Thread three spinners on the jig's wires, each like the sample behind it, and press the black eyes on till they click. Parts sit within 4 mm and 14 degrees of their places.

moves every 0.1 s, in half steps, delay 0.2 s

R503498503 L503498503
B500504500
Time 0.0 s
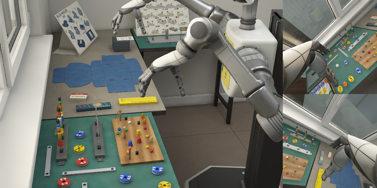C527 R487623640500600500400500506104t509490633i525612635m507613635r489613631e525588724 L517634520500600500600500494104t509510633i525388635m507387635r489387631e601642491

B500513500
B500526500
B500538500
B500548500
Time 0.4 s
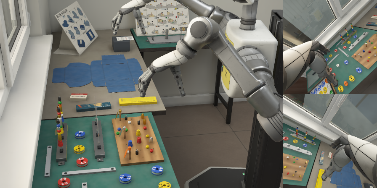C527 R487623639500600500400500506104t509490633i525612635m507613635r489613631e525588721 L517634519500600500600500494104t509510633i525388635m507387635r489387631e601642489

B500555500
B500559500
B500559500
B500556501
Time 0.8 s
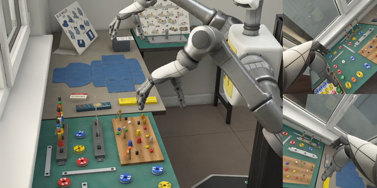C527 R486623619500600500400500506104t509490633i525612635m507613635r489613631e524588703 L516634500500600500600500494104t509510633i525388635m507387635r489387631e600642470

B500550501
B500540500
B500528500
B500514500
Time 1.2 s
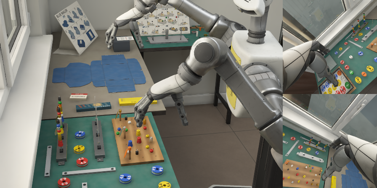C527 R484623594500600501400500506104t509490633i525612635m507613635r489613631e522588680 L514634474500600500600500494104t509510633i525388635m507387635r489387631e599642447

L503494508
hold
hold
hold
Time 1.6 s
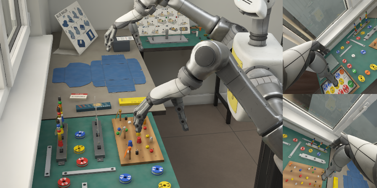C527 R484623589500600500400500506104t509490633i525612635m507613635r489613631e522588673 L514634470500600500600500494104t509510633i525388635m507387635r489387631e598642440

hold
R503498500i499500500m500497500 L503498500
R503498506i497500500m499479497r499486501
Ri494500500m499449481r499458493
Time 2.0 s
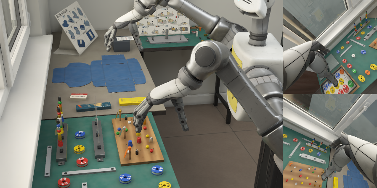C527 R484623589500600500400500506104t509490633i525612635m507613635r489613631e522588673 L514634469500600500600500494104t509510633i525388635m507387635r489387631e599642440

Ri493500499m500442455r500436464
Rm501461452r501450445
Rm501486467r502476455
hold
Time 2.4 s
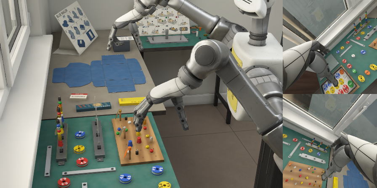C527 R484623589500600500400500506076t509490633i518612634m505553602r488554609e522588673 L514634470500600500600500494104t509510633i525388635m507387635r489387631e598642440

Rm500500496r501499493
Rr500501495
Rr500501496
hold
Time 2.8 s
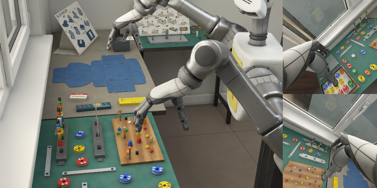C527 R484623589500600500400500506074t509490633i517612634m506547581r490543575e522588673 L514634470500600500600500494104t509510633i525388635m507387635r489387631e598642440

Rt500502501i499498501
R504506504t501506501i500491502
R507520507t502509501i500487502
R512542511t502510500i500487500
R516560512499500501500i500490498
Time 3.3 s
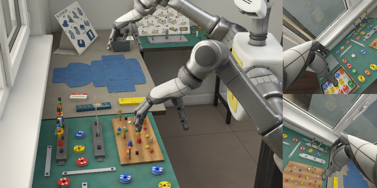C527 R484623589500600500400500506070t509492633i516609635m506547580r489544572e522588673 L514634470500600500600500494104t509510633i525388635m507387635r489387631e598642440

R519572515i500491495
R520574517499500501500t501502498i500491492
R522574515497500500500t501505499i500491490
R520574514497500500500t502508496i500491493
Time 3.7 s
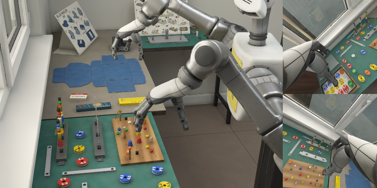C527 R486634591499600500400499506051t511502634i516592634m506547580r489544572e520593677 L514634470500600500600500494104t509510633i525388635m507387635r489387631e598642440

R519574515499500501500t502510493i500491496
R519574515499500501500t503510490i501490499
R519574515499500501500t503510492i501495500
R519574515499500501500t502510496i501495500
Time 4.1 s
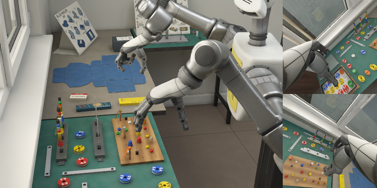C527 R489648594499600498400499506038t512510631i517581624m506547580r489544572e518600681 L514634470500600500600500494104t509510633i525388635m507387635r489387631e598642440

R519574515499500501500t501508499
R519574515497500503500t501507500i500497500
R517576514t501505500
R516576512
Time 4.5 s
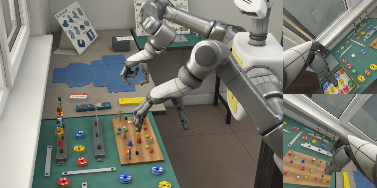C527 R493666597497600497400497506020t515524622i518573623m506547580r489544572e516608684 L514634470500600500600500494104t509510633i525388635m507387635r489387631e598642440

R514576511499500501500i500497499
R511576508t500505499i501493498m500500498r500500498
R509576505497500503500t500501500i500499500m501500500r500500499
R506576506t500501500i499502501m500500501r500500501
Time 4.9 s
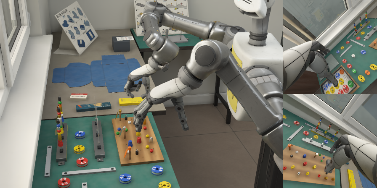C527 R496680599496600496400496506015t516528622i518572624m506547580r489544572e514617685 L514634470500600500600500494104t509510633i525388635m507387635r489387631e598642440

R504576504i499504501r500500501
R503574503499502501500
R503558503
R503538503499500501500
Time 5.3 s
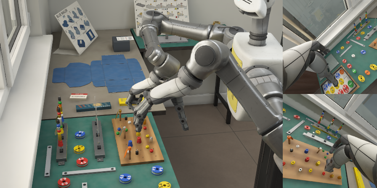C527 R497698600495600495400495506012t516530622i518571624m507547580r489544571e512627684 L514634470500600500600500494104t509510633i525388635m507387635r489387631e598642440

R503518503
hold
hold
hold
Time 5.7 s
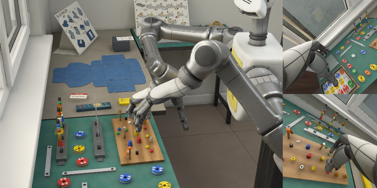C527 R497707600495600494400495506013t516530622i518572624m507547580r489544571e512633684 L514634470500600500600500494104t509510633i525388635m507387635r489387631e598642440

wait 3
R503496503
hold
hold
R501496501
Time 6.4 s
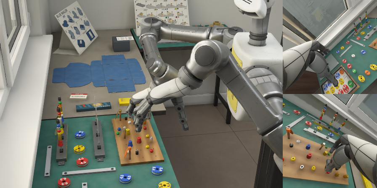C527 R497707600494600494400495506013t516530622i518572624m507547580r489544571e512633684 L514634470500600500600500494104t509510633i525388635m507387635r489387631e598642440

R501480501
R496464501
R479464505
R461478509
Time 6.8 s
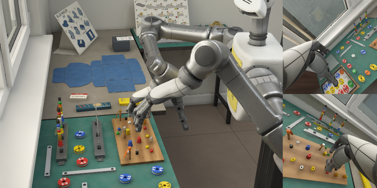C527 R497705600494600494400495506013t516530622i518572624m507547580r489544571e512632684 L514634470500600500600500494104t509510633i525388635m507387635r489387631e598642440

R449506509
R449530509
R469534506
R490526504
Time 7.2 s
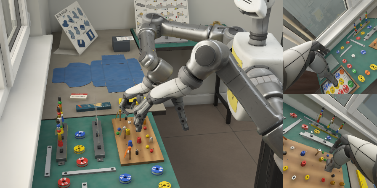C527 R490702601495600494400495506013t516530622i518572624m507547580r489544571e513629686 L514634470500600500600500494104t509510633i525388635m507387635r489387631e598642440

R503512503499500501500
R504504501
hold
hold
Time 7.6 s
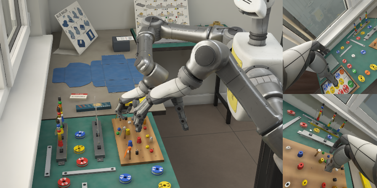C527 R486707601495600494400495506013t516530622i518572624m507547580r489544571e513633687 L514634470500600500600500494104t509510633i525388635m507387635r489387631e598642440

R501528493
R501556487
R501562490
R500546497
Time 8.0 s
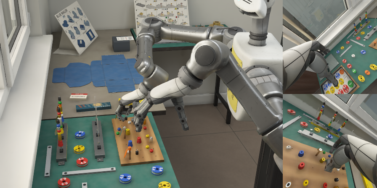C527 R486711600495600494400495506013t516530622i518572624m507547580r489544571e512634686 L514634470500600500600500494104t509510633i525388635m507387635r489387631e598642440

R501530501
R503516503
R503506503
hold
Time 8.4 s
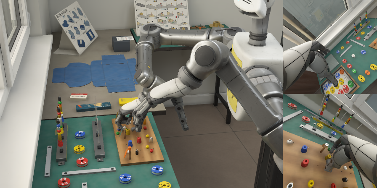C527 R485720599495600494400495506013t516530622i518572624m507547580r489544571e512641683 L514634470500600500600500494104t509510633i525388635m507387635r489387631e598642440

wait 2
Rt500503500i500497500
R501500501t501505500i501495500
hold
Rt501505500i501495500
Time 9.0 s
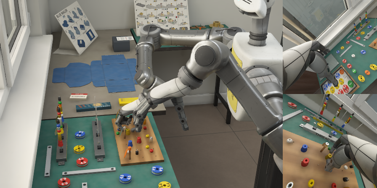C527 R485721599494600494400495506011t517532622i518570624m507547580r489544571e512642683 L514634470500600500600500494104t509510633i525388635m507387635r489387631e598642440

Rt501505500i500495500
Rt501505500i500495500
Rt500501499i500499499
Rt500502499i501496498m500500498r500500498
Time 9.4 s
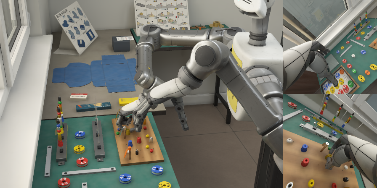C527 R485721599494600494400495506003t517537622i519565624m507547580r489544571e512642683 L514634470500600500600500494104t509510633i525388635m507387635r489387631e598642440

Rm500500496r500500497
Rt500504499r500500497
Rt500504499m500500497r500500497
Rt500504499m500500497r500500497
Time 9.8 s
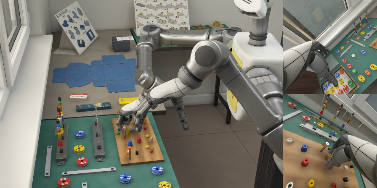C527 R485721599494600494400495506002t517537622i519564624m507547577r489544569e512642683 L514634470500600500600500494104t509510633i525388635m507387635r489387631e598642440

Rm500500497
Rt500503499r500501498
R501494501
R501488501
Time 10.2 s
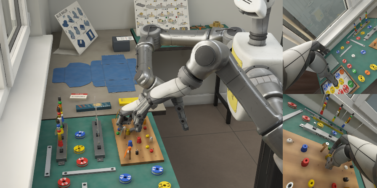C527 R485721599494600494400495506002t518538622i519565624m507547574r489544566e512642683 L514634470500600500600500494104t509510633i525388635m507387635r489387631e598642440

R501476501
R501462501
R499444501
R490428499
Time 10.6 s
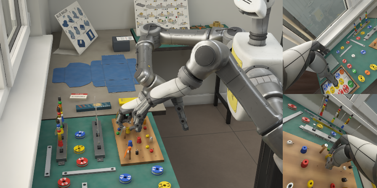C527 R485718599494600494400495506002t518537622i519565624m507547573r489545565e512641684 L514634470500600500600500494104t509510633i525388635m507387635r489387631e598642440

R480420495
R470420493
R457422492
R447430491
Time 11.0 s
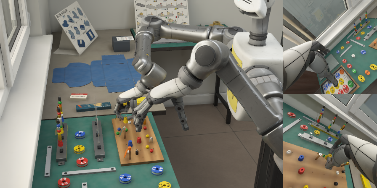C527 R483706599494600494400495506002t518537622i519565624m507547573r489545565e512632684 L514634470500600500600500494104t509510633i525388635m507387635r489387631e598642440

R442436488
R438442487
R433448486
R429454484
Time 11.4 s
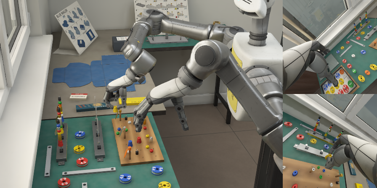C527 R471690596495600494400495506002t518537622i519565624m507547573r489545565e512624683 L514634470500600500600500494104t509510633i525388635m507387635r489387631e598642440

R435462487
R447468491
R466482495
R486496500
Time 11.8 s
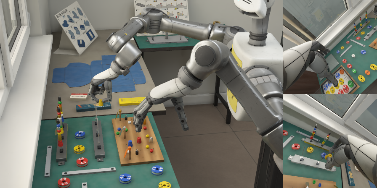C527 R458682593495600494400496506002t518537622i519565624m507547573r489545565e511621678 L514634470500600500600500494104t509510633i525388635m507387635r489387631e598642440

R499506501
hold
hold
hold
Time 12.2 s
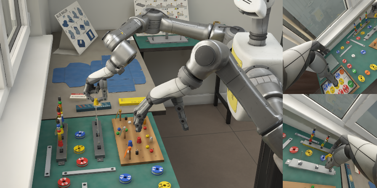C527 R454681592495600494400495506002t518537622i519565624m507547573r489545565e511621676 L514634470500600500600500494104t509510633i525388635m507387635r489387631e598642440

R501500501
R501504501
R500508503
R501510504
R503510503
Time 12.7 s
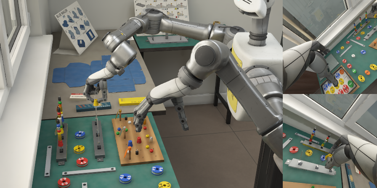C527 R454682592494600494400495506002t518537622i519565624m507547573r489545565e511621676 L514634470500600500600500494104t509510633i525388635m507387635r489387631e599642440

R503510503
R501510501e497516497
R501510501
hold
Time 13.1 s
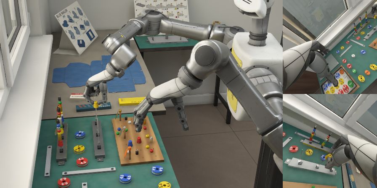C527 R454684592494600494400495506002t518537622i519565624m507547573r489545565e511622676 L514634470500600500600500494104t509510633i525388635m507387635r489387631e598642440

R503502503
hold
hold
R501538501
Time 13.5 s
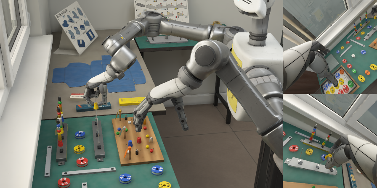C527 R453686592494600494400495506002t518537622i519565624m507547573r489545565e511624676 L514634470500600500600500494104t509510633i525388635m507387635r489387631e598642440

R501578501
R501602501
R503594503
R503568503
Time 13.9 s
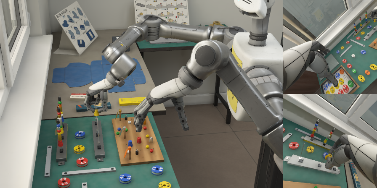C527 R454693592495600494400495506002t518537622i519565624m507547573r489545565e510628676 L514634470500600500600500494104t509510633i525388635m507387635r489387631e598642440

R503536503
R501512501
hold
hold
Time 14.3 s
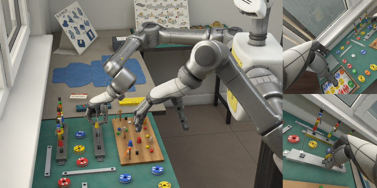C527 R453708592495600494400495506002t518537622i519564624m507547573r489545565e509636675 L514634470500600500600500494104t509510633i525388635m507387635r489387631e598642440

hold
R503502503t500502499i500498499
Rt500499500i500499500
R504498501i500501500
R503492500t500499500
R501480501t500499500i500502500
R501462501t500499500
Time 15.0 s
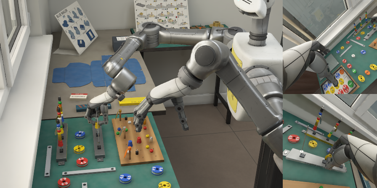C527 R454709592495600494400495506004t517536622i519565624m507547573r489545565e509637675 L514634470500600500600500494104t509510633i525388635m507387635r489387631e598642440

R503438503t499496500i499505500
R504418501t499495500m500500503r500499503
R508404500m500500505r500499505
R520398497500502500500m500500505r500499505
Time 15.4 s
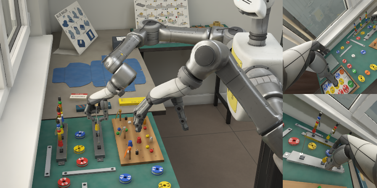C527 R454702592494600494400495506007t517535622i519568624m507547573r489545565e509633675 L514634470500600500600500494104t509510633i525388635m507387635r489387631e598642440

R544406495500510500500m500500504
R569424492500518500500r500500502
R592456486500522500500e501466476
R604486484501524499500e497482469
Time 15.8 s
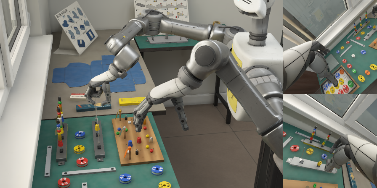C527 R458682592494600494401494509012t516531622i518571624m507547579r489543570e511621676 L514634470500600500600500494104t509510633i525388635m507387635r489387631e598642440

R609516482501526499500e491500458
R604532484501526499500
R597550485501524499500
R589566486501524499500e487520435
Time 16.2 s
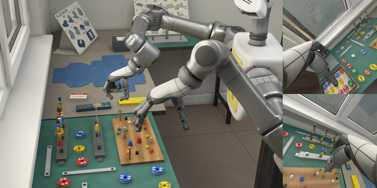C527 R477678589492600494403494525012t516530622i518571624m507547580r489544571e511616671 L514634470500600500600500494104t509510633i525388635m507387635r489387631e598642440

R572584489501526499500e490518427
R554592493501526499500e494514422
R532590498501524499500e495526439
R517576500500522497500e496526452
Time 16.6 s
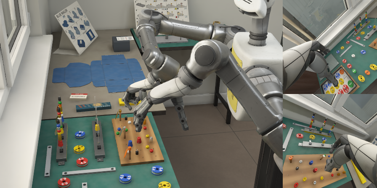C527 R495691586491600496409494542012t516530622i518571624m507547580r489544571e509619659 L514634470500600500600500494104t509510633i525388635m507387635r489387631e598642440

R507552501500514497500e499516463
R504530501500506500500e501500476
Re501498487
hold
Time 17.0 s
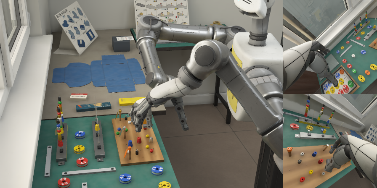C527 R499707585492600497417495555012t516530622i518571624m507547580r489544571e508623649 L514634470500600500600500494104t509510633i525388635m507387635r489387631e598642440

R501498501
hold
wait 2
R497526497
R494554492
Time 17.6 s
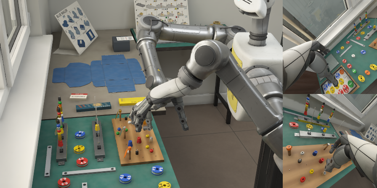C527 R499708585492600497417494555012t516530622i518571624m507547580r489544571e508623648 L514634470500600500600500494104t509510633i525388635m507387635r489387631e598642440

R496560493
R500546497
R503530503
R503516503
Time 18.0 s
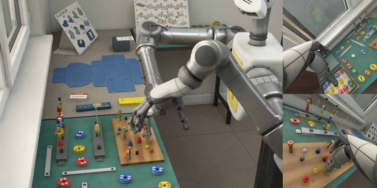C527 R498717584492600498417495555012t516530622i518571624m507547580r489544571e508628645 L514634470500600500600500494104t509510633i525388635m507387635r489387631e598642440

R501504501
R501500501
hold
hold
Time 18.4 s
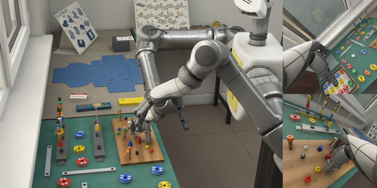C527 R498721584492600497417494555012t516530622i518571624m507547580r489544571e508631644 L514634470500600500600500494104t509510633i525388635m507387635r489387631e598642440

R501500501t500503500i500496500
R501502501t501505500i501494500
hold
Rt501505500i501494500
Rt501505500i500494500
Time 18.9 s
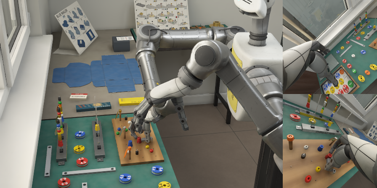C527 R498722584492600497417494555007t517534622i518567624m507547580r489544571e508632644 L514634470500600500600500494104t509510633i525388635m507387635r489387631e598642440

Rt500501500i500499499
Rt500503499i500497498m500500499r500500499
R501496501m500500497r500500497
R501492501t500504498i500495498m500500496
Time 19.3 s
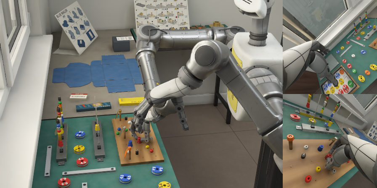C527 R498722584492600497417494555004t517536623i519565624m507547580r489544571e508632644 L514634470500600500600500494104t509510633i525388635m507387635r489387631e598642440

R501484501t500504499r500500497
R501470501t500504499m500500497r500500497
R500454500m500500497
R494436497t500504499i501496499r500501498
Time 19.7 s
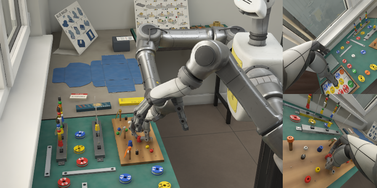C527 R498720584492600497417494555003t517536622i519564624m507547576r489544568e508631644 L514634470500600500600500494104t509510633i525388635m507387635r489387631e598642440

R483424495
R470422491
R460428487
R450436483
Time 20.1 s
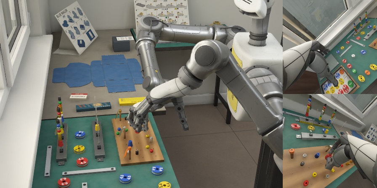C527 R495707583491600497417494555003t517536622i519564624m507547573r489545565e508623646 L514634470500600500600500494104t509510633i525388635m507387635r489387631e598642440

R442442480
R436450477
R433456477
R432460476
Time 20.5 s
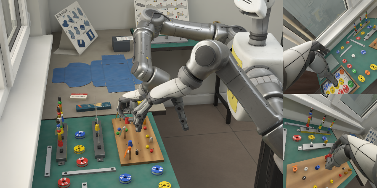C527 R484694579492600498417495555003t517536622i519564624m507547573r489545565e510615647 L514634470500600500600500494104t509510633i525388635m507387635r489387631e598642440

R430460474
R430460474
R432462476
R443470481
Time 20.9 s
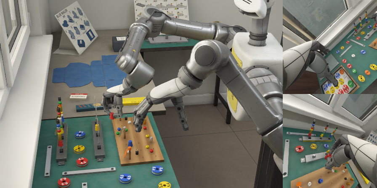C527 R469686573492600498417495555003t517536622i519564624m507547573r489545565e511613643 L514634470500600500600500494104t509510633i525388635m507387635r489387631e598642440

R457478487
R477492492
R493502499
R501506501
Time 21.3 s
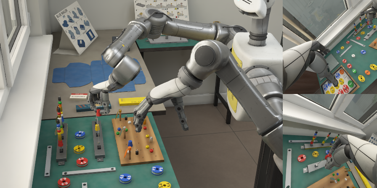C527 R458681569492600498417495555003t517537622i519564624m507547573r489545565e512612637 L514634470500600500600500494104t509510633i525388635m507387635r489387631e598642440

hold
hold
hold
hold
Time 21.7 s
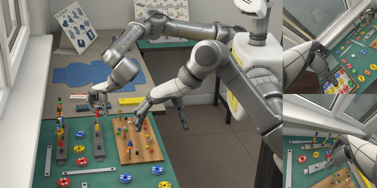C527 R458682569492600497417495555003t517536622i519564624m507547573r489545565e511613637 L514634470500600500600500494104t509510633i525388635m507387635r489387631e598642440

hold
R501502504
R501506504
R501508504
R503510503
R503510503
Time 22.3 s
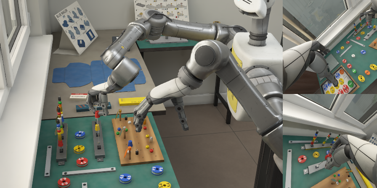C527 R458683569492600497417494555003t517536622i519564624m507547573r489545565e511613637 L514634470500600500600500494104t509510633i525388635m507387635r489387631e598642440

R503510503
R501508501
hold
hold
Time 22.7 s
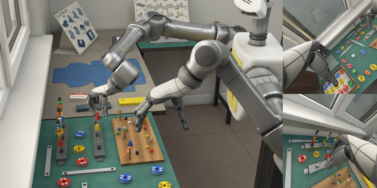C527 R458685569492600497417494555003t517537622i519564624m507547573r489545565e511615637 L514634470500600500600500494104t509510633i525388635m507387635r489387631e598642440

R503498503
hold
R503512503
R501550501
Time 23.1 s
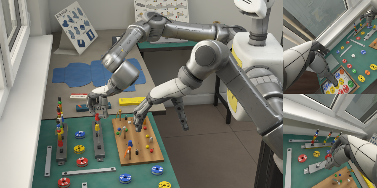C527 R458685569492600497417494555003t517537622i519564624m507547573r489545565e511615637 L514634470500600500600500494104t509510633i525388635m507387635r489387631e598642440

R501584501
R501600501e491572486
R503586503e494562489
R503558503
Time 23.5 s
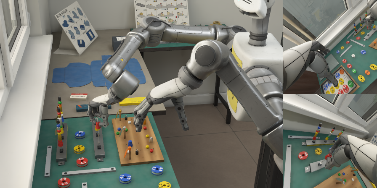C527 R458695569492600497417495555002t517537622i519564624m507547573r489545565e510620636 L514634470500600500600500494104t509510633i525388635m507387635r489387631e598642440

R503528503
hold
hold
hold
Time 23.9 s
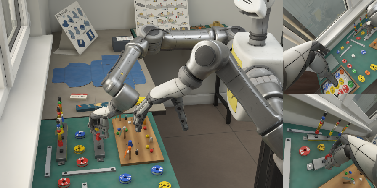C527 R457708569492600497417495555002t517537622i519564624m507547573r489545565e509629634 L514634470500600500600500494104t509510633i525388635m507387635r489387631e598642440

R501500501t499503499r500500499
R501502501t500501499i500499499
R503498500t500499500i500501500r500500501
R504492501r500500501
R504478501t500499500i500501500
R503462503t500499500i500501500
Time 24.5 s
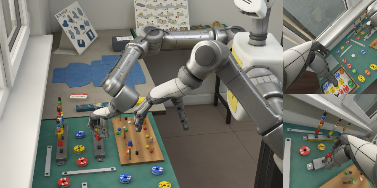C527 R457709569492600497417495555004t517536622i519565624m507547573r489545565e509629634 L514634470500600500600500494104t509510633i525388635m507387635r489387631e598642440

R506440508t500497500i500502500
R515426520500502500500t499495500i499505500m500500502r500499502
R533430546500508500500t499497500m500500504r500499504
R551448571500514500500i499503499m500500505r500499504
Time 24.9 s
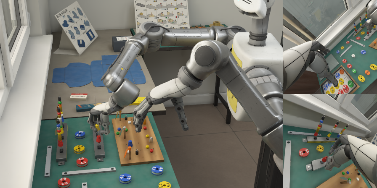C527 R458702570491600497417494555006t517534622i519566624m507547573r489545565e509625636 L514634470500600500600500494104t509510633i525388635m507387635r489387631e598642440

R562478588501516499500m500500504r500500503
R567502595501518499500m500500503r500500502
R568520596501518499500
R568526596500518497500
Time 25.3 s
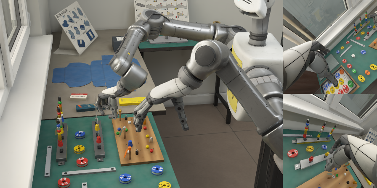C527 R465691580491600497421494560011t517531622i518571624m507547578r489543569e510615648 L514634470500600500600500494104t509510633i525388635m507387635r489387631e598642440

R570528595501518496500
R571528596503518497500
R570528595501518499500e507516565
R568528596501520499500e508518566
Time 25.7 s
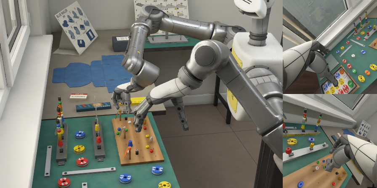C527 R480696601491600498429495571011t517531622i518571624m507547580r489544571e510615663 L514634470500600500600500494104t509510633i525388635m507387635r489387631e598642440

R568530596501520499500e512494554
R567528595501518499500e515488548
R561522581501518499500e514498544
R548520566503518497500
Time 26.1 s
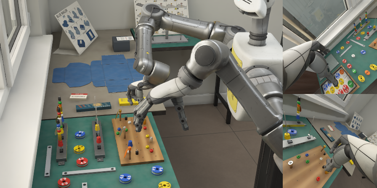C527 R492701618490600499438494578011t517531622i518571624m507547580r489544571e512616677 L514634470500600500600500494104t509510633i525388635m507387635r489387631e598642440

R529520539503512497500
R512520517
R503512503
hold
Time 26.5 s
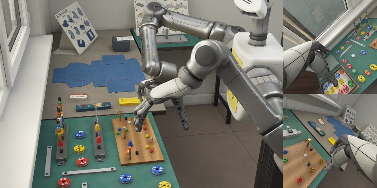C527 R503706634491600501448494585011t517531622i518571624m507547580r489544571e514616684 L514634470500600500600500494104t509510633i525388635m507387635r489387631e598642440

R503500500
hold
hold
hold
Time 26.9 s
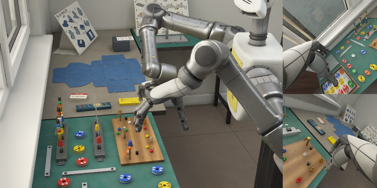C527 R503708634491600501448494585011t517531622i518571624m507547580r489544571e514618684 L514634470500600500600500494104t509510633i525388635m507387635r489387631e598642440

R494534497
R489566495
R490572496
R496550499
R501530501
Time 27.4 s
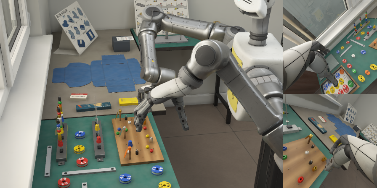C527 R502715633491600502448494585011t517531622i518571624m507547580r489544571e512623682 L514634470500600500600500494104t509510633i525388635m507387635r489387631e598642440

R504516501
hold
hold
hold
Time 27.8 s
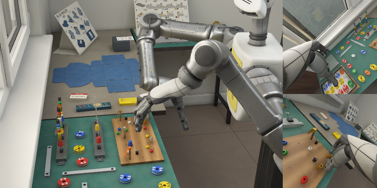C527 R501722633491600502448494585011t517531622i518571624m507547580r489544571e511628680 L514634470500600500600500494104t509510633i525388635m507387635r489387631e598642440

R501500501t500503500i500497500
Rt501505500i501495500
Rt501505500
R501500501t501505500i501495500
Rt501505500i500495500
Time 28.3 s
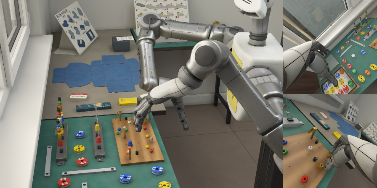C527 R501723633491600501448494585008t517534622i518569624m507547580r489544571e511629680 L514634470500600500600500494104t509510633i525388635m507387635r489387631e598642440

Rt501505500i500495500
Rt500501500i500499500
R501498501t500503499i501497498m500500498r500500499
R501492501t500503498m500500497r500500497
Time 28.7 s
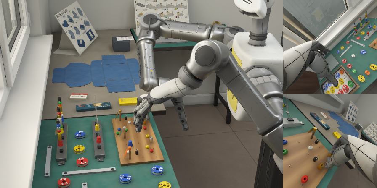C527 R501723633491600501448494585001t518538623i519564624m507547580r489544571e511629680 L514634470500600500600500494104t509510633i525388635m507387635r489387631e598642440

R501484501t501505498i501495498m500500496
R501470501m500500497r500500497
R500454500t500504499m500500497r500500497
R496436490m500501497r500501497
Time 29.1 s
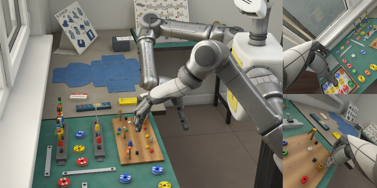C527 R501721633491600502448494585000t518538622i519564624m507547576r489544568e511628680 L514634470500600500600500494104t509510633i525388635m507387635r489387631e598642440

R488424480
R475424465500498500500
R467432454500496500500
R461446443500494500500
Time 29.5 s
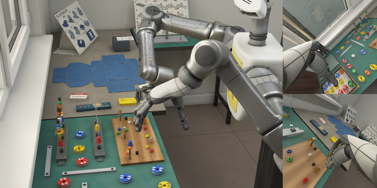C527 R499708630491600501448494585001t518538622i519563624m507548573r489544565e512620681 L514634470500600500600500494104t509510633i525388635m507387635r489387631e598642440

R458456437
R456466433499494501500
R453470430499494501500
R452474432499494501500
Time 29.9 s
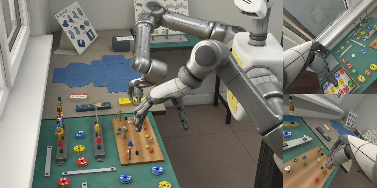C527 R491697617492600502445494583001t518538622i519563624m507548573r489545565e512613673 L514634470500600500600500494104t509510633i525388635m507387635r489387631e598642440

R452476432499494501500
R452476429499494501500
R452474429499494501500
R453476430499494501500
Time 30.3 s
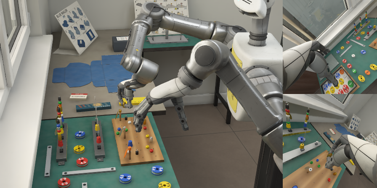C527 R481692603492600501442494581001t518538622i519563624m507548573r489545565e511612661 L514634470500600500600500494104t509510633i525388635m507387635r489387631e598642440

R452476432499494501500
R451476430497494503500
R451476430497494503500
R452476432500494503500
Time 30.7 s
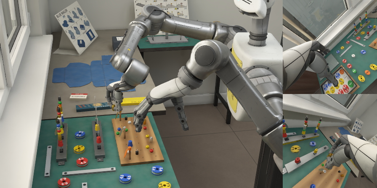C527 R471687588492600501439495579001t518538622i519563624m507548573r489545565e510612648 L514634470500600500600500494104t509510633i525388635m507387635r489387631e598642440

R453476433500494503500
R462480444497494503500
R472486459497494503500
R485496480
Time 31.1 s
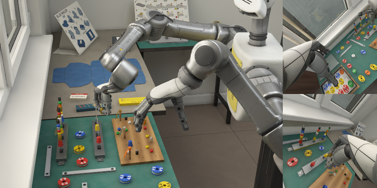C527 R461683573492600501436495576001t518538622i519563624m507548573r489545565e512613633 L514634470500600500600500494104t509510633i525388635m507387635r489387631e598642440

R496504493
R500506500
hold
R503500503
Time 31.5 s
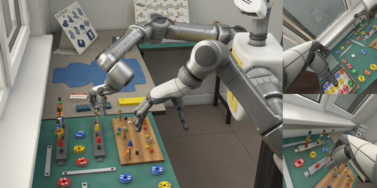C527 R458683569492600500434495575001t518538622i519563624m507548573r489545565e513614627 L514634470500600500600500494104t509510633i525388635m507387635r489387631e598642440

hold
hold
hold
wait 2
R501500504
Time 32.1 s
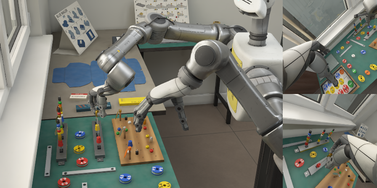C527 R458683569491600500434495575001t518538622i519563624m507548573r489545565e513615627 L514634470500600500600500494104t509510633i525388635m507387635r489387631e598642440

R501504504
R501508504
R503508503
R503510503
R501510501
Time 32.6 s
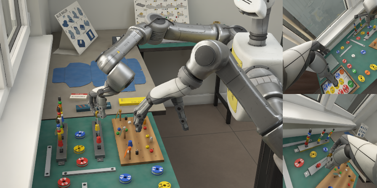C527 R457684569491600500434495575001t518538622i519563624m507548573r489545565e513615628 L514634470500600500600500494104t509510633i525388635m507387635r489387631e598642440

R501508501
hold
hold
hold
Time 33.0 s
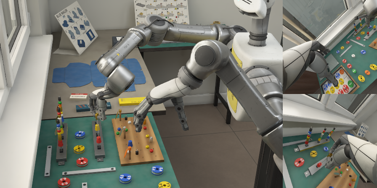C527 R457687569491600500434495575001t518538622i519563624m507548573r489545565e513617627 L514634470500600500600500494104t509510633i525388635m507387635r489387631e598642440

R503530503
R503562503
R503582503
R500574503
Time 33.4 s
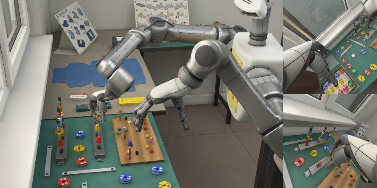C527 R458691569491600500434495575001t518538622i519563624m507548573r489545565e513618627 L514634470500600500600500494104t509510633i525388635m507387635r489387631e598642440

R503556503
R503532503
R503514503
hold
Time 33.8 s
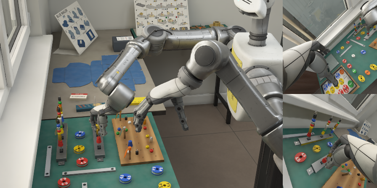C527 R457705569491600500434495575001t518538622i519563624m507548573r489545565e512627625 L514634470500600500600500494104t509510633i525388635m507387635r489387631e598642440

hold
R501496501
Rt501504499i500497499
R501498501t500501500i500499500
R501500501t500499500i500501500
R503496503
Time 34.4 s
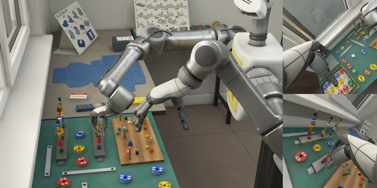C527 R457706569491600500434495575001t518538622i519563624m507548573r489545565e512628625 L514634470500600500600500494104t509510633i525388635m507387635r489387631e598642440

R503490503t500499500
R503476503t500499500i500501500
R501462501t500497500i500503500
R504440501t499495500i499506500m500500502r500500502
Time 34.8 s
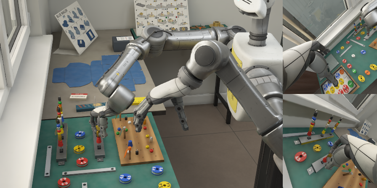C527 R457705569491600500434495575003t517536623i519564624m507548573r489545565e512628625 L514634470500600500600500494104t509510633i525388635m507387635r489387631e598642440

R511424503m500499505r500499504
R521420504m500499505r500499505
R531430505500498500500m500500504
R544444506500486500500m500500503r500500502
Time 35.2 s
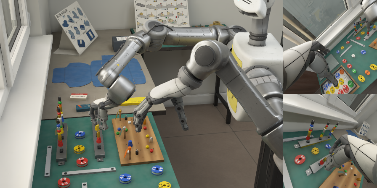C527 R458695569491600499434494575010t517532623i518570624m507547575r489544567e512621627 L514634470500600500600500494104t509510633i525388635m507387635r489387631e598642440

R555458509501472499500
R565472510501464499500r500500501
R570484511501462499500
R572496511500464497500
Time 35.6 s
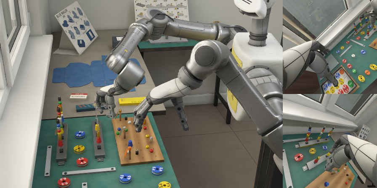C527 R465684570491600499429494571011t516531623i518571624m507547580r489544570e513610634 L514634470500600500600500494104t509510633i525388635m507387635r489387631e598642440

R572504511500464497500
R572512511500464497500
R571516510500464500500
R569522509500464500500e495506531
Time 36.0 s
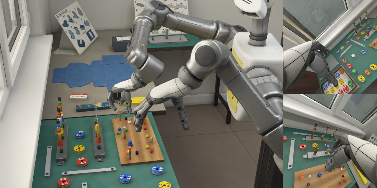C527 R480681572492600497412494547011t516531623i518571624m507547580r489544571e513604643 L514634470500600500600500494104t509510633i525388635m507387635r489387631e598642440

R567528509501464499500e493512527
R561538509500462497500e493516524
R555544509500464497500
R547552509499464499500
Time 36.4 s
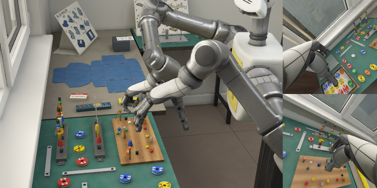C527 R493685573492600495404494526011t516531623i518571624m507547580r489544571e513604650 L514634470500600500600500494104t509510633i525388635m507387635r489387631e598642440

R537560508500464500500
R526566505500464500500
R516564504501466499500
R509550503499478499500
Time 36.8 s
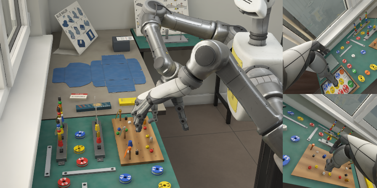C527 R504697575494600493400494496011t516531623i518571624m507547580r489544571e511608654 L514634470500600500600500494104t509510633i525388635m507387635r489387631e598642440

R503530503
R501512501
R501502501500500500500
hold
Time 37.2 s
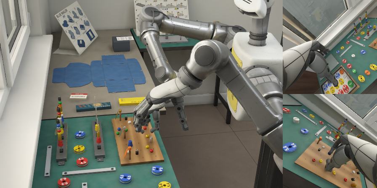C527 R506707575496600492402495480011t516531623i518571624m507547580r489544571e509615656 L514634470500600500600500494104t509510633i525388635m507387635r489387631e598642440

hold
R503540494
R505576489
R505580489
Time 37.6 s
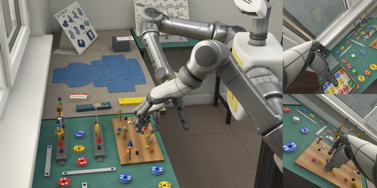C527 R506708575496600492402495480011t516531623i518571624m507547580r489544571e509615656 L514634470500600500600500494104t509510633i525388635m507387635r489387631e598642440

R503556497
R504534501
R503518503
R501508501
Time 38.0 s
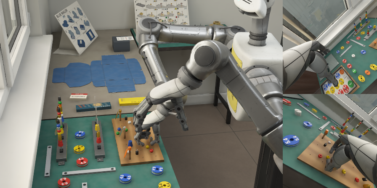C527 R506722573497600493402495480011t516531623i518571624m507547580r489544571e508627651 L514634470500600500600500494104t509510633i525388635m507387635r489387631e598642440

hold
hold
R499504501t500501500i500498500
Rt501504500i501495500
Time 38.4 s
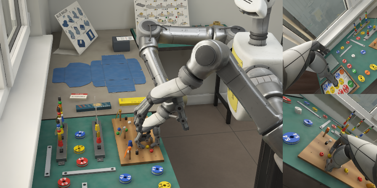C527 R506724573496600492402495480011t517531622i518571624m507547580r489544571e507628651 L514634470500600500600500494104t509510633i525388635m507387635r489387631e598642440

hold
R501504501i500495500
Rt501504500i500495500
R503502500t500503501
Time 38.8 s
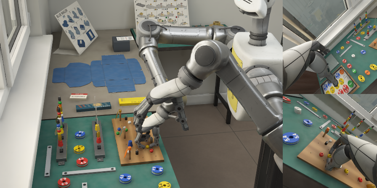C527 R506724573496600492402495480007t517534622i519567624m507547580r489544571e507629651 L514634470500600500600500494104t509510633i525388635m507387635r489387631e598642440

Rt500503501i500496501
R503500500t499500500i500499500
R503496503t500501499i500498499m500500497r500500498
R503492503t500503499i500496498r500500497
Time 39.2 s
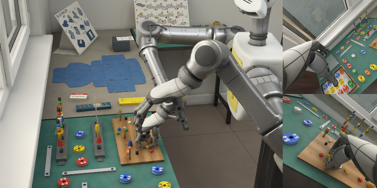C527 R506724573496600492402495480002t517536622i519563624m507547580r489544571e507628651 L514634470500600500600500494104t509510633i525388635m507387635r489387631e598642440

R501480501t500504499m500500497r500500497
R501468501m500500497r500500497
R500458500r500501498
R497450500m500501498r500501498
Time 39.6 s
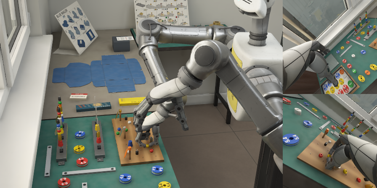C527 R506723573496600492402495480002t517536622i519562623m507547577r489544568e508627651 L514634470500600500600500494104t509510633i525388635m507387635r489387631e598642440

R489442500
R480436500
R470436499
R462438499
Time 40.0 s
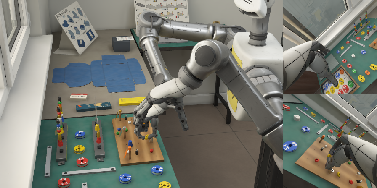C527 R504712573496600492402495480002t517537622i519562623m507548574r489545566e508620653 L514634470500600500600500494104t509510633i525388635m507387635r489387631e598642440

R455444498
R450448497
R445456497
R442460497
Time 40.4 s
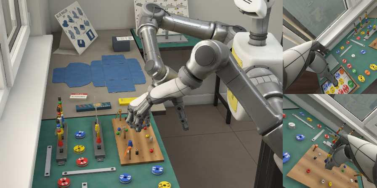C527 R497701572496600493402495480002t517537622i519562623m507548574r489545566e510611657 L514634470500600500600500494104t509510633i525388635m507387635r489387631e598642440

R439462497
R439464497
R439464497
R439464497
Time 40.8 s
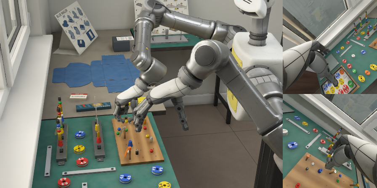C527 R483692571497600493402495480002t517537622i519562623m507548574r489545566e511608660 L514634470500600500600500494104t509510633i525388635m507387635r489387631e598642440

R439464497
R438466498
R438468498
R439472497
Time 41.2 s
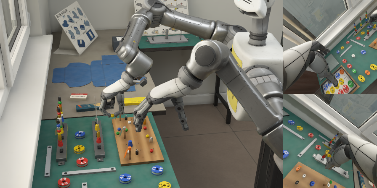C527 R470685570497600493402495480002t517537622i519562623m507548574r489545566e512607661 L514634470500600500600500494104t509510633i525388635m507387635r489387631e599642440

R453490497
R469510498
R486518500
R496514501
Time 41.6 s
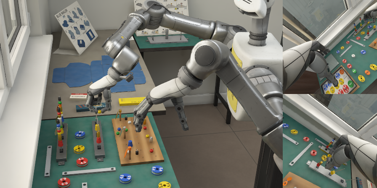C527 R459681569497600493402496480002t517537622i519562623m507548574r489545566e511609659 L514634470500600500600500494104t509510633i525388635m507387635r489387631e599642440

R503508503
R503504503
hold
hold
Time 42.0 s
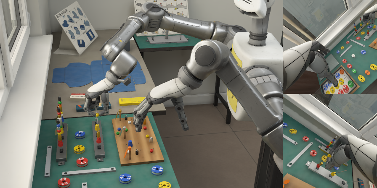C527 R457684569497600492402495480002t517537622i519562623m507548574r489545566e510611658 L514634470500600500600500494104t509510633i525388635m507387635r489387631e599642440

hold
R503500503
R503502503
R501506504
R503510503
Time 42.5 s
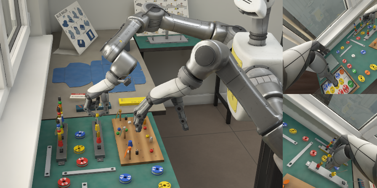C527 R457685569496600492402495480002t517537622i519562623m507548574r489545566e510612658 L514634470500600500600500494104t509510633i525388635m507387635r489387631e599642440

R503510503
R503510503
R501510501i500498499m500500499
hold
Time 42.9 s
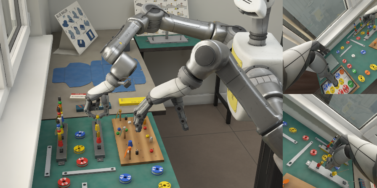C527 R457687569496600492402495480002t517537622i519562623m507548574r489545566e510613658 L514634470500600500600500494104t509510633i525388635m507387635r489387631e599642440

hold
R503500503
hold
hold
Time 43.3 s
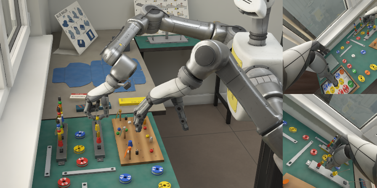C527 R457688569496600492402495480002t517537622i519563623m507548573r489545566e510613658 L514634470500600500600500494104t509510633i525388635m507387635r489387631e599642440

hold
R501536501
R501572501
R503570503
R503538503
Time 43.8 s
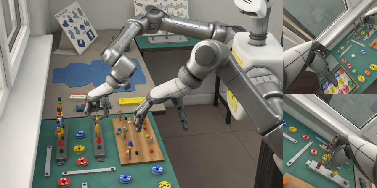C527 R457691569496600492402495480002t517537622i519563623m507548573r489545566e510615658 L514634470500600500600500494104t509510633i525388635m507387635r489387631e598642440

R504512501
hold
R501498501
hold
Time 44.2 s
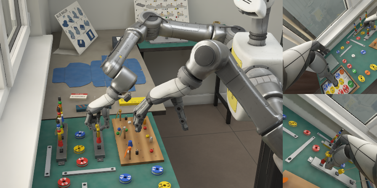C527 R457701569497600492402495480002t517537622i519563623m507548573r489545566e508620657 L514634470500600500600500494104t509510633i525388635m507387635r489387631e598642440

hold
hold
R503500503t500502500i500499500
Rt500501500i500499500
R501496501t500499500i500501500
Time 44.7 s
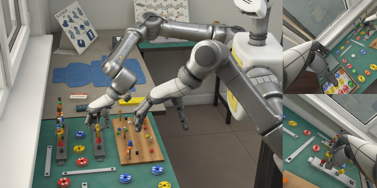C527 R457701569496600492402495480002t517537622i519563623m507548573r489545566e508621657 L514634470500600500600500494104t509510633i525388635m507387635r489387631e599642440

R501488501
R501476501t500498500i500501500
R503462503i500502500
R504440501t499496500i499505500
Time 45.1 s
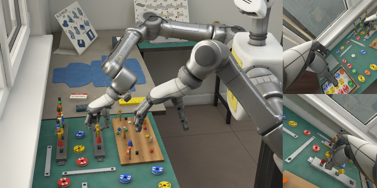C527 R457701569496600492402495480004t517536622i519564624m507548573r489545566e508620657 L514634470500600500600500494104t509510633i525388635m507387635r489387631e599642440

R507422501i499505500m500500503r500499503
R521408501m500499505r500499504
R541406501i500502500m499499505r500499504
R571428499500504500500m499500504r500500503
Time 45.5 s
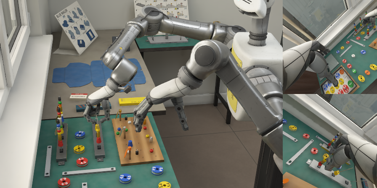C527 R457690569496600492402495480009t517532622i518569624m507548574r489544566e510614658 L514634470500600500600500494104t509510633i525388635m507387635r489387631e599642440

R595460500500510500500
R609492499501512499500
R612514499501512499500
R609532499501512499500e506482465
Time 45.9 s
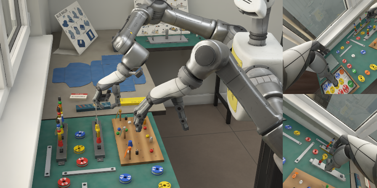C527 R470676569495600492402494483011t517531622i518571624m506547580r489544571e513602660 L514634470500600500600500494104t509510633i525388635m507387635r489387631e599642440

R606542499501512499500
R600552500501514499500
R593562498501514499500
R579578499501512499500
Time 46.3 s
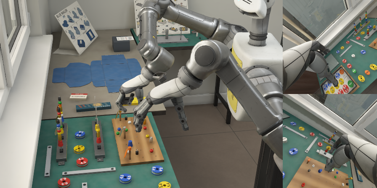C527 R489679569495600492401494491011t517531622i518571624m506547580r489544571e515598655 L514634470500600500600500494104t509510633i525388635m507387635r489387631e598642440

R564588500501512499500
R542586502501512499500
R523574502500512500500
R509552503
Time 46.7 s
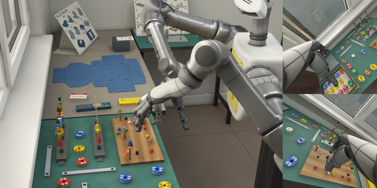C527 R508696568494600493400494501011t517531622i518571624m506547580r489544571e513604643 L514634470500600500600500494104t509510633i525388635m507387635r489387631e598642440

R504530501
R503512503
hold
R501498501
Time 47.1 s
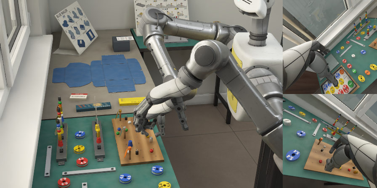C527 R510708568494600493400495506011t517531622i518571624m506547580r489544571e512612638 L514634470500600500600500494104t509510633i525388635m507387635r489387631e598642440

hold
R501504499
R501538493
R500572489
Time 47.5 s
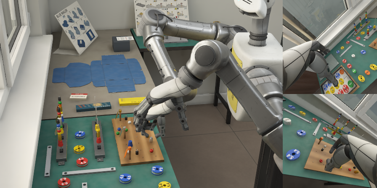C527 R510708568494600494400495506011t517531622i518571624m506547580r489544571e511613637 L514634470500600500600500494104t509510633i525388635m507387635r489387631e598642440

R500576489
R499556496
R501534501
R503518503
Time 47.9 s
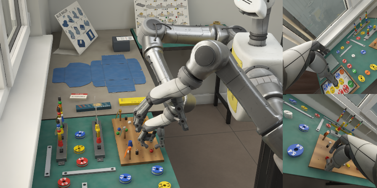C527 R510721566494600494400495506011t517531622i518571624m506547580r489544571e511621633 L514634470500600500600500494104t509510633i525388635m507387635r489387631e598642440

hold
hold
hold
R501502504t500501501i500498500
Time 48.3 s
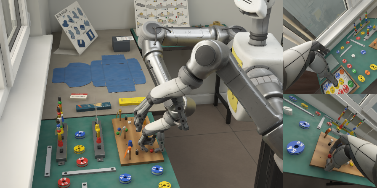C527 R510724566494600493400495506011t517532622i518571624m506547580r489544571e510625632 L514634470500600500600500494104t509510633i525388635m507387635r489387631e598642440

Rt500504501i500495500
hold
Rt501504500i501495500
Rt501505500i501495500
Ri501495500
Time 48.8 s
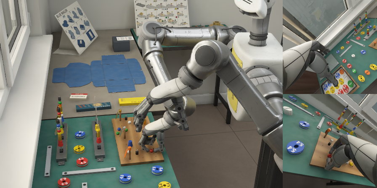C527 R510724566494600493400495506007t517534622i518568624m506547580r489544571e510625632 L514634470500600500600500494104t509510633i525388635m507387635r489387631e598642440

Rt501504500i500495500
R504500501t500501500i500498499
R504496501t500501499i500498498m500500497r500500497
R503490503t500503499i500496498
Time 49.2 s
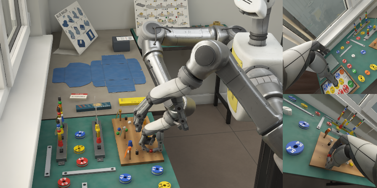C527 R510724566494600493400494506002t518538622i519564624m506547580r489544571e510625632 L514634470500600500600500494104t509510633i525388635m507387635r489387631e598642440

R501478501i500496499m500500496r500500497
R501468501m500500497r500501497
R499460501
R496450501
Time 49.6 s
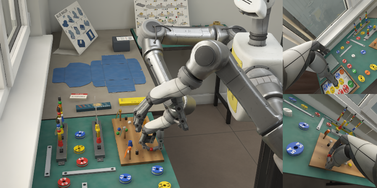C527 R510722566494600493400494506001t518537622i519563624m507547576r489544568e510624633 L514634470500600500600500494104t509510633i525388635m507387635r489387631e598642440

R487440502
R477434503
R466434503
R458438504
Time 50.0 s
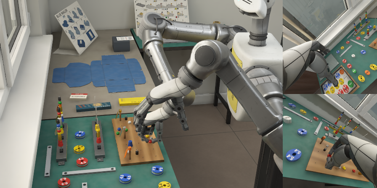C527 R508711566494600493400494506001t518537622i519563624m507547575r489545566e511616635 L514634470500600500600500494104t509510633i525388635m507387635r489387631e598642440

R449442504
R445450505
R439456505
R436460505
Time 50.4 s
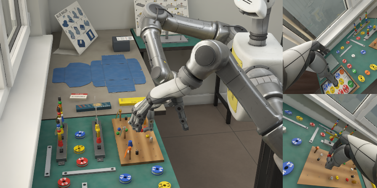C527 R500700567494600494400495506001t518538622i519563624m507547575r489545566e512608642 L514634470500600500600500494104t509510633i525388635m507387635r489387631e598642440

R434462505
R435464504
R434466505
R435466507
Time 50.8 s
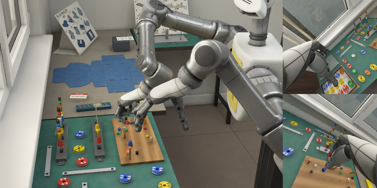C527 R487692567494600494400495506001t518538622i519563624m507547575r489545566e512605648 L514634470500600500600500494104t509510633i525388635m507387635r489387631e598642440

R435466507
R434466505
R434466505
R436472505
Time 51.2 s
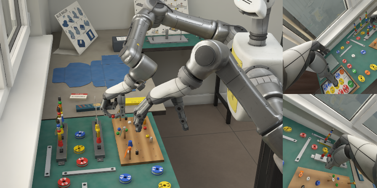C527 R471685568495600494400495506001t518538622i519563624m507547575r489545566e512604651 L514634470500600500600500494104t509510633i525388635m507387635r489387631e598642440

R451490505
R466512503
R484520502
R496516501
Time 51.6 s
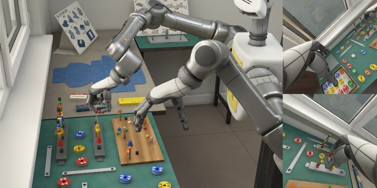C527 R459681569495600494400495506001t518538622i519563624m507547575r489545566e512606651 L514634470500600500600500494104t509510633i525388635m507387635r489387631e598642440

R503506503
R503502503
hold
hold
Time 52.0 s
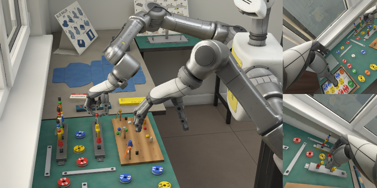C527 R457684569494600494400495506001t518538622i519563624m507547575r489545566e511609651 L514634470500600500600500494104t509510633i525388635m507387635r489387631e598642440

hold
R503500503
R504504504
R503508503
R503510503t499504499m500500499
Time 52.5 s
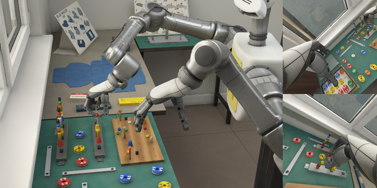C527 R457685569494600494400495506001t518538622i519563624m507547575r489545566e511609651 L514634470500600500600500494104t509510633i525388635m507387635r489387631e598642440

R503510503t499504499
R503510503t499503499
R501510501t499503499
R501506501t499503499
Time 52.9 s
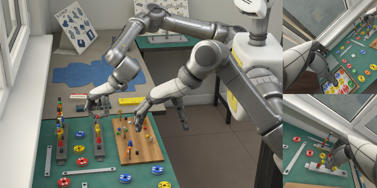C527 R457687569494600494400495506001t518538622i519563624m507547574r489545566e511610651 L514634470500600500600500494104t509510633i525388635m507387635r489387631e598642440

Rt499503499
Rt499503499
R503498503t499503499
Rt499503499
Rt499503499
R501506501t499503499
R501532501t499503499
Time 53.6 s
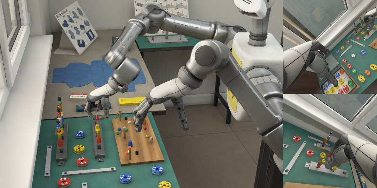C527 R457688569494600494400495506001t518538622i519563624m507547574r489545566e511611650 L514634470500600500600500494104t509510633i525388635m507387635r489387631e598642440

R501552501t499503499
R503546503t499503499
R503526503t499503499
R504510501t499503499
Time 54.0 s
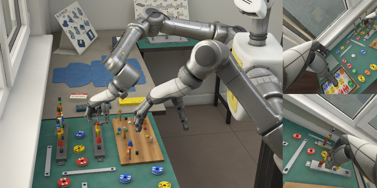C527 R457696569494600494400495506001t518538622i519563624m507547574r489545566e510614649 L514634470500600500600500494104t509510633i525388635m507387635r489387631e598642440

Rt499504499
R501498501t499504499
Rt499503499
Rt499502499i500498499
R503500503t500501500i500499500
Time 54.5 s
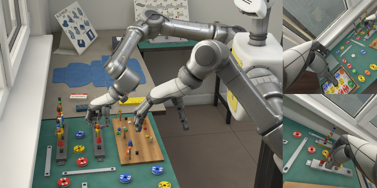C527 R457698569494600494400495506001t518538622i519563624m507547574r489545566e509616649 L514634470500600500600500494104t509510633i525388635m507387635r489387631e598642440

Rt500499500i500501500
R501496501
R501486501t500499500i500501500
R501474501t500499500i500501500
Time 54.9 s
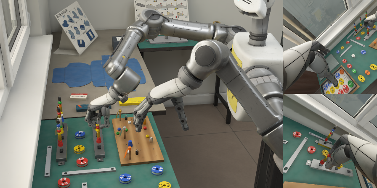C527 R457698569494600494400495506002t517537623i519564624m507547574r489545566e509616649 L514634470500600500600500494104t509510633i525388635m507387635r489387631e598642440

R504458504t499496500i499504500
R511438508i499505500m500500502r500499502
R520428517500504500500m500499503r500499504
R529442525500518500500t500498500m500500505r500499504
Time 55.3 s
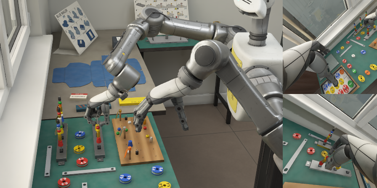C527 R457695569494600494400494506004t517536622i519565624m507547574r489545566e510614650 L514634470500600500600500494104t509510633i525388635m507387635r489387631e598642440

R539466532500530500500m500500502r500500503
R546488536501536499500m500500503
R546502539501538499500m500500502
R547512540501538499500
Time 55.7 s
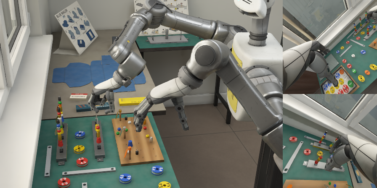C527 R462683574493600494402494517010t517532622i518570624m507547578r490543570e512605653 L514634470500600500600500494104t509510633i525388635m507387635r489387631e598642440

R546518539501538499500m500501501
R545522537501538499500
R543526536501538499500
R542532535501538499500
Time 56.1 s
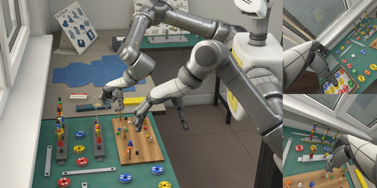C527 R471684581492600495409495542011t517531622i518570624m507546580r489544571e513603652 L514634470500600500600500494104t509510633i525388635m507387635r489387631e598642440

R539538532501538499500
R536544529503538500500
R529550525501538499500
R522558518500538500500
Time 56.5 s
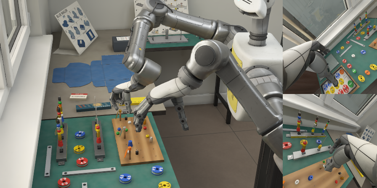C527 R479691588491600498424495564011t517531622i518570624m507547580r489544571e512605650 L514634470500600500600500494104t509510633i525388635m507387635r489387631e598642440

R516560512500534500500
R510546507501520499500
R504528504
hold
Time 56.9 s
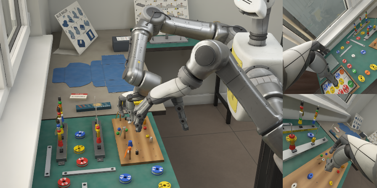C527 R484700592491600500441495580011t517531622i518570624m507547580r489544571e510614646 L514634470500600500600500494104t509510633i525388635m507387635r489387631e598642440

hold
hold
hold
R494514497
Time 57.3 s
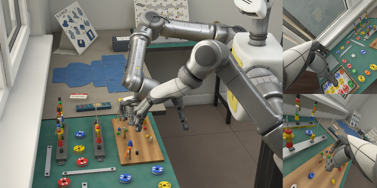C527 R484706592492600501445495584011t516531622i518570624m507547580r489544571e509617645 L514634470500600500600500494104t509510633i525388635m507387635r489387631e598642440

R486526495
R490532496
R499528499
R501520501
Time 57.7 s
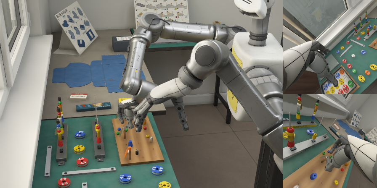C527 R482709591492600501445495584011t516531622i518570624m507547580r489544571e509619644 L514634470500600500600500494104t509510633i525388635m507387635r489387631e598642440

R501512501
hold
hold
hold
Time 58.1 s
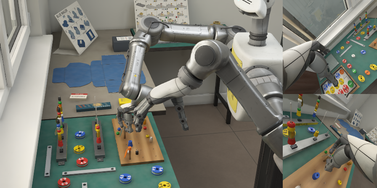C527 R482713591492600501445495584011t517531622i518570624m507547580r489544571e509622643 L514634470500600500600500494104t509510633i525388635m507387635r489387631e598642440

R503500503t501504500i501496500
Rt501505500i501494500
Rt501505500i501494500
Rt501505500i500494500
R501498501t501505500i501494500
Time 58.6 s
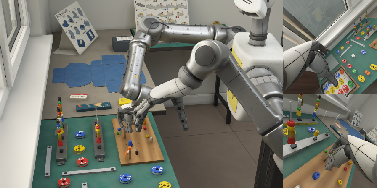C527 R482714591492600501445495583005t517535623i519566624m507547580r489544571e509623643 L514634470500600500600500494104t509510633i525388635m507387635r489387631e598642440

Rt501505500i501494500
Rt500502499i500497498
Rt500505498i500495497m500500498r500500498
R501492501m500500496r500500497
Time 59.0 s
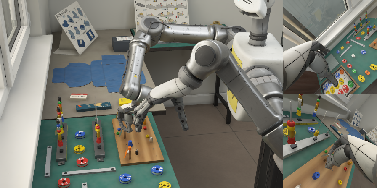C527 R482714591492600501445495583000t518538623i519562625m507547580r489544571e509623643 L514634470500600500600500494104t509510633i525388635m507387635r489387631e598642440

R501484501t501506498r500500497
R501468501i501495498m500500497r500500497
R500454500m500500497r500500497
R496436496
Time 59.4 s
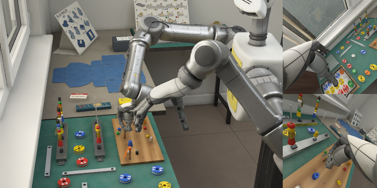C527 R482712591492600501445495583000t518539623i519562624m507547576r490544568e509622643 L514634470500600500600500494104t509510633i525388635m507387635r489387631e598642440

R490424490m500500497r500501498
R483420483
R476424479
R468428472
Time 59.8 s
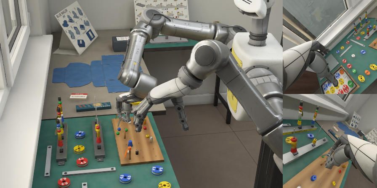C527 R480699589492600501445495583000t518539622i519562624m507547573r489544565e510614644 L514634470500600500600500494104t509510633i525388635m507387635r489387631e598642440

R463432467499502501500
R460438461
R455444460
R451450456
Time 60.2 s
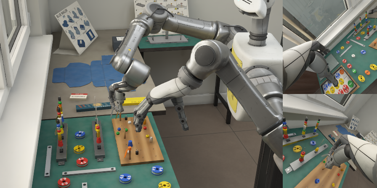C527 R474686584492600501446495584000t518539622i519562624m507547572r489545564e512607640 L514634470500600500600500494104t509510633i525388635m507387635r489387631e598642440

R450462454
R451492456500500503500
R457520461
R471540475
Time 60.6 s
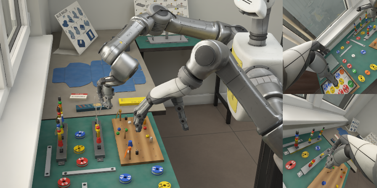C527 R463676573492600501446495584000t518539622i519562624m507547572r489545564e515606630 L514634470500600500600500494104t509510633i525388635m507387635r489387631e598642440

R488542489
R500534500499500501500
R501520504
hold
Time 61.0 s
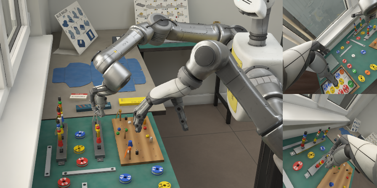C527 R458682569492600501446495584000t518539622i519562624m507547572r489545564e516614621 L514634470500600500600500494104t509510633i525388635m507387635r489387631e598642440

R501504501
R503500500
hold
hold
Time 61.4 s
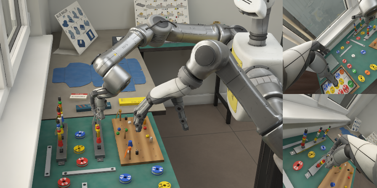C527 R457685569492600501446495584000t518539622i519562624m507547572r489545564e515615621 L514634470500600500600500494104t509510633i525388635m507387635r489387631e598642440

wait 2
R503498503
R501502504
R503504506
R503508506
R503508503
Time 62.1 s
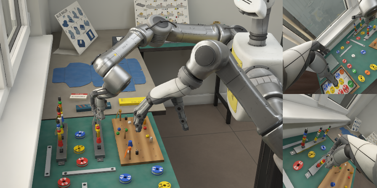C527 R457685569492600501446495584000t518539622i519562624m507547572r489545564e515615621 L514634470500600500600500494104t509510633i525388635m507387635r489387631e598642440

R503510503
R501510501
R503508503
hold
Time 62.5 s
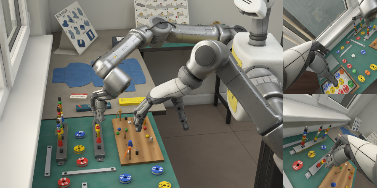C527 R457688569492600501447495584000t518539622i519562624m507547572r489545564e515617621 L514634470500600500600500494104t509510633i525388635m507387635r489387631e598642440

R503498503
hold
hold
R501516501
R501534501
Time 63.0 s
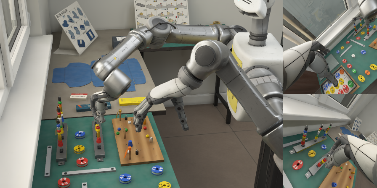C527 R457689569492600501446495584000t518539622i519562624m507547572r489545564e515617621 L514634470500600500600500494104t509510633i525388635m507387635r489387631e598642440

R503538503
R501526504
R503512503
hold
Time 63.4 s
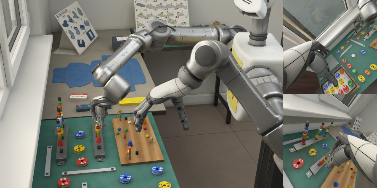C527 R457694569492600501446495584000t518539622i519562624m507547572r489545564e514621621 L514634470500600500600500494104t509510633i525388635m507387635r489387631e598642440

hold
hold
Rt500502500i500497499
R501500501t500501500i500499500
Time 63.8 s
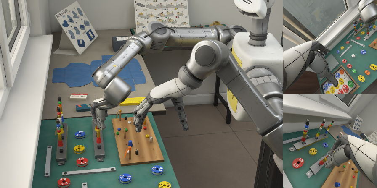C527 R457696569492600501446495584000t518539622i519562624m507547572r489545564e514622620 L514634470500600500600500494104t509510633i525388635m507387635r489387631e598642440

Rt500499500i500501500
R503500503
R503494503t500499499i500501499
R503488503t500499500i500501500
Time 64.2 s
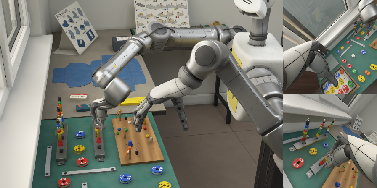C527 R457697569492600501447495584001t517538623i519562625m507547572r489545564e514622620 L514634470500600500600500494104t509510633i525388635m507387635r489387631e598642440

R503476503t499495500i499505500
R503464506500498500500t499493500i499507500m500500504r500499503
R509452522500486500500t499495500i499506499m500500506r500499505
R519448541500470500500t500498500m500500506r500499505
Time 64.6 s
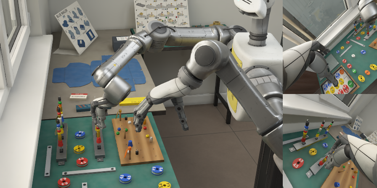C527 R457695569492600501446495584004t517536623i519565625m507547572r489545564e514621621 L514634470500600500600500494104t509510633i525388635m507387635r489387631e598642440

R524464550500462500500m500500504r500500504
R524484550500462500500
R522498549500462500500
R521500548501462499500
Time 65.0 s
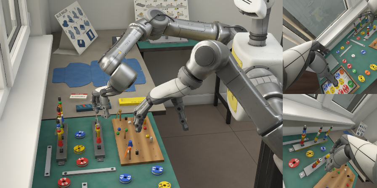C527 R459686574491600500435494576012t516531622i518571624m507547578r490544569e513610634 L514634470500600500600500494104t509510633i525388635m507387635r489387631e598642440

R522500549500462497500
R522500549500462497500m500500501
R522502549499462499500
R522504549500462500500
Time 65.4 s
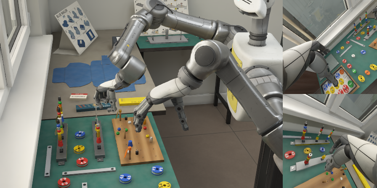C527 R464686585491600497415494553012t516531622i518571624m507547579r490544571e513604651 L514634470500600500600500494104t509510633i525388635m507387635r489387631e598642440

R521508548500462500500
R521510548500462500500
R521514545499462499500
R519518543499462499500
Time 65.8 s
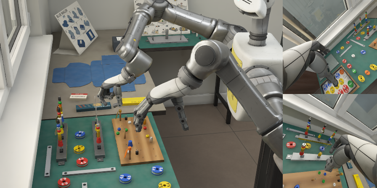C527 R468687595492600495404494527012t516531622i518571624m507547580r490544571e514602667 L514634470500600500600500494104t509510633i525388635m507387635r489387631e598642440

R516524541499462499500
R518530536500462500500
R516536532500462500500
R512540525500462500500
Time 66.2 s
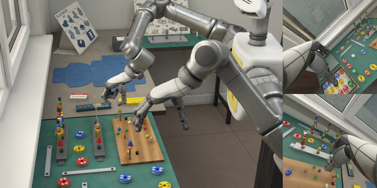C527 R472691603494600493400494500012t516531622i518571624m507547580r490544571e518603683 L514634470500600500600500494104t509510633i525388635m507387635r489387631e598642440

R507552521499462499500
R506560517499466499500
R504550510499478499500
R501530504
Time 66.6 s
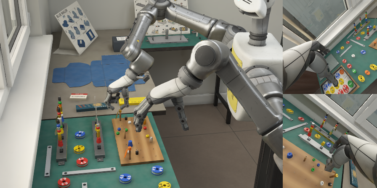C527 R474700608497600493404495473012t516531622i518571624m507547580r490544571e520609693 L514634470500600500600500494104t509510633i525388635m507387635r489387631e598642440

R501514501
hold
hold
hold
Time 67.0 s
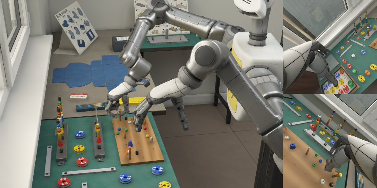C527 R474708609498600492407495464012t516531622i518571624m507547580r490544571e519614695 L514634470500600500600500494104t509510633i525388635m507387635r489387631e598642440

R506540494
R508578486e476556476
R508582489
R504558496
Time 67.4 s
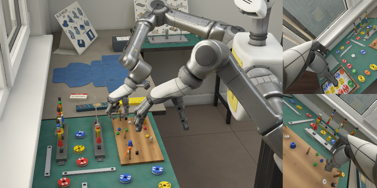C527 R475713608498600492407495464012t516531622i518571624m507547580r490544571e518616695 L514634470500600500600500494104t509510633i525388635m507387635r489387631e598642440

R504534501
R503516503 L504496504
hold
R501502501
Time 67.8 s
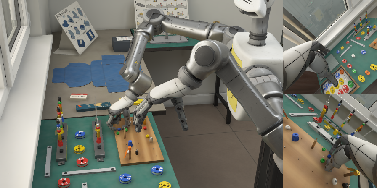C527 R475724607498600492407495464012t516531622i518571624m507547580r490544571e515626692 L514634470500600500600500494104t509510633i525388635m507387635r489387631e599642440

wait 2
R501502501t500503500i500496500
R499504501t501504500i501495500
Ri501495500
R501502501t501504500i501495500
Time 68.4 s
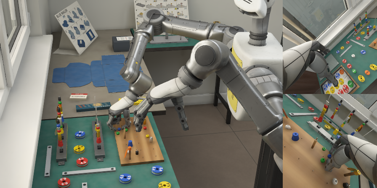C527 R475724607498600492407495464011t517531622i518570624m507547580r490544571e515626692 L514634470500600500600500494104t509510633i525388635m507387635r489387631e599642440

Ri500495500
Rt500504501
R503500503t500499500i499500500
Rt500502499i500498499m500500499r500500499
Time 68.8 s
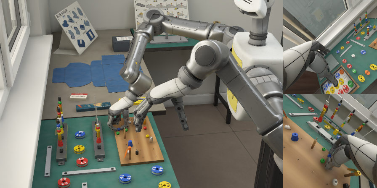C527 R475724607498600492407495464003t517536622i519564623m507547580r490544571e515627691 L514634470500600500600500494104t509510633i525388635m507387635r489387631e599642440

R503496503t500501499m500500497r500500497
R501488501t500502500i500497499m500500496
R501478501t500502500r500500497
R501468501m500500497r500501497
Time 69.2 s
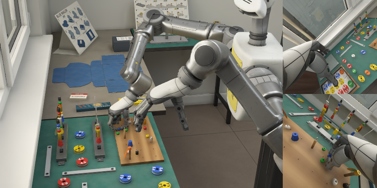C527 R475724607498600492407495464002t517536622i519563623m507547578r490544569e515626692 L514634470500600500600500494104t509510633i525388635m507387635r489387631e599642440

R503460500t500503499
R501450499t500503499m500500498
R500440494
R494434489
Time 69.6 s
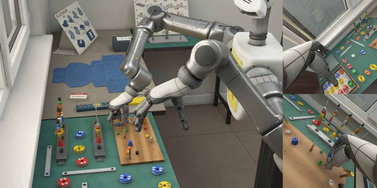C527 R475717607498600492407495464002t517537622i519563623m507547575r490545566e516622692 L514634470500600500600500494104t509510633i525388635m507387635r489387631e599642440

R491432480
R488434472
R485440464e498462468
R482446458e495468462
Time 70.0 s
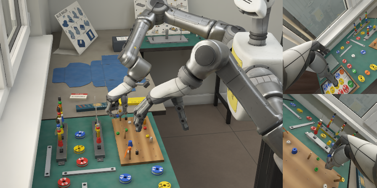C527 R473704604498600492407495464002t517537622i519563623m507547574r490545566e518613691 L514634470500600500600500494104t509510633i525388635m507387635r489387631e599642440

R478452454
R476458450
R476462447
R476468444
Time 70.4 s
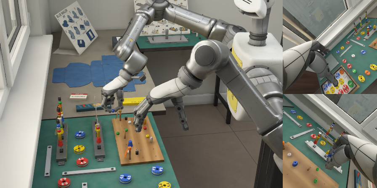C527 R469694595498600492407495464002t517537622i519563623m507547574r490545566e517606684 L514634470500600500600500494104t509510633i525388635m507387635r489387631e598642440

R473472441
R473474441
R473476441
R472478443
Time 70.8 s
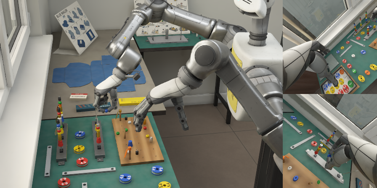C527 R463688582498600492407496464002t517537622i519563623m507547574r490545566e514605674 L514634470500600500600500494104t509510633i525388635m507387635r489387631e598642440

R476480450
R482484461
R491494478
R497504492
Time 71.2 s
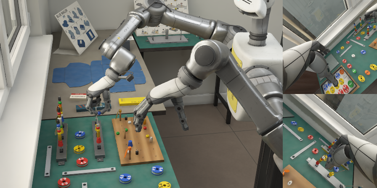C527 R458684572499600492407496464002t517537622i519563623m507547574r490545566e512607663 L514634470500600500600500494104t509510633i525388635m507387635r489387631e598642440

R501506501
hold
hold
hold
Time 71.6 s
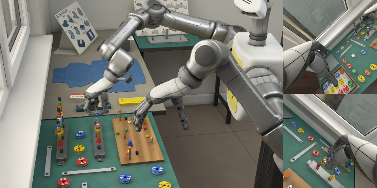C527 R457684569498600492407495464002t517537622i519563623m507547574r490545566e512608660 L514634470500600500600500494104t509510633i525388635m507387635r489387631e598642440

R501500501
R501504504
R501508504
R503510503
R503508503
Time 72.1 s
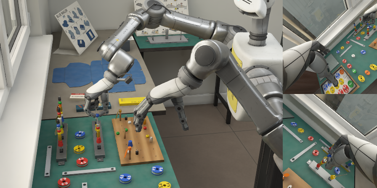C527 R457685569498600492407495464002t517537622i519563623m507547574r490545566e511608660 L514634470500600500600500494104t509510633i525388635m507387635r489387631e598642440

R504506501
R501506501
R501508501
R501510501
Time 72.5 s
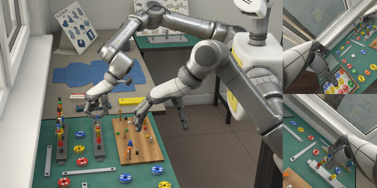C527 R457687569498600492407495464002t517537622i519563623m507547574r490545566e511609660 L514634470500600500600500494104t509510633i525388635m507387635r489387631e598642440

R503510503
R503510503
R503510503
R503510500
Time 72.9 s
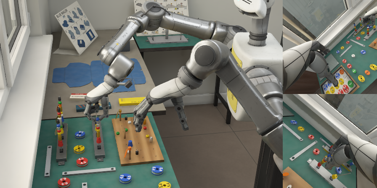C527 R457690569498600492407495464002t517537622i519563623m507547574r490545566e511610660 L514634470500600500600500494104t509510633i525388635m507387635r489387631e598642440

R503510500
R503506503
hold
hold
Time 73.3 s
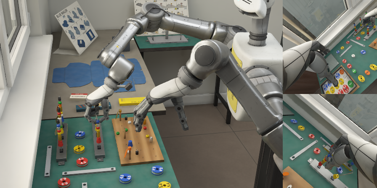C527 R457692569498600492407495464002t517537622i519563623m507547574r490545566e510612659 L514634470500600500600500494104t509510633i525388635m507387635r489387631e598642440

hold
R501500501t499502500i500499500
Rt500501500
R501496501t500499500i500501500
R503488503
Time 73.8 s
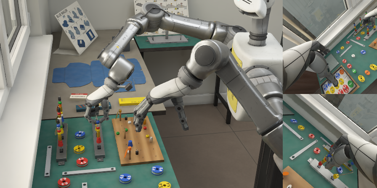C527 R457692569498600492407495464002t517537622i519563623m507547574r490545566e510612659 L514634470500600500600500494104t509510633i525388635m507387635r489387631e598642440

R503476503t500499500i500501500
R504464504t500498500i500501500e506478497
R510448515500512500500t499496500i499504500e513458501
R520440531500524500500i499505500m500500502r500500501e517448508
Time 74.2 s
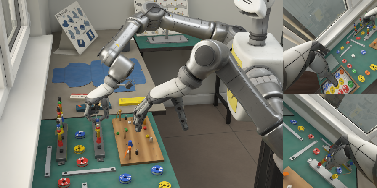C527 R457690569498600492407495464004t517536622i519565624m507547574r490545566e511611660 L514634470500600500600500494104t509510633i525388635m507387635r489387631e598642440

R535460553500532500500m500500504r500499503
R545490571500534500500i500502500m500500505r500499504
R547514581500534500500r500499504
R545528580501532499500m499500502
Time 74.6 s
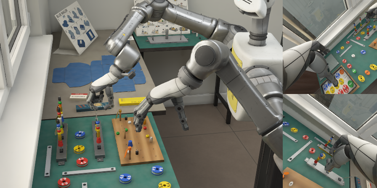C527 R462681577496600492402495480010t517532622i518570624m507547577r490544568e514601663 L514634470500600500600500494104t509510633i525388635m507387635r489387631e598642440

R544540573503532500500
R541552567503534500500
R535564556501534499500
R528574546501534499500
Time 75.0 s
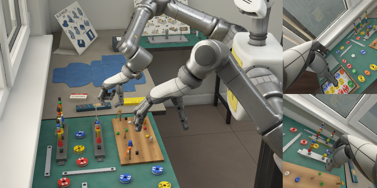C527 R469686590494600492400494500010t517532622i518570624m507547579r490544571e517597670 L514634470500600500600500494104t509510633i525388635m507387635r489387631e598642440

R519576532501532499500r500500501
R513572518503530500500
R507552507503520500500
R506532503
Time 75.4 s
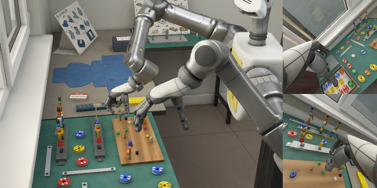C527 R474702600493600494404495526010t517532622i518570624m506547580r490544571e514603669 L514634470500600500600500494104t509510633i525388635m507387635r489387631e598642440

R503514503500502500500
hold
hold
hold
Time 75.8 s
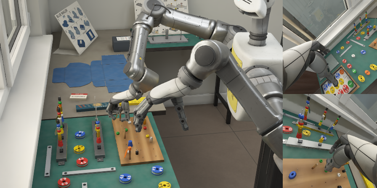C527 R475708601493600495405495532010t517532622i518570624m506547580r490544572e512608665 L514634470500600500600500494104t509510633i525388635m507387635r489387631e598642440

R498538493
R496574487
R498580490e484556468
R500556497
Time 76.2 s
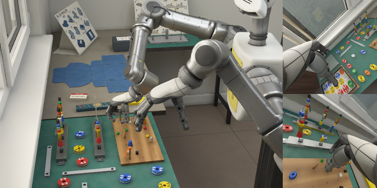C527 R475713600493600496405495532010t517532622i518570624m506547580r490544572e511610664 L514634470500600500600500494104t509510633i525388635m507387635r489387631e598642440

R501532501
R504516501
hold
hold
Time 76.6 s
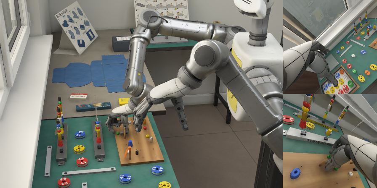C527 R474724599493600496405495532010t517532622i518570624m506547580r490544572e509619659 L514634470500600500600500494104t509510633i525388635m507387635r489387631e598642440

R501500501t500499500
hold
Rt500501501i500498500
R501500501t500504501i500495500
R501502501
Rt501505500i501495500
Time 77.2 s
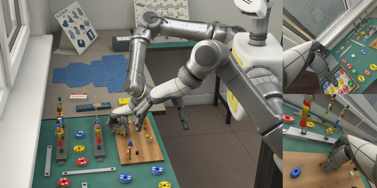C527 R474724599493600495405495532010t517532622i518569624m506547580r490544572e509620659 L514634470500600500600500494104t509510633i525388635m507387635r489387631e598642440

R500502503t501505500i501495500
Ri501495500
R501500501t500501500i500499500
Rt500502499i500498498m500501498r500500497
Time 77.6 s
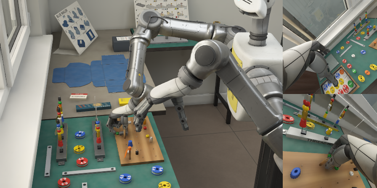C527 R474724599493600495405495532002t517537622i519564624m506546579r490544572e509620659 L514634470500600500600500494104t509510633i525388635m507387635r489387631e598642440

Rm500500497
R501494501t500504499i500496499m500500497r500500497
R501488501m500500497r500500497
R501478501
R503470503
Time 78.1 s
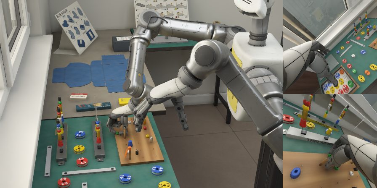C527 R474724599493600495405495532002t517537622i519564623m506547577r490544569e509620659 L514634470500600500600500494104t509510633i525388635m507387635r489387631e598642440

R501458501t500503499m500500499r500501499
R499448499
R493438499
R489430497
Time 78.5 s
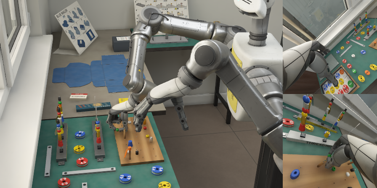C527 R474720599493600495405495532002t517537622i519564624m507547575r490544566e510616660 L514634470500600500600500494104t509510633i525388635m507387635r489387631e598642440

R483426495
R477426495
R472430492
R466432492
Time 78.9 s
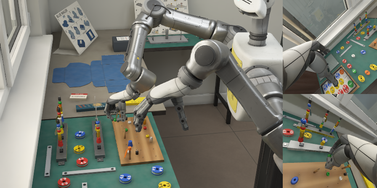C527 R472707598493600495405495532002t517537622i519564624m507547574r490545566e512607663 L514634470500600500600500494104t509510633i525388635m507387635r489387631e598642440

R462434491
R460436489
R456440488
R454448487
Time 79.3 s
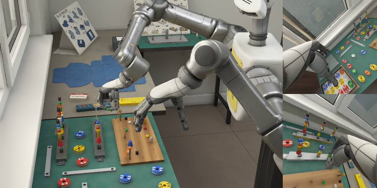C527 R465691596493600496405495532002t517537622i519564624m507547574r490545566e514601664 L514634470500600500600500494104t509510633i525388635m507387635r489387631e598642440

R460472489
R472498492
R486514497
R496514501
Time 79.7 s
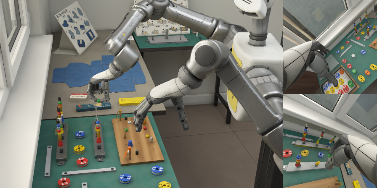C527 R455682593493600496405495532002t517537622i519564624m507547574r490545566e515599662 L514634470500600500600500494104t509510633i525388635m507387635r489387631e598642440

R503508503
hold
hold
hold
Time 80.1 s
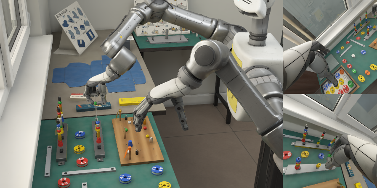C527 R453684592493600495405495532002t517537622i519564624m507547574r490545566e514601661 L514634470500600500600500494104t509510633i525388635m507387635r489387631e598642440

R501502501
R503506503
R503510503
R503510503
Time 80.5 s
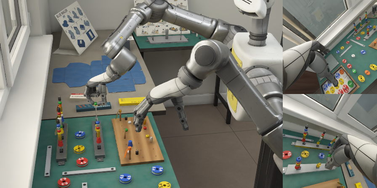C527 R453685592493600495405495532002t517537622i519564624m507547574r490545566e514602661 L514634470500600500600500494104t509510633i525388635m507387635r489387631e598642440

R503510503
R503510503
R503510503
R501506501
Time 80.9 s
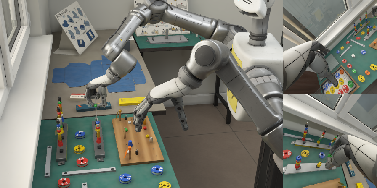C527 R453687592493600495405495532002t517537622i519564624m507547574r490545566e513603661 L514634470500600500600500494104t509510633i525388635m507387635r489387631e598642440

hold
hold
R503530503
R503562503t499503499i501496498
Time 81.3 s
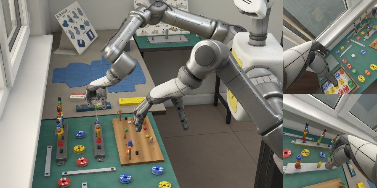C527 R453689592493600495405495532002t517537622i519564624m507547574r490545566e513604660 L514634470500600500600500494104t509510633i525388635m507387635r489387631e598642440

R501582501
R501576501t499503499
R503556503t499503499
R504534501t499503499
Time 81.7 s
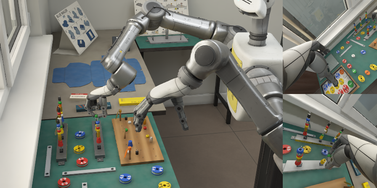C527 R453699592493600495405495532002t517537622i519564624m507547574r490545566e511610659 L514634470500600500600500494104t509510633i525388635m507387635r489387631e598642440

R503514503t499503499
Rt499503499
Rt499503499
Rt499503499
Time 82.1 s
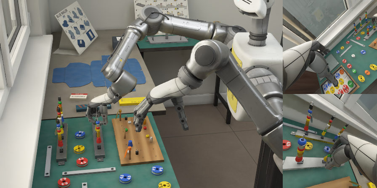C527 R453708592493600495405495532002t517537622i519563624m507547574r490545566e509615657 L514634470500600500600500494104t509510633i525388635m507387635r489387631e598642440

Rt499502499i500497499
R501500501t500501500i500499500
Rt500499500i500501500
R501496501
R503490503t500499500i500501500
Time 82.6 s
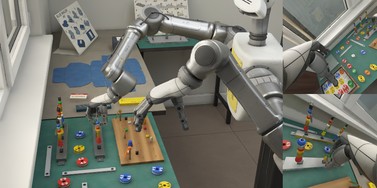C527 R453708592493600495405495532003t517536622i519564624m507547574r490545566e510615657 L514634470500600500600500494104t509510633i525388635m507387635r489387631e598642440

R503476503t500499500i500501500
R503462500t500497500i500503500e506476497
R503440500t499496500i499505500m500500502r500500502
R504422501m500500504r500499503
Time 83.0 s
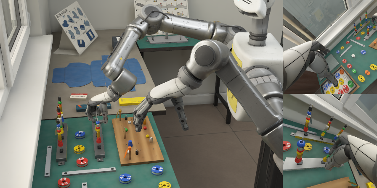C527 R453705593493600495405495532005t517535622i519565624m507547574r490545566e510614658 L514634470500600500600500494104t509510633i525388635m507387635r489387631e598642440

R510404501m500500505r500499504
R520402500m500500502r500499503
R545414496500496500500m500500502r500500502
R569432492500494500500
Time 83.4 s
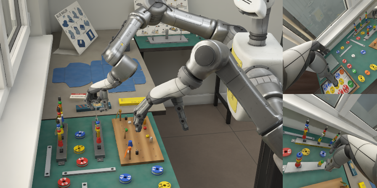C527 R454692592493600495405495532011t517532622i518570624m507547578r490544569e513604660 L514634470500600500600500494104t509510633i525388635m507387635r489387631e598642440

R589460488500494500500
R600486488501494499500r500500501
R604506490501492499500
R603518488501492499500
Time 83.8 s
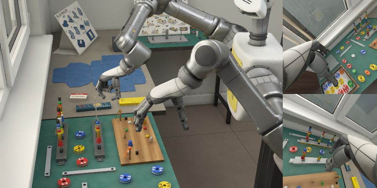C527 R466677591492600495405494529011t516531622i518570624m507547579r490544571e517593663 L514634470500600500600500494104t509510633i525388635m507387635r489387631e598642440

R603528488500494497500m500500501e502490474
R600536488500494497500
R596546490501492499500
R590556490501492499500
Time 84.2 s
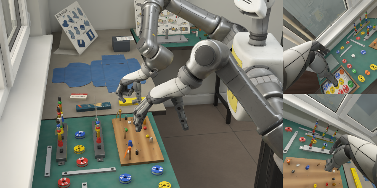C527 R490681588493600495403494524011t516531622i518570624m507547580r490544572e519589661 L514634470500600500600500494104t509510633i525388635m507387635r489387631e598642440

R576572493501494499500
R559582493499494499500
R538582498499494499500
R523570500500494500500
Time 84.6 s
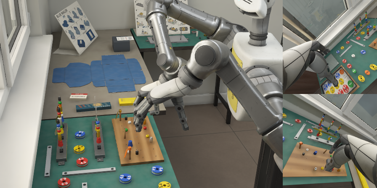C527 R505692586493600495402494519011t516531622i518570624m507546580r490544572e517593652 L514634470500600500600500494104t509510633i525388635m507387635r489387631e598642440

R510550501500496500500
R504530501
R503512503
hold
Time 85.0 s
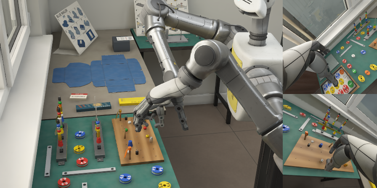C527 R510707585494600494401495515011t516531622i518570624m507547580r490544572e513603645 L514634470500600500600500494104t509510633i525388635m507387635r489387631e598642440

R501498501
hold
R500504500
R500532494
R498562487
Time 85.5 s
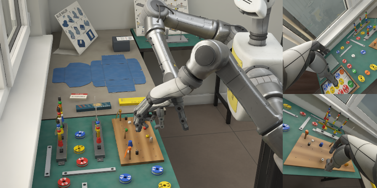C527 R510708585494600494401495515011t516531622i518570624m507547580r490544572e513604645 L514634470500600500600500494104t509510633i525388635m507387635r489387631e598642440

R498564490
R500550497e493538479
R504530501
R503516503
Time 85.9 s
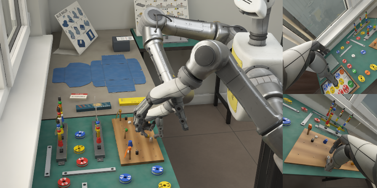C527 R509718583494600494401495515011t516531622i518570624m507547580r490544572e511613641 L514634470500600500600500494104t509510633i525388635m507387635r489387631e598642440

R501504501
hold
hold
R501500501t500504500i500496500
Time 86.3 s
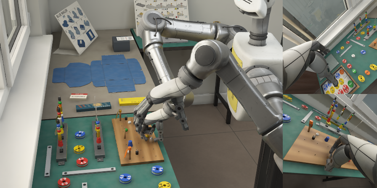C527 R510723583494600494401495515011t516531622i518570624m507547580r490544572e510616639 L514634470500600500600500494104t509510633i525388635m507387635r489387631e598642440

Rt501505500i501494500
Rt501505500i501494500
Rt501505500i501494500
Rt501505500i500494500
Rt500501500i500497500
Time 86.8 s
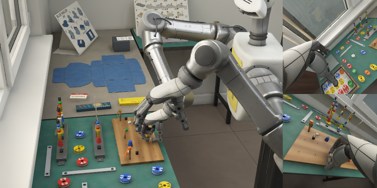C527 R510723583494600494401495515004t517536622i519565624m507547580r490544572e510616639 L514634470500600500600500494104t509510633i525388635m507387635r489387631e598642440

Rt500503499i500496498m500501499r500500499
Rt501504498i501496497m500500497r500500497
R501492501t501506498i501495497m500500496
R501484501r500500497
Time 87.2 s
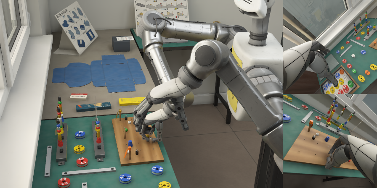C527 R510723583494600494401495515002t517537623i519563625m507547580r490544571e510616639 L514634470500600500600500494104t509510633i525388635m507387635r489387631e598642440

R501468501m500500497r500500497
R500454503
R492436503t500505499m500500497r500501498
R479424505
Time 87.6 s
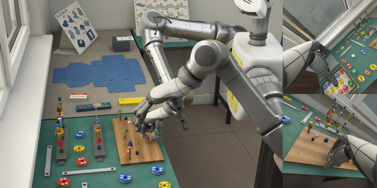C527 R509720583494600494401495515001t518538622i519562624m507547576r490544567e511614640 L514634470500600500600500494104t509510633i525388635m507387635r489387631e598642440

R462422508
R448428511
R437438514
R428448514
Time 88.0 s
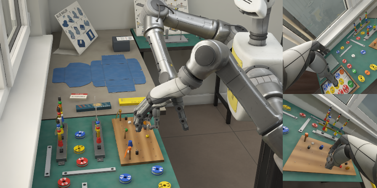C527 R505706584493600494401494515001t517537623i519562624m507547573r490545565e513602646 L514634470500600500600500494104t509510633i525388635m507387635r489387631e598642440

R422458514
R421464516
R420468517
R418468516
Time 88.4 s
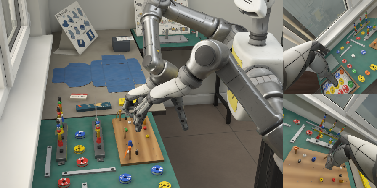C527 R493696586494600494401495515001t517537623i519562624m507547573r490545565e516596656 L514634470500600500600500494104t509510633i525388635m507387635r489387631e598642440

R418468516e502500518
R418468516
R418466516
R421468516
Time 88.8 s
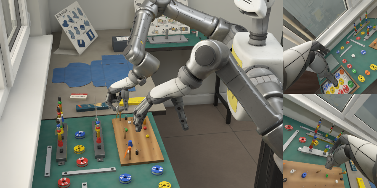C527 R473689589494600494401495515001t517537623i519562624m507547573r490545565e516596662 L514634470500600500600500494104t509510633i525388635m507387635r489387631e598642440

R434472514
R454482511
R476494505
R492504503
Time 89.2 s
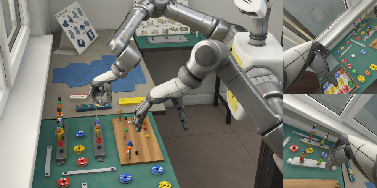C527 R458683592494600494401495515001t517538623i519562624m507547573r490545565e516598665 L514634470500600500600500494104t509510633i525388635m507387635r489387631e598642440

hold
R503502503
hold
hold
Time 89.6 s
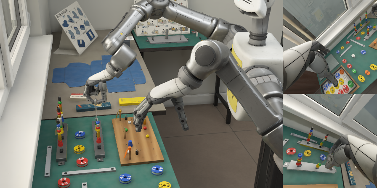C527 R453683592494600494401495515001t517538623i519562624m507547573r490545565e515599665 L514634470500600500600500494104t509510633i525388635m507387635r489387631e598642440

hold
R501500501
R500502503
R501506504
R501508504
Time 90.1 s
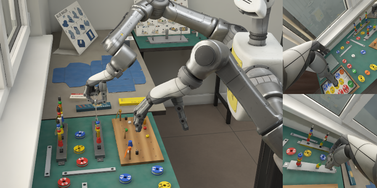C527 R453683592494600494401495515001t517538623i519562624m507547573r490545565e515599665 L514634470500600500600500494104t509510633i525388635m507387635r489387631e598642440

R503510503
R501510501
R501510501
R501506501
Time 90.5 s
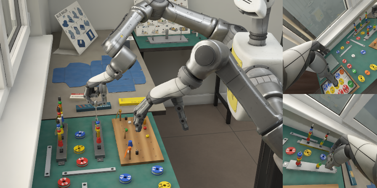C527 R453685593494600494401495515001t517538623i519562624m507547573r490545565e515600665 L514634470500600500600500494104t509510633i525388635m507387635r489387631e598642440

hold
hold
Rt500506498i500496499m500501500r500500499
R503502503
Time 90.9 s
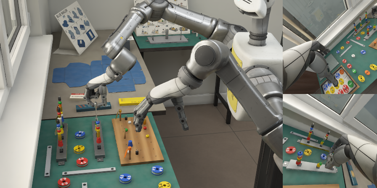C527 R453687592494600494401495515001t517537623i519562624m507547573r490545565e514601665 L514634470500600500600500494104t509510633i525388635m507387635r489387631e598642440

R503522503
R501548501
R501564501
R501564501
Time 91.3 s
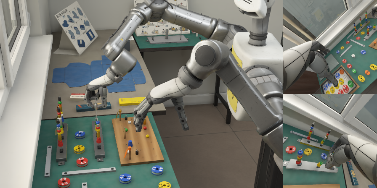C527 R453688593494600494401495515001t518538623i519563625m507548573r490545565e514602665 L514634470500600500600500494104t509510633i525388635m507387635r489387631e598642440

R503550503
R501532501
R501514501
hold
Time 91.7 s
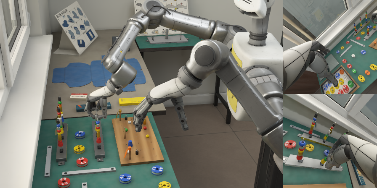C527 R453702593494600494401495515001t518538623i519563625m507548573r490545565e511609662 L514634470500600500600500494104t509510633i525388635m507387635r489387631e598642440

Rt500505498
Rt500505498
Rt500504498i501496498
Rt500502500i500499500
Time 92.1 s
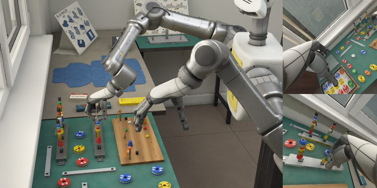C527 R453703592494600494401495515001t518538623i519563625m507548573r490545565e511610662 L514634470500600500600500494104t509510633i525388635m507387635r489387631e598642440

R501500501t500500501i500501500
R503498503t500499500
R503492503i500501500
R501478501t500499499i500501500
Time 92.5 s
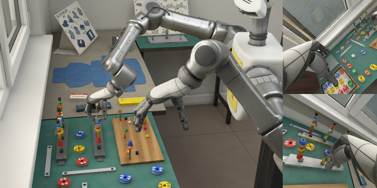C527 R453703592494600494401495515003t517537623i519564625m507548573r490545565e511610662 L514634470500600500600500494104t509510633i525388635m507387635r489387631e598642440

R501464501t500497500i500503500
R501442501t499494499i499506499m500500502r500500502
R506424500t499495500i499506499r500499504
R513414493m500499505r500499505
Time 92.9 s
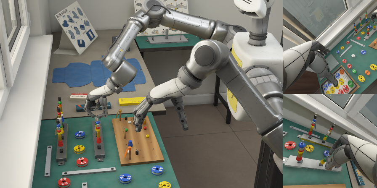C527 R453700593494600494401495516005t517535623i519565625m507548573r490545565e512608663 L514634470500600500600500494104t509510633i525388635m507387635r489387631e598642440

R522418485501498499500t500500501i500501500m500499505r500499504e518452495
R539438471501486499500t500501500m500500504
R554464458500472500500
R564494451500464500500m500500501r500500501
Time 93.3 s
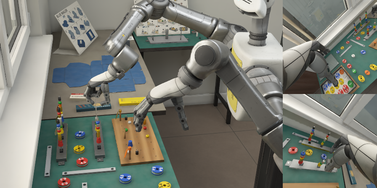C527 R456682590494600494401495514012t516531623i518571624m507547578r490543570e515599664 L514634470500600500600500494104t509510633i525388635m507387635r489387631e598642440

R566514449500464500500
R566532452499464499500
R563538452499464499500
R560544455499462499500
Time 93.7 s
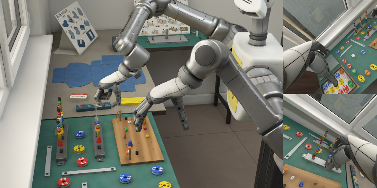C527 R469682580495600493401494490011t516531622i518571624m507547580r490543571e517595663 L514634470500600500600500494104t509510633i525388635m507387635r489387631e598642440

R559546456499462499500
R553556462499464499500
R546564467500464500500
R532570478500464500500e484544488
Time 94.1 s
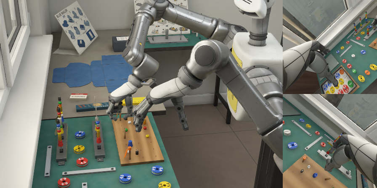C527 R479690572497600492406495467011t516531622i518571624m507547580r490543571e514600661 L514634470500600500600500494104t509510633i525388635m507387635r489387631e598642440

R518566487499464499500
R510552496497476500500
R504532501
hold
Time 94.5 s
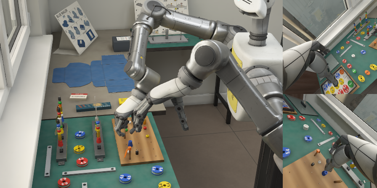C527 R486704566500600492417496444011t516531622i518571624m507547580r490543571e511608659 L514634470500600500600500494104t509510633i525388635m507387635r489387631e598642440

R501502501
hold
hold
R504540499
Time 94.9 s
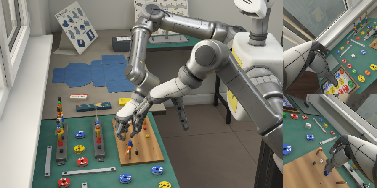C527 R486708566500600491420495441011t516531622i518571624m507547580r490543571e510612659 L514634470500600500600500494104t509510633i525388635m507387635r489387631e598642440

R508576494
R508580494
R506556497
R504532501
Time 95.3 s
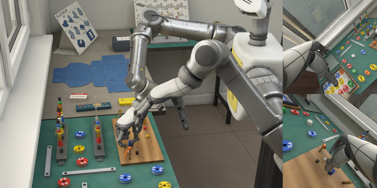C527 R487718565500600491420495441011t517531622i518571624m507547580r490543571e509618657 L514634470500600500600500494104t509510633i525388635m507387635r489387631e598642440

R503516503500500500500
R501504501
hold
hold
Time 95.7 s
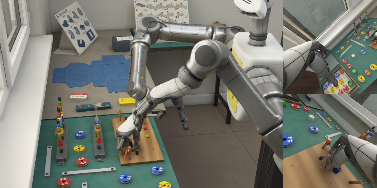C527 R487724565500600491420495441011t517531622i518571624m507547580r490543571e508625656 L514634470500600500600500494104t509510633i525388635m507387635r489387631e598642440

R503502500t500503500i500496499
R504502499t501504500i501494500
Rt501504500
Rt501504500i501495500
Rt500504500i500495500
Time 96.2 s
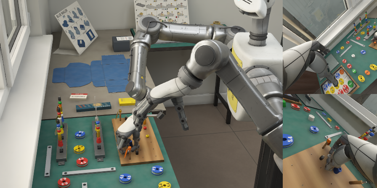C527 R487724564500600491420495441006t517534622i519567624m507547580r490543571e508625656 L514634470500600500600500494104t509510633i525388635m507387635r489387631e598642440

Rt501504500i500495500
Rt500501500i500498499
R503500503t500501499m500500498r500501497
R503496503m500500497r500500497
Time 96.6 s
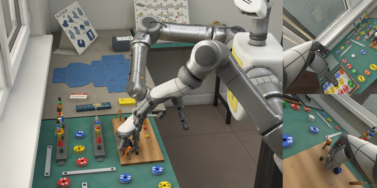C527 R487724564500600491420495441002t517537622i519564624m507547580r490543571e508625656 L514634470500600500600500494104t509510633i525388635m507387635r489387631e598642440

R503488500t500503499i501496499m500500496r500500497
R503478500m500500497r500500497
R501468501
R500458503
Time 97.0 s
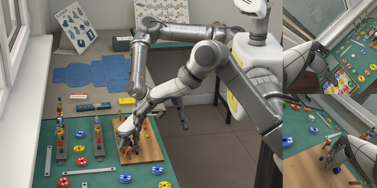C527 R487724564500600491420495441003t517536622i519564623m507547577r490544568e508625656 L514634470500600500600500494104t509510633i525388635m507387635r489387631e598642440

R497450506m500501499r500501499
R492442511500504500500
R486438517500508500500
R478436523500508500500
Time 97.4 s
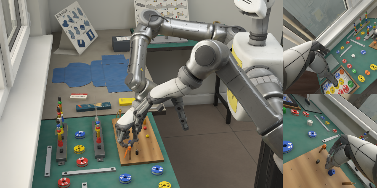C527 R487716564500600491420495441002t517536622i519563624m507547575r490544566e509619657 L514634470500600500600500494104t509510633i525388635m507387635r489387631e598642440

R472440526500508500500
R464446532500510500500e513462521
R461452535500510500500
R458458538500508500500
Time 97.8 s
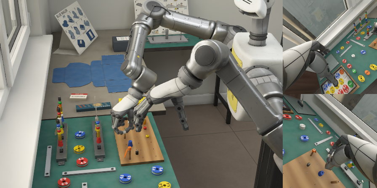C527 R482702569499600491416495446003t517536622i519563624m507548574r490545565e511610661 L514634470500600500600500494104t509510633i525388635m507387635r489387631e598642440

R454462542500508500500
R453468543500510500500
R453468543500510500500
R454468542500510500500
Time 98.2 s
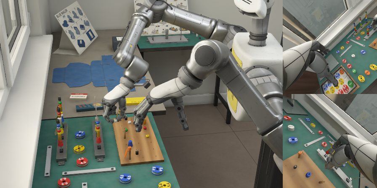C527 R472694577499600492413495452003t517536622i519563624m507548574r490545565e514604667 L514634470500600500600500494104t509510633i525388635m507387635r489387631e598642440

R454468542500508500500
R453470543500508500500
R454470542500510500500
R458472538499510501500
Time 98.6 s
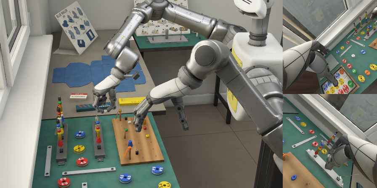C527 R462688585499600492410495457003t517536622i519563624m507548574r490545565e515603673 L514634470500600500600500494104t509510633i525388635m507387635r489387631e598642440

R468478530499508501500
R482492519
R495502509501502501500
R501506501
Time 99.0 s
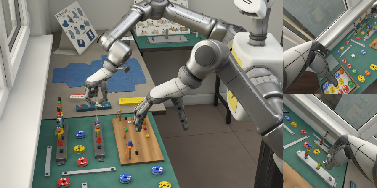C527 R454684591498600491407495463003t517536622i519563624m507548574r490545565e516603678 L514634470500600500600500494104t509510633i525388635m507387635r489387631e598642440

R504504501
R503500503
hold
hold
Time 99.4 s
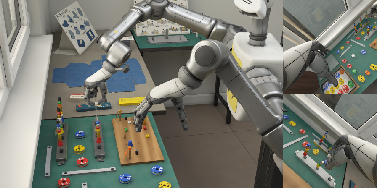C527 R453685592497600492407495463003t517536622i519563624m507548574r490545565e516604678 L514634470500600500600500494104t509510633i525388635m507387635r489387631e598642440

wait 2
R500500503
R499504504
R500508503
R503510503
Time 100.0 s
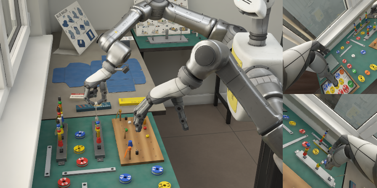C527 R453684592497600492407495463003t517536622i519563624m507548574r490545565e516604678 L514634470500600500600500494104t509510633i525388635m507387635r489387631e598642440

R503510503
R503510503
R501510501
R503506500
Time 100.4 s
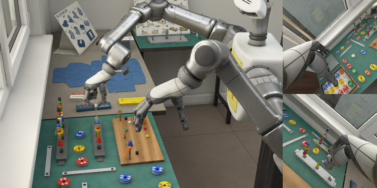C527 R453687593497600492407495463003t517536622i519563624m507548574r490545565e516605678 L514634470500600500600500494104t509510633i525388635m507387635r489387631e598642440

R503502500
hold
hold
R503526503e493512490
R503550503e488524486
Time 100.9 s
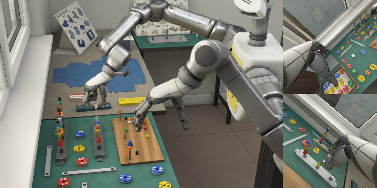C527 R453688592497600492407495463003t517536622i519563624m507548574r490545565e515606677 L514634470500600500600500494104t509510633i525388635m507387635r489387631e598642440

R501552501e487528485
R500532503e491520492
R503514503
hold
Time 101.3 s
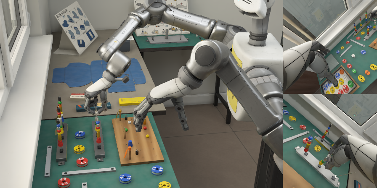C527 R453696592498600492407495463003t517536622i519563624m507548574r490545565e514609676 L514634470500600500600500494104t509510633i525388635m507387635r489387631e598642440

hold
hold
R501498501t500502500i500499500
R501500501t500499500i500499500
R501496501i500501500
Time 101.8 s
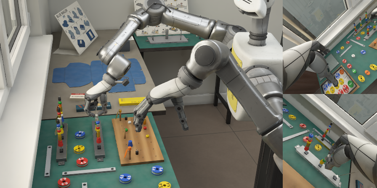C527 R453698593497600492407495463003t517536622i519563624m507548574r490545565e513610676 L514634470500600500600500494104t509510633i525388635m507387635r489387631e599642440

R501490501
R503476503t500499500i500502500
R504462504i500502500
R509442508t499496500i499505500m500500502r500499502
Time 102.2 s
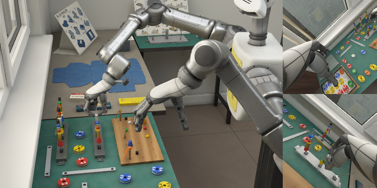C527 R453697593497600492407495463005t517535622i519564624m507548574r490545565e513610675 L514634470500600500600500494104t509510633i525388635m507387635r489387631e599642440

R513428515499504499500t500497500i499505500m500499504r500499504
R519436524499516499500m500499505r500499504
R523456531500528500500r500500503
R526476536501536499500r500500502
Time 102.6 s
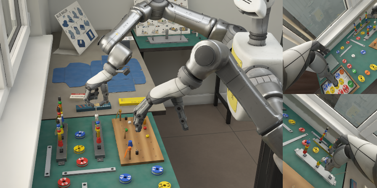C527 R454685595497600492406495466010t517532622i518569624m507547577r490544568e516604679 L514634470500600500600500494104t509510633i525388635m507387635r489387631e598642440

R528486541501538499500e518458493
R531494543500540500500m500500501e515466493
R532500545501540501500e511474494
R532506545503538500500e507482493
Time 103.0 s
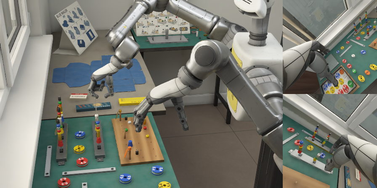C527 R459681602496600492401495490011t517532622i518570624m507547579r490544571e520595680 L514634470500600500600500494104t509510633i525388635m507387635r489387631e598642440

R531510543501538499500r500500501
R529512542501540499500
R529514542501540499500
R530516540503538500500
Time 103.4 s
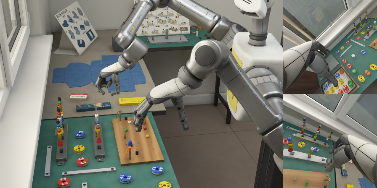C527 R465682611494600493402495517011t517532622i518570624m507547580r490544571e523590680 L514634470500600500600500494104t509510633i525388635m507387635r489387631e598642440

R530518540503538500500
R529520539500538500500
R528524538500540500500
R526530536501540499500
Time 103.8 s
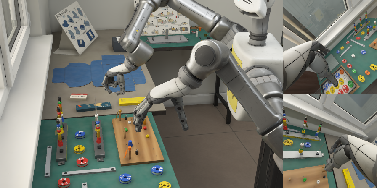C527 R471685619492600496410495543011t517532622i518570624m507547580r490544572e523589678 L514634470500600500600500494104t509510633i525388635m507387635r489387631e598642440

R523534534501538499500
R520540528501538499500
R517544525503538500500e477528469
R513554518503540500500e472538465
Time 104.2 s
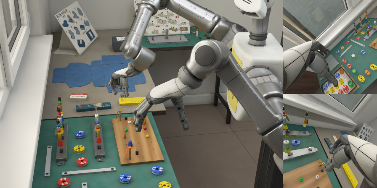C527 R475692626491600498425495566011t517532622i518570624m507547580r490544572e521591677 L514634470500600500600500494104t509510633i525388635m507387635r489387631e598642440

R510560513500536500500e471548467
R507552507500524500500
R504532504
R503512503
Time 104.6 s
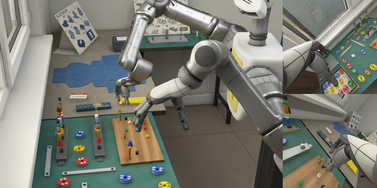C527 R477703629491600500444495583011t517532622i518570624m507547580r490544572e516599671 L514634470500600500600500494104t509510633i525388635m507387635r489387631e598642440

R503502503
hold
hold
R494512497
R489526495
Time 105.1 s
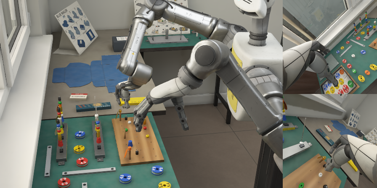C527 R478706629491600501446494584011t517532622i518570624m507547580r490544572e515602670 L514634470500600500600500494104t509510633i525388635m507387635r489387631e598642440

R490532496
R497528497
R501520501
R503512503
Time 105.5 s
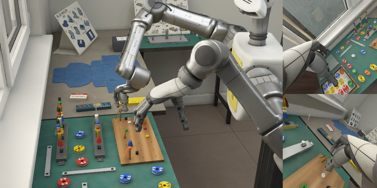C527 R476710628491600501446494584011t517532622i518570624m507547580r490544572e513605668 L514634470500600500600500494104t509510633i525388635m507387635r489387631e598642440

hold
hold
hold
R501500501t500503500i500496499
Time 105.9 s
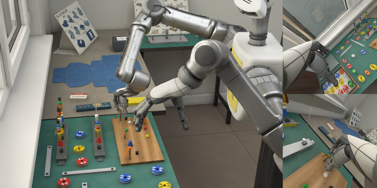C527 R476714628491600501446494584011t517532622i518570624m507547580r490544572e512608667 L514634470500600500600500494104t509510633i525388635m507387635r489387631e598642440

R501502501t501504500i501494499
Rt501504500
Rt501504500i501496500
Rt501504500i500496500
Rt501504500i500496500
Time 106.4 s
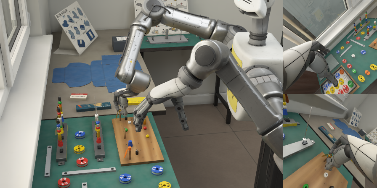C527 R475714628491600501446494584005t517534622i519566623m507547580r490544572e512608667 L514634470500600500600500494104t509510633i525388635m507387635r489387631e598642440

Rt500499500i500496500
R501496501t500502499i500499499r500500499
R501492501t500504499i500497498m500500497r500500497
R503484500
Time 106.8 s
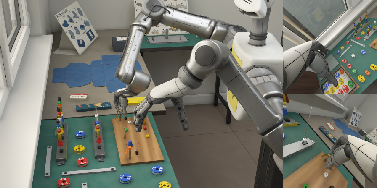C527 R476714628491600501446494584001t517537622i519562624m507547580r490544572e512608667 L514634470500600500600500494104t509510633i525388635m507387635r489387631e598642440

R503470500m500500496r500500497
R500454500t500504499m500500496r500500497
R496434493r500500497
R493422485m500500497r500500497
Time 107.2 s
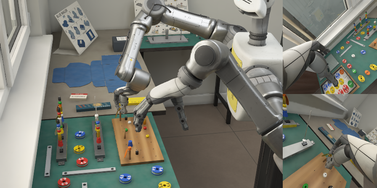C527 R476711628491600501446494584000t518538622i519562623m507547577r490544568e513606668 L514634470500600500600500494104t509510633i525388635m507387635r489387631e598642440

R484418473
R477424464t500503499m500501498r499501498
R471434452
R468444444
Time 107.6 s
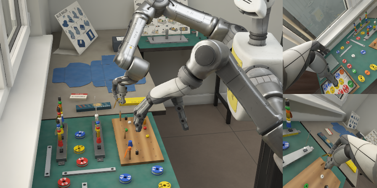C527 R474696625491600501446494584000t518538622i519562623m507547573r490544565e516598668 L514634470500600500600500494104t509510633i525388635m507387635r489387631e598642440

R463452437
R461458434
R459464433
R459472433499500501500
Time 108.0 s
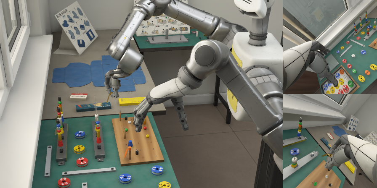C527 R467685613492600501446494584000t518538622i519562623m507548572r489545564e517594660 L514634470500600500600500494104t509510633i525388635m507387635r489387631e598642440

R459484430
R461500434
R472520454
R487532479
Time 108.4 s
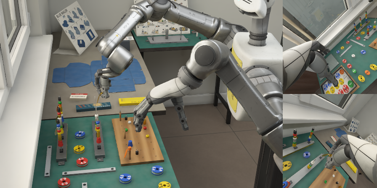C527 R458679599492600501446495584000t518538622i519562623m507548572r489545564e515597647 L514634470500600500600500494104t509510633i525388635m507387635r489387631e598642440

R496530496
R501520501499502501500
hold
R503502500
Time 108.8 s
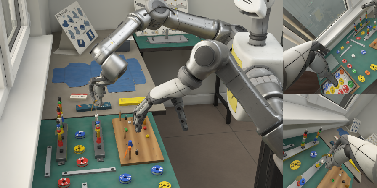C527 R454683592492600501446495584000t518538622i519562623m507548572r489545564e514604639 L514634470500600500600500494104t509510633i525388635m507387635r489387631e598642440

R501500501
hold
hold
hold
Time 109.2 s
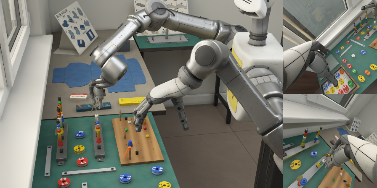C527 R454685592492600501447495585000t518538622i519562623m507548572r489545564e514605639 L514634470500600500600500494104t509510633i525388635m507387635r489387631e598642440

hold
R501498504
R499500507
R499506507t499503499
R501510504t499503499
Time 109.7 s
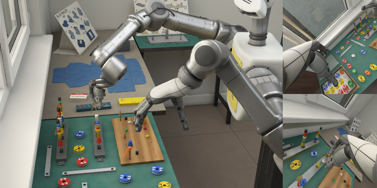C527 R453686592492600501447495585000t518538622i519562623m507548572r489545564e514605639 L514634470500600500600500494104t509510633i525388635m507387635r489387631e598642440

R504510501t499503499
R504510501t499503499
R503510503t499503499
Rt499503499
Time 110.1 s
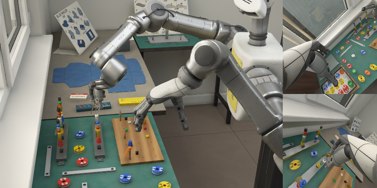C527 R453688593492600501447495585000t518538622i519562623m507548572r489545564e513606639 L514634470500600500600500494104t509510633i525388635m507387635r489387631e598642440

Rt499504499
Rt499504499
Rt499504499
R501502501t499504499
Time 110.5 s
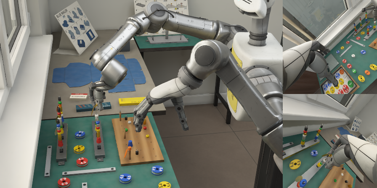C527 R453689593492600501447495585000t518538622i519562623m507548572r489545564e513606639 L514634470500600500600500494104t509510633i525388635m507387635r489387631e598642440

R500516503t499504498
R500532503t499504498e497518486
R501534504t499504499e497518486
R503526503t499504499e497518492
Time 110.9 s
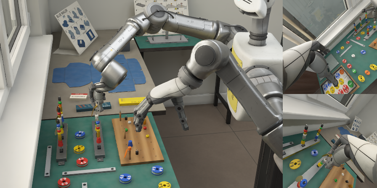C527 R453691593492600501447495585001t518538622i519562623m507548572r489545564e513607639 L514634470500600500600500494104t509510633i525388635m507387635r489387631e598642440

R503514503t499504499
Rt499505499
Rt499504499
Rt499504499
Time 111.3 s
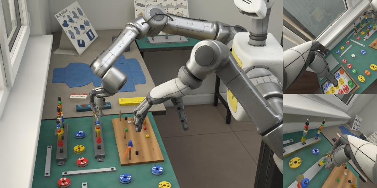C527 R453696593492600501447495585001t518537622i519561623m507548572r489545564e512610638 L514634470500600500600500494104t509510633i525388635m507387635r489387631e598642440

Rt499503499i500498500
R501502501t500501500i500499500
Rt500499500i500500499
Ri500501500
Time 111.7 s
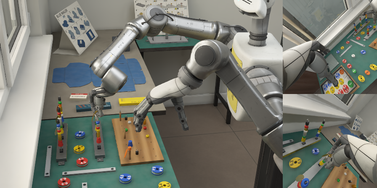C527 R453696593492600501447495585001t517537622i519561623m507548572r489545564e512610638 L514634470500600500600500494104t509510633i525388635m507387635r489387631e598642440

R503498503t500499500i500501500
R503494503t500499500i500502500
R503488503t500497500i500503500
R501476501t499494500i499506500m500500503r500499502
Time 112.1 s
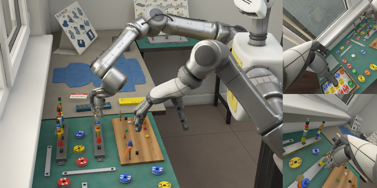C527 R453697593492600501447495585003t517536622i519563623m507548572r489545564e512610637 L514634470500600500600500494104t509510633i525388635m507387635r489387631e598642440

R507468504500496500500t499496499i499506500m500499505r500499505
R534472514500484500500t500498500m499500506r500499506
R561482523500468500500m499500505
R566490524500460500500r500500503
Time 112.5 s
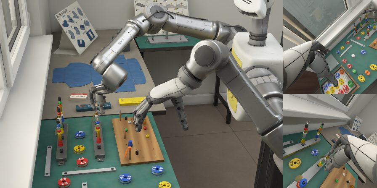C527 R453693593492600501446495584010t516531622i518568623m507547575r489544566e513608639 L514634470500600500600500494104t509510633i525388635m507387635r489387631e598642440

R553492520500460500500m500500502
R541494518500460500500
R538494515500460497500
R540494516500460497500
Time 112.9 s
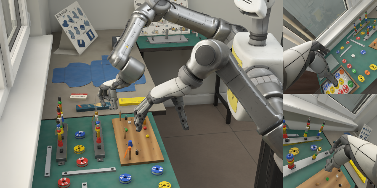C527 R466690597491600499425494565011t516531622i518570623m507547580r489543571e515598650 L514634470500600500600500494104t509510633i525388635m507387635r489387631e598642440

R540494516500460500500
R540494516500460500500
R540494516499460499500
R539494518499458499500
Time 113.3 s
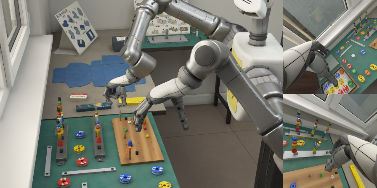C527 R473690600492600496409494541011t516531622i518570623m507547580r489544571e518592660 L514634470500600500600500494104t509510633i525388635m507387635r489387631e598642440

R539496518500458500500
R540498516500460500500
R540498516499460499500e518490548
R540500516499460499500
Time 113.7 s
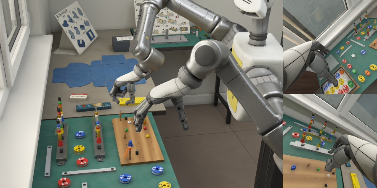C527 R480689603493600494401494516011t516531622i518570623m507547580r489544571e521589671 L514634470500600500600500494104t509510633i525388635m507387635r489387631e598642440

R540500516500460500500
R539504518501460499500
R537508516500460497500
R536512515499460499500
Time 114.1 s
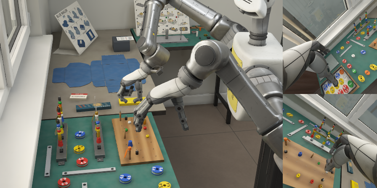C527 R489689606495600493402494483011t516531622i518570623m507547580r489544571e525587681 L514634470500600500600500494104t509510633i525388635m507387635r489387631e598642440

R536514515499460499500
R533518515500458500500
R530524512500458500500e509506522
R524530509499460499500e503506511
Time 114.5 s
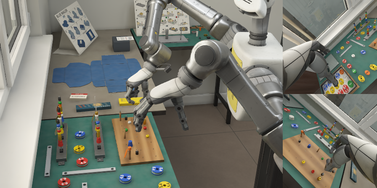C527 R495691608498600492409495459011t516531622i518570623m507547580r489544571e528588691 L514634470500600500600500494104t509510633i525388635m507387635r489387631e598642440

R521534509499460499500e497506503
R517548508499460499500e487516496
R514560508500462500500e477526486
R509550505500476500500e479530491
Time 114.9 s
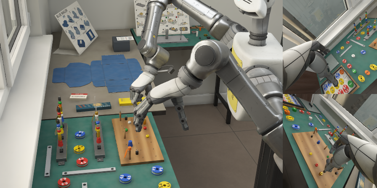C527 R501699610500600492427495432011t516531622i518570623m507547580r489544571e529590694 L514634470500600500600500494104t509510633i525388635m507387635r489387631e598642440

R503530503
R501512501
hold
hold
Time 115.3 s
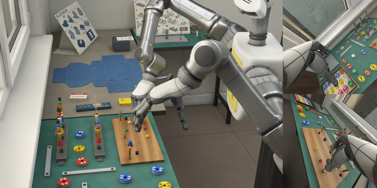C527 R502708611502600492438495422011t516531622i518570623m507547580r489544571e526595693 L514634470500600500600500494104t509510633i525388635m507387635r489387631e598642440

hold
R508540494
R514578491
R513584493
R506558497
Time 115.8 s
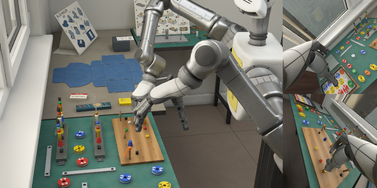C527 R502710611502600492438495422011t516531622i518570623m507547580r489544571e524599694 L514634470500600500600500494104t509510633i525388635m507387635r489387631e598642440

R504532499
R503516500
hold
hold
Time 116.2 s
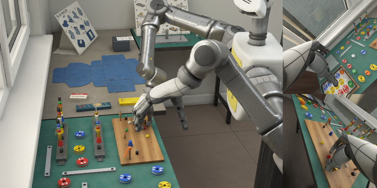C527 R503724609502600492438495422011t516531622i518570623m507547580r489544571e520615697 L514634470500600500600500494104t509510633i525388635m507387635r489387631e598642440

hold
R501502504t500503500i500497500
Rt501505500i501496500
hold
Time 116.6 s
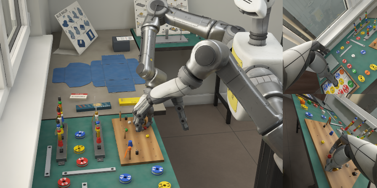C527 R503724609502600492438495422011t517531622i518570623m507547580r489544571e519616697 L514634470500600500600500494104t509510633i525388635m507387635r489387631e599642440

R501502501t500504500i500496500
Rt501504501i500496501
R501500501i500496501
Rt500501500i500498500
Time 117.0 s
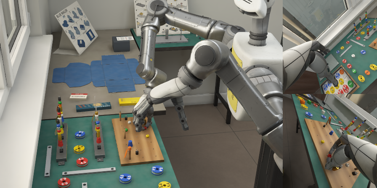C527 R503724610502600492438495422005t517536622i519566623m507547580r489544571e520616697 L514634470500600500600500494104t509510633i525388635m507387635r489387631e598642440

R503500503t500502499i500498498m500500499r501500499
R503496503m500500497r501500497
R503490503t500503499i500496499m500500496
R501478501r500500497
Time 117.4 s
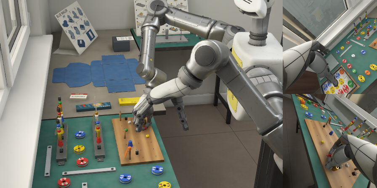C527 R503724610502600492438495422002t518538622i519564623m507547579r489544571e520616697 L514634470500600500600500494104t509510633i525388635m507387635r489387631e599642440

R501470501t500503499m500500497r500501497
R500458500
R497452497
R487440496500506500500
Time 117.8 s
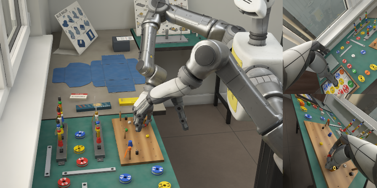C527 R503720610502600492437495422001t518538622i519564624m507547575r490544566e521612697 L514634470500600500600500494104t509510633i525388635m507387635r489387631e598642440

R479434493500512500500
R469432489499516499500e515426462
R460438487500516500500e513428452
R452446484500516500500
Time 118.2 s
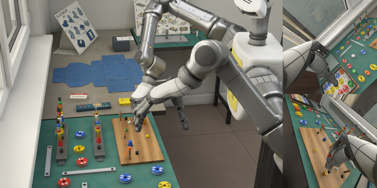C527 R500708608501600492433495426001t518538622i519564624m507547574r490545566e524601694 L514634470500600500600500494104t509510633i525388635m507387635r489387631e598642440

R447452483500516500500
R442456483500516500500
R440460481500516500500
R439464480501516501500e500470442
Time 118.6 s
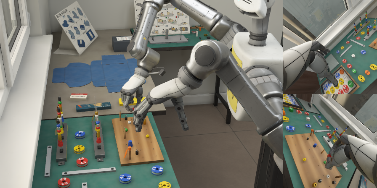C527 R489697605501600491425495434001t518538622i519564624m507547574r490545566e526587685 L514634470500600500600500494104t509510633i525388635m507387635r489387631e598642440

R437464479500516503500e492500476
R437466481499516501500e487520502
R437466484497516500500e484526502
R436466483500516500500
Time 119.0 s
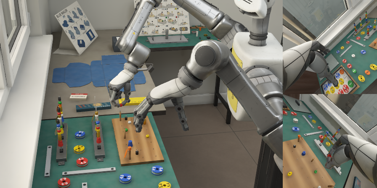C527 R478690600500600492419495442001t518538622i519564624m507547574r490545566e527581674 L514634469500600500600500494104t509510633i525388635m507387635r489387631e598642440

R437466479499516501500
R437468479499516501500
R439472480499518501500
R453490485500518503500
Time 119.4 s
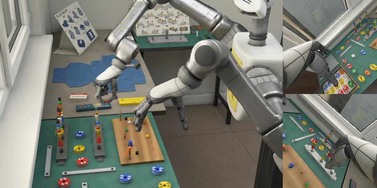C527 R463683596499600492412496453001t518538622i519564624m507547574r490545566e524585673 L514634470500600500600500494104t509510633i525388635m507387635r489387631e598642440

R470512491500516503500
R486520497
R494516500
R501508501
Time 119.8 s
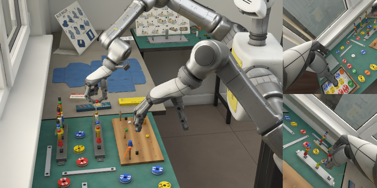C527 R454682593498600492408495462001t518538622i519564624m507547574r490545566e521587667 L514634470500600500600500494104t509510633i525388635m507387635r489387631e598642440

R503502503
hold
hold
R503500503
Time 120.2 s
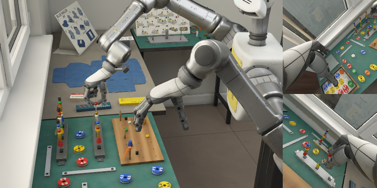C527 R453684592498600492407495463001t518538622i519564624m507547574r490545566e520588665 L514634470500600500600500494104t509510633i525388635m507387635r489387631e598642440

R503504503
R503506503
R503508503
R503508503
R501508501
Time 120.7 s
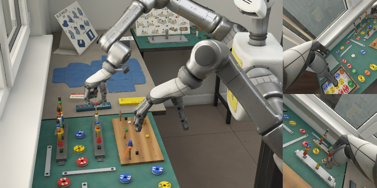C527 R453685592497600492407495463001t518538622i519564624m507547574r490545566e520588665 L514634470500600500600500494104t509510633i525388635m507387635r489387631e598642440

R501508501
R501508501
R504508501
R504508501
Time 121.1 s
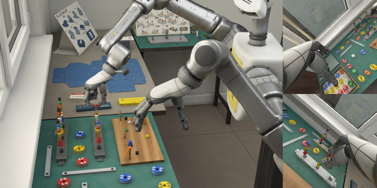C527 R453687593498600492407495463001t518538622i519564624m507547574r490545566e520589665 L514634470500600500600500494104t509510633i525388635m507387635r489387631e598642440

R503510500
R501510501e496506490
R503510503e496506490
R503510503e496506493
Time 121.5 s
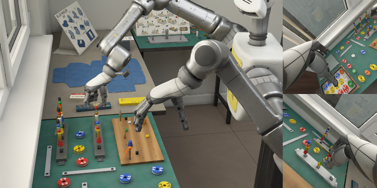C527 R453690592497600492407495463001t518538622i519563624m507547574r490545566e519590664 L514634470500600500600500494104t509510633i525388635m507387635r489387631e598642440

R503510503e494510494
Re496508496
hold
hold
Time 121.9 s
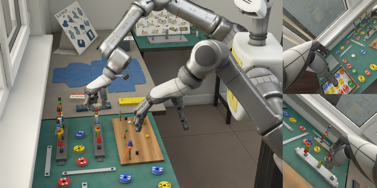C527 R453692593497600492407495463001t518538622i519563624m507547574r490545566e519590662 L514634470500600500600500494104t509510633i525388635m507387635r489387631e598642440

hold
hold
hold
R504498501
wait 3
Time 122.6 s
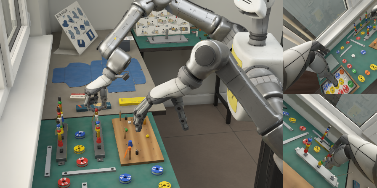C527 R453692593497600492407495463001t518538622i519563624m507547574r490545566e519590662 L514634470500600500600500494104t509510633i525388635m507387635r489387631e598642440

R503502503t500502500i501498499
Rt500501500i500499500
R501498501t500499500i500501500
R501490501
R503476503t500499500i500501500
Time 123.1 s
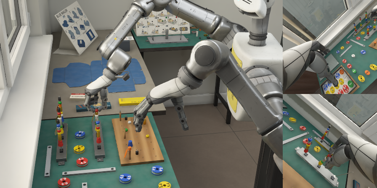C527 R453693593497600492407495463002t517537622i519564624m507547574r490545566e519590662 L514634470500600500600500494104t509510633i525388635m507387635r489387631e598642440

R506462500500502500500t500499500i500501500
R518448495500506500500t499496500i499504500
R537442488500510500500t499494500i499506500m500500502r500499502
R563460478500512500500m500499503r500499504
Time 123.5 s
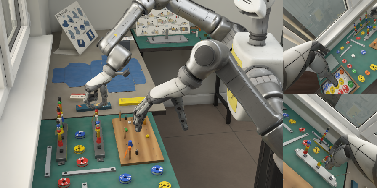C527 R454687593497600492407495464004t517536622i519565624m507547574r490545566e520589663 L514634470500600500600500494104t509510633i525388635m507387635r489387631e598642440

R581488470500512500500m500499504r500499504e527454451
R587514467500512500500m500500504r500500503e522466440
R586528469500512500500e517478433
R581542470501512499500e511490428
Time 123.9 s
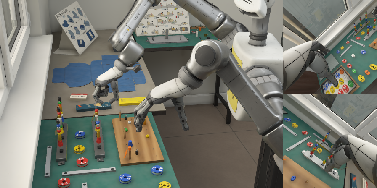C527 R466681588496600492404494472012t516530622i518571624m507546578r490543570e527577657 L514634470500600500600500494104t509510633i525388635m507387635r489387631e598642440

R577552472501512499500i500500499r500500501
R566564478501512499500
R552574483500512500500
R534576491500512500500
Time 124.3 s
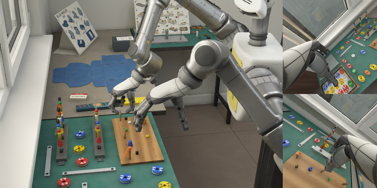C527 R482691581496600492402495481012t516530622i518571624m507547580r490544571e529575644 L514634470500600500600500494104t509510633i525388635m507387635r489387631e598642440

R518570495500510500500
R510552498500508500500
R506530500
R504512501
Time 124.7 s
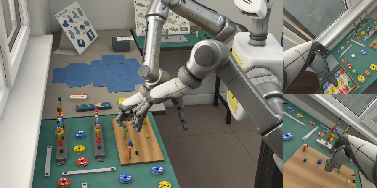C527 R488706579496600493401495488013t516530622i518571623m507547580r490544571e524584636 L514634470500600500600500494104t509510633i525388635m507387635r489387631e598642440

hold
hold
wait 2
R500526494e493524479
R498552487e481548471
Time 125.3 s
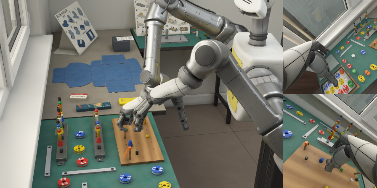C527 R489708579496600493401495489013t516530622i518571623m507547580r490544571e522588634 L514634470500600500600500494104t509510633i525388635m507387635r489387631e598642440

R500560489e472564489
R500546497e469560512
R503530503e479544513
R501514504e490524502
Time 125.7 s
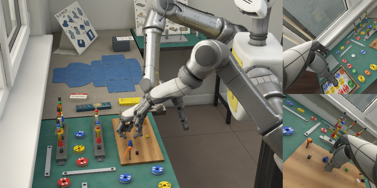C527 R488717577496600493401495489013t516530622i518571623m507547580r490544571e519595631 L514634470500600500600500494104t509510633i525388635m507387635r489387631e598642440

R503506500e496512499
hold
hold
hold
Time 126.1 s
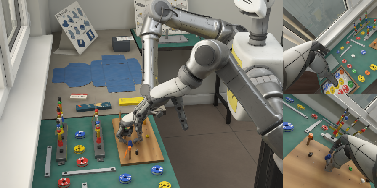C527 R488721577496600493401495489013t516530622i518571623m507547580r490544571e516601633 L514634470500600500600500494104t509510633i525388635m507387635r489387631e598642440

R501498504
hold
Rt500504500i500497500
R501500501t501505500i501495500
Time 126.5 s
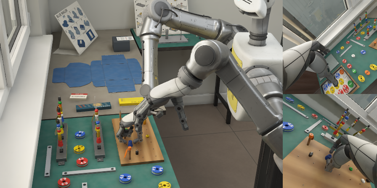C527 R488721577496600493401495489013t516530622i518571623m507547580r490544571e516601633 L514634470500600500600500494104t509510633i525388635m507387635r489387631e598642440

Rt501505500
Rt501505500i501495500
Rt501505500i500495500
Rt501505500
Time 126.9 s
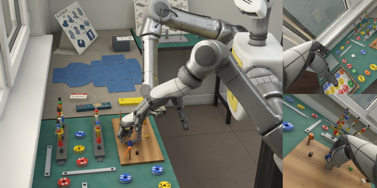C527 R488722577496600493401495489006t517535622i519567623m507547580r490544571e516602633 L514634470500600500600500494104t509510633i525388635m507387635r489387631e598642440

Rt500502499i500499499
Rt500503498i500497498m500500497r500500497
R501494501i501497498
R501488501t500504499i501495499m500500496r500500497
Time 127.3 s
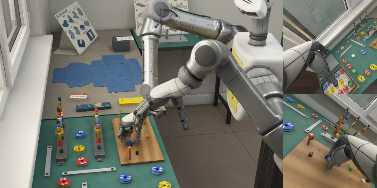C527 R488722577496600493401495489002t517538623i518565624m507547580r490544571e516602633 L514634470500600500600500494104t509510633i525388635m507387635r489387631e598642440

R503476503m500500497r500500497
R503464503
R497446506t500505499m500501498r500501498
R490428513
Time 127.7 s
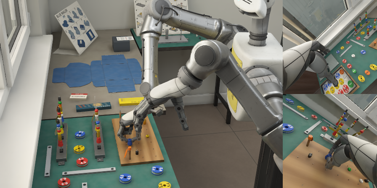C527 R488719577496600493401495489002t518538622i519565624m507547575r490544568e516600634 L514634470500600500600500494104t509510633i525388635m507387635r489387631e598642440

R482422522
R471424533e525444538
R461434543
R456442549
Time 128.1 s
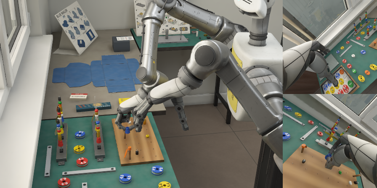C527 R486706579495600493401495489002t518538623i519565624m507548573r490545566e520589639 L514634470500600500600500494104t509510633i525388635m507387635r489387631e598642440

R450454555t500504499m500500499r499500499
R447460558
R446466559
R445466560
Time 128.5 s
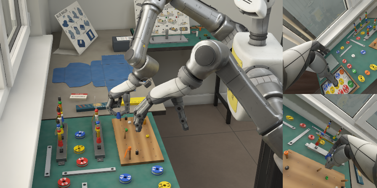C527 R475694590496600493401495489002t518538623i519565624m507548573r489545565e524581650 L514634470500600500600500494104t509510633i525388635m507387635r489387631e598642440

R445468560
R445468560
R445468560e497522569
R445468560e496528574
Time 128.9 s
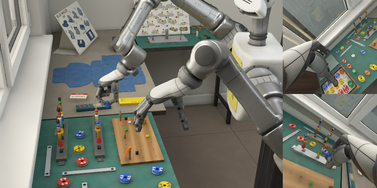C527 R463687602496600493401495489002t518538623i519565624m507548573r489545565e525580662 L514634470500600500600500494104t509510633i525388635m507387635r489387631e598642440

R452472556
R463478545
R475486529
R489498514
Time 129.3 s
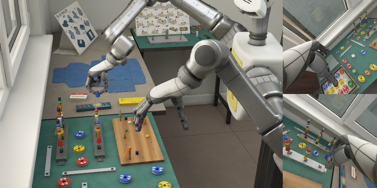C527 R452681613496600493401495489002t518538623i519565624m507548573r489545565e525584675 L514634470500600500600500494104t509510633i525388635m507387635r489387631e599642440

R499504504
R501504501
R504502501
hold
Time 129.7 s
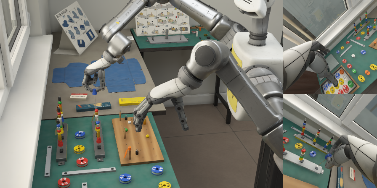C527 R449681616496600493401495489002t518538623i519565624m507548573r489545565e525586679 L514634470500600500600500494104t509510633i525388635m507387635r489387631e599642440

hold
R501498501
hold
R501500501
R503504503
R503508503
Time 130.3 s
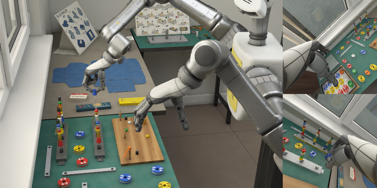C527 R449682616496600493401495489002t518538623i519565624m507548573r489545565e525586678 L514634470500600500600500494104t509510633i525388635m507387635r489387631e599642440

R503510503
R501510501
R501510501
R503510503
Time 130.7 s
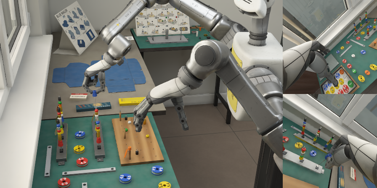C527 R449683616496600493401495489002t518538623i519565624m507548573r489545565e524586678 L514634470500600500600500494104t509510633i525388635m507387635r489387631e599642440

R503508503
hold
hold
hold
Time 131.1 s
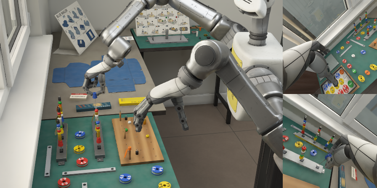C527 R449686616496600493401495489002t518538623i519565624m507548573r489545565e524587678 L514634470500600500600500494104t509510633i525388635m507387635r489387631e599642440

R501538501
R501578501
R501602501
R501594501e468550469
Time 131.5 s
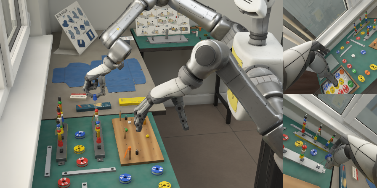C527 R450691616496600493401495489002t517538623i519564624m507548573r489545565e523588677 L514634470500600500600500494104t509510633i525388635m507387635r489387631e599642440

R503568503
R504536501
R503514503
R501504501501500501500
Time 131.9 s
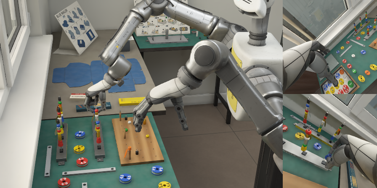C527 R449707616496600492401495489002t517537623i519564624m507548572r489545565e517598672 L514634470500600500600500494104t509510633i525388635m507387635r489387631e598642440

R501500501
Rt500505499i501496498
Rt500503499i501497498
Rt500501500i500499500
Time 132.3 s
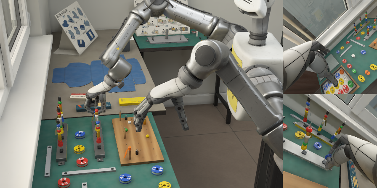C527 R449709616496600493401495489002t517537623i519564624m507548572r489545565e516599671 L514634470500600500600500494104t509510633i525388635m507387635r489387631e599642440

Rt500499500i499500500
Ri500501500
R503492503t500499500i500501500
R503478503t500499500i500501500
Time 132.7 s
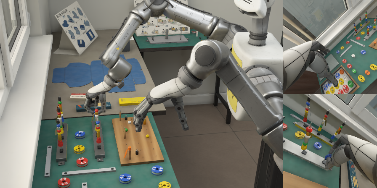C527 R449709616496600493401495489004t517536623i518565624m507548572r489545565e516599671 L514634470500600500600500494104t509510633i525388635m507387635r489387631e599642440

R501462501t500497500i500503500
R503440500t499495499i499505499m500500502r500500502e516480527
R504420501m500499505r500499504e520476536
R510404504m500499506r500499505e529462536
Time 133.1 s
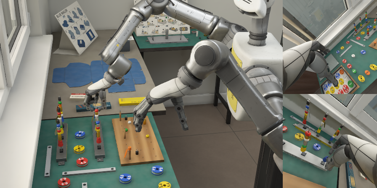C527 R449703616495600493401495489007t517534623i519567624m507548573r489545565e517597672 L514634470500600500600500494104t509510633i525388635m507387635r489387631e599642440

R518396504500496500500e536452532
R545410508501484501500m500500503r501500503e543452544
R572434514503470500500t500501500e548462560
R592474519504462501500r500500501
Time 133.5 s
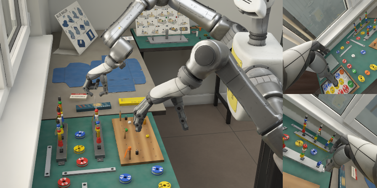C527 R452684616495600493401494487012t516530622i518571623m507547579r489543570e523589679 L514634470500600500600500494104t509510633i525388635m507387635r489387631e598642440

R601512522504460501500
R599546521506460500500
R591566518506460500500
R572584514506460500500
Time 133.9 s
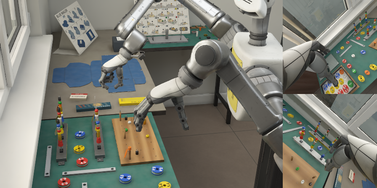C527 R467680620494600495406493465011t516531622i518571623m507547580r489543571e533582691 L514634470500600500600500494104t509510633i525388635m507387635r489387631e598642440

R557594510506460500500e476550516
R535590506504462501500e470544496
R518576504504464501500e470534482
R509552503503476500500e477526486
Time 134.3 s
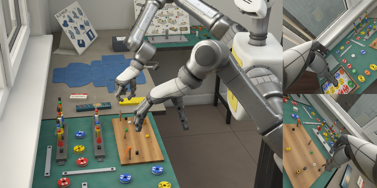C527 R482696623494600498420494440011t516531622i518571623m507547580r489543571e532590699 L514634470500600500600500494104t509510633i525388635m507387635r489387631e598642440

R504530501e484524496
R503512500e492514500
Re496506499
hold
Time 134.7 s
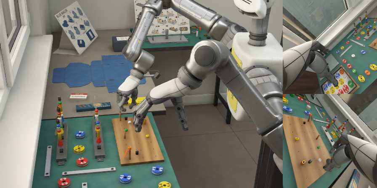C527 R484708623494600499432495427011t516531622i518571623m507547580r489543571e528596697 L514634470500600500600500494104t509510633i525388635m507387635r489387631e598642440

hold
R508538497e485550513
R513576493e472594523
R513582496e475598523
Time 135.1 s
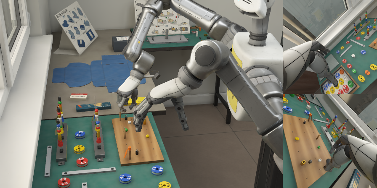C527 R484708623494600499432495427011t516531622i518571623m507547580r489543571e527597698 L514634470500600500600500494104t509510633i525388635m507387635r489387631e598642440

R506556500e485568513
R504532501e492540506
R503516500500500503500e494522500
hold
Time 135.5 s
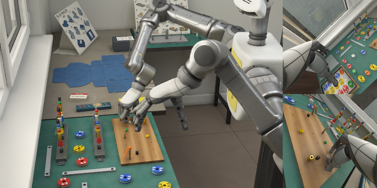C527 R486723622495600499431496427011t516531622i518571623m507547580r489543571e523613701 L514634470500600500600500494104t509510633i525388635m507387635r489387631e598642440

hold
hold
R501502501t500501500i500499500
Rt501505500i501496500
Rt501504500
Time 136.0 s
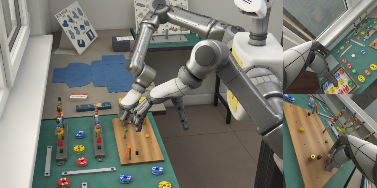C527 R486724622494600499432495427011t517532622i518571623m507547580r489543571e522615702 L514634470500600500600500494104t509510633i525388635m507387635r489387631e598642440

Rt501504500i501495500
Rt501504500i500496500
Ri500496501
R503500503t500504501i500496501
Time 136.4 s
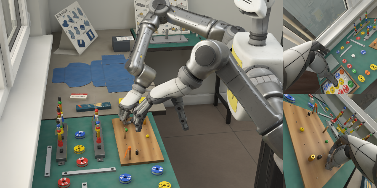C527 R486724622494600499432495427004t517536622i519566623m507547580r489543571e522616702 L514634470500600500600500494104t509510633i525388635m507387635r489387631e598642440

Rt499500500i500499500
R501496504t500502499i500498498m500500498r500500498
R501490504m500500497r500500497
R501478501t500504499i500496499m500500496r500500497
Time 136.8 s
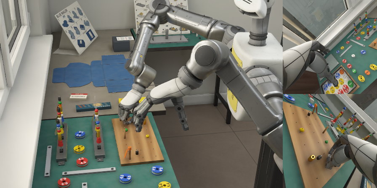C527 R486724621494600499432495427002t518538622i519565624m507547580r489543571e522616702 L514634470500600500600500494104t509510633i525388635m507387635r489387631e598642440

R503470500m500500497r500500497
R500460500m500500497r500501497
R497452500i501496499
R492440500
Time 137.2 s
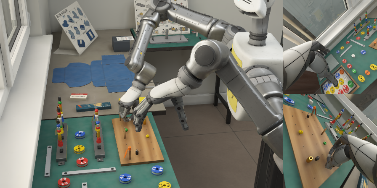C527 R486720622494600499432495427001t518538622i519564624m507547576r489544567e523612702 L514634470500600500600500494104t509510633i525388635m507387635r489387631e598642440

R487436499500502500500
R479434496500508500500
R472438495500512500500
R465440496500516500500
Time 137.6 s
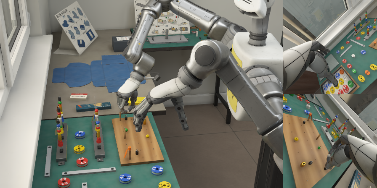C527 R483708621493600499431495428001t518538622i519563624m507547574r489544566e526599698 L514634470500600500600500494104t509510633i525388635m507387635r489387631e598642440

R460444495500518500500e509448456
R456448494500518500500e505472477
R453452494500518500500e500500500
R449456495500516500500e496510504
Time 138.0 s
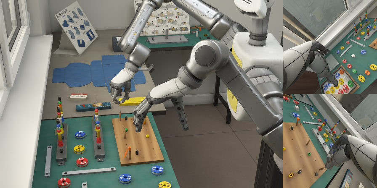C527 R477697620493600500424495435001t518538622i519563624m507547574r489544566e529587690 L514634470500600500600500494104t509510633i525388635m507387635r489387631e598642440

R446460495500516500500
R446460493499518501500
R445462491499518501500
R442464491499518501500
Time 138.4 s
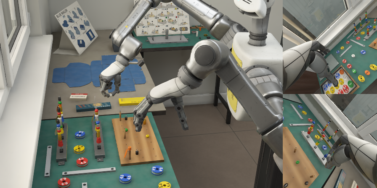C527 R464687618494600501416496446001t518538622i519563624m507547574r489544566e529587690 L514634470500600500600500494104t509510633i525388635m507387635r489387631e598642440

R442470494500518500500
R453490497501516501500
R469510498500516503500
R486518500e487500468
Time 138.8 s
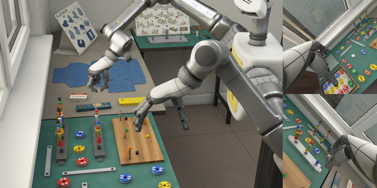C527 R452681616495600501410496458001t518538622i519563624m507547574r489544566e526588686 L514634470500600500600500494104t509510633i525388635m507387635r489387631e598642440

R497512500
R501508501
hold
hold
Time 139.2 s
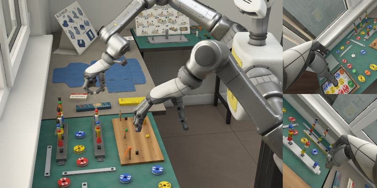C527 R449684616494600502407495463001t518538622i519563624m507547574r489545566e524588681 L514634470500600500600500494104t509510633i525388635m507387635r489387631e599642440

hold
R504500501
R504502501
R503506503
R503510503
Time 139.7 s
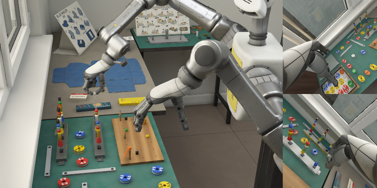C527 R449684616494600502407495463001t518538622i519563624m507547574r489544566e524588680 L514634470500600500600500494104t509510633i525388635m507387635r489387631e599642440

R503512503
R501510501
R501510501
R503510503
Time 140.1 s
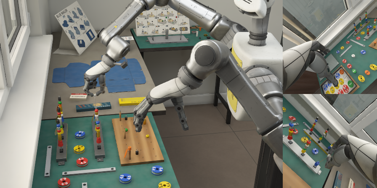C527 R449686616494600502407495463001t518538622i519563624m507547574r489545566e523589680 L514634470500600500600500494104t509510633i525388635m507387635r489387631e599642440

hold
hold
hold
R501530501
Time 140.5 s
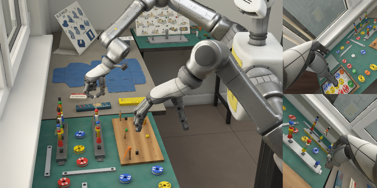C527 R449688616494600502407495463001t518538622i519563624m507547574r489545566e523590679 L514634470500600500600500494104t509510633i525388635m507387635r489387631e599642440

R501564501e474546492
R501582501e470556491
R501576501e474548484
R503556500
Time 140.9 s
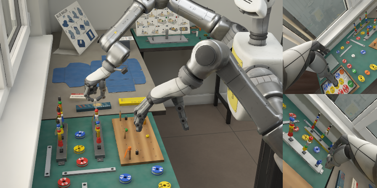C527 R449693616494600502407495463001t518538622i519563624m507547574r489545566e520593678 L514634470500600500600500494104t509510633i525388635m507387635r489387631e599642440

R503534503
R503512503
R503502503
hold
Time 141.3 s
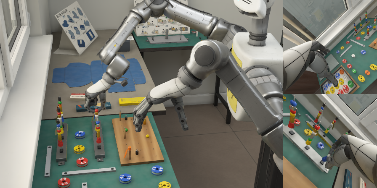C527 R449707616494600502407495463001t518538622i519563624m507547574r489545566e517601676 L514634470500600500600500494104t509510633i525388635m507387635r489387631e598642440

hold
R501500501t500502499i500499499
Rt500501500i500499500
R501498501t500499500i500501500
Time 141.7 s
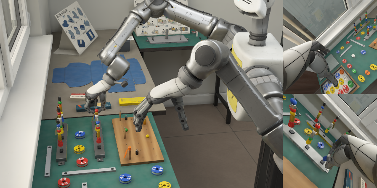C527 R449708616494600502407495463001t518538622i519563624m507547574r489545566e516601676 L514634470500600500600500494104t509510633i525388635m507387635r489387631e598642440

R503490503
R503478503t500499500i500501500
R504462501t500499500i500502500
R503440500t499495500i499505500
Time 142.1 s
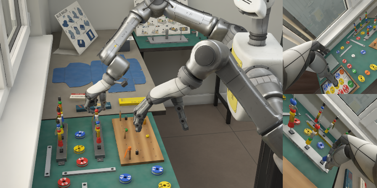C527 R449707616494600502407495463003t517536623i519564624m507547574r489545566e517601676 L514634470500600500600500494104t509510633i525388635m507387635r489387631e598642440

R506420500i499506500m500500503r500499503
R513404498m500500504r500499504
R524398492499502499500m500500505r500499504e533448518
R548410485499512499500r500500503
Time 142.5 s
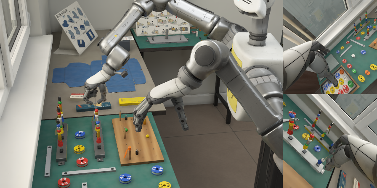C527 R449694616493600502407494463010t517532623i518570624m507547576r489544567e520595679 L514634470500600500600500494104t509510633i525388635m507387635r489387631e598642440

R572432475496522499500
R593464467496526499500
R601488464496528499500
R605510465497528500500
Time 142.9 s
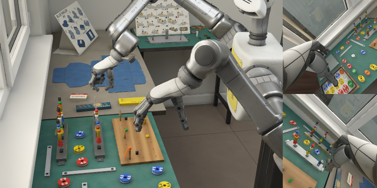C527 R458678613494600501405494470011t517532623i518571624m507547579r489543571e528580678 L514634470500600500600500494104t509510633i525388635m507387635r489387631e599642440

R605522465497528500500
R604530464496528499500e504482424
R603534466497530497500
R600544466499528499500
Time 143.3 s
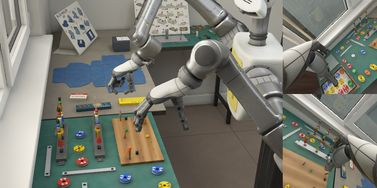C527 R481679605493600498401493492011t517531623i518571624m507547580r489544571e533571667 L514634470500600500600500494104t509510633i525388635m507387635r489387631e598642440

R591556469497528500500
R579574473496528499500
R563584480496528499500e461560407
R541584489496528499500e462566419
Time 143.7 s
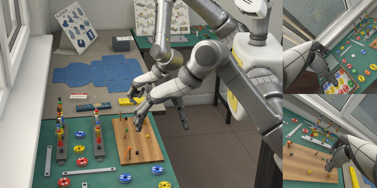C527 R498687599493600497401493510011t517531623i518571624m507547580r489544571e532571651 L514634470500600500600500494104t509510633i525388635m507387635r489387631e598642440

R523574494497526500500
R510552498497516500500
R504530501
R503512503
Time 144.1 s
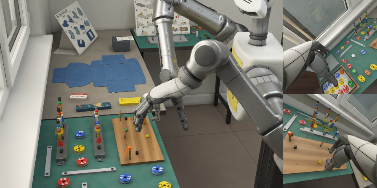C527 R507706595493600495405495531011t516531623i518571624m507547580r489544571e525583635 L514634470500600500600500494104t509510633i525388635m507387635r489387631e598642440

hold
hold
hold
hold
hold
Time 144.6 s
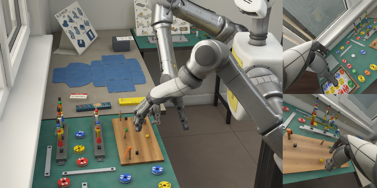C527 R507708595493600495405495532011t516531623i518571624m507547580r489544571e523587633 L514634470500600500600500494104t509510633i525388635m507387635r489387631e598642440

R500498503
hold
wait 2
R498540493
R496576487e457592492
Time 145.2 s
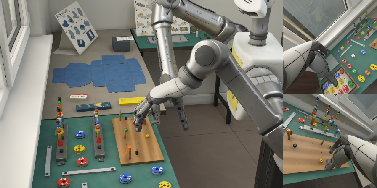C527 R507708595493600495405495532011t516531623i518571624m507547580r489544571e523587633 L514634470500600500600500494104t509510633i525388635m507387635r489387631e598642440

R497580492e452608507
R499558499e461586523
R503532503e480552509
R504516501e490526504
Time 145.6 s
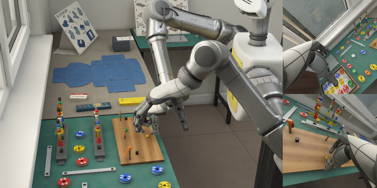C527 R506721593493600495405495532011t516531623i518571624m507547580r489544571e516601632 L513634470500600500600500494104t509510633i525388635m507387635r489387631e598642440

hold
Ri500499499
Rt500499500
hold
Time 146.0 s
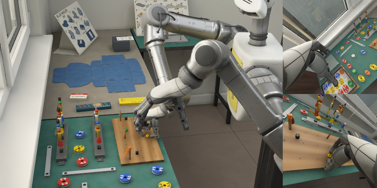C527 R506724593493600495405495532011t517532622i518571624m507547580r489544571e514607634 L514634470500600500600500494104t509510633i525388635m507387635r489387631e598642440

Rt500501500i500498500
R501502501t500504500i500495500
hold
Rt501504500i501495500m499500501
Rt501504500i501495500
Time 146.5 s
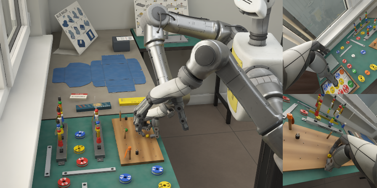C527 R506724593493600495405495532010t517532622i518569624m507547580r489544571e514607634 L514634470500600500600500494104t509510633i525388635m507387635r489387631e598642440

hold
Rt500499500i499500500
Rt500501500i500498499m500501498r500500499
R503498503m500500497r500500497
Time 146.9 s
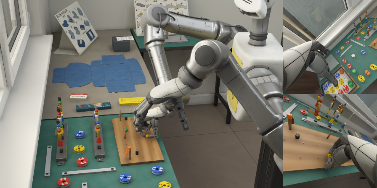C527 R506724593493600495405495532003t517536622i519564624m506546580r489544571e514607634 L514634470500600500600500494104t509510633i525388635m507387635r489387631e598642440

R503494503t500502500m500500496
R501488501m500500497r500500497
R501478501t500503499i500498499m500500497r500501497
R501470501
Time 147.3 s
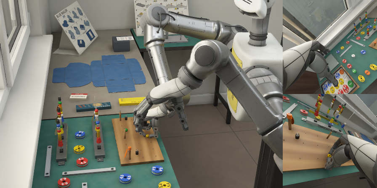C527 R506724594493600495405495532003t517536622i519564623m506547577r489544569e514607634 L514634470500600500600500494104t509510633i525388635m507387635r489387631e598642440

R500460503
R496452504
R487442507
R479434510
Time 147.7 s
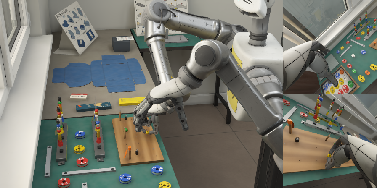C527 R506720593493600495405495532003t517536622i519564623m507547574r489545566e515602636 L514634470500600500600500494104t509510633i525388635m507387635r489387631e598642440

R469434515
R459440519
R451448522
R445454525
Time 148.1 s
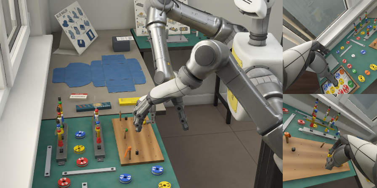C527 R503708595493600495405495531003t517536622i519564623m507547574r489545566e518592644 L514634470500600500600500494104t509510633i525388635m507387635r489387631e598642440

R441460527e512478542
R440464528
R438466527
R438470527
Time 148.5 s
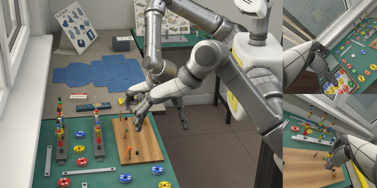C527 R491697600493600495405495532003t517536622i519564623m507547574r489545566e521586654 L514634470500600500600500494104t509510633i525388635m507387635r489387631e598642440

R437470528
R437470528
R437468528
R440470528
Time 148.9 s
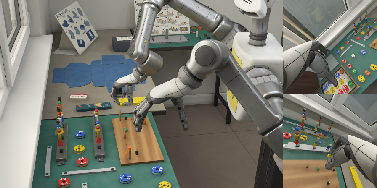C527 R477691605493600495405495532003t517536622i519564623m507547574r489545566e522584663 L514634470500600500600500494104t509510633i525388635m507387635r489387631e598642440

R440470528
R437470528
R437470528
R440476528e495512509
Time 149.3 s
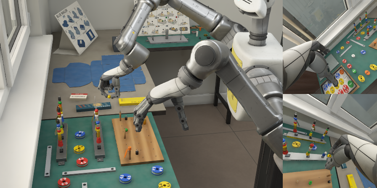C527 R464685610493600495405495532003t517536622i519564623m507547574r489545566e523585669 L514634470500600500600500494104t509510633i525388635m507387635r489387631e598642440

R454496522
R469514515
R487520507
R496516504
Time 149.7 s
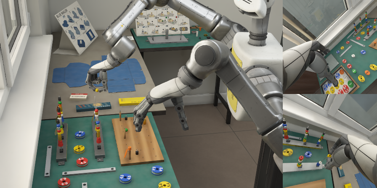C527 R452681615493600495405495532003t517536622i519564623m507547574r489545566e522587672 L514634470500600500600500494104t509510633i525388635m507387635r489387631e598642440

hold
R503504503
hold
hold
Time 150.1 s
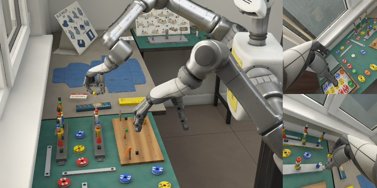C527 R449684616493600495405495532003t517536622i519564623m507547574r489545566e521590672 L514634470500600500600500494104t509510633i525388635m507387635r489387631e598642440

hold
hold
R503502500
R504508501
R503510503
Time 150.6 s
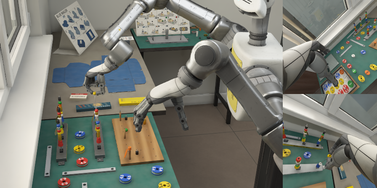C527 R449685616493600495405495532003t517536622i519564623m507547574r489545566e521590672 L514634470500600500600500494104t509510633i525388635m507387635r489387631e598642440

R503510503
R501510501
R501510501
R501506501
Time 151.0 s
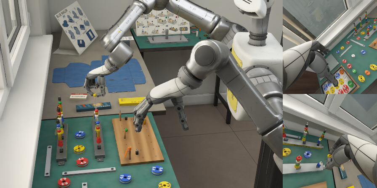C527 R450687616493600495405495532003t517536622i519564623m507547574r489545566e520591672 L514634470500600500600500494104t509510633i525388635m507387635r489387631e598642440

hold
hold
hold
R503524503
R503552503
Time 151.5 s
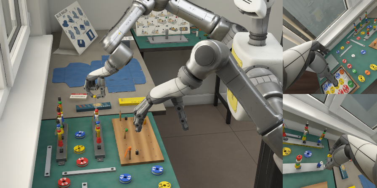C527 R450688616493600495405495532003t517536622i519564623m507547574r489545566e519592671 L514634470500600500600500494104t509510633i525388635m507387635r489387631e598642440

R501568501
R501562501
R503548503
R503530503
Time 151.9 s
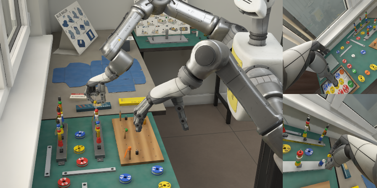C527 R450695616493600495405495531002t517536622i519564623m507547574r489545566e517597670 L514634470500600500600500494104t509510633i525388635m507387635r489387631e598642440

R503512503
hold
hold
R501498501
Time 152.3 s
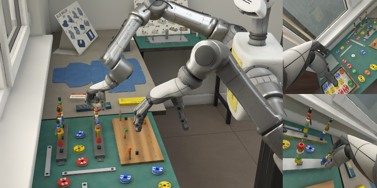C527 R450704616493600495405495532002t517536622i519564623m507547574r489545566e515601668 L514634470500600500600500494104t509510633i525388635m507387635r489387631e598642440

Rt499502499i500499500
R501500501t500501500
Rt500499500i500501500
R501498501
R501490501t500499500
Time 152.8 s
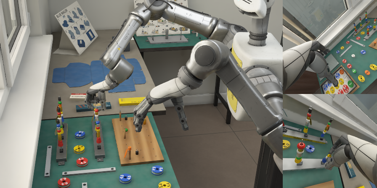C527 R450705616493600495405495532003t517536622i519564624m507547574r489545566e515602668 L514634470500600500600500494104t509510633i525388635m507387635r489387631e598642440

R503476500t500499500i500501500
R504462501t499497500i499503500
R503440503i499505500m500500502r500500501e514466503
R503422503t499497500r500499503
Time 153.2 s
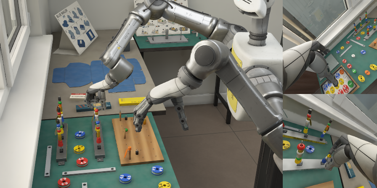C527 R449703616493600495405495532005t517535622i519565623m507547574r489545566e515601669 L514634470500600500600500494104t509510633i525388635m507387635r489387631e598642440

R510406501m500500502r500499504
R521402504500502500500m500500502r500499504
R545414505500508500500m500500502
R571436507501516499500m500500502
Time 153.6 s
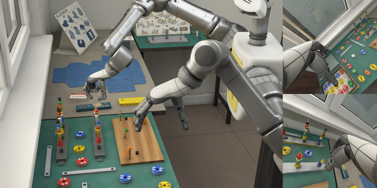C527 R450691616493600495405495532010t517532622i518570623m507547576r489544568e520591671 L514634470500600500600500494104t509510633i525388635m507387635r489387631e599642440

R591466510501520499500m500500502r500500501
R601492511501522499500m500501502e527460490
R605514512501522499500e518470481
R603526511500522497500e509482476
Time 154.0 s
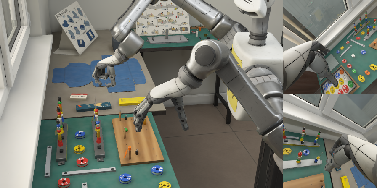C527 R463675617492600496409494540011t517531622i518570624m507546578r489543571e527580674 L514634470500600500600500494104t509510633i525388635m507387635r489387631e599642440

R601536511500522497500m500500501
R598542511501522499500
R592550511501522499500
R585560510501522499500
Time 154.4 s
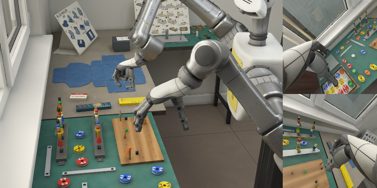C527 R483679619491600496416494554011t517531622i518570624m507547580r489543571e530575671 L514634470500600500600500494104t509510633i525388635m507387635r489387631e598642440

R572576509501520499500e464538443
R558586506501520499500e458552437
R538584504500522497500e457562444
R523574502500520497500
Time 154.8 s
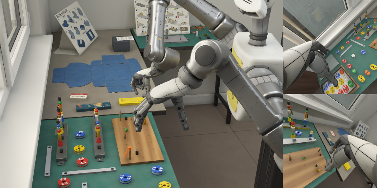C527 R498689621491600498424494564011t517531622i518570624m507547580r489543571e526579662 L514634470500600500600500494104t509510633i525388635m507387635r489387631e598642440

R510550504500512500500
R506530503
R503512503
R501504501
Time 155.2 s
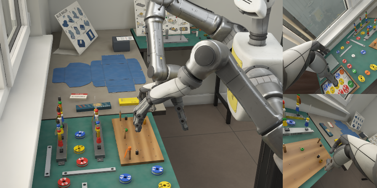C527 R505706622491600500434495575011t517531622i518570624m507547580r489543571e519590653 L514634470500600500600500494104t509510633i525388635m507387635r489387631e598642440

hold
hold
R497534497
R490564493
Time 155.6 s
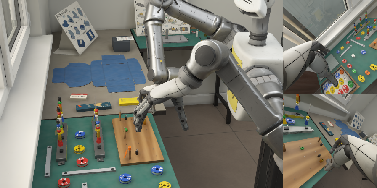C527 R505708622491600500434494575011t517531622i518570624m507547580r489543571e518592652 L514634470500600500600500494104t509510633i525388635m507387635r489387631e598642440

R491570495
R499550499
R503530503
R503516503
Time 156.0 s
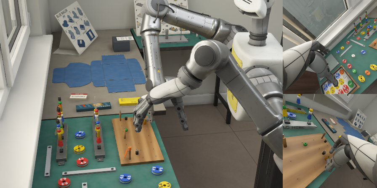C527 R503719621492600500434495575011t517531622i518570624m507547580r489543571e514600649 L514634470500600500600500494104t509510633i525388635m507387635r489387631e598642440

hold
hold
hold
Rt500503500i500497500
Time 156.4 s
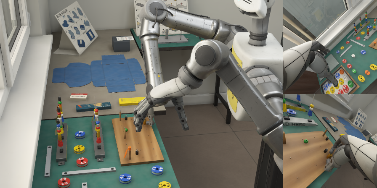C527 R504723621491600500434494575011t517531622i518570624m507547580r489543571e513605647 L514634470500600500600500494104t509510633i525388635m507387635r489387631e598642440

R501500501t501504500i501495500
Rt501504500
Rt501504500i501495500
Rt501504500i500495500
Rt501504500i500495500
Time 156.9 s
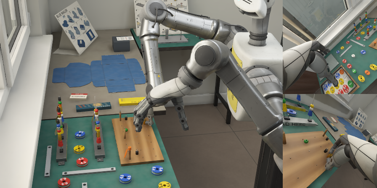C527 R503723621491600500434494575005t517535622i519566624m507547580r489543571e512605647 L514634470500600500600500494104t509510633i525388635m507387635r489387631e598642440

Rt500501500i500499500
Rt500503499i500497498m500500498r500500498
Rm500500497r500500497
Rt501504499i501496498m500500496r500500497
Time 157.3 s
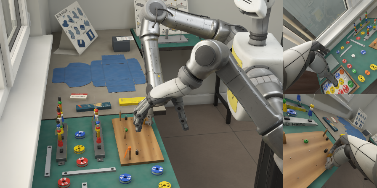C527 R503723621491600500434494575002t517537622i519564624m507547580r489543571e512605647 L514634470500600500600500494104t509510633i525388635m507387635r489387631e598642440

Rm500500497r500500497
Rt500504499m500500497r500500497
Rt500504499m500500497r500501497
hold
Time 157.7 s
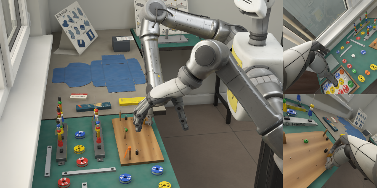C527 R503723621491600500434494575001t517537622i519563624m507547576r489543567e512605647 L514634470500600500600500494104t509510633i525388635m507387635r489387631e598642440

R501494501
R503488503
R501476501
R501464501
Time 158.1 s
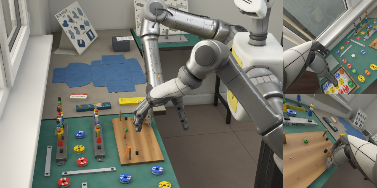C527 R503722621491600500434494575001t517537622i519563624m507547573r489544565e513605647 L514634470500600500600500494104t509510633i525388635m507387635r489387631e598642440

R496446501
R489430500e524442521
R472422498e527438526
R459426497e526448528
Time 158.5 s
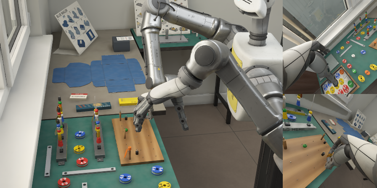C527 R503714621491600500434494575001t517537622i519563624m507547573r489544565e515599650 L514634470500600500600500494104t509510633i525388635m507387635r489387631e598642440

R445434497
R436444497
R428454497
R425462497
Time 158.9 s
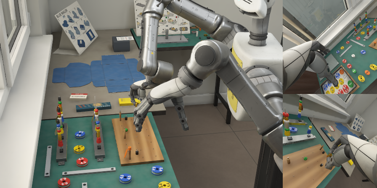C527 R493700620491600500434494575001t517537622i519563624m507547573r489544565e520588656 L514634470500600500600500494104t509510633i525388635m507387635r489387631e598642440

R424464496
R422466494
R422468494
R421470496
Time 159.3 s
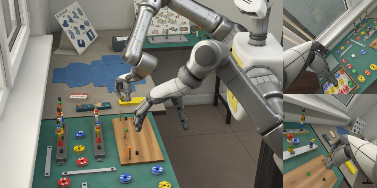C527 R479693618492600500434495575001t517537622i519563624m507547573r489544565e521586660 L514634470500600500600500494104t509510633i525388635m507387635r489387631e598642440

R421468496
R422468494e490516485
R432472496e490516482
R445478497
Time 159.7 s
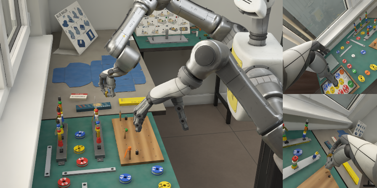C527 R460685617492600500434495575001t517537622i519563624m507547573r489544565e520589660 L514634470500600500600500494104t509510633i525388635m507387635r489387631e598642440

R465486499
R483498500
R497506500
hold
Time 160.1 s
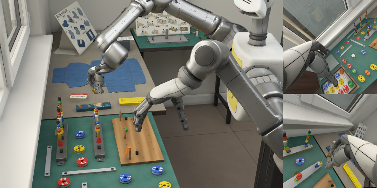C527 R450682616492600500434495575001t517537622i519563624m507547573r489544565e518591658 L514634470500600500600500494104t509510633i525388635m507387635r489387631e598642440

R504502501
hold
hold
hold
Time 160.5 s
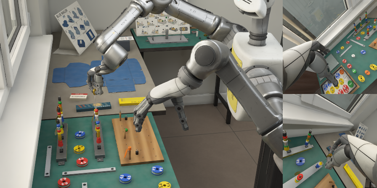C527 R450683616491600500434495575001t517537622i519563624m507547573r489544565e518592658 L514634470500600500600500494104t509510633i525388635m507387635r489387631e598642440

R501500501
R501504504
R501508504
R501510504
R503510503
R503510503
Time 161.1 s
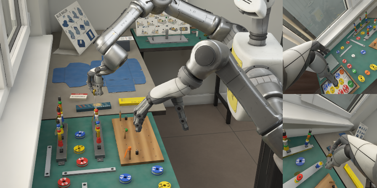C527 R450684616491600500434494575001t517537622i519563624m507547573r489544565e517592658 L514634470500600500600500494104t509510633i525388635m507387635r489387631e598642440

R504510501
hold
hold
R501498501
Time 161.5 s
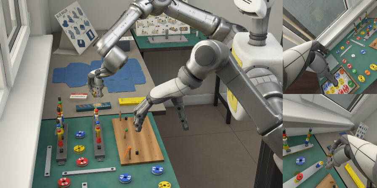C527 R450687616491600500434494575001t517537622i519563624m507547573r489544565e517594658 L514634470500600500600500494104t509510633i525388635m507387635r489387631e598642440

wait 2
R503514503
R503534503
R503548503t500504498i500497499m500501499
R500550503
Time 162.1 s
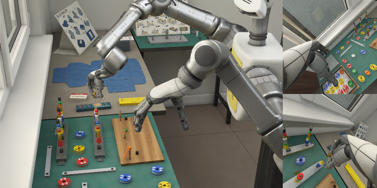C527 R450687616491600499434494575001t517537622i519563624m507547573r489544565e516594657 L514634470500600500600500494104t509510633i525388635m507387635r489387631e598642440

R501542501
R503530503
R503516503
hold
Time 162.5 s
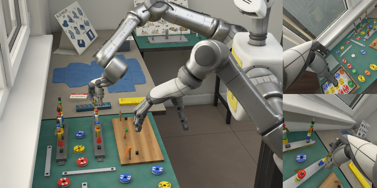C527 R450698616491600500434495575002t518537622i519563624m507548572r489544565e514600656 L514634470500600500600500494104t509510633i525388635m507387635r489387631e598642440

hold
hold
hold
Re493520513
Re488538527
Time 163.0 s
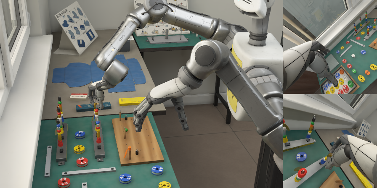C527 R450700616491600500434494575002t518537622i519563624m507548572r489544565e513602655 L514634470500600500600500494104t509510633i525388635m507387635r489387631e598642440

Re485550536
Rt500503499i500498499e488546530
R501500501t500501500i500499500
Rt500499500i500501500
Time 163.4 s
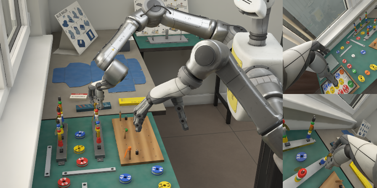C527 R450700616491600500434494575002t518538622i519563624m507548572r489544565e512607661 L514634470500600500600500494104t509510633i525388635m507387635r489387631e598642440

R503496500
R501490501t500499500i500501500
R503476503t500499500i500501500
R503460503t500497500i500504500
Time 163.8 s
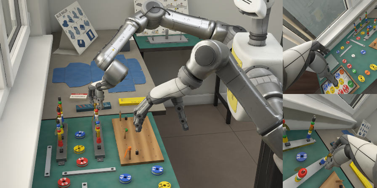C527 R450700616491600500434494575004t517536622i519564624m507548572r489544565e511610663 L514634470500600500600500494104t509510633i525388635m507387635r489387631e598642440

R503438500t499496500i499505500m500500501r500500501
R506420497m500499504r500499503
R512406487500502500500m500499506r500499505
R522408471m500500505
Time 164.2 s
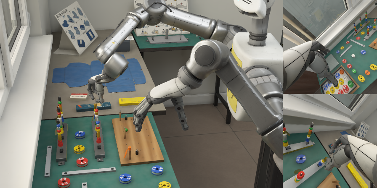C527 R450691616491600499434494575009t517533622i518569624m507548573r489544565e513606664 L514634470500600500600500494104t509510633i525388635m507387635r489387631e598642440

R537426447500502500500r500500503
R550452428501504499500m500500502
R556480418501506499500
R558498414e501494424
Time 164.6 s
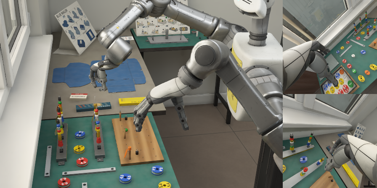C527 R455674608491600500435494576010t517532622i518570624m507547578r489543570e516596662 L514634470500600500600500494104t509510633i525388635m507387635r489387631e598642440

R559514415499504499500e503500419
R559520415500506500500e503508416
R559524415500506500500
R559524415500504500500
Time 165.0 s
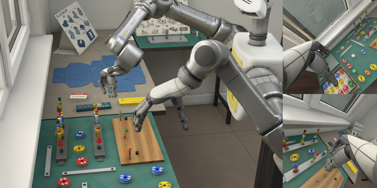C527 R467675590491600500437494578010t517532622i518570624m507547580r489543571e517593647 L514634470500600500600500494104t509510633i525388635m507387635r489387631e598642440

R559526415499504499500
R558530417499504499500
R557540421500506500500
R552552428
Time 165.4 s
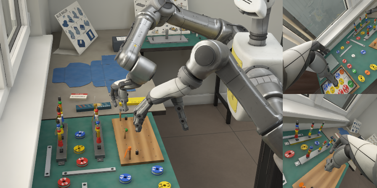C527 R477679575491600501440494580010t517532622i518570624m507547580r489543571e518597631 L514634470500600500600500494104t509510633i525388635m507387635r489387631e598642440

R544568440499504501500e497578439
R533580454497504500500e485606461
R521582473497506500500e485604475
R511570488e490586482
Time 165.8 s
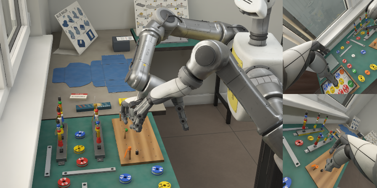C527 R488690559491600502443494582010t517532622i518570624m507547580r489543571e520607615 L514634470500600500600500494104t509510633i525388635m507387635r489387631e598642440

R507548496499502501500
R506528500
hold
R503502503500500500500
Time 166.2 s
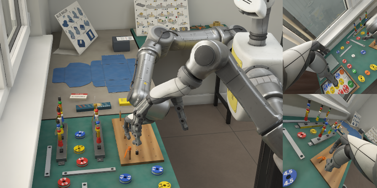C527 R491705555491600501446495584010t517532622i518570624m507547580r489543571e517624612 L514634470500600500600500494104t509510633i525388635m507387635r489387631e598642440

R500498503
hold
R500500500
R494512497
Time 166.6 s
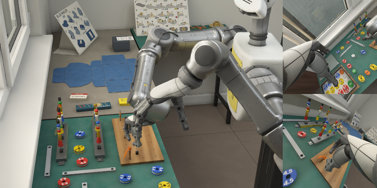C527 R491706555491600501446495584010t517532622i518570624m507547580r489543571e517625612 L514634470500600500600500494104t509510633i525388635m507387635r489387631e598642440

R491524495e501536490
R493528496e500542492
R497526500e500534497
R501518501e500526497
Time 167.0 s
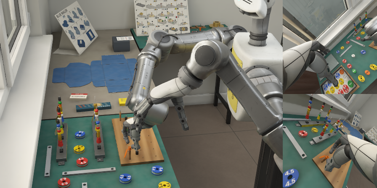C527 R489710554492600501446495584010t517532622i518570624m507547580r489543571e517628611 L514634470500600500600500494104t509510633i525388635m507387635r489387631e598642440

R503512503e501516493
Re501508496
hold
hold
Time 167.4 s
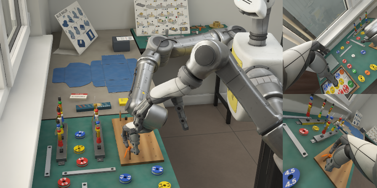C527 R489714554491600501446494584010t517532622i518570624m507547580r489543571e517633611 L514634470500600500600500494104t509510633i525388635m507387635r489387631e598642440

hold
R501500501t500502500i500497499
R501502501t501504500i501494499
Rt501504500i501495500
Rt501504500i501495500
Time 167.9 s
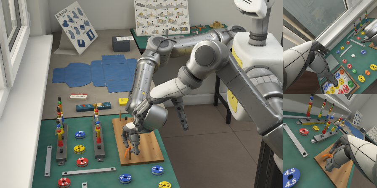C527 R489714554491600501446495584010t517532622i518569624m507547580r489543571e517634611 L514634470500600500600500494104t509510633i525388635m507387635r489387631e598642440

Rt500504500i500495500
Rt500504500i500495500
Rt500501500i499500500
R503496503t500502499i501498498
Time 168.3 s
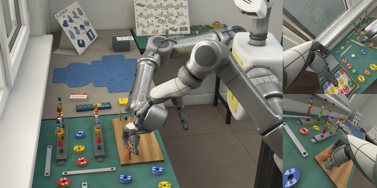C527 R489714554491600501446495584002t517536622i519563624m507547580r489543571e517634611 L514634470500600500600500494104t509510633i525388635m507387635r489387631e598642440

R503490503t500503499i501496498m500500497r500500497
R503482503t500504499
R501470501m500500496r500500497
R500454503t500504499m500500497r500500497
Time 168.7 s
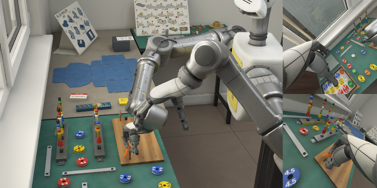C527 R489714554491600501446495584000t518538622i519562623m507547579r489543570e517633611 L514634470500600500600500494104t509510633i525388635m507387635r489387631e598642440

R497434511m500500497r500500497
R491422521m500500497r500501497
R481420534e498432528
R475428546e498432534
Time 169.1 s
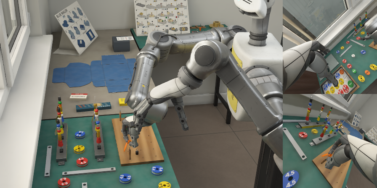C527 R488705555491600501446495584000t518538622i519562624m507547574r489543566e517628613 L514634470500600500600500494104t509510633i525388635m507387635r489387631e598642440

R467438557
R462450566
R458460573
R456470574
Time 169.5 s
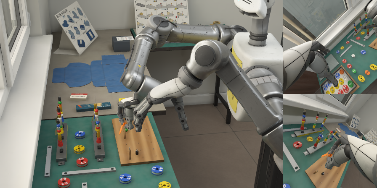C527 R483690563491600501445495584000t518538622i519562624m507547572r489544564e515614622 L514634470500600500600500494104t509510633i525388635m507387635r489387631e598642440

R455476576
R456480577500502500500
R456480577
R456480577
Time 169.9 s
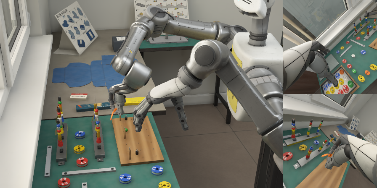C527 R475684576491600500445495584000t518538622i519562624m507547572r489544564e513609636 L514634470500600500600500494104t509510633i525388635m507387635r489387631e598642440

R455480579
R455480579501502501500
R453482577
R455484576
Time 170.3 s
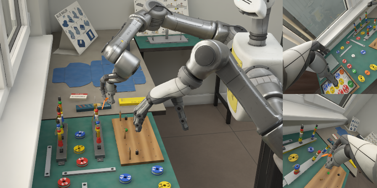C527 R465681592492600500446495584000t518538622i519562624m507547572r489544564e512606649 L514634470500600500600500494104t509510633i525388635m507387635r489387631e598642440

R456496577
R460510570
R474526550
R488532524
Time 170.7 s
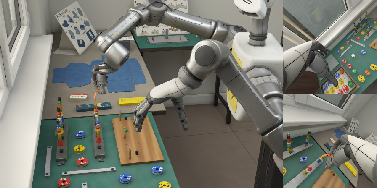C527 R455678607491600501447495584000t518538622i519562624m507547572r489544564e512605660 L514634470500600500600500494104t509510633i525388635m507387635r489387631e598642440

R497528509
R500518503
R503508503
R503504503
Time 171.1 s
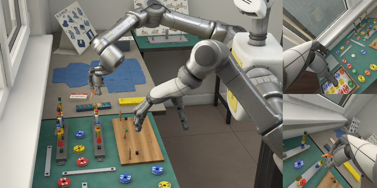C527 R450683616491600501447495584000t518538622i519562624m507547572r489544564e512609664 L514634470500600500600500494104t509510633i525388635m507387635r489387631e598642440

hold
hold
hold
R503500503
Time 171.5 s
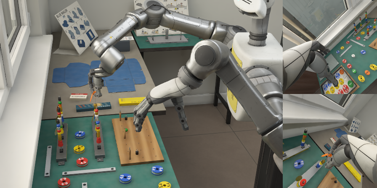C527 R450685616491600501447494584000t518538622i519562624m507547572r489544564e511610664 L514634470500600500600500494104t509510633i525388635m507387635r489387631e598642440

R503504503
R501506504
R501508501
R501510501
R503512503
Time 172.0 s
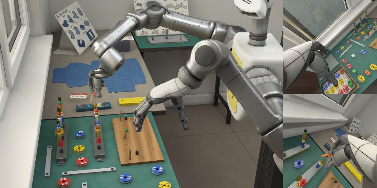C527 R450686616491600501447494584000t518538622i519562624m507547572r489544564e511610664 L514634470500600500600500494104t509510633i525388635m507387635r489387631e598642440

R503510503
hold
R503500500
hold
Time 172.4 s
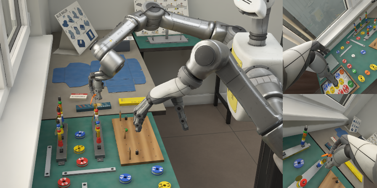C527 R450689616491600501447494584000t518538622i519562624m507547572r489544564e511612664 L514634470500600500600500494104t509510633i525388635m507387635r489387631e598642440

hold
R501516501
R501534501
R501538504
R501526504
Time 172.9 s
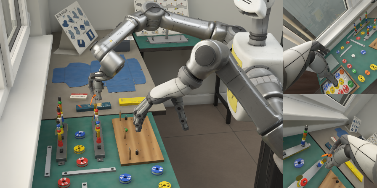C527 R450689616491600501447494584000t518538622i519562624m507547572r489544564e511612664 L514634470500600500600500494104t509510633i525388635m507387635r489387631e598642440

R503512503
hold
hold
hold
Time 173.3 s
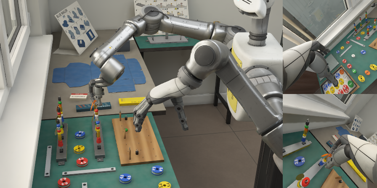C527 R450696616491600501447494584000t518538622i519562624m507547572r489544564e510616663 L514634470500600500600500494104t509510633i525388635m507387635r489387631e598642440

R501500501t500502499i500498499
R501502501t500499500i500499500
Ri500501500
hold
R503494503t500499500i500502500
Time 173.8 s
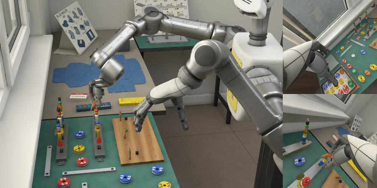C527 R450697616491600501447494584001t518538622i519562624m507547572r489544564e510616663 L514634470500600500600500494104t509510633i525388635m507387635r489387631e598642440

R503488503
R503476503t499495500i499505500
R504462501t499495500i499507500m500500504r500499503
R513444498m500500506r500499505
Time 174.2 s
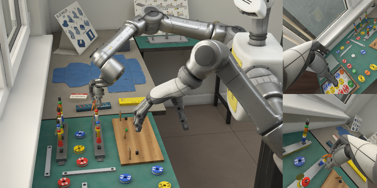C527 R450696616491600501447494584003t517536622i519564624m507547572r489544564e510616663 L514634470500600500600500494104t509510633i525388635m507387635r489387631e598642440

R528434494m500500506r500499505
R554448488500492500500r500500504
R576474482500486500500m500500502
R587504479500482497500
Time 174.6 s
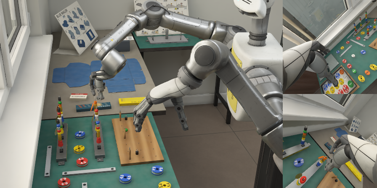C527 R452686615491600501447494584011t517532622i518571624m507547578r489543569e512609664 L514634470500600500600500494104t509510633i525388635m507387635r489387631e598642440

R586522480500482497500
R583536480500482497500
R579546482500482500500
R570560485500480500500
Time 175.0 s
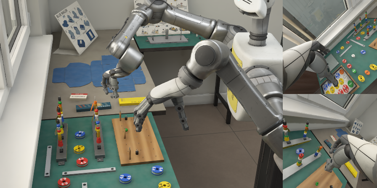C527 R466684612491600500439494579011t516531622i518571624m507547580r489543571e513605668 L514634470500600500600500494104t509510633i525388635m507387635r489387631e598642440

R556568488500480497500
R538572492500482497500
R523568497500484500500
R511552500500488500500
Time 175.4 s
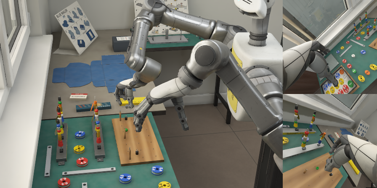C527 R482697608491600499427494568011t516531622i518571624m507547580r489543571e512609667 L514634470500600500600500494104t509510633i525388635m507387635r489387631e598642440

R504530501
hold
R501502501
hold
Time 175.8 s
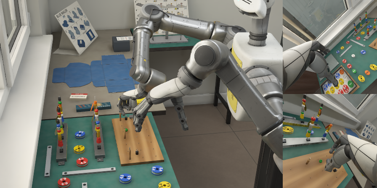C527 R485708607491600498422494562011t516531622i518571624m507547580r489543571e510615666 L514634470500600500600500494104t509510633i525388635m507387635r489387631e598642440

hold
R497538497
R491576492
R494582494
R499556499
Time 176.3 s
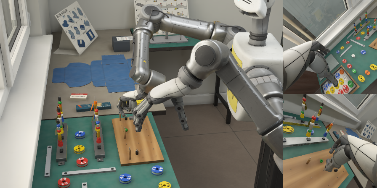C527 R484709607491600498422494562011t516531622i518571624m507547580r489543571e510617665 L514634470500600500600500494104t509510633i525388635m507387635r489387631e598642440

R503530503
R504516501
hold
hold
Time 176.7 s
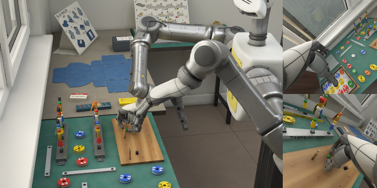C527 R483723606492600498422494562011t516531622i518571624m507547580r489543571e508627661 L514634470500600500600500494104t509510633i525388635m507387635r489387631e598642440

hold
R500502500t500503501i500496500
Rt501504501i501494500
hold
Rt501505500i501494500
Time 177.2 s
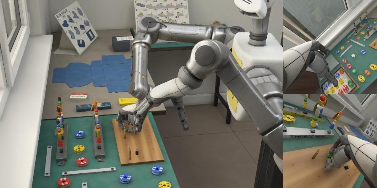C527 R483724606491600498422494562010t517532622i518570624m507547580r489543571e508627661 L514634470500600500600500494104t509510633i525388635m507387635r489387631e598642440

Rt501505500i500495500
Rt501505500i500495500
R501500501t500501500i500498499
R501500501t500502499i500497498m500500497r500500498
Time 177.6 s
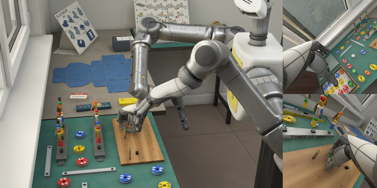C527 R483724605491600498422494562003t517536622i519564624m507547580r489543571e508627661 L514634470500600500600500494104t509510633i525388635m507387635r489387631e598642440

R501496501r500500497
R501488501t500502499m500500497r500500497
R501478501t500502499i500498499m500500497r500501497
R501468501
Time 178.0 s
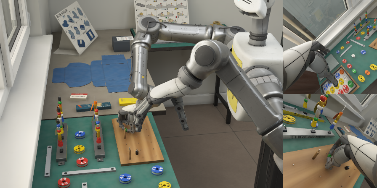C527 R483724605491600498422494562002t517537622i519563624m507547578r489543570e508627661 L514634470500600500600500494104t509510633i525388635m507387635r489387631e598642440

R500460503
R499452504
R490438504
R483428506
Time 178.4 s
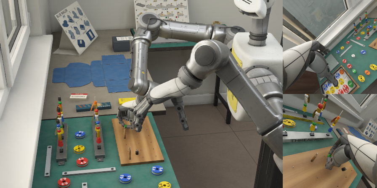C527 R483719605491600498422494562002t517537622i519563624m507547575r489544566e508623662 L514634470500600500600500494104t509510633i525388635m507387635r489387631e598642440

R475426509
R468430513
R461434515
R455440518
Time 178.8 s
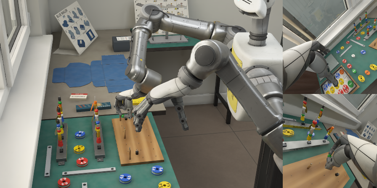C527 R479705606491600498422494562002t517537622i519563624m507547575r489544566e511614666 L514634470500600500600500494104t509510633i525388635m507387635r489387631e598642440

R449442518
R445446519
R444450521
R441456521
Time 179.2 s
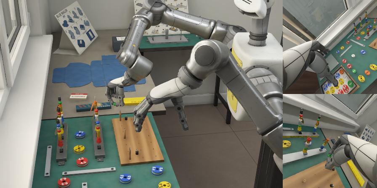C527 R471694609492600498422494562002t517537622i519563624m507547575r489544566e513607671 L514634470500600500600500494104t509510633i525388635m507387635r489387631e598642440

R440458522
R440464522
R452484518
R469508512
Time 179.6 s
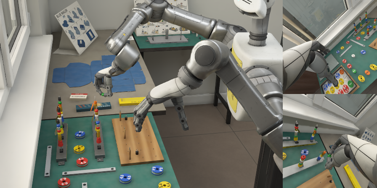C527 R457683613492600498422495562002t517537622i519563624m507547575r489544566e515605673 L514634470500600500600500494104t509510633i525388635m507387635r489387631e598642440

R486518506
R497514503
R501508501
hold
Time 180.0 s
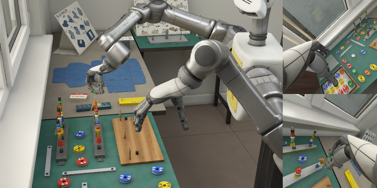C527 R450683616492600498422495562002t517537622i519563624m507547575r489544566e514606673 L514634470500600500600500494104t509510633i525388635m507387635r489387631e598642440

R503500503
hold
Rt499503499m500501499r500500499
Rt499503499
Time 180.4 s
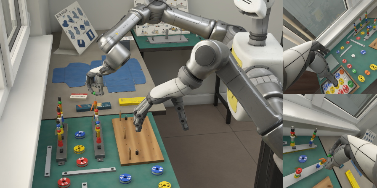C527 R450684616491600498422494562002t517537622i519563624m507547575r489544566e514607673 L514634470500600500600500494104t509510633i525388635m507387635r489387631e598642440

Rt499503499
R501502504t499503499
R500506506t499503499
R501510504t499502499
R503510503t499502499
R503508503t499502499
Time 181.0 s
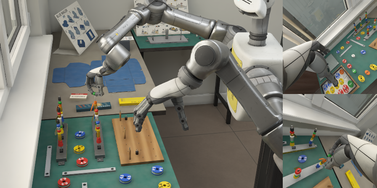C527 R449685616491600498422494562002t517537622i519563624m507548574r489544565e514607674 L514634470500600500600500494104t509510633i525388635m507387635r489387631e598642440

R501506501t499503500
R501506501t499503500
R503510503t499503500
R503510503t499503499
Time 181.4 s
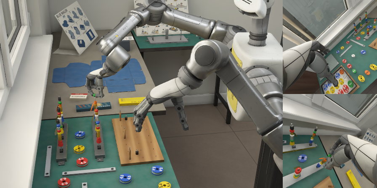C527 R449687616491600498422494562002t517537622i519563623m507548574r489544565e513609673 L514634470500600500600500494104t509510633i525388635m507387635r489387631e598642440

R501510501t499503499
R501510501t499503499
R501510501t499503499
R503510503t499503499
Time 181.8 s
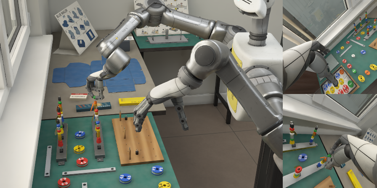C527 R449690616491600498422494562002t517537622i519563623m507548574r489544565e513610673 L514634470500600500600500494104t509510633i525388635m507387635r489387631e598642440

R503510503t499503499
Rt499503499
Rt499503499
R501498501t499503499
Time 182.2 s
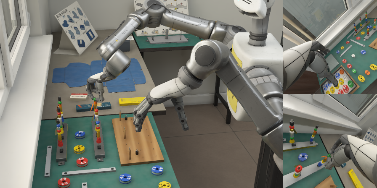C527 R450692616491600498422494562002t517537622i519563623m507548574r489544565e512611673 L514634470500600500600500494104t509510633i525388635m507387635r489387631e598642440

Rt499503499
Rt499502499
R501500501t500501500i500499500
Rt500499500i500501500
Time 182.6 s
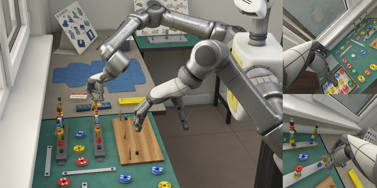C527 R449692616491600498422494562002t517537622i519563623m507548574r489544565e512611673 L514634470500600500600500494104t509510633i525388635m507387635r489387631e598642440

R503496503
R503488503t500499500i500501500
R501474501t500499500i500502500
R511468505t499496500i499504500
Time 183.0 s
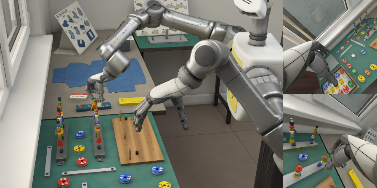C527 R449692616491600498422494562004t517536622i519564624m507548574r489544565e512611673 L514634470500600500600500494104t509510633i525388635m507387635r489387631e598642440

R540476519500502500500t499497500i499505500m500500502r500499503
R570490534500504500500m499499505r500499504
R587498542500506500500m499499505r500499505
R593504545499506499500m500500502
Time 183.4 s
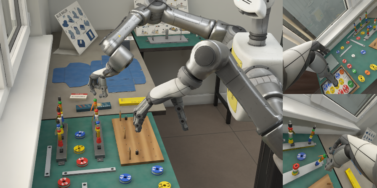C527 R454687618491600498422494563009t517533622i518568624m507548575r489544567e514608675 L514634470500600500600500494104t509510633i525388635m507387635r489387631e598642440

R594514543500506497500m500500502
R588530541501506499500
R577552535501506499500
R563568530
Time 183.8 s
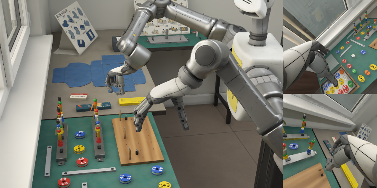C527 R470689626491600498425494565010t517532622i518570624m507547578r489543571e518604686 L514634470500600500600500494104t509510633i525388635m507387635r489387631e598642440

R540574519500504497500
R520568511500504497500
R509548505501504499500
R504526501
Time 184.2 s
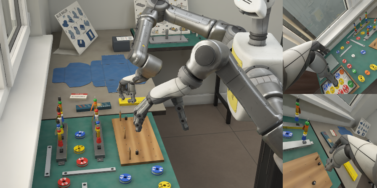C527 R483703632491600498427495568010t517532622i518570624m507546580r489543571e518610689 L514634470500600500600500494104t509510633i525388635m507387635r489387631e598642440

R503510500
hold
hold
R497536497
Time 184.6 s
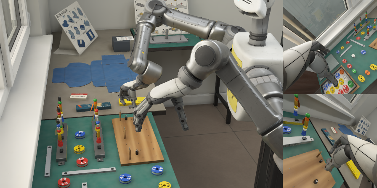C527 R484708632491600499428494569010t517532622i518570624m507546580r489543571e516614687 L514634470500600500600500494104t509510633i525388635m507387635r489387631e598642440

R491570492
R493574493
R497552497
R503532500e493520487
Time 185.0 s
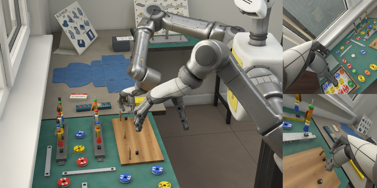C527 R482717631492600499428495569010t517532622i518570624m507546580r489543571e514620685 L514634470500600500600500494104t509510633i525388635m507387635r489387631e598642440

R504518501
hold
R501502501
hold
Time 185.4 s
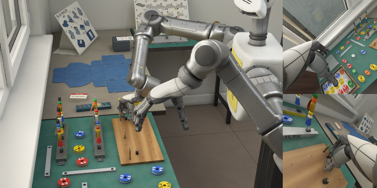C527 R482724631492600499428494569010t517532622i518570624m507546580r489543571e512625683 L514634470500600500600500494104t509510633i525388635m507387635r489387631e598642440

hold
Rt500502500i500498500
Rt501505500i501495500
hold
Rt501505500i501495500
Rt501505500i500495500
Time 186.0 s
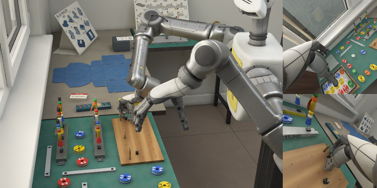C527 R482724631491600499428494569007t517534622i518568624m507546580r489543571e512625683 L514634470500600500600500494104t509510633i525388635m507387635r489387631e598642440

Rt501505500i500495500
Rt500501500i500498499
Rt500503498i501496497m500501498r500501498
Rt500503498m500500497r500500497
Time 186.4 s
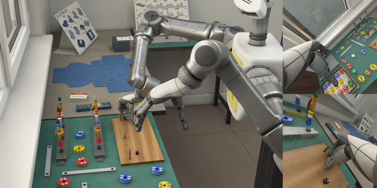C527 R482724631491600499428494569000t518539623i519564625m507546580r489543571e512625683 L514634470500600500600500494104t509510633i525388635m507387635r489387631e598642440

Rt501505498i501495498m500500496r500500497
Rt500505499m500500497r500500497
hold
Rt500504499m500501497r500501498
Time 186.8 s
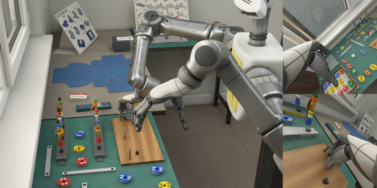C527 R482724631491600499428494569000t518539622i519563623m507547577r489543568e512625683 L514634470500600500600500494104t509510633i525388635m507387635r489387631e598642440

hold
R501496501
R501492501
R501484501
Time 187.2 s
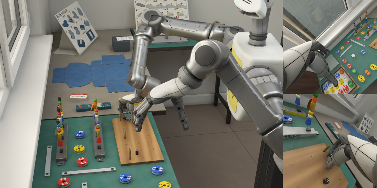C527 R482724631491600499428494569000t518539622i519563624m507548574r489544566e512625683 L514634470500600500600500494104t509510633i525388635m507387635r489387631e598642440

R501470501
R500454500
R496440499
R490430496
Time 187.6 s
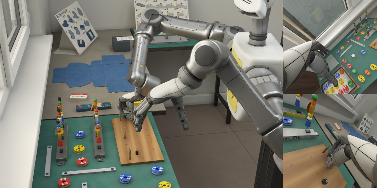C527 R482721631491600499428494569000t518539622i519563624m507548573r489545565e513623683 L514634470500600500600500494104t509510633i525388635m507387635r489387631e598642440

R480426492
R473430488
R464436485
R457440481
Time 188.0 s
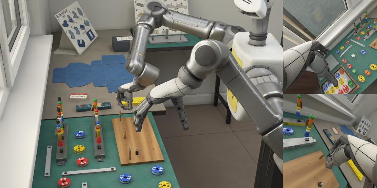C527 R480708629491600499428494569000t518539622i519563624m507548573r489545565e515614685 L514634470500600500600500494104t509510633i525388635m507387635r489387631e598642440

R453446480
R447450477
R444456477
R442460474
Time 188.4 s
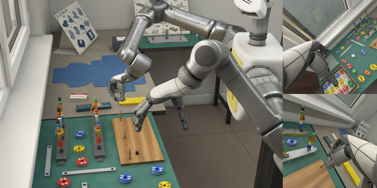C527 R471695625492600499428494569000t518539622i519563624m507548573r489545565e516608682 L514634470500600500600500494104t509510633i525388635m507387635r489387631e598642440

R440464473
R442466474
R450472480
R460478484
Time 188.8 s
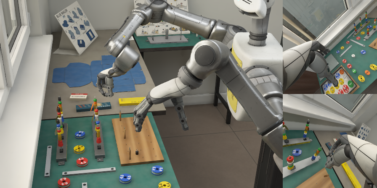C527 R459687620492600499428495569000t518539622i519563624m507548573r489545565e515607676 L514634470500600500600500494104t509510633i525388635m507387635r489387631e598642440

R477492492
R491502497
R501506501
hold
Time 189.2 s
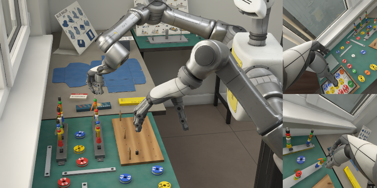C527 R450683616492600499428495569000t518539622i519563624m507548573r489545565e513607671 L514634470500600500600500494104t509510633i525388635m507387635r489387631e598642440

R503500503499500501500
hold
hold
hold
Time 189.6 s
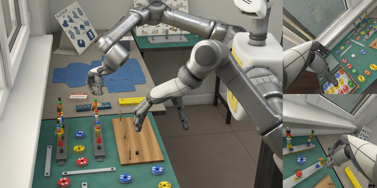C527 R450684616492600499428494569000t518539622i519563624m507548573r489545565e513608671 L514634470500600500600500494104t509510633i525388635m507387635r489387631e598642440

R503500503
R503504503
R503508503
R503510503
R503510503
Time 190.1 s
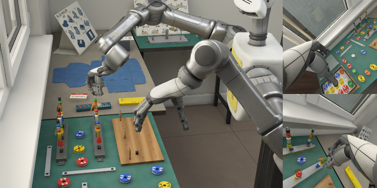C527 R450685616491600499428495569000t518539622i519563624m507548573r489545565e513608671 L514634470500600500600500494104t509510633i525388635m507387635r489387631e598642440

R501510501
R501510501
hold
hold
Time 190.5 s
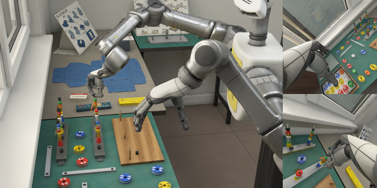C527 R450687616491600499428495569000t518539622i519563624m507548573r489545565e513609671 L514634470500600500600500494104t509510633i525388635m507387635r489387631e598642440

hold
Rt500503499i500498499
Rt500501500i500499500
Rt500499500i500501500
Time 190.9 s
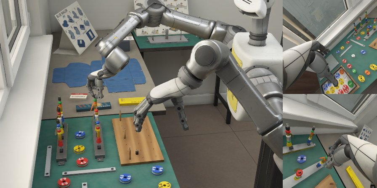C527 R450688616491600499428495569000t518539622i519563624m507548573r489545565e512610671 L514634470500600500600500494104t509510633i525388635m507387635r489387631e598642440

hold
Rt500499500i500501500
Rt500499500i500501500
Rt500498500i500502500
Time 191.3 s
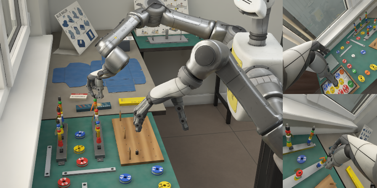C527 R450688616491600499428494569002t517537623i519564624m507548573r489545565e512610671 L514634470500600500600500494104t509510633i525388635m507387635r489387631e598642440

hold
Rm500500501r500500501
Rm500499504r500499503
R503494503m500499506r500499504
R503486503i499500500r500499504
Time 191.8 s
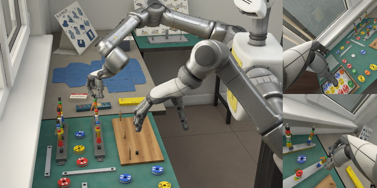C527 R450688616491600499428494569005t517535623i519566624m507548573r489545566e512610671 L514634470500600500600500494104t509510633i525388635m507387635r489387631e598642440

R501480501m500500503r500500503
R501480501m500500502
R501486501
hold
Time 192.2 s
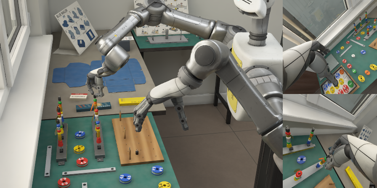C527 R450686616491600499428494569005t517535623i518566624m507547579r489543570e513609671 L514634470500600500600500494104t509510633i525388635m507387635r489387631e598642440

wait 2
Rt501504500i501496500
Rt501505500i501495500
Rt501506500i501494500
Rt501506500i500494500
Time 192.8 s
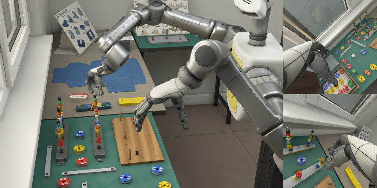C527 R450684616491600499428494569004t517536623i518566624m507547580r489544571e513608671 L514634470500600500600500494104t509510633i525388635m507387635r489387631e598642440

Rt500502500i500494500
Rt500508497i501492496m500500499r500500499
Rt502518492i504483490m500500497r500500497
Rt502521490i504482488m500500496
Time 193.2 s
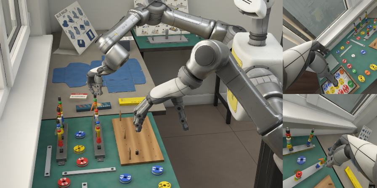C527 R450684616491600499428494569000t518542623i519559625m507547580r489544571e513608671 L514634470500600500600500494104t509510633i525388635m507387635r489387631e598642440

Rt502518491i503485491r500500497
Rt502521490i503484490m500500497r500500497
Rt502519491i503486491m500500497r500500497
R501502501t502521490i503484490m500500497r500501497
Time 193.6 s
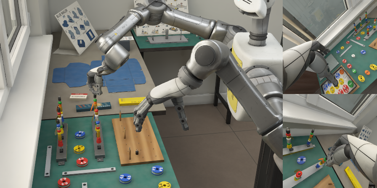C527 R450684616491600499428494569000t519544622i520555622m507547576r489544568e513608671 L514634470500600500600500494104t509510633i525388635m507387635r489387631e598642440

R501506501t503523488i504481488m500500497r500501497
R501512504t503524487i504480487m500500497r500501497
R501518504t503524487m500500497r500501497
R501524504t503524487i504481487m500501497
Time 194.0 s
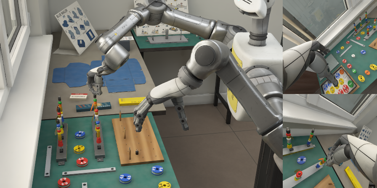C527 R450684616491600499428494569000t519545622i520555622m507547572r489545564e513608671 L514634470500600500600500494104t509510633i525388635m507387635r489387631e598642440

R500526503t503524487r500501498
R501526504t503524488i504480487m500501498r500501499
R501520504t503524488m500501499
R501510504t503524488
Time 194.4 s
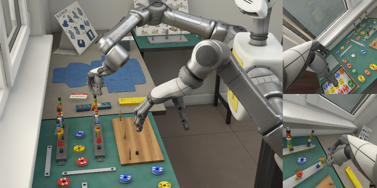C527 R450685616490600498428494569000t519544621i520556622m507547569r489545561e513609671 L514634470500600500600500494104t509510633i525388635m507387635r489387631e598642440

R501502504t503524488
R501494504t503524488
R501492504t503524488
R503492503t503524487i504480486
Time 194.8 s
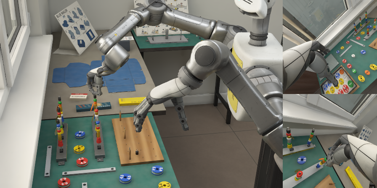C527 R450685616491600499428495569000t519544622i520555622m507549568r489546560e513608671 L514634470500600500600500494104t509510633i525388635m507387635r489387631e598642440

Rt503525486
Rt503524486
Rt503524486
Rt501514494i502488493
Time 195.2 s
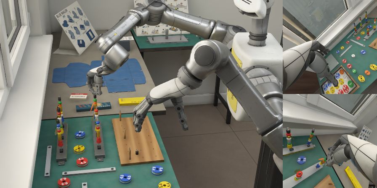C527 R450684616492600499428495569000t519544623i520555623m507549568r489546560e513608671 L514634470500600500600500494104t509510633i525388635m507387635r489387631e598642440

R501496504t500501499i500499499
Rt500499500i500501500
R503494503
R503486503t500499500i500502500
R503472503t500499500i500502500
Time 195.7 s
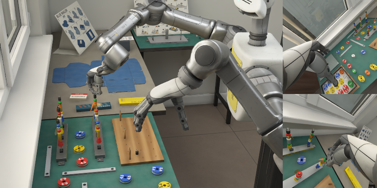C527 R449684616491600499428494569000t518544623i520555623m507549568r489546560e513608671 L514634470500600500600500494104t509510633i525388635m507387635r489387631e598642440

R518472504t499496500i499505501m500499504r500499503
R550488506500498500500t499493500i499509501m500499506r500498506
R581506511500496500500t498490500i498511501m500500506r500497507
R599516515500496500500m499500507r500498507
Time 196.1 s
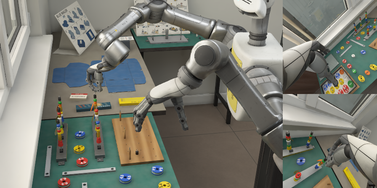C527 R451680616491600499428495569000t518542623i520558623m507548569r489546561e514605672 L514634470500600500600500494104t509510633i525388635m507387635r489387631e598642440

R609518516501496499500i499504500m499500506
R611520515500496497500m500500502r500500503
R609526514500496497500m500500502e507492515
R606536514500496497500
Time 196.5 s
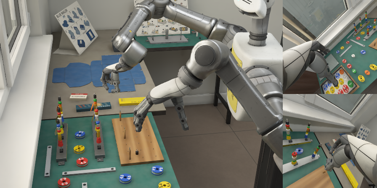C527 R469682619490600498426494567010t517532623i518569624m507547578r489543570e517602679 L514634470500600500600500494104t509510633i525388635m507387635r489387631e598642440

R596550512501496499500
R581570511501496499500m500500501
R561582509m500500501
R537580508500496497500
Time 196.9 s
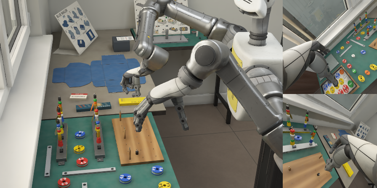C527 R490689621490599498424494565010t517532623i518569624m507547579r489543571e518602682 L514634470500600500600500494104t509510633i525388635m507387635r489387631e599642440

R518566504
R509542503
R504522501
hold
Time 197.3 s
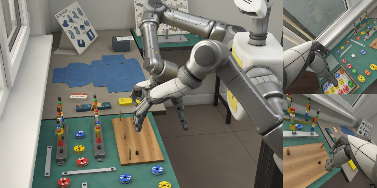C527 R498704622491600498422494563010t517532623i518569624m507547580r489543571e514612679 L514634470500600500600500494104t509510633i525388635m507387635r489387631e598642440

hold
hold
R494536497
R489570492
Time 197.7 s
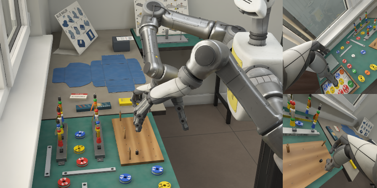C527 R498708622492600498422495563010t517532623i518569624m507547580r489543571e513614679 L514634470500600500600500494104t509510633i525388635m507387635r489387631e598642440

R491574492
R497552497
R503532500
R504520501
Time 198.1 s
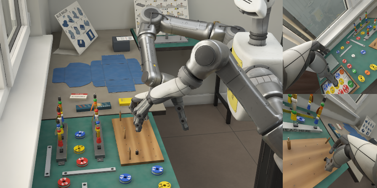C527 R497719621492600498422495563010t517532623i518569624m507547580r489543571e511622676 L514634470500600500600500494104t509510633i525388635m507387635r489387631e599642440

hold
R501502501
hold
hold
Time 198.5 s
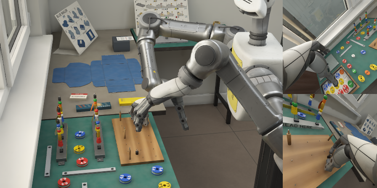C527 R497724621492600498422495563010t517532623i518569624m507547580r489543571e510626674 L514634470500600500600500494104t509510633i525388635m507387635r489387631e598642440

Rt501503500i500498500
Rt501506500i500495500
hold
Rt501506500i501495500
Rt501506500i501495500
Rt501506500i501494500
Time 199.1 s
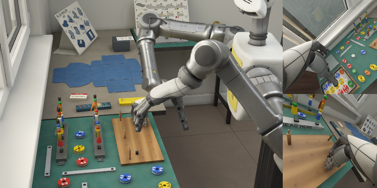C527 R497724621492600498422495563004t517536623i518566624m507547580r489543571e510626674 L514634470500600500600500494104t509510633i525388635m507387635r489387631e598642440

Rt500503498i500497498
R501498501t500503498i500496497m500500497r500501498
Rr500500497
Rm500500496r500500497
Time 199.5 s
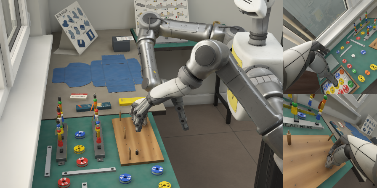C527 R497724621492600498422495563000t518540623i519564625m507547580r489543571e510626674 L514634470500600500600500494104t509510633i525388635m507387635r489387631e598642440

Rm500500497r500500497
hold
Rm500500497r500501498
hold
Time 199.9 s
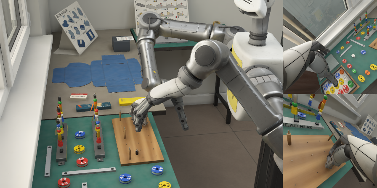C527 R497724621492600498422495563000t518539622i519563624m507547575r489544567e510626674 L514634470500600500600500494104t509510633i525388635m507387635r489387631e598642440

hold
R501492501
R501482501
R501468501
R500456500
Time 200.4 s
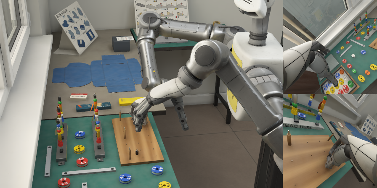C527 R497724621492600498422495563000t518539622i519563624m507547573r489545565e510626675 L514634470500600500600500494104t509510633i525388635m507387635r489387631e598642440

R493440496
R484426490
R473426482
R463432475
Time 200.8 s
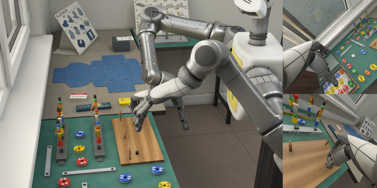C527 R495713620491600498422495563000t518539622i519563624m507547573r489545565e511619676 L514634470500600500600500494104t509510633i525388635m507387635r489387631e599642440

R454440470
R447448466
R441456463
R440462462
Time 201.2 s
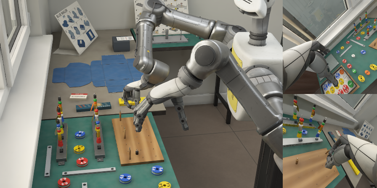C527 R487700614492600498422495563000t518539622i519563624m507547573r489545565e513610675 L514634470500600500600500494104t509510633i525388635m507387635r489387631e599642440

R438466460
R437468459
R437468459
R438468460
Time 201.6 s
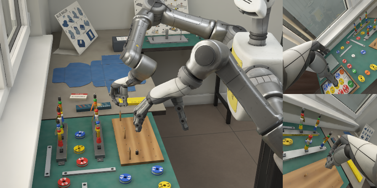C527 R474692606492600498422495563000t518539622i519563624m507547573r489545565e513608669 L514634470500600500600500494104t509510633i525388635m507387635r489387631e598642440

R436468460
R437470462
R448474467
R463482475
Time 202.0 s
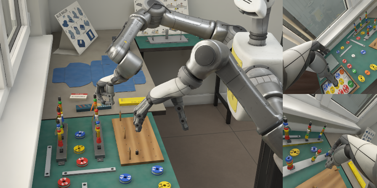C527 R461686597492600498422495563000t518539622i519563624m507547573r489545565e511608661 L514634470500600500600500494104t509510633i525388635m507387635r489387631e598642440

R480494486
R494504497
R500506503
hold
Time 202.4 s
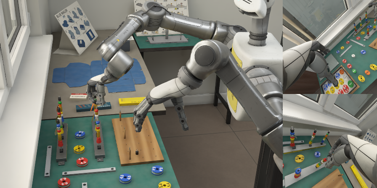C527 R453683592492600498422495563000t518539622i519563624m507547573r489545565e511609654 L514634470500600500600500494104t509510633i525388635m507387635r489387631e598642440

hold
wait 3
R503502503
R503506503
R503508503
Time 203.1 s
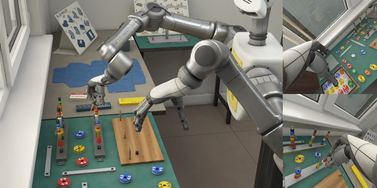C527 R453684592492600498422495563000t518539622i519563624m507547573r489545565e511610654 L514634470500600500600500494104t509510633i525388635m507387635r489387631e598642440

R503508503
R504510501
R504510501
R501508501
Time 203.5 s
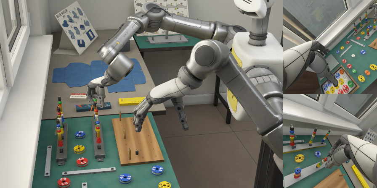C527 R453686592492600498422495563000t518539622i519563624m507547573r489545565e511610654 L514634470500600500600500494104t509510633i525388635m507387635r489387631e598642440

R501504501
hold
hold
hold
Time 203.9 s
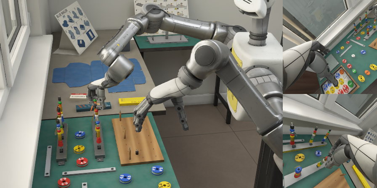C527 R454688592492600498422495563000t518539622i519563623m507547573r489545565e510611654 L514634470500600500600500494104t509510633i525388635m507387635r489387631e598642440

Rt500502499i500499499
Rt500501500i500499500
R501496501t500499500i500501500
hold
Rt500499500i500501500
Rt500499500i500501500
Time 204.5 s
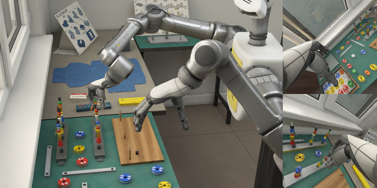C527 R454688592492600498422495563000t518539623i519564624m507547573r489545565e510612654 L514634470500600500600500494104t509510633i525388635m507387635r489387631e598642440

Rt500498500i500502500
Ri500501500
R503494503t500498500m500500503r500500502
R503486503m500500505r500499504
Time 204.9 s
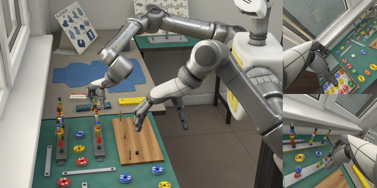C527 R454688592492600498422495563003t517537623i519565624m507547573r489545565e510611654 L514634470500600500600500494104t509510633i525388635m507387635r489387631e598642440

R503480503m500500505r500499504
R503482503m500499503r500499503
R503486503m500500502r500500502
Rm500500502
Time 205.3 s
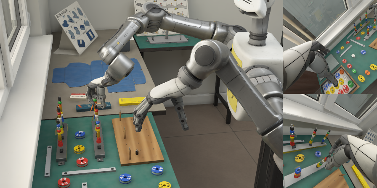C527 R454686592491600498422495563005t517535623i519566624m507547577r489544569e511610654 L514634470500600500600500494104t509510633i525388635m507387635r489387631e598642440

Rr500500501
hold
hold
Rt501504500i500497500
Rt501506500i500495500
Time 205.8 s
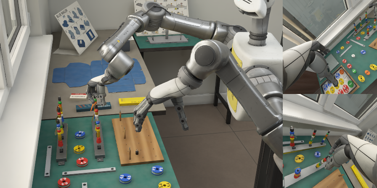C527 R454684593492600498422495563005t517535623i519566624m507547580r489543571e511609654 L514634470500600500600500494104t509510633i525388635m507387635r489387631e598642440

Ri500495500
Rt501506500i501495500
Rt501506500i501495500
Ri501495500
Rt500504498i500496498
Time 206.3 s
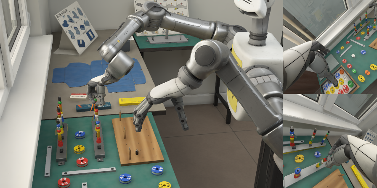C527 R454684593492600498422495563000t518540623i519562624m507547580r489543571e511609654 L514634470500600500600500494104t509510633i525388635m507387635r489387631e598642440

Rt501513494i502488493m500500498r500500498
R501500501t502521488i504480486m500500496r500500497
Rt503524487i505479485r500500497
R501504501t503524487i505479486m500500497r500500497
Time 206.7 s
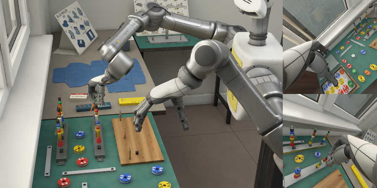C527 R454684593492600498422495563000t519544623i519558624m507547580r489543571e511609654 L514634470500600500600500494104t509510633i525388635m507387635r489387631e598642440

R501510501t503524487m500500497r500500497
R501516504t503524487i505479486m500500497r500500497
R500522503t503524487m500500497r500501497
R500524503t503524488m500500497r500501497
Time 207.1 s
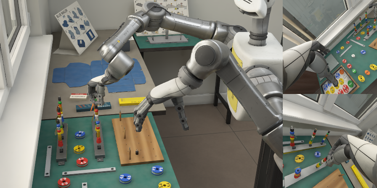C527 R454684592491600498422495563000t519545622i520557623m507547575r489543567e511610654 L514634470500600500600500494104t509510633i525388635m507387635r489387631e598642440

R500522503t503524489m500500497r500501497
R500514503t503524489m500500497r500501497
R500506503t503524489m500501498
R500496503t503524489m500501498r500501499
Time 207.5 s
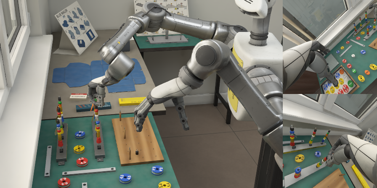C527 R454686592491600497422495563000t519545621i520557622m507547571r489544563e511610654 L514634470500600500600500494104t509510633i525388635m507387635r489387631e598642440

R500488503t503524488m500501499r500502499
R500486503t503524488i505479486m500501499
Rt503525487
R501490501t503525486
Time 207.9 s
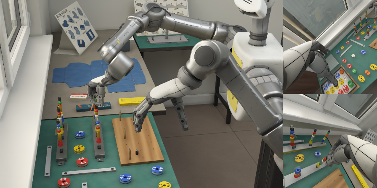C527 R454685592492600498422495563000t519545622i520557623m507548568r489546561e511610654 L514634470500600500600500494104t509510633i525388635m507387635r489387631e598642440

Rt503525486
Rt503525485
Rt502515493i503489493
R503498503t500501499i500499499
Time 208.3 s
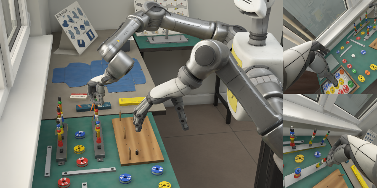C527 R454684592492600498422495563000t519545623i520555622m507549568r489547560e511609654 L514634470500600500600500494104t509510633i525388635m507387635r489387631e598642440

Rt500499500i500501500
R503494503
R503484503t500499500i500501500
R503470503t500499500i500502500
R515468495500492500500t499495500i499505499m500500501r500500501
R542488477500478500500t499492500i499509501m500500502r500498505
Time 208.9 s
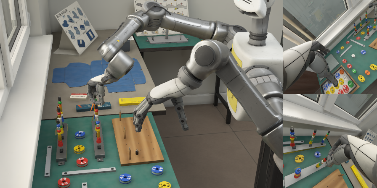C527 R454684592492600498422495563000t518544623i520556623m507549568r489547560e511609654 L514634470500600500600500494104t509510633i525388635m507387635r489387631e598642440

R567506456500468500500t498490499i498511501m500498508r500499505
R585514443500464500500m499500506r500499506
R592516439500464500500m499500507r500499505
R594518440500464500500t500499500m500500506r500498505
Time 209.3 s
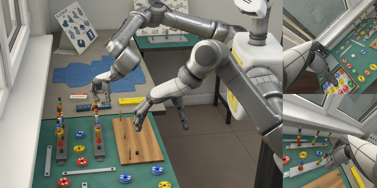C527 R461680588492600497415494552004t517536623i519565623m507548571r489546564e512605656 L514634470500600500600500494104t509510633i525388635m507387635r489387631e598642440

R592524442499464499500m500499504r500498504
R589534445500464497500m500500502
R582550449500462497500m500500501
R567570456499464499500
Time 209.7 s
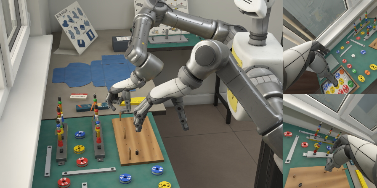C527 R479685575492600495404494529010t517532622i518570623m507547579r489544570e513604652 L514634470500600500600500494104t509510633i525388635m507387635r489387631e598642440

R550580468499464499500
R531578482500464500500
R515564495500470500500
R506544503499484499500
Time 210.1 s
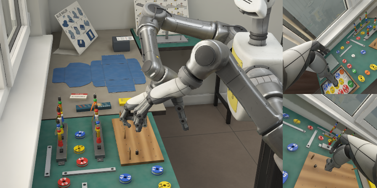C527 R494698566495600494400495503010t517532622i518570623m507547580r489543571e511610646 L514634470500600500600500494104t509510633i525388635m507387635r489387631e598642440

R503522503
hold
R501500501
hold
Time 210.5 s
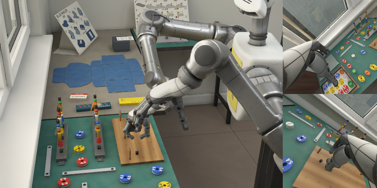C527 R495708565496600493401495489010t517532622i518570623m507547580r489543571e509616646 L514634470500600500600500494104t509510633i525388635m507387635r489387631e598642440

hold
R500536494
R501570487
R503574489
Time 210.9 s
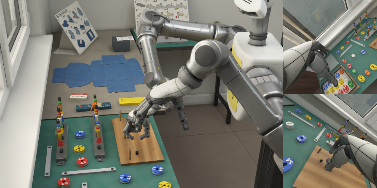C527 R495708565496600493401495489010t517532622i518570623m507547580r489543571e509617646 L514634470500600500600500494104t509510633i525388635m507387635r489387631e598642440

R501552496
R501532501
R503518503
hold
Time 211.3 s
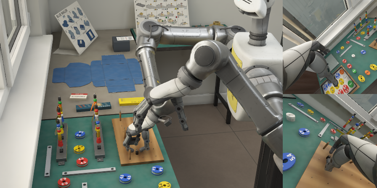C527 R495721563496600493401496489010t517532622i518570623m507547580r489543571e508626642 L514634470500600500600500494104t509510633i525388635m507387635r489387631e598642440

hold
R501498501
hold
Rt500501500i500499500
Rt501505500i501495500
hold
Rt501505500i501495500
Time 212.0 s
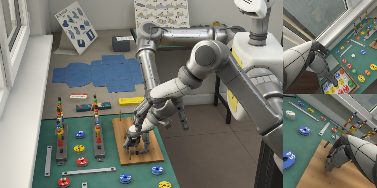C527 R495724563496600493401495489010t517532622i518569623m507547580r489543571e508628641 L514634470500600500600500494104t509510633i525388635m507387635r489387631e598642440

Rt501504500i500495500
Rt501504500i500495500
Rt500501500i500499500
Rt500503499i500497498m500500498r500501498
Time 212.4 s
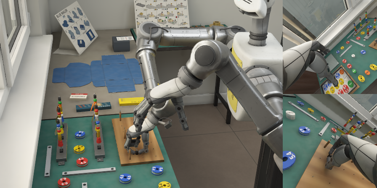C527 R495724563496600493401495489002t518537622i519564624m507547580r489543571e508628641 L514634470500600500600500494104t509510633i525388635m507387635r489387631e598642440

Rm500500497r500500497
Rt501504499i501496498m500500496r500500497
Rm500500497r500500497
Rm500500497r500500497
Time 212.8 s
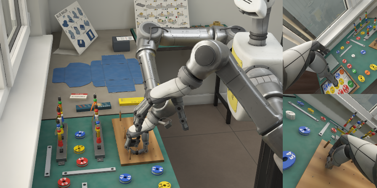C527 R495724563496600493401495489000t518538622i519563624m507547578r489544569e508628641 L514634470500600500600500494104t509510633i525388635m507387635r489387631e598642440

Rt500504499m500500497r500501497
hold
R501496501
R501490501
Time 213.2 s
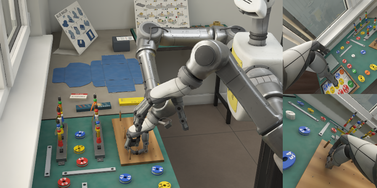C527 R495724563496600493401495489000t518539622i519563624m507547573r489544565e508628641 L514634470500600500600500494104t509510633i525388635m507387635r489387631e598642440

R501482501
R501470501
R500456503
R493436504
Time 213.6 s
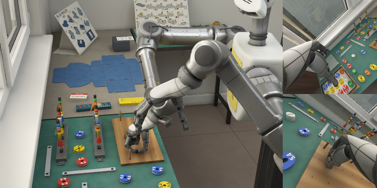C527 R495722563496600493401495489000t518539622i519563624m507547573r489544565e508627642 L514634470500600500600500494104t509510633i525388635m507387635r489387631e598642440

R485422505
R472420506
R462422508
R451428511
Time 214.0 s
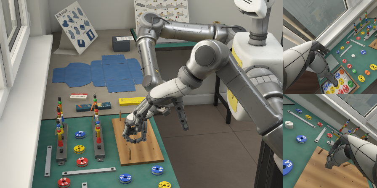C527 R493709563496600493401495489000t518539622i519563624m507547573r489544565e509619645 L514634470500600500600500494104t509510633i525388635m507387635r489387631e598642440

R445434511
R438442512
R434446514
R431450514
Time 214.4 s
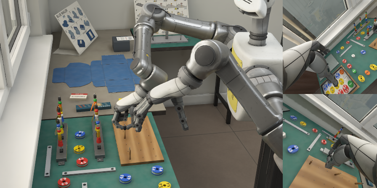C527 R482695565496600493401495489000t518539622i519563624m507547573r489544565e511610651 L514634470500600500600500494104t509510633i525388635m507387635r489387631e598642440

R431452514
R431452514
R432458515
R446480512
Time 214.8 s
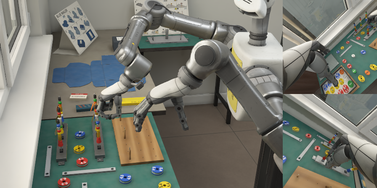C527 R469686567496600493401496489000t518539622i519563624m507547573r489544565e511608655 L514634470500600500600500494104t509510633i525388635m507387635r489387631e598642440

R465506508
R486516503
R497514503
R501506501
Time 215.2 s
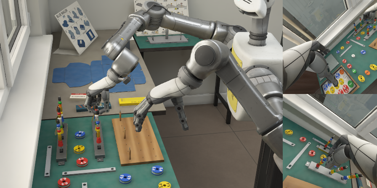C527 R458682569497600493401496489000t518539622i519563624m507547573r489544565e511609656 L514634470500600500600500494104t509510633i525388635m507387635r489387631e598642440

R503502503
R503500503
hold
hold
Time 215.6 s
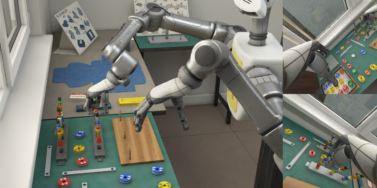C527 R457684569496600493401495489000t518539622i519563624m507547573r489544565e511610656 L514634470500600500600500494104t509510633i525388635m507387635r489387631e598642440

hold
R501500501
R501504501
R503506503
R503508503
R503510503
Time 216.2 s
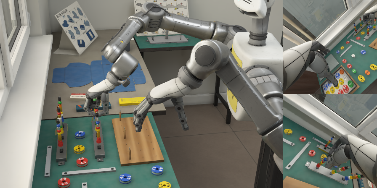C527 R457685569496600493401495489000t518539622i519563624m507547573r489544565e510611656 L514634470500600500600500494104t509510633i525388635m507387635r489387631e598642440

R503510503
R501510501
R501506501
hold
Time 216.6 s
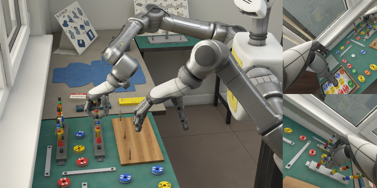C527 R457687569496600493401495489000t518539622i519563624m507547573r489544565e510612656 L514634470500600500600500494104t509510633i525388635m507387635r489387631e598642440

hold
Rt500503499i500498499
Rt500501500i500499500
Rt500499500i500501500
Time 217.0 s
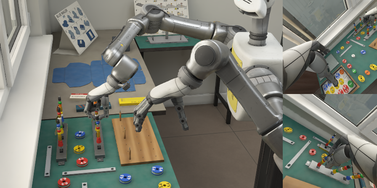C527 R457688569496600493401495489000t518539622i519563624m507547573r489544565e510612656 L514634470500600500600500494104t509510633i525388635m507387635r489387631e598642440

hold
Rt500499500i500501500
Rt500499500i500501500
Rt500498500i500502500
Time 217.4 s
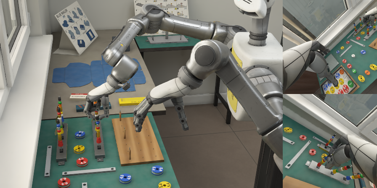C527 R457688569496600493401495489002t517537623i519564624m507547573r489544565e510612656 L514634470500600500600500494104t509510633i525388635m507387635r489387631e598642440

hold
Rm500500502r500500501
Rm500500504r500499504
R504494501m500500505r500499505
R504486501i499500500m500500504r500499504
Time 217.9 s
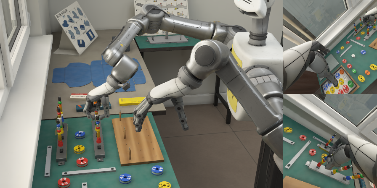C527 R457688569496600493401495489005t517536623i519566624m507547573r489544565e510612656 L514634470500600500600500494104t509510633i525388635m507387635r489387631e598642440

R501480501m500500503r500500503
R501480501
R501486501
R501492501
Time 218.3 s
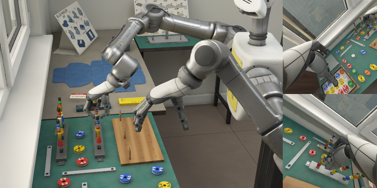C527 R457686569496600493401495489005t517535623i518566624m507547579r489543570e510611656 L514634470500600500600500494104t509510633i525388635m507387635r489387631e598642440

hold
hold
Rt500502500i500499500m500500501
Rt501505500i501495500
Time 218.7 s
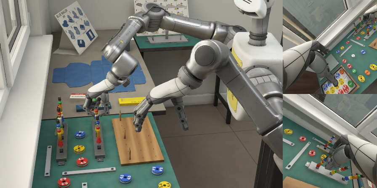C527 R457684569496600493401495489005t517535623i518566624m507547579r489544571e510611656 L514634470500600500600500494104t509510633i525388635m507387635r489387631e598642440

Rt501506500
Rt501506500i501495500
Rt501506500i500495500
Rt501505500i500495500
Rt500501500i500497500
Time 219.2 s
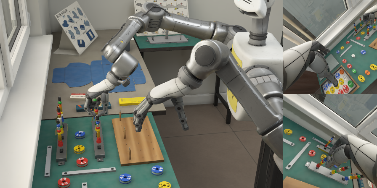C527 R457684569496600493401495489000t518541623i519562624m507547580r489544571e510611656 L514634470500600500600500494104t509510633i525388635m507387635r489387631e598642440

Rt501508496i502492495m499500499r500500499
Rt502517491i504484489m500500497r500500497
Rt503525486i505478484m500500496
R503502503t503522489i504483490r500500497
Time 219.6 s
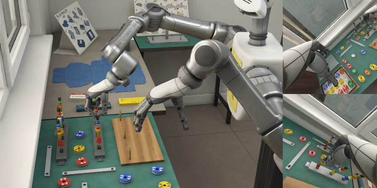C527 R457684569496600493401495489000t519544623i519558624m507547580r489544571e510611656 L514634470500600500600500494104t509510633i525388635m507387635r489387631e598642440

R501508501t503523488i504482489m500500497r500500497
R500514503t503524487i504481488m500500497r500500497
R500520503t503524487m500500497r500500497
R501524504t503524487m500500497r500501497
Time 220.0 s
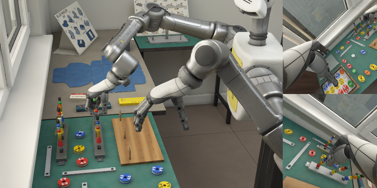C527 R457684569496600493401495489000t519545622i520556622m507547576r489544567e510611656 L514634470500600500600500494104t509510633i525388635m507387635r489387631e598642440

R500526503t503524487m500500497r500501497
Rt503524488i504481488m500500497r500501497
R500518503t503524488i504481488m500500497r500501498
R501506504t503524488m500501498r500501498
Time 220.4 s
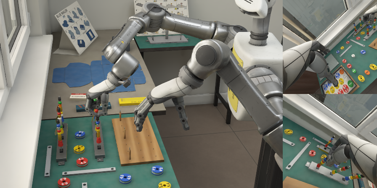C527 R457685569495600492401494489000t519545621i520556622m507547572r489544563e510611656 L514634470500600500600500494104t509510633i525388635m507387635r489387631e598642440

R501498504t503524488m500501498r500502499
R500492503t503524488m500501499
R501492504t503524487i504481487m500501499
R501492504t503524487
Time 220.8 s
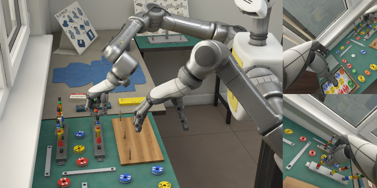C527 R457685569496600493401495489000t519545622i520556622m507548569r489546560e510611656 L514634470500600500600500494104t509510633i525388635m507387635r489387631e598642440

Rt503524486
Rt503524486
Rt502520489i503483488
R500494503t501509496i501492496
R500496503t500499500i499500500
R500494503i500501500
R500490503t500499500i500502500
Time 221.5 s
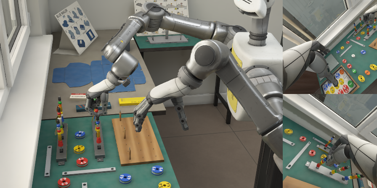C527 R457684569496600493401495489000t519545622i520556623m507549568r489547560e511610656 L514634470500600500600500494104t509510633i525388635m507387635r489387631e598642440

R500480503t500499500
R503466503t500498500i500503500
R507446507t499493499i499506500m500499503r500499502
R510428515t499491500i499510501m500499506r500498506
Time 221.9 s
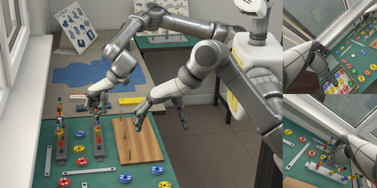C527 R457683569496600493401495489000t518543623i520557623m507549568r489547560e511610656 L514634470500600500600500494104t509510633i525388635m507387635r489387631e598642440

R519426538t498489500i498512501m500500506r500497507
R529436559503498500500t498489500i498512501m499500507r500498507
R537460580504498499500t499491500i499509500m499500506r500499505
R541482590504500496500t499494500m500499505
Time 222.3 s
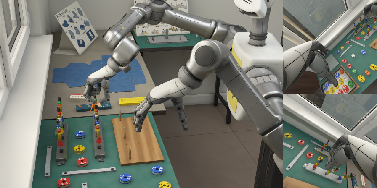C527 R459670572496600493401495489007t517535622i519568623m507548573r489545566e513603661 L514634470500600500600500494104t509510633i525388635m507387635r489387631e598642440

R543500594504500496500e527484579
R541508593504500496500r500500501
R543512591504500496500
R544514593504500496500
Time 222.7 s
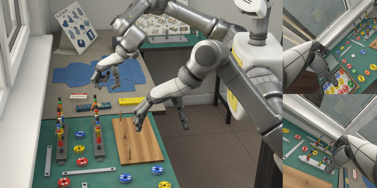C527 R466665589496600495401496489020t516525622i518577624m507547580r489544571e519597677 L514634470500600500600500494104t509510633i525388635m507387635r489387631e598642440

R544514595506500497500
R543514594506500497500
R540512586504500496500
R535512573504500496500
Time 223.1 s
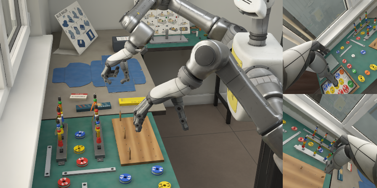C527 R474667608498600498401497488020t515525622i518577624m507547580r489544571e526596694 L514634470500600500600500494104t509510633i525388635m507387635r489387631e598642440

R522514549e522502532
R512518522
R503514506
hold
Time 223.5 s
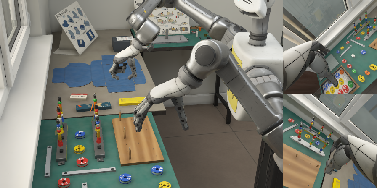C527 R481670623499600500401499488020t515525622i518577624m507547580r489544571e533597706 L514634470500600500600500494104t509510633i525388635m507387635r489387631e598642440

hold
hold
hold
hold
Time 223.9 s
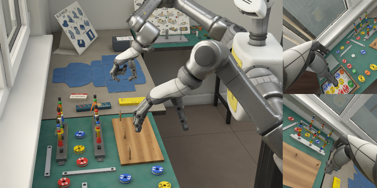C527 R481672623500600500401500488020t515525622i518577624m507547580r489544571e533597706 L514634470500600500600500494104t509510633i525388635m507387635r489387631e598642440

hold
hold
hold
hold
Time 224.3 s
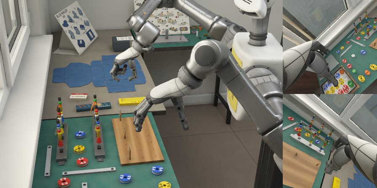C527 R481672623500600500401500488020t515525622i518577624m507547580r489544571e533597706 L514634470500600500600500494104t509510633i525388635m507387635r489387631e598642440

hold
hold
hold
hold
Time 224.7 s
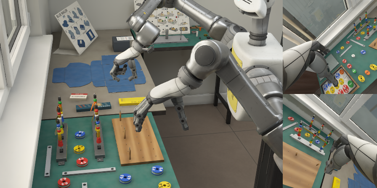C527 R481672623500600500401500488020t515525622i518577624m507547580r489544571e533597706 L514634470500600500600500494104t509510633i525388635m507387635r489387631e598642440

done
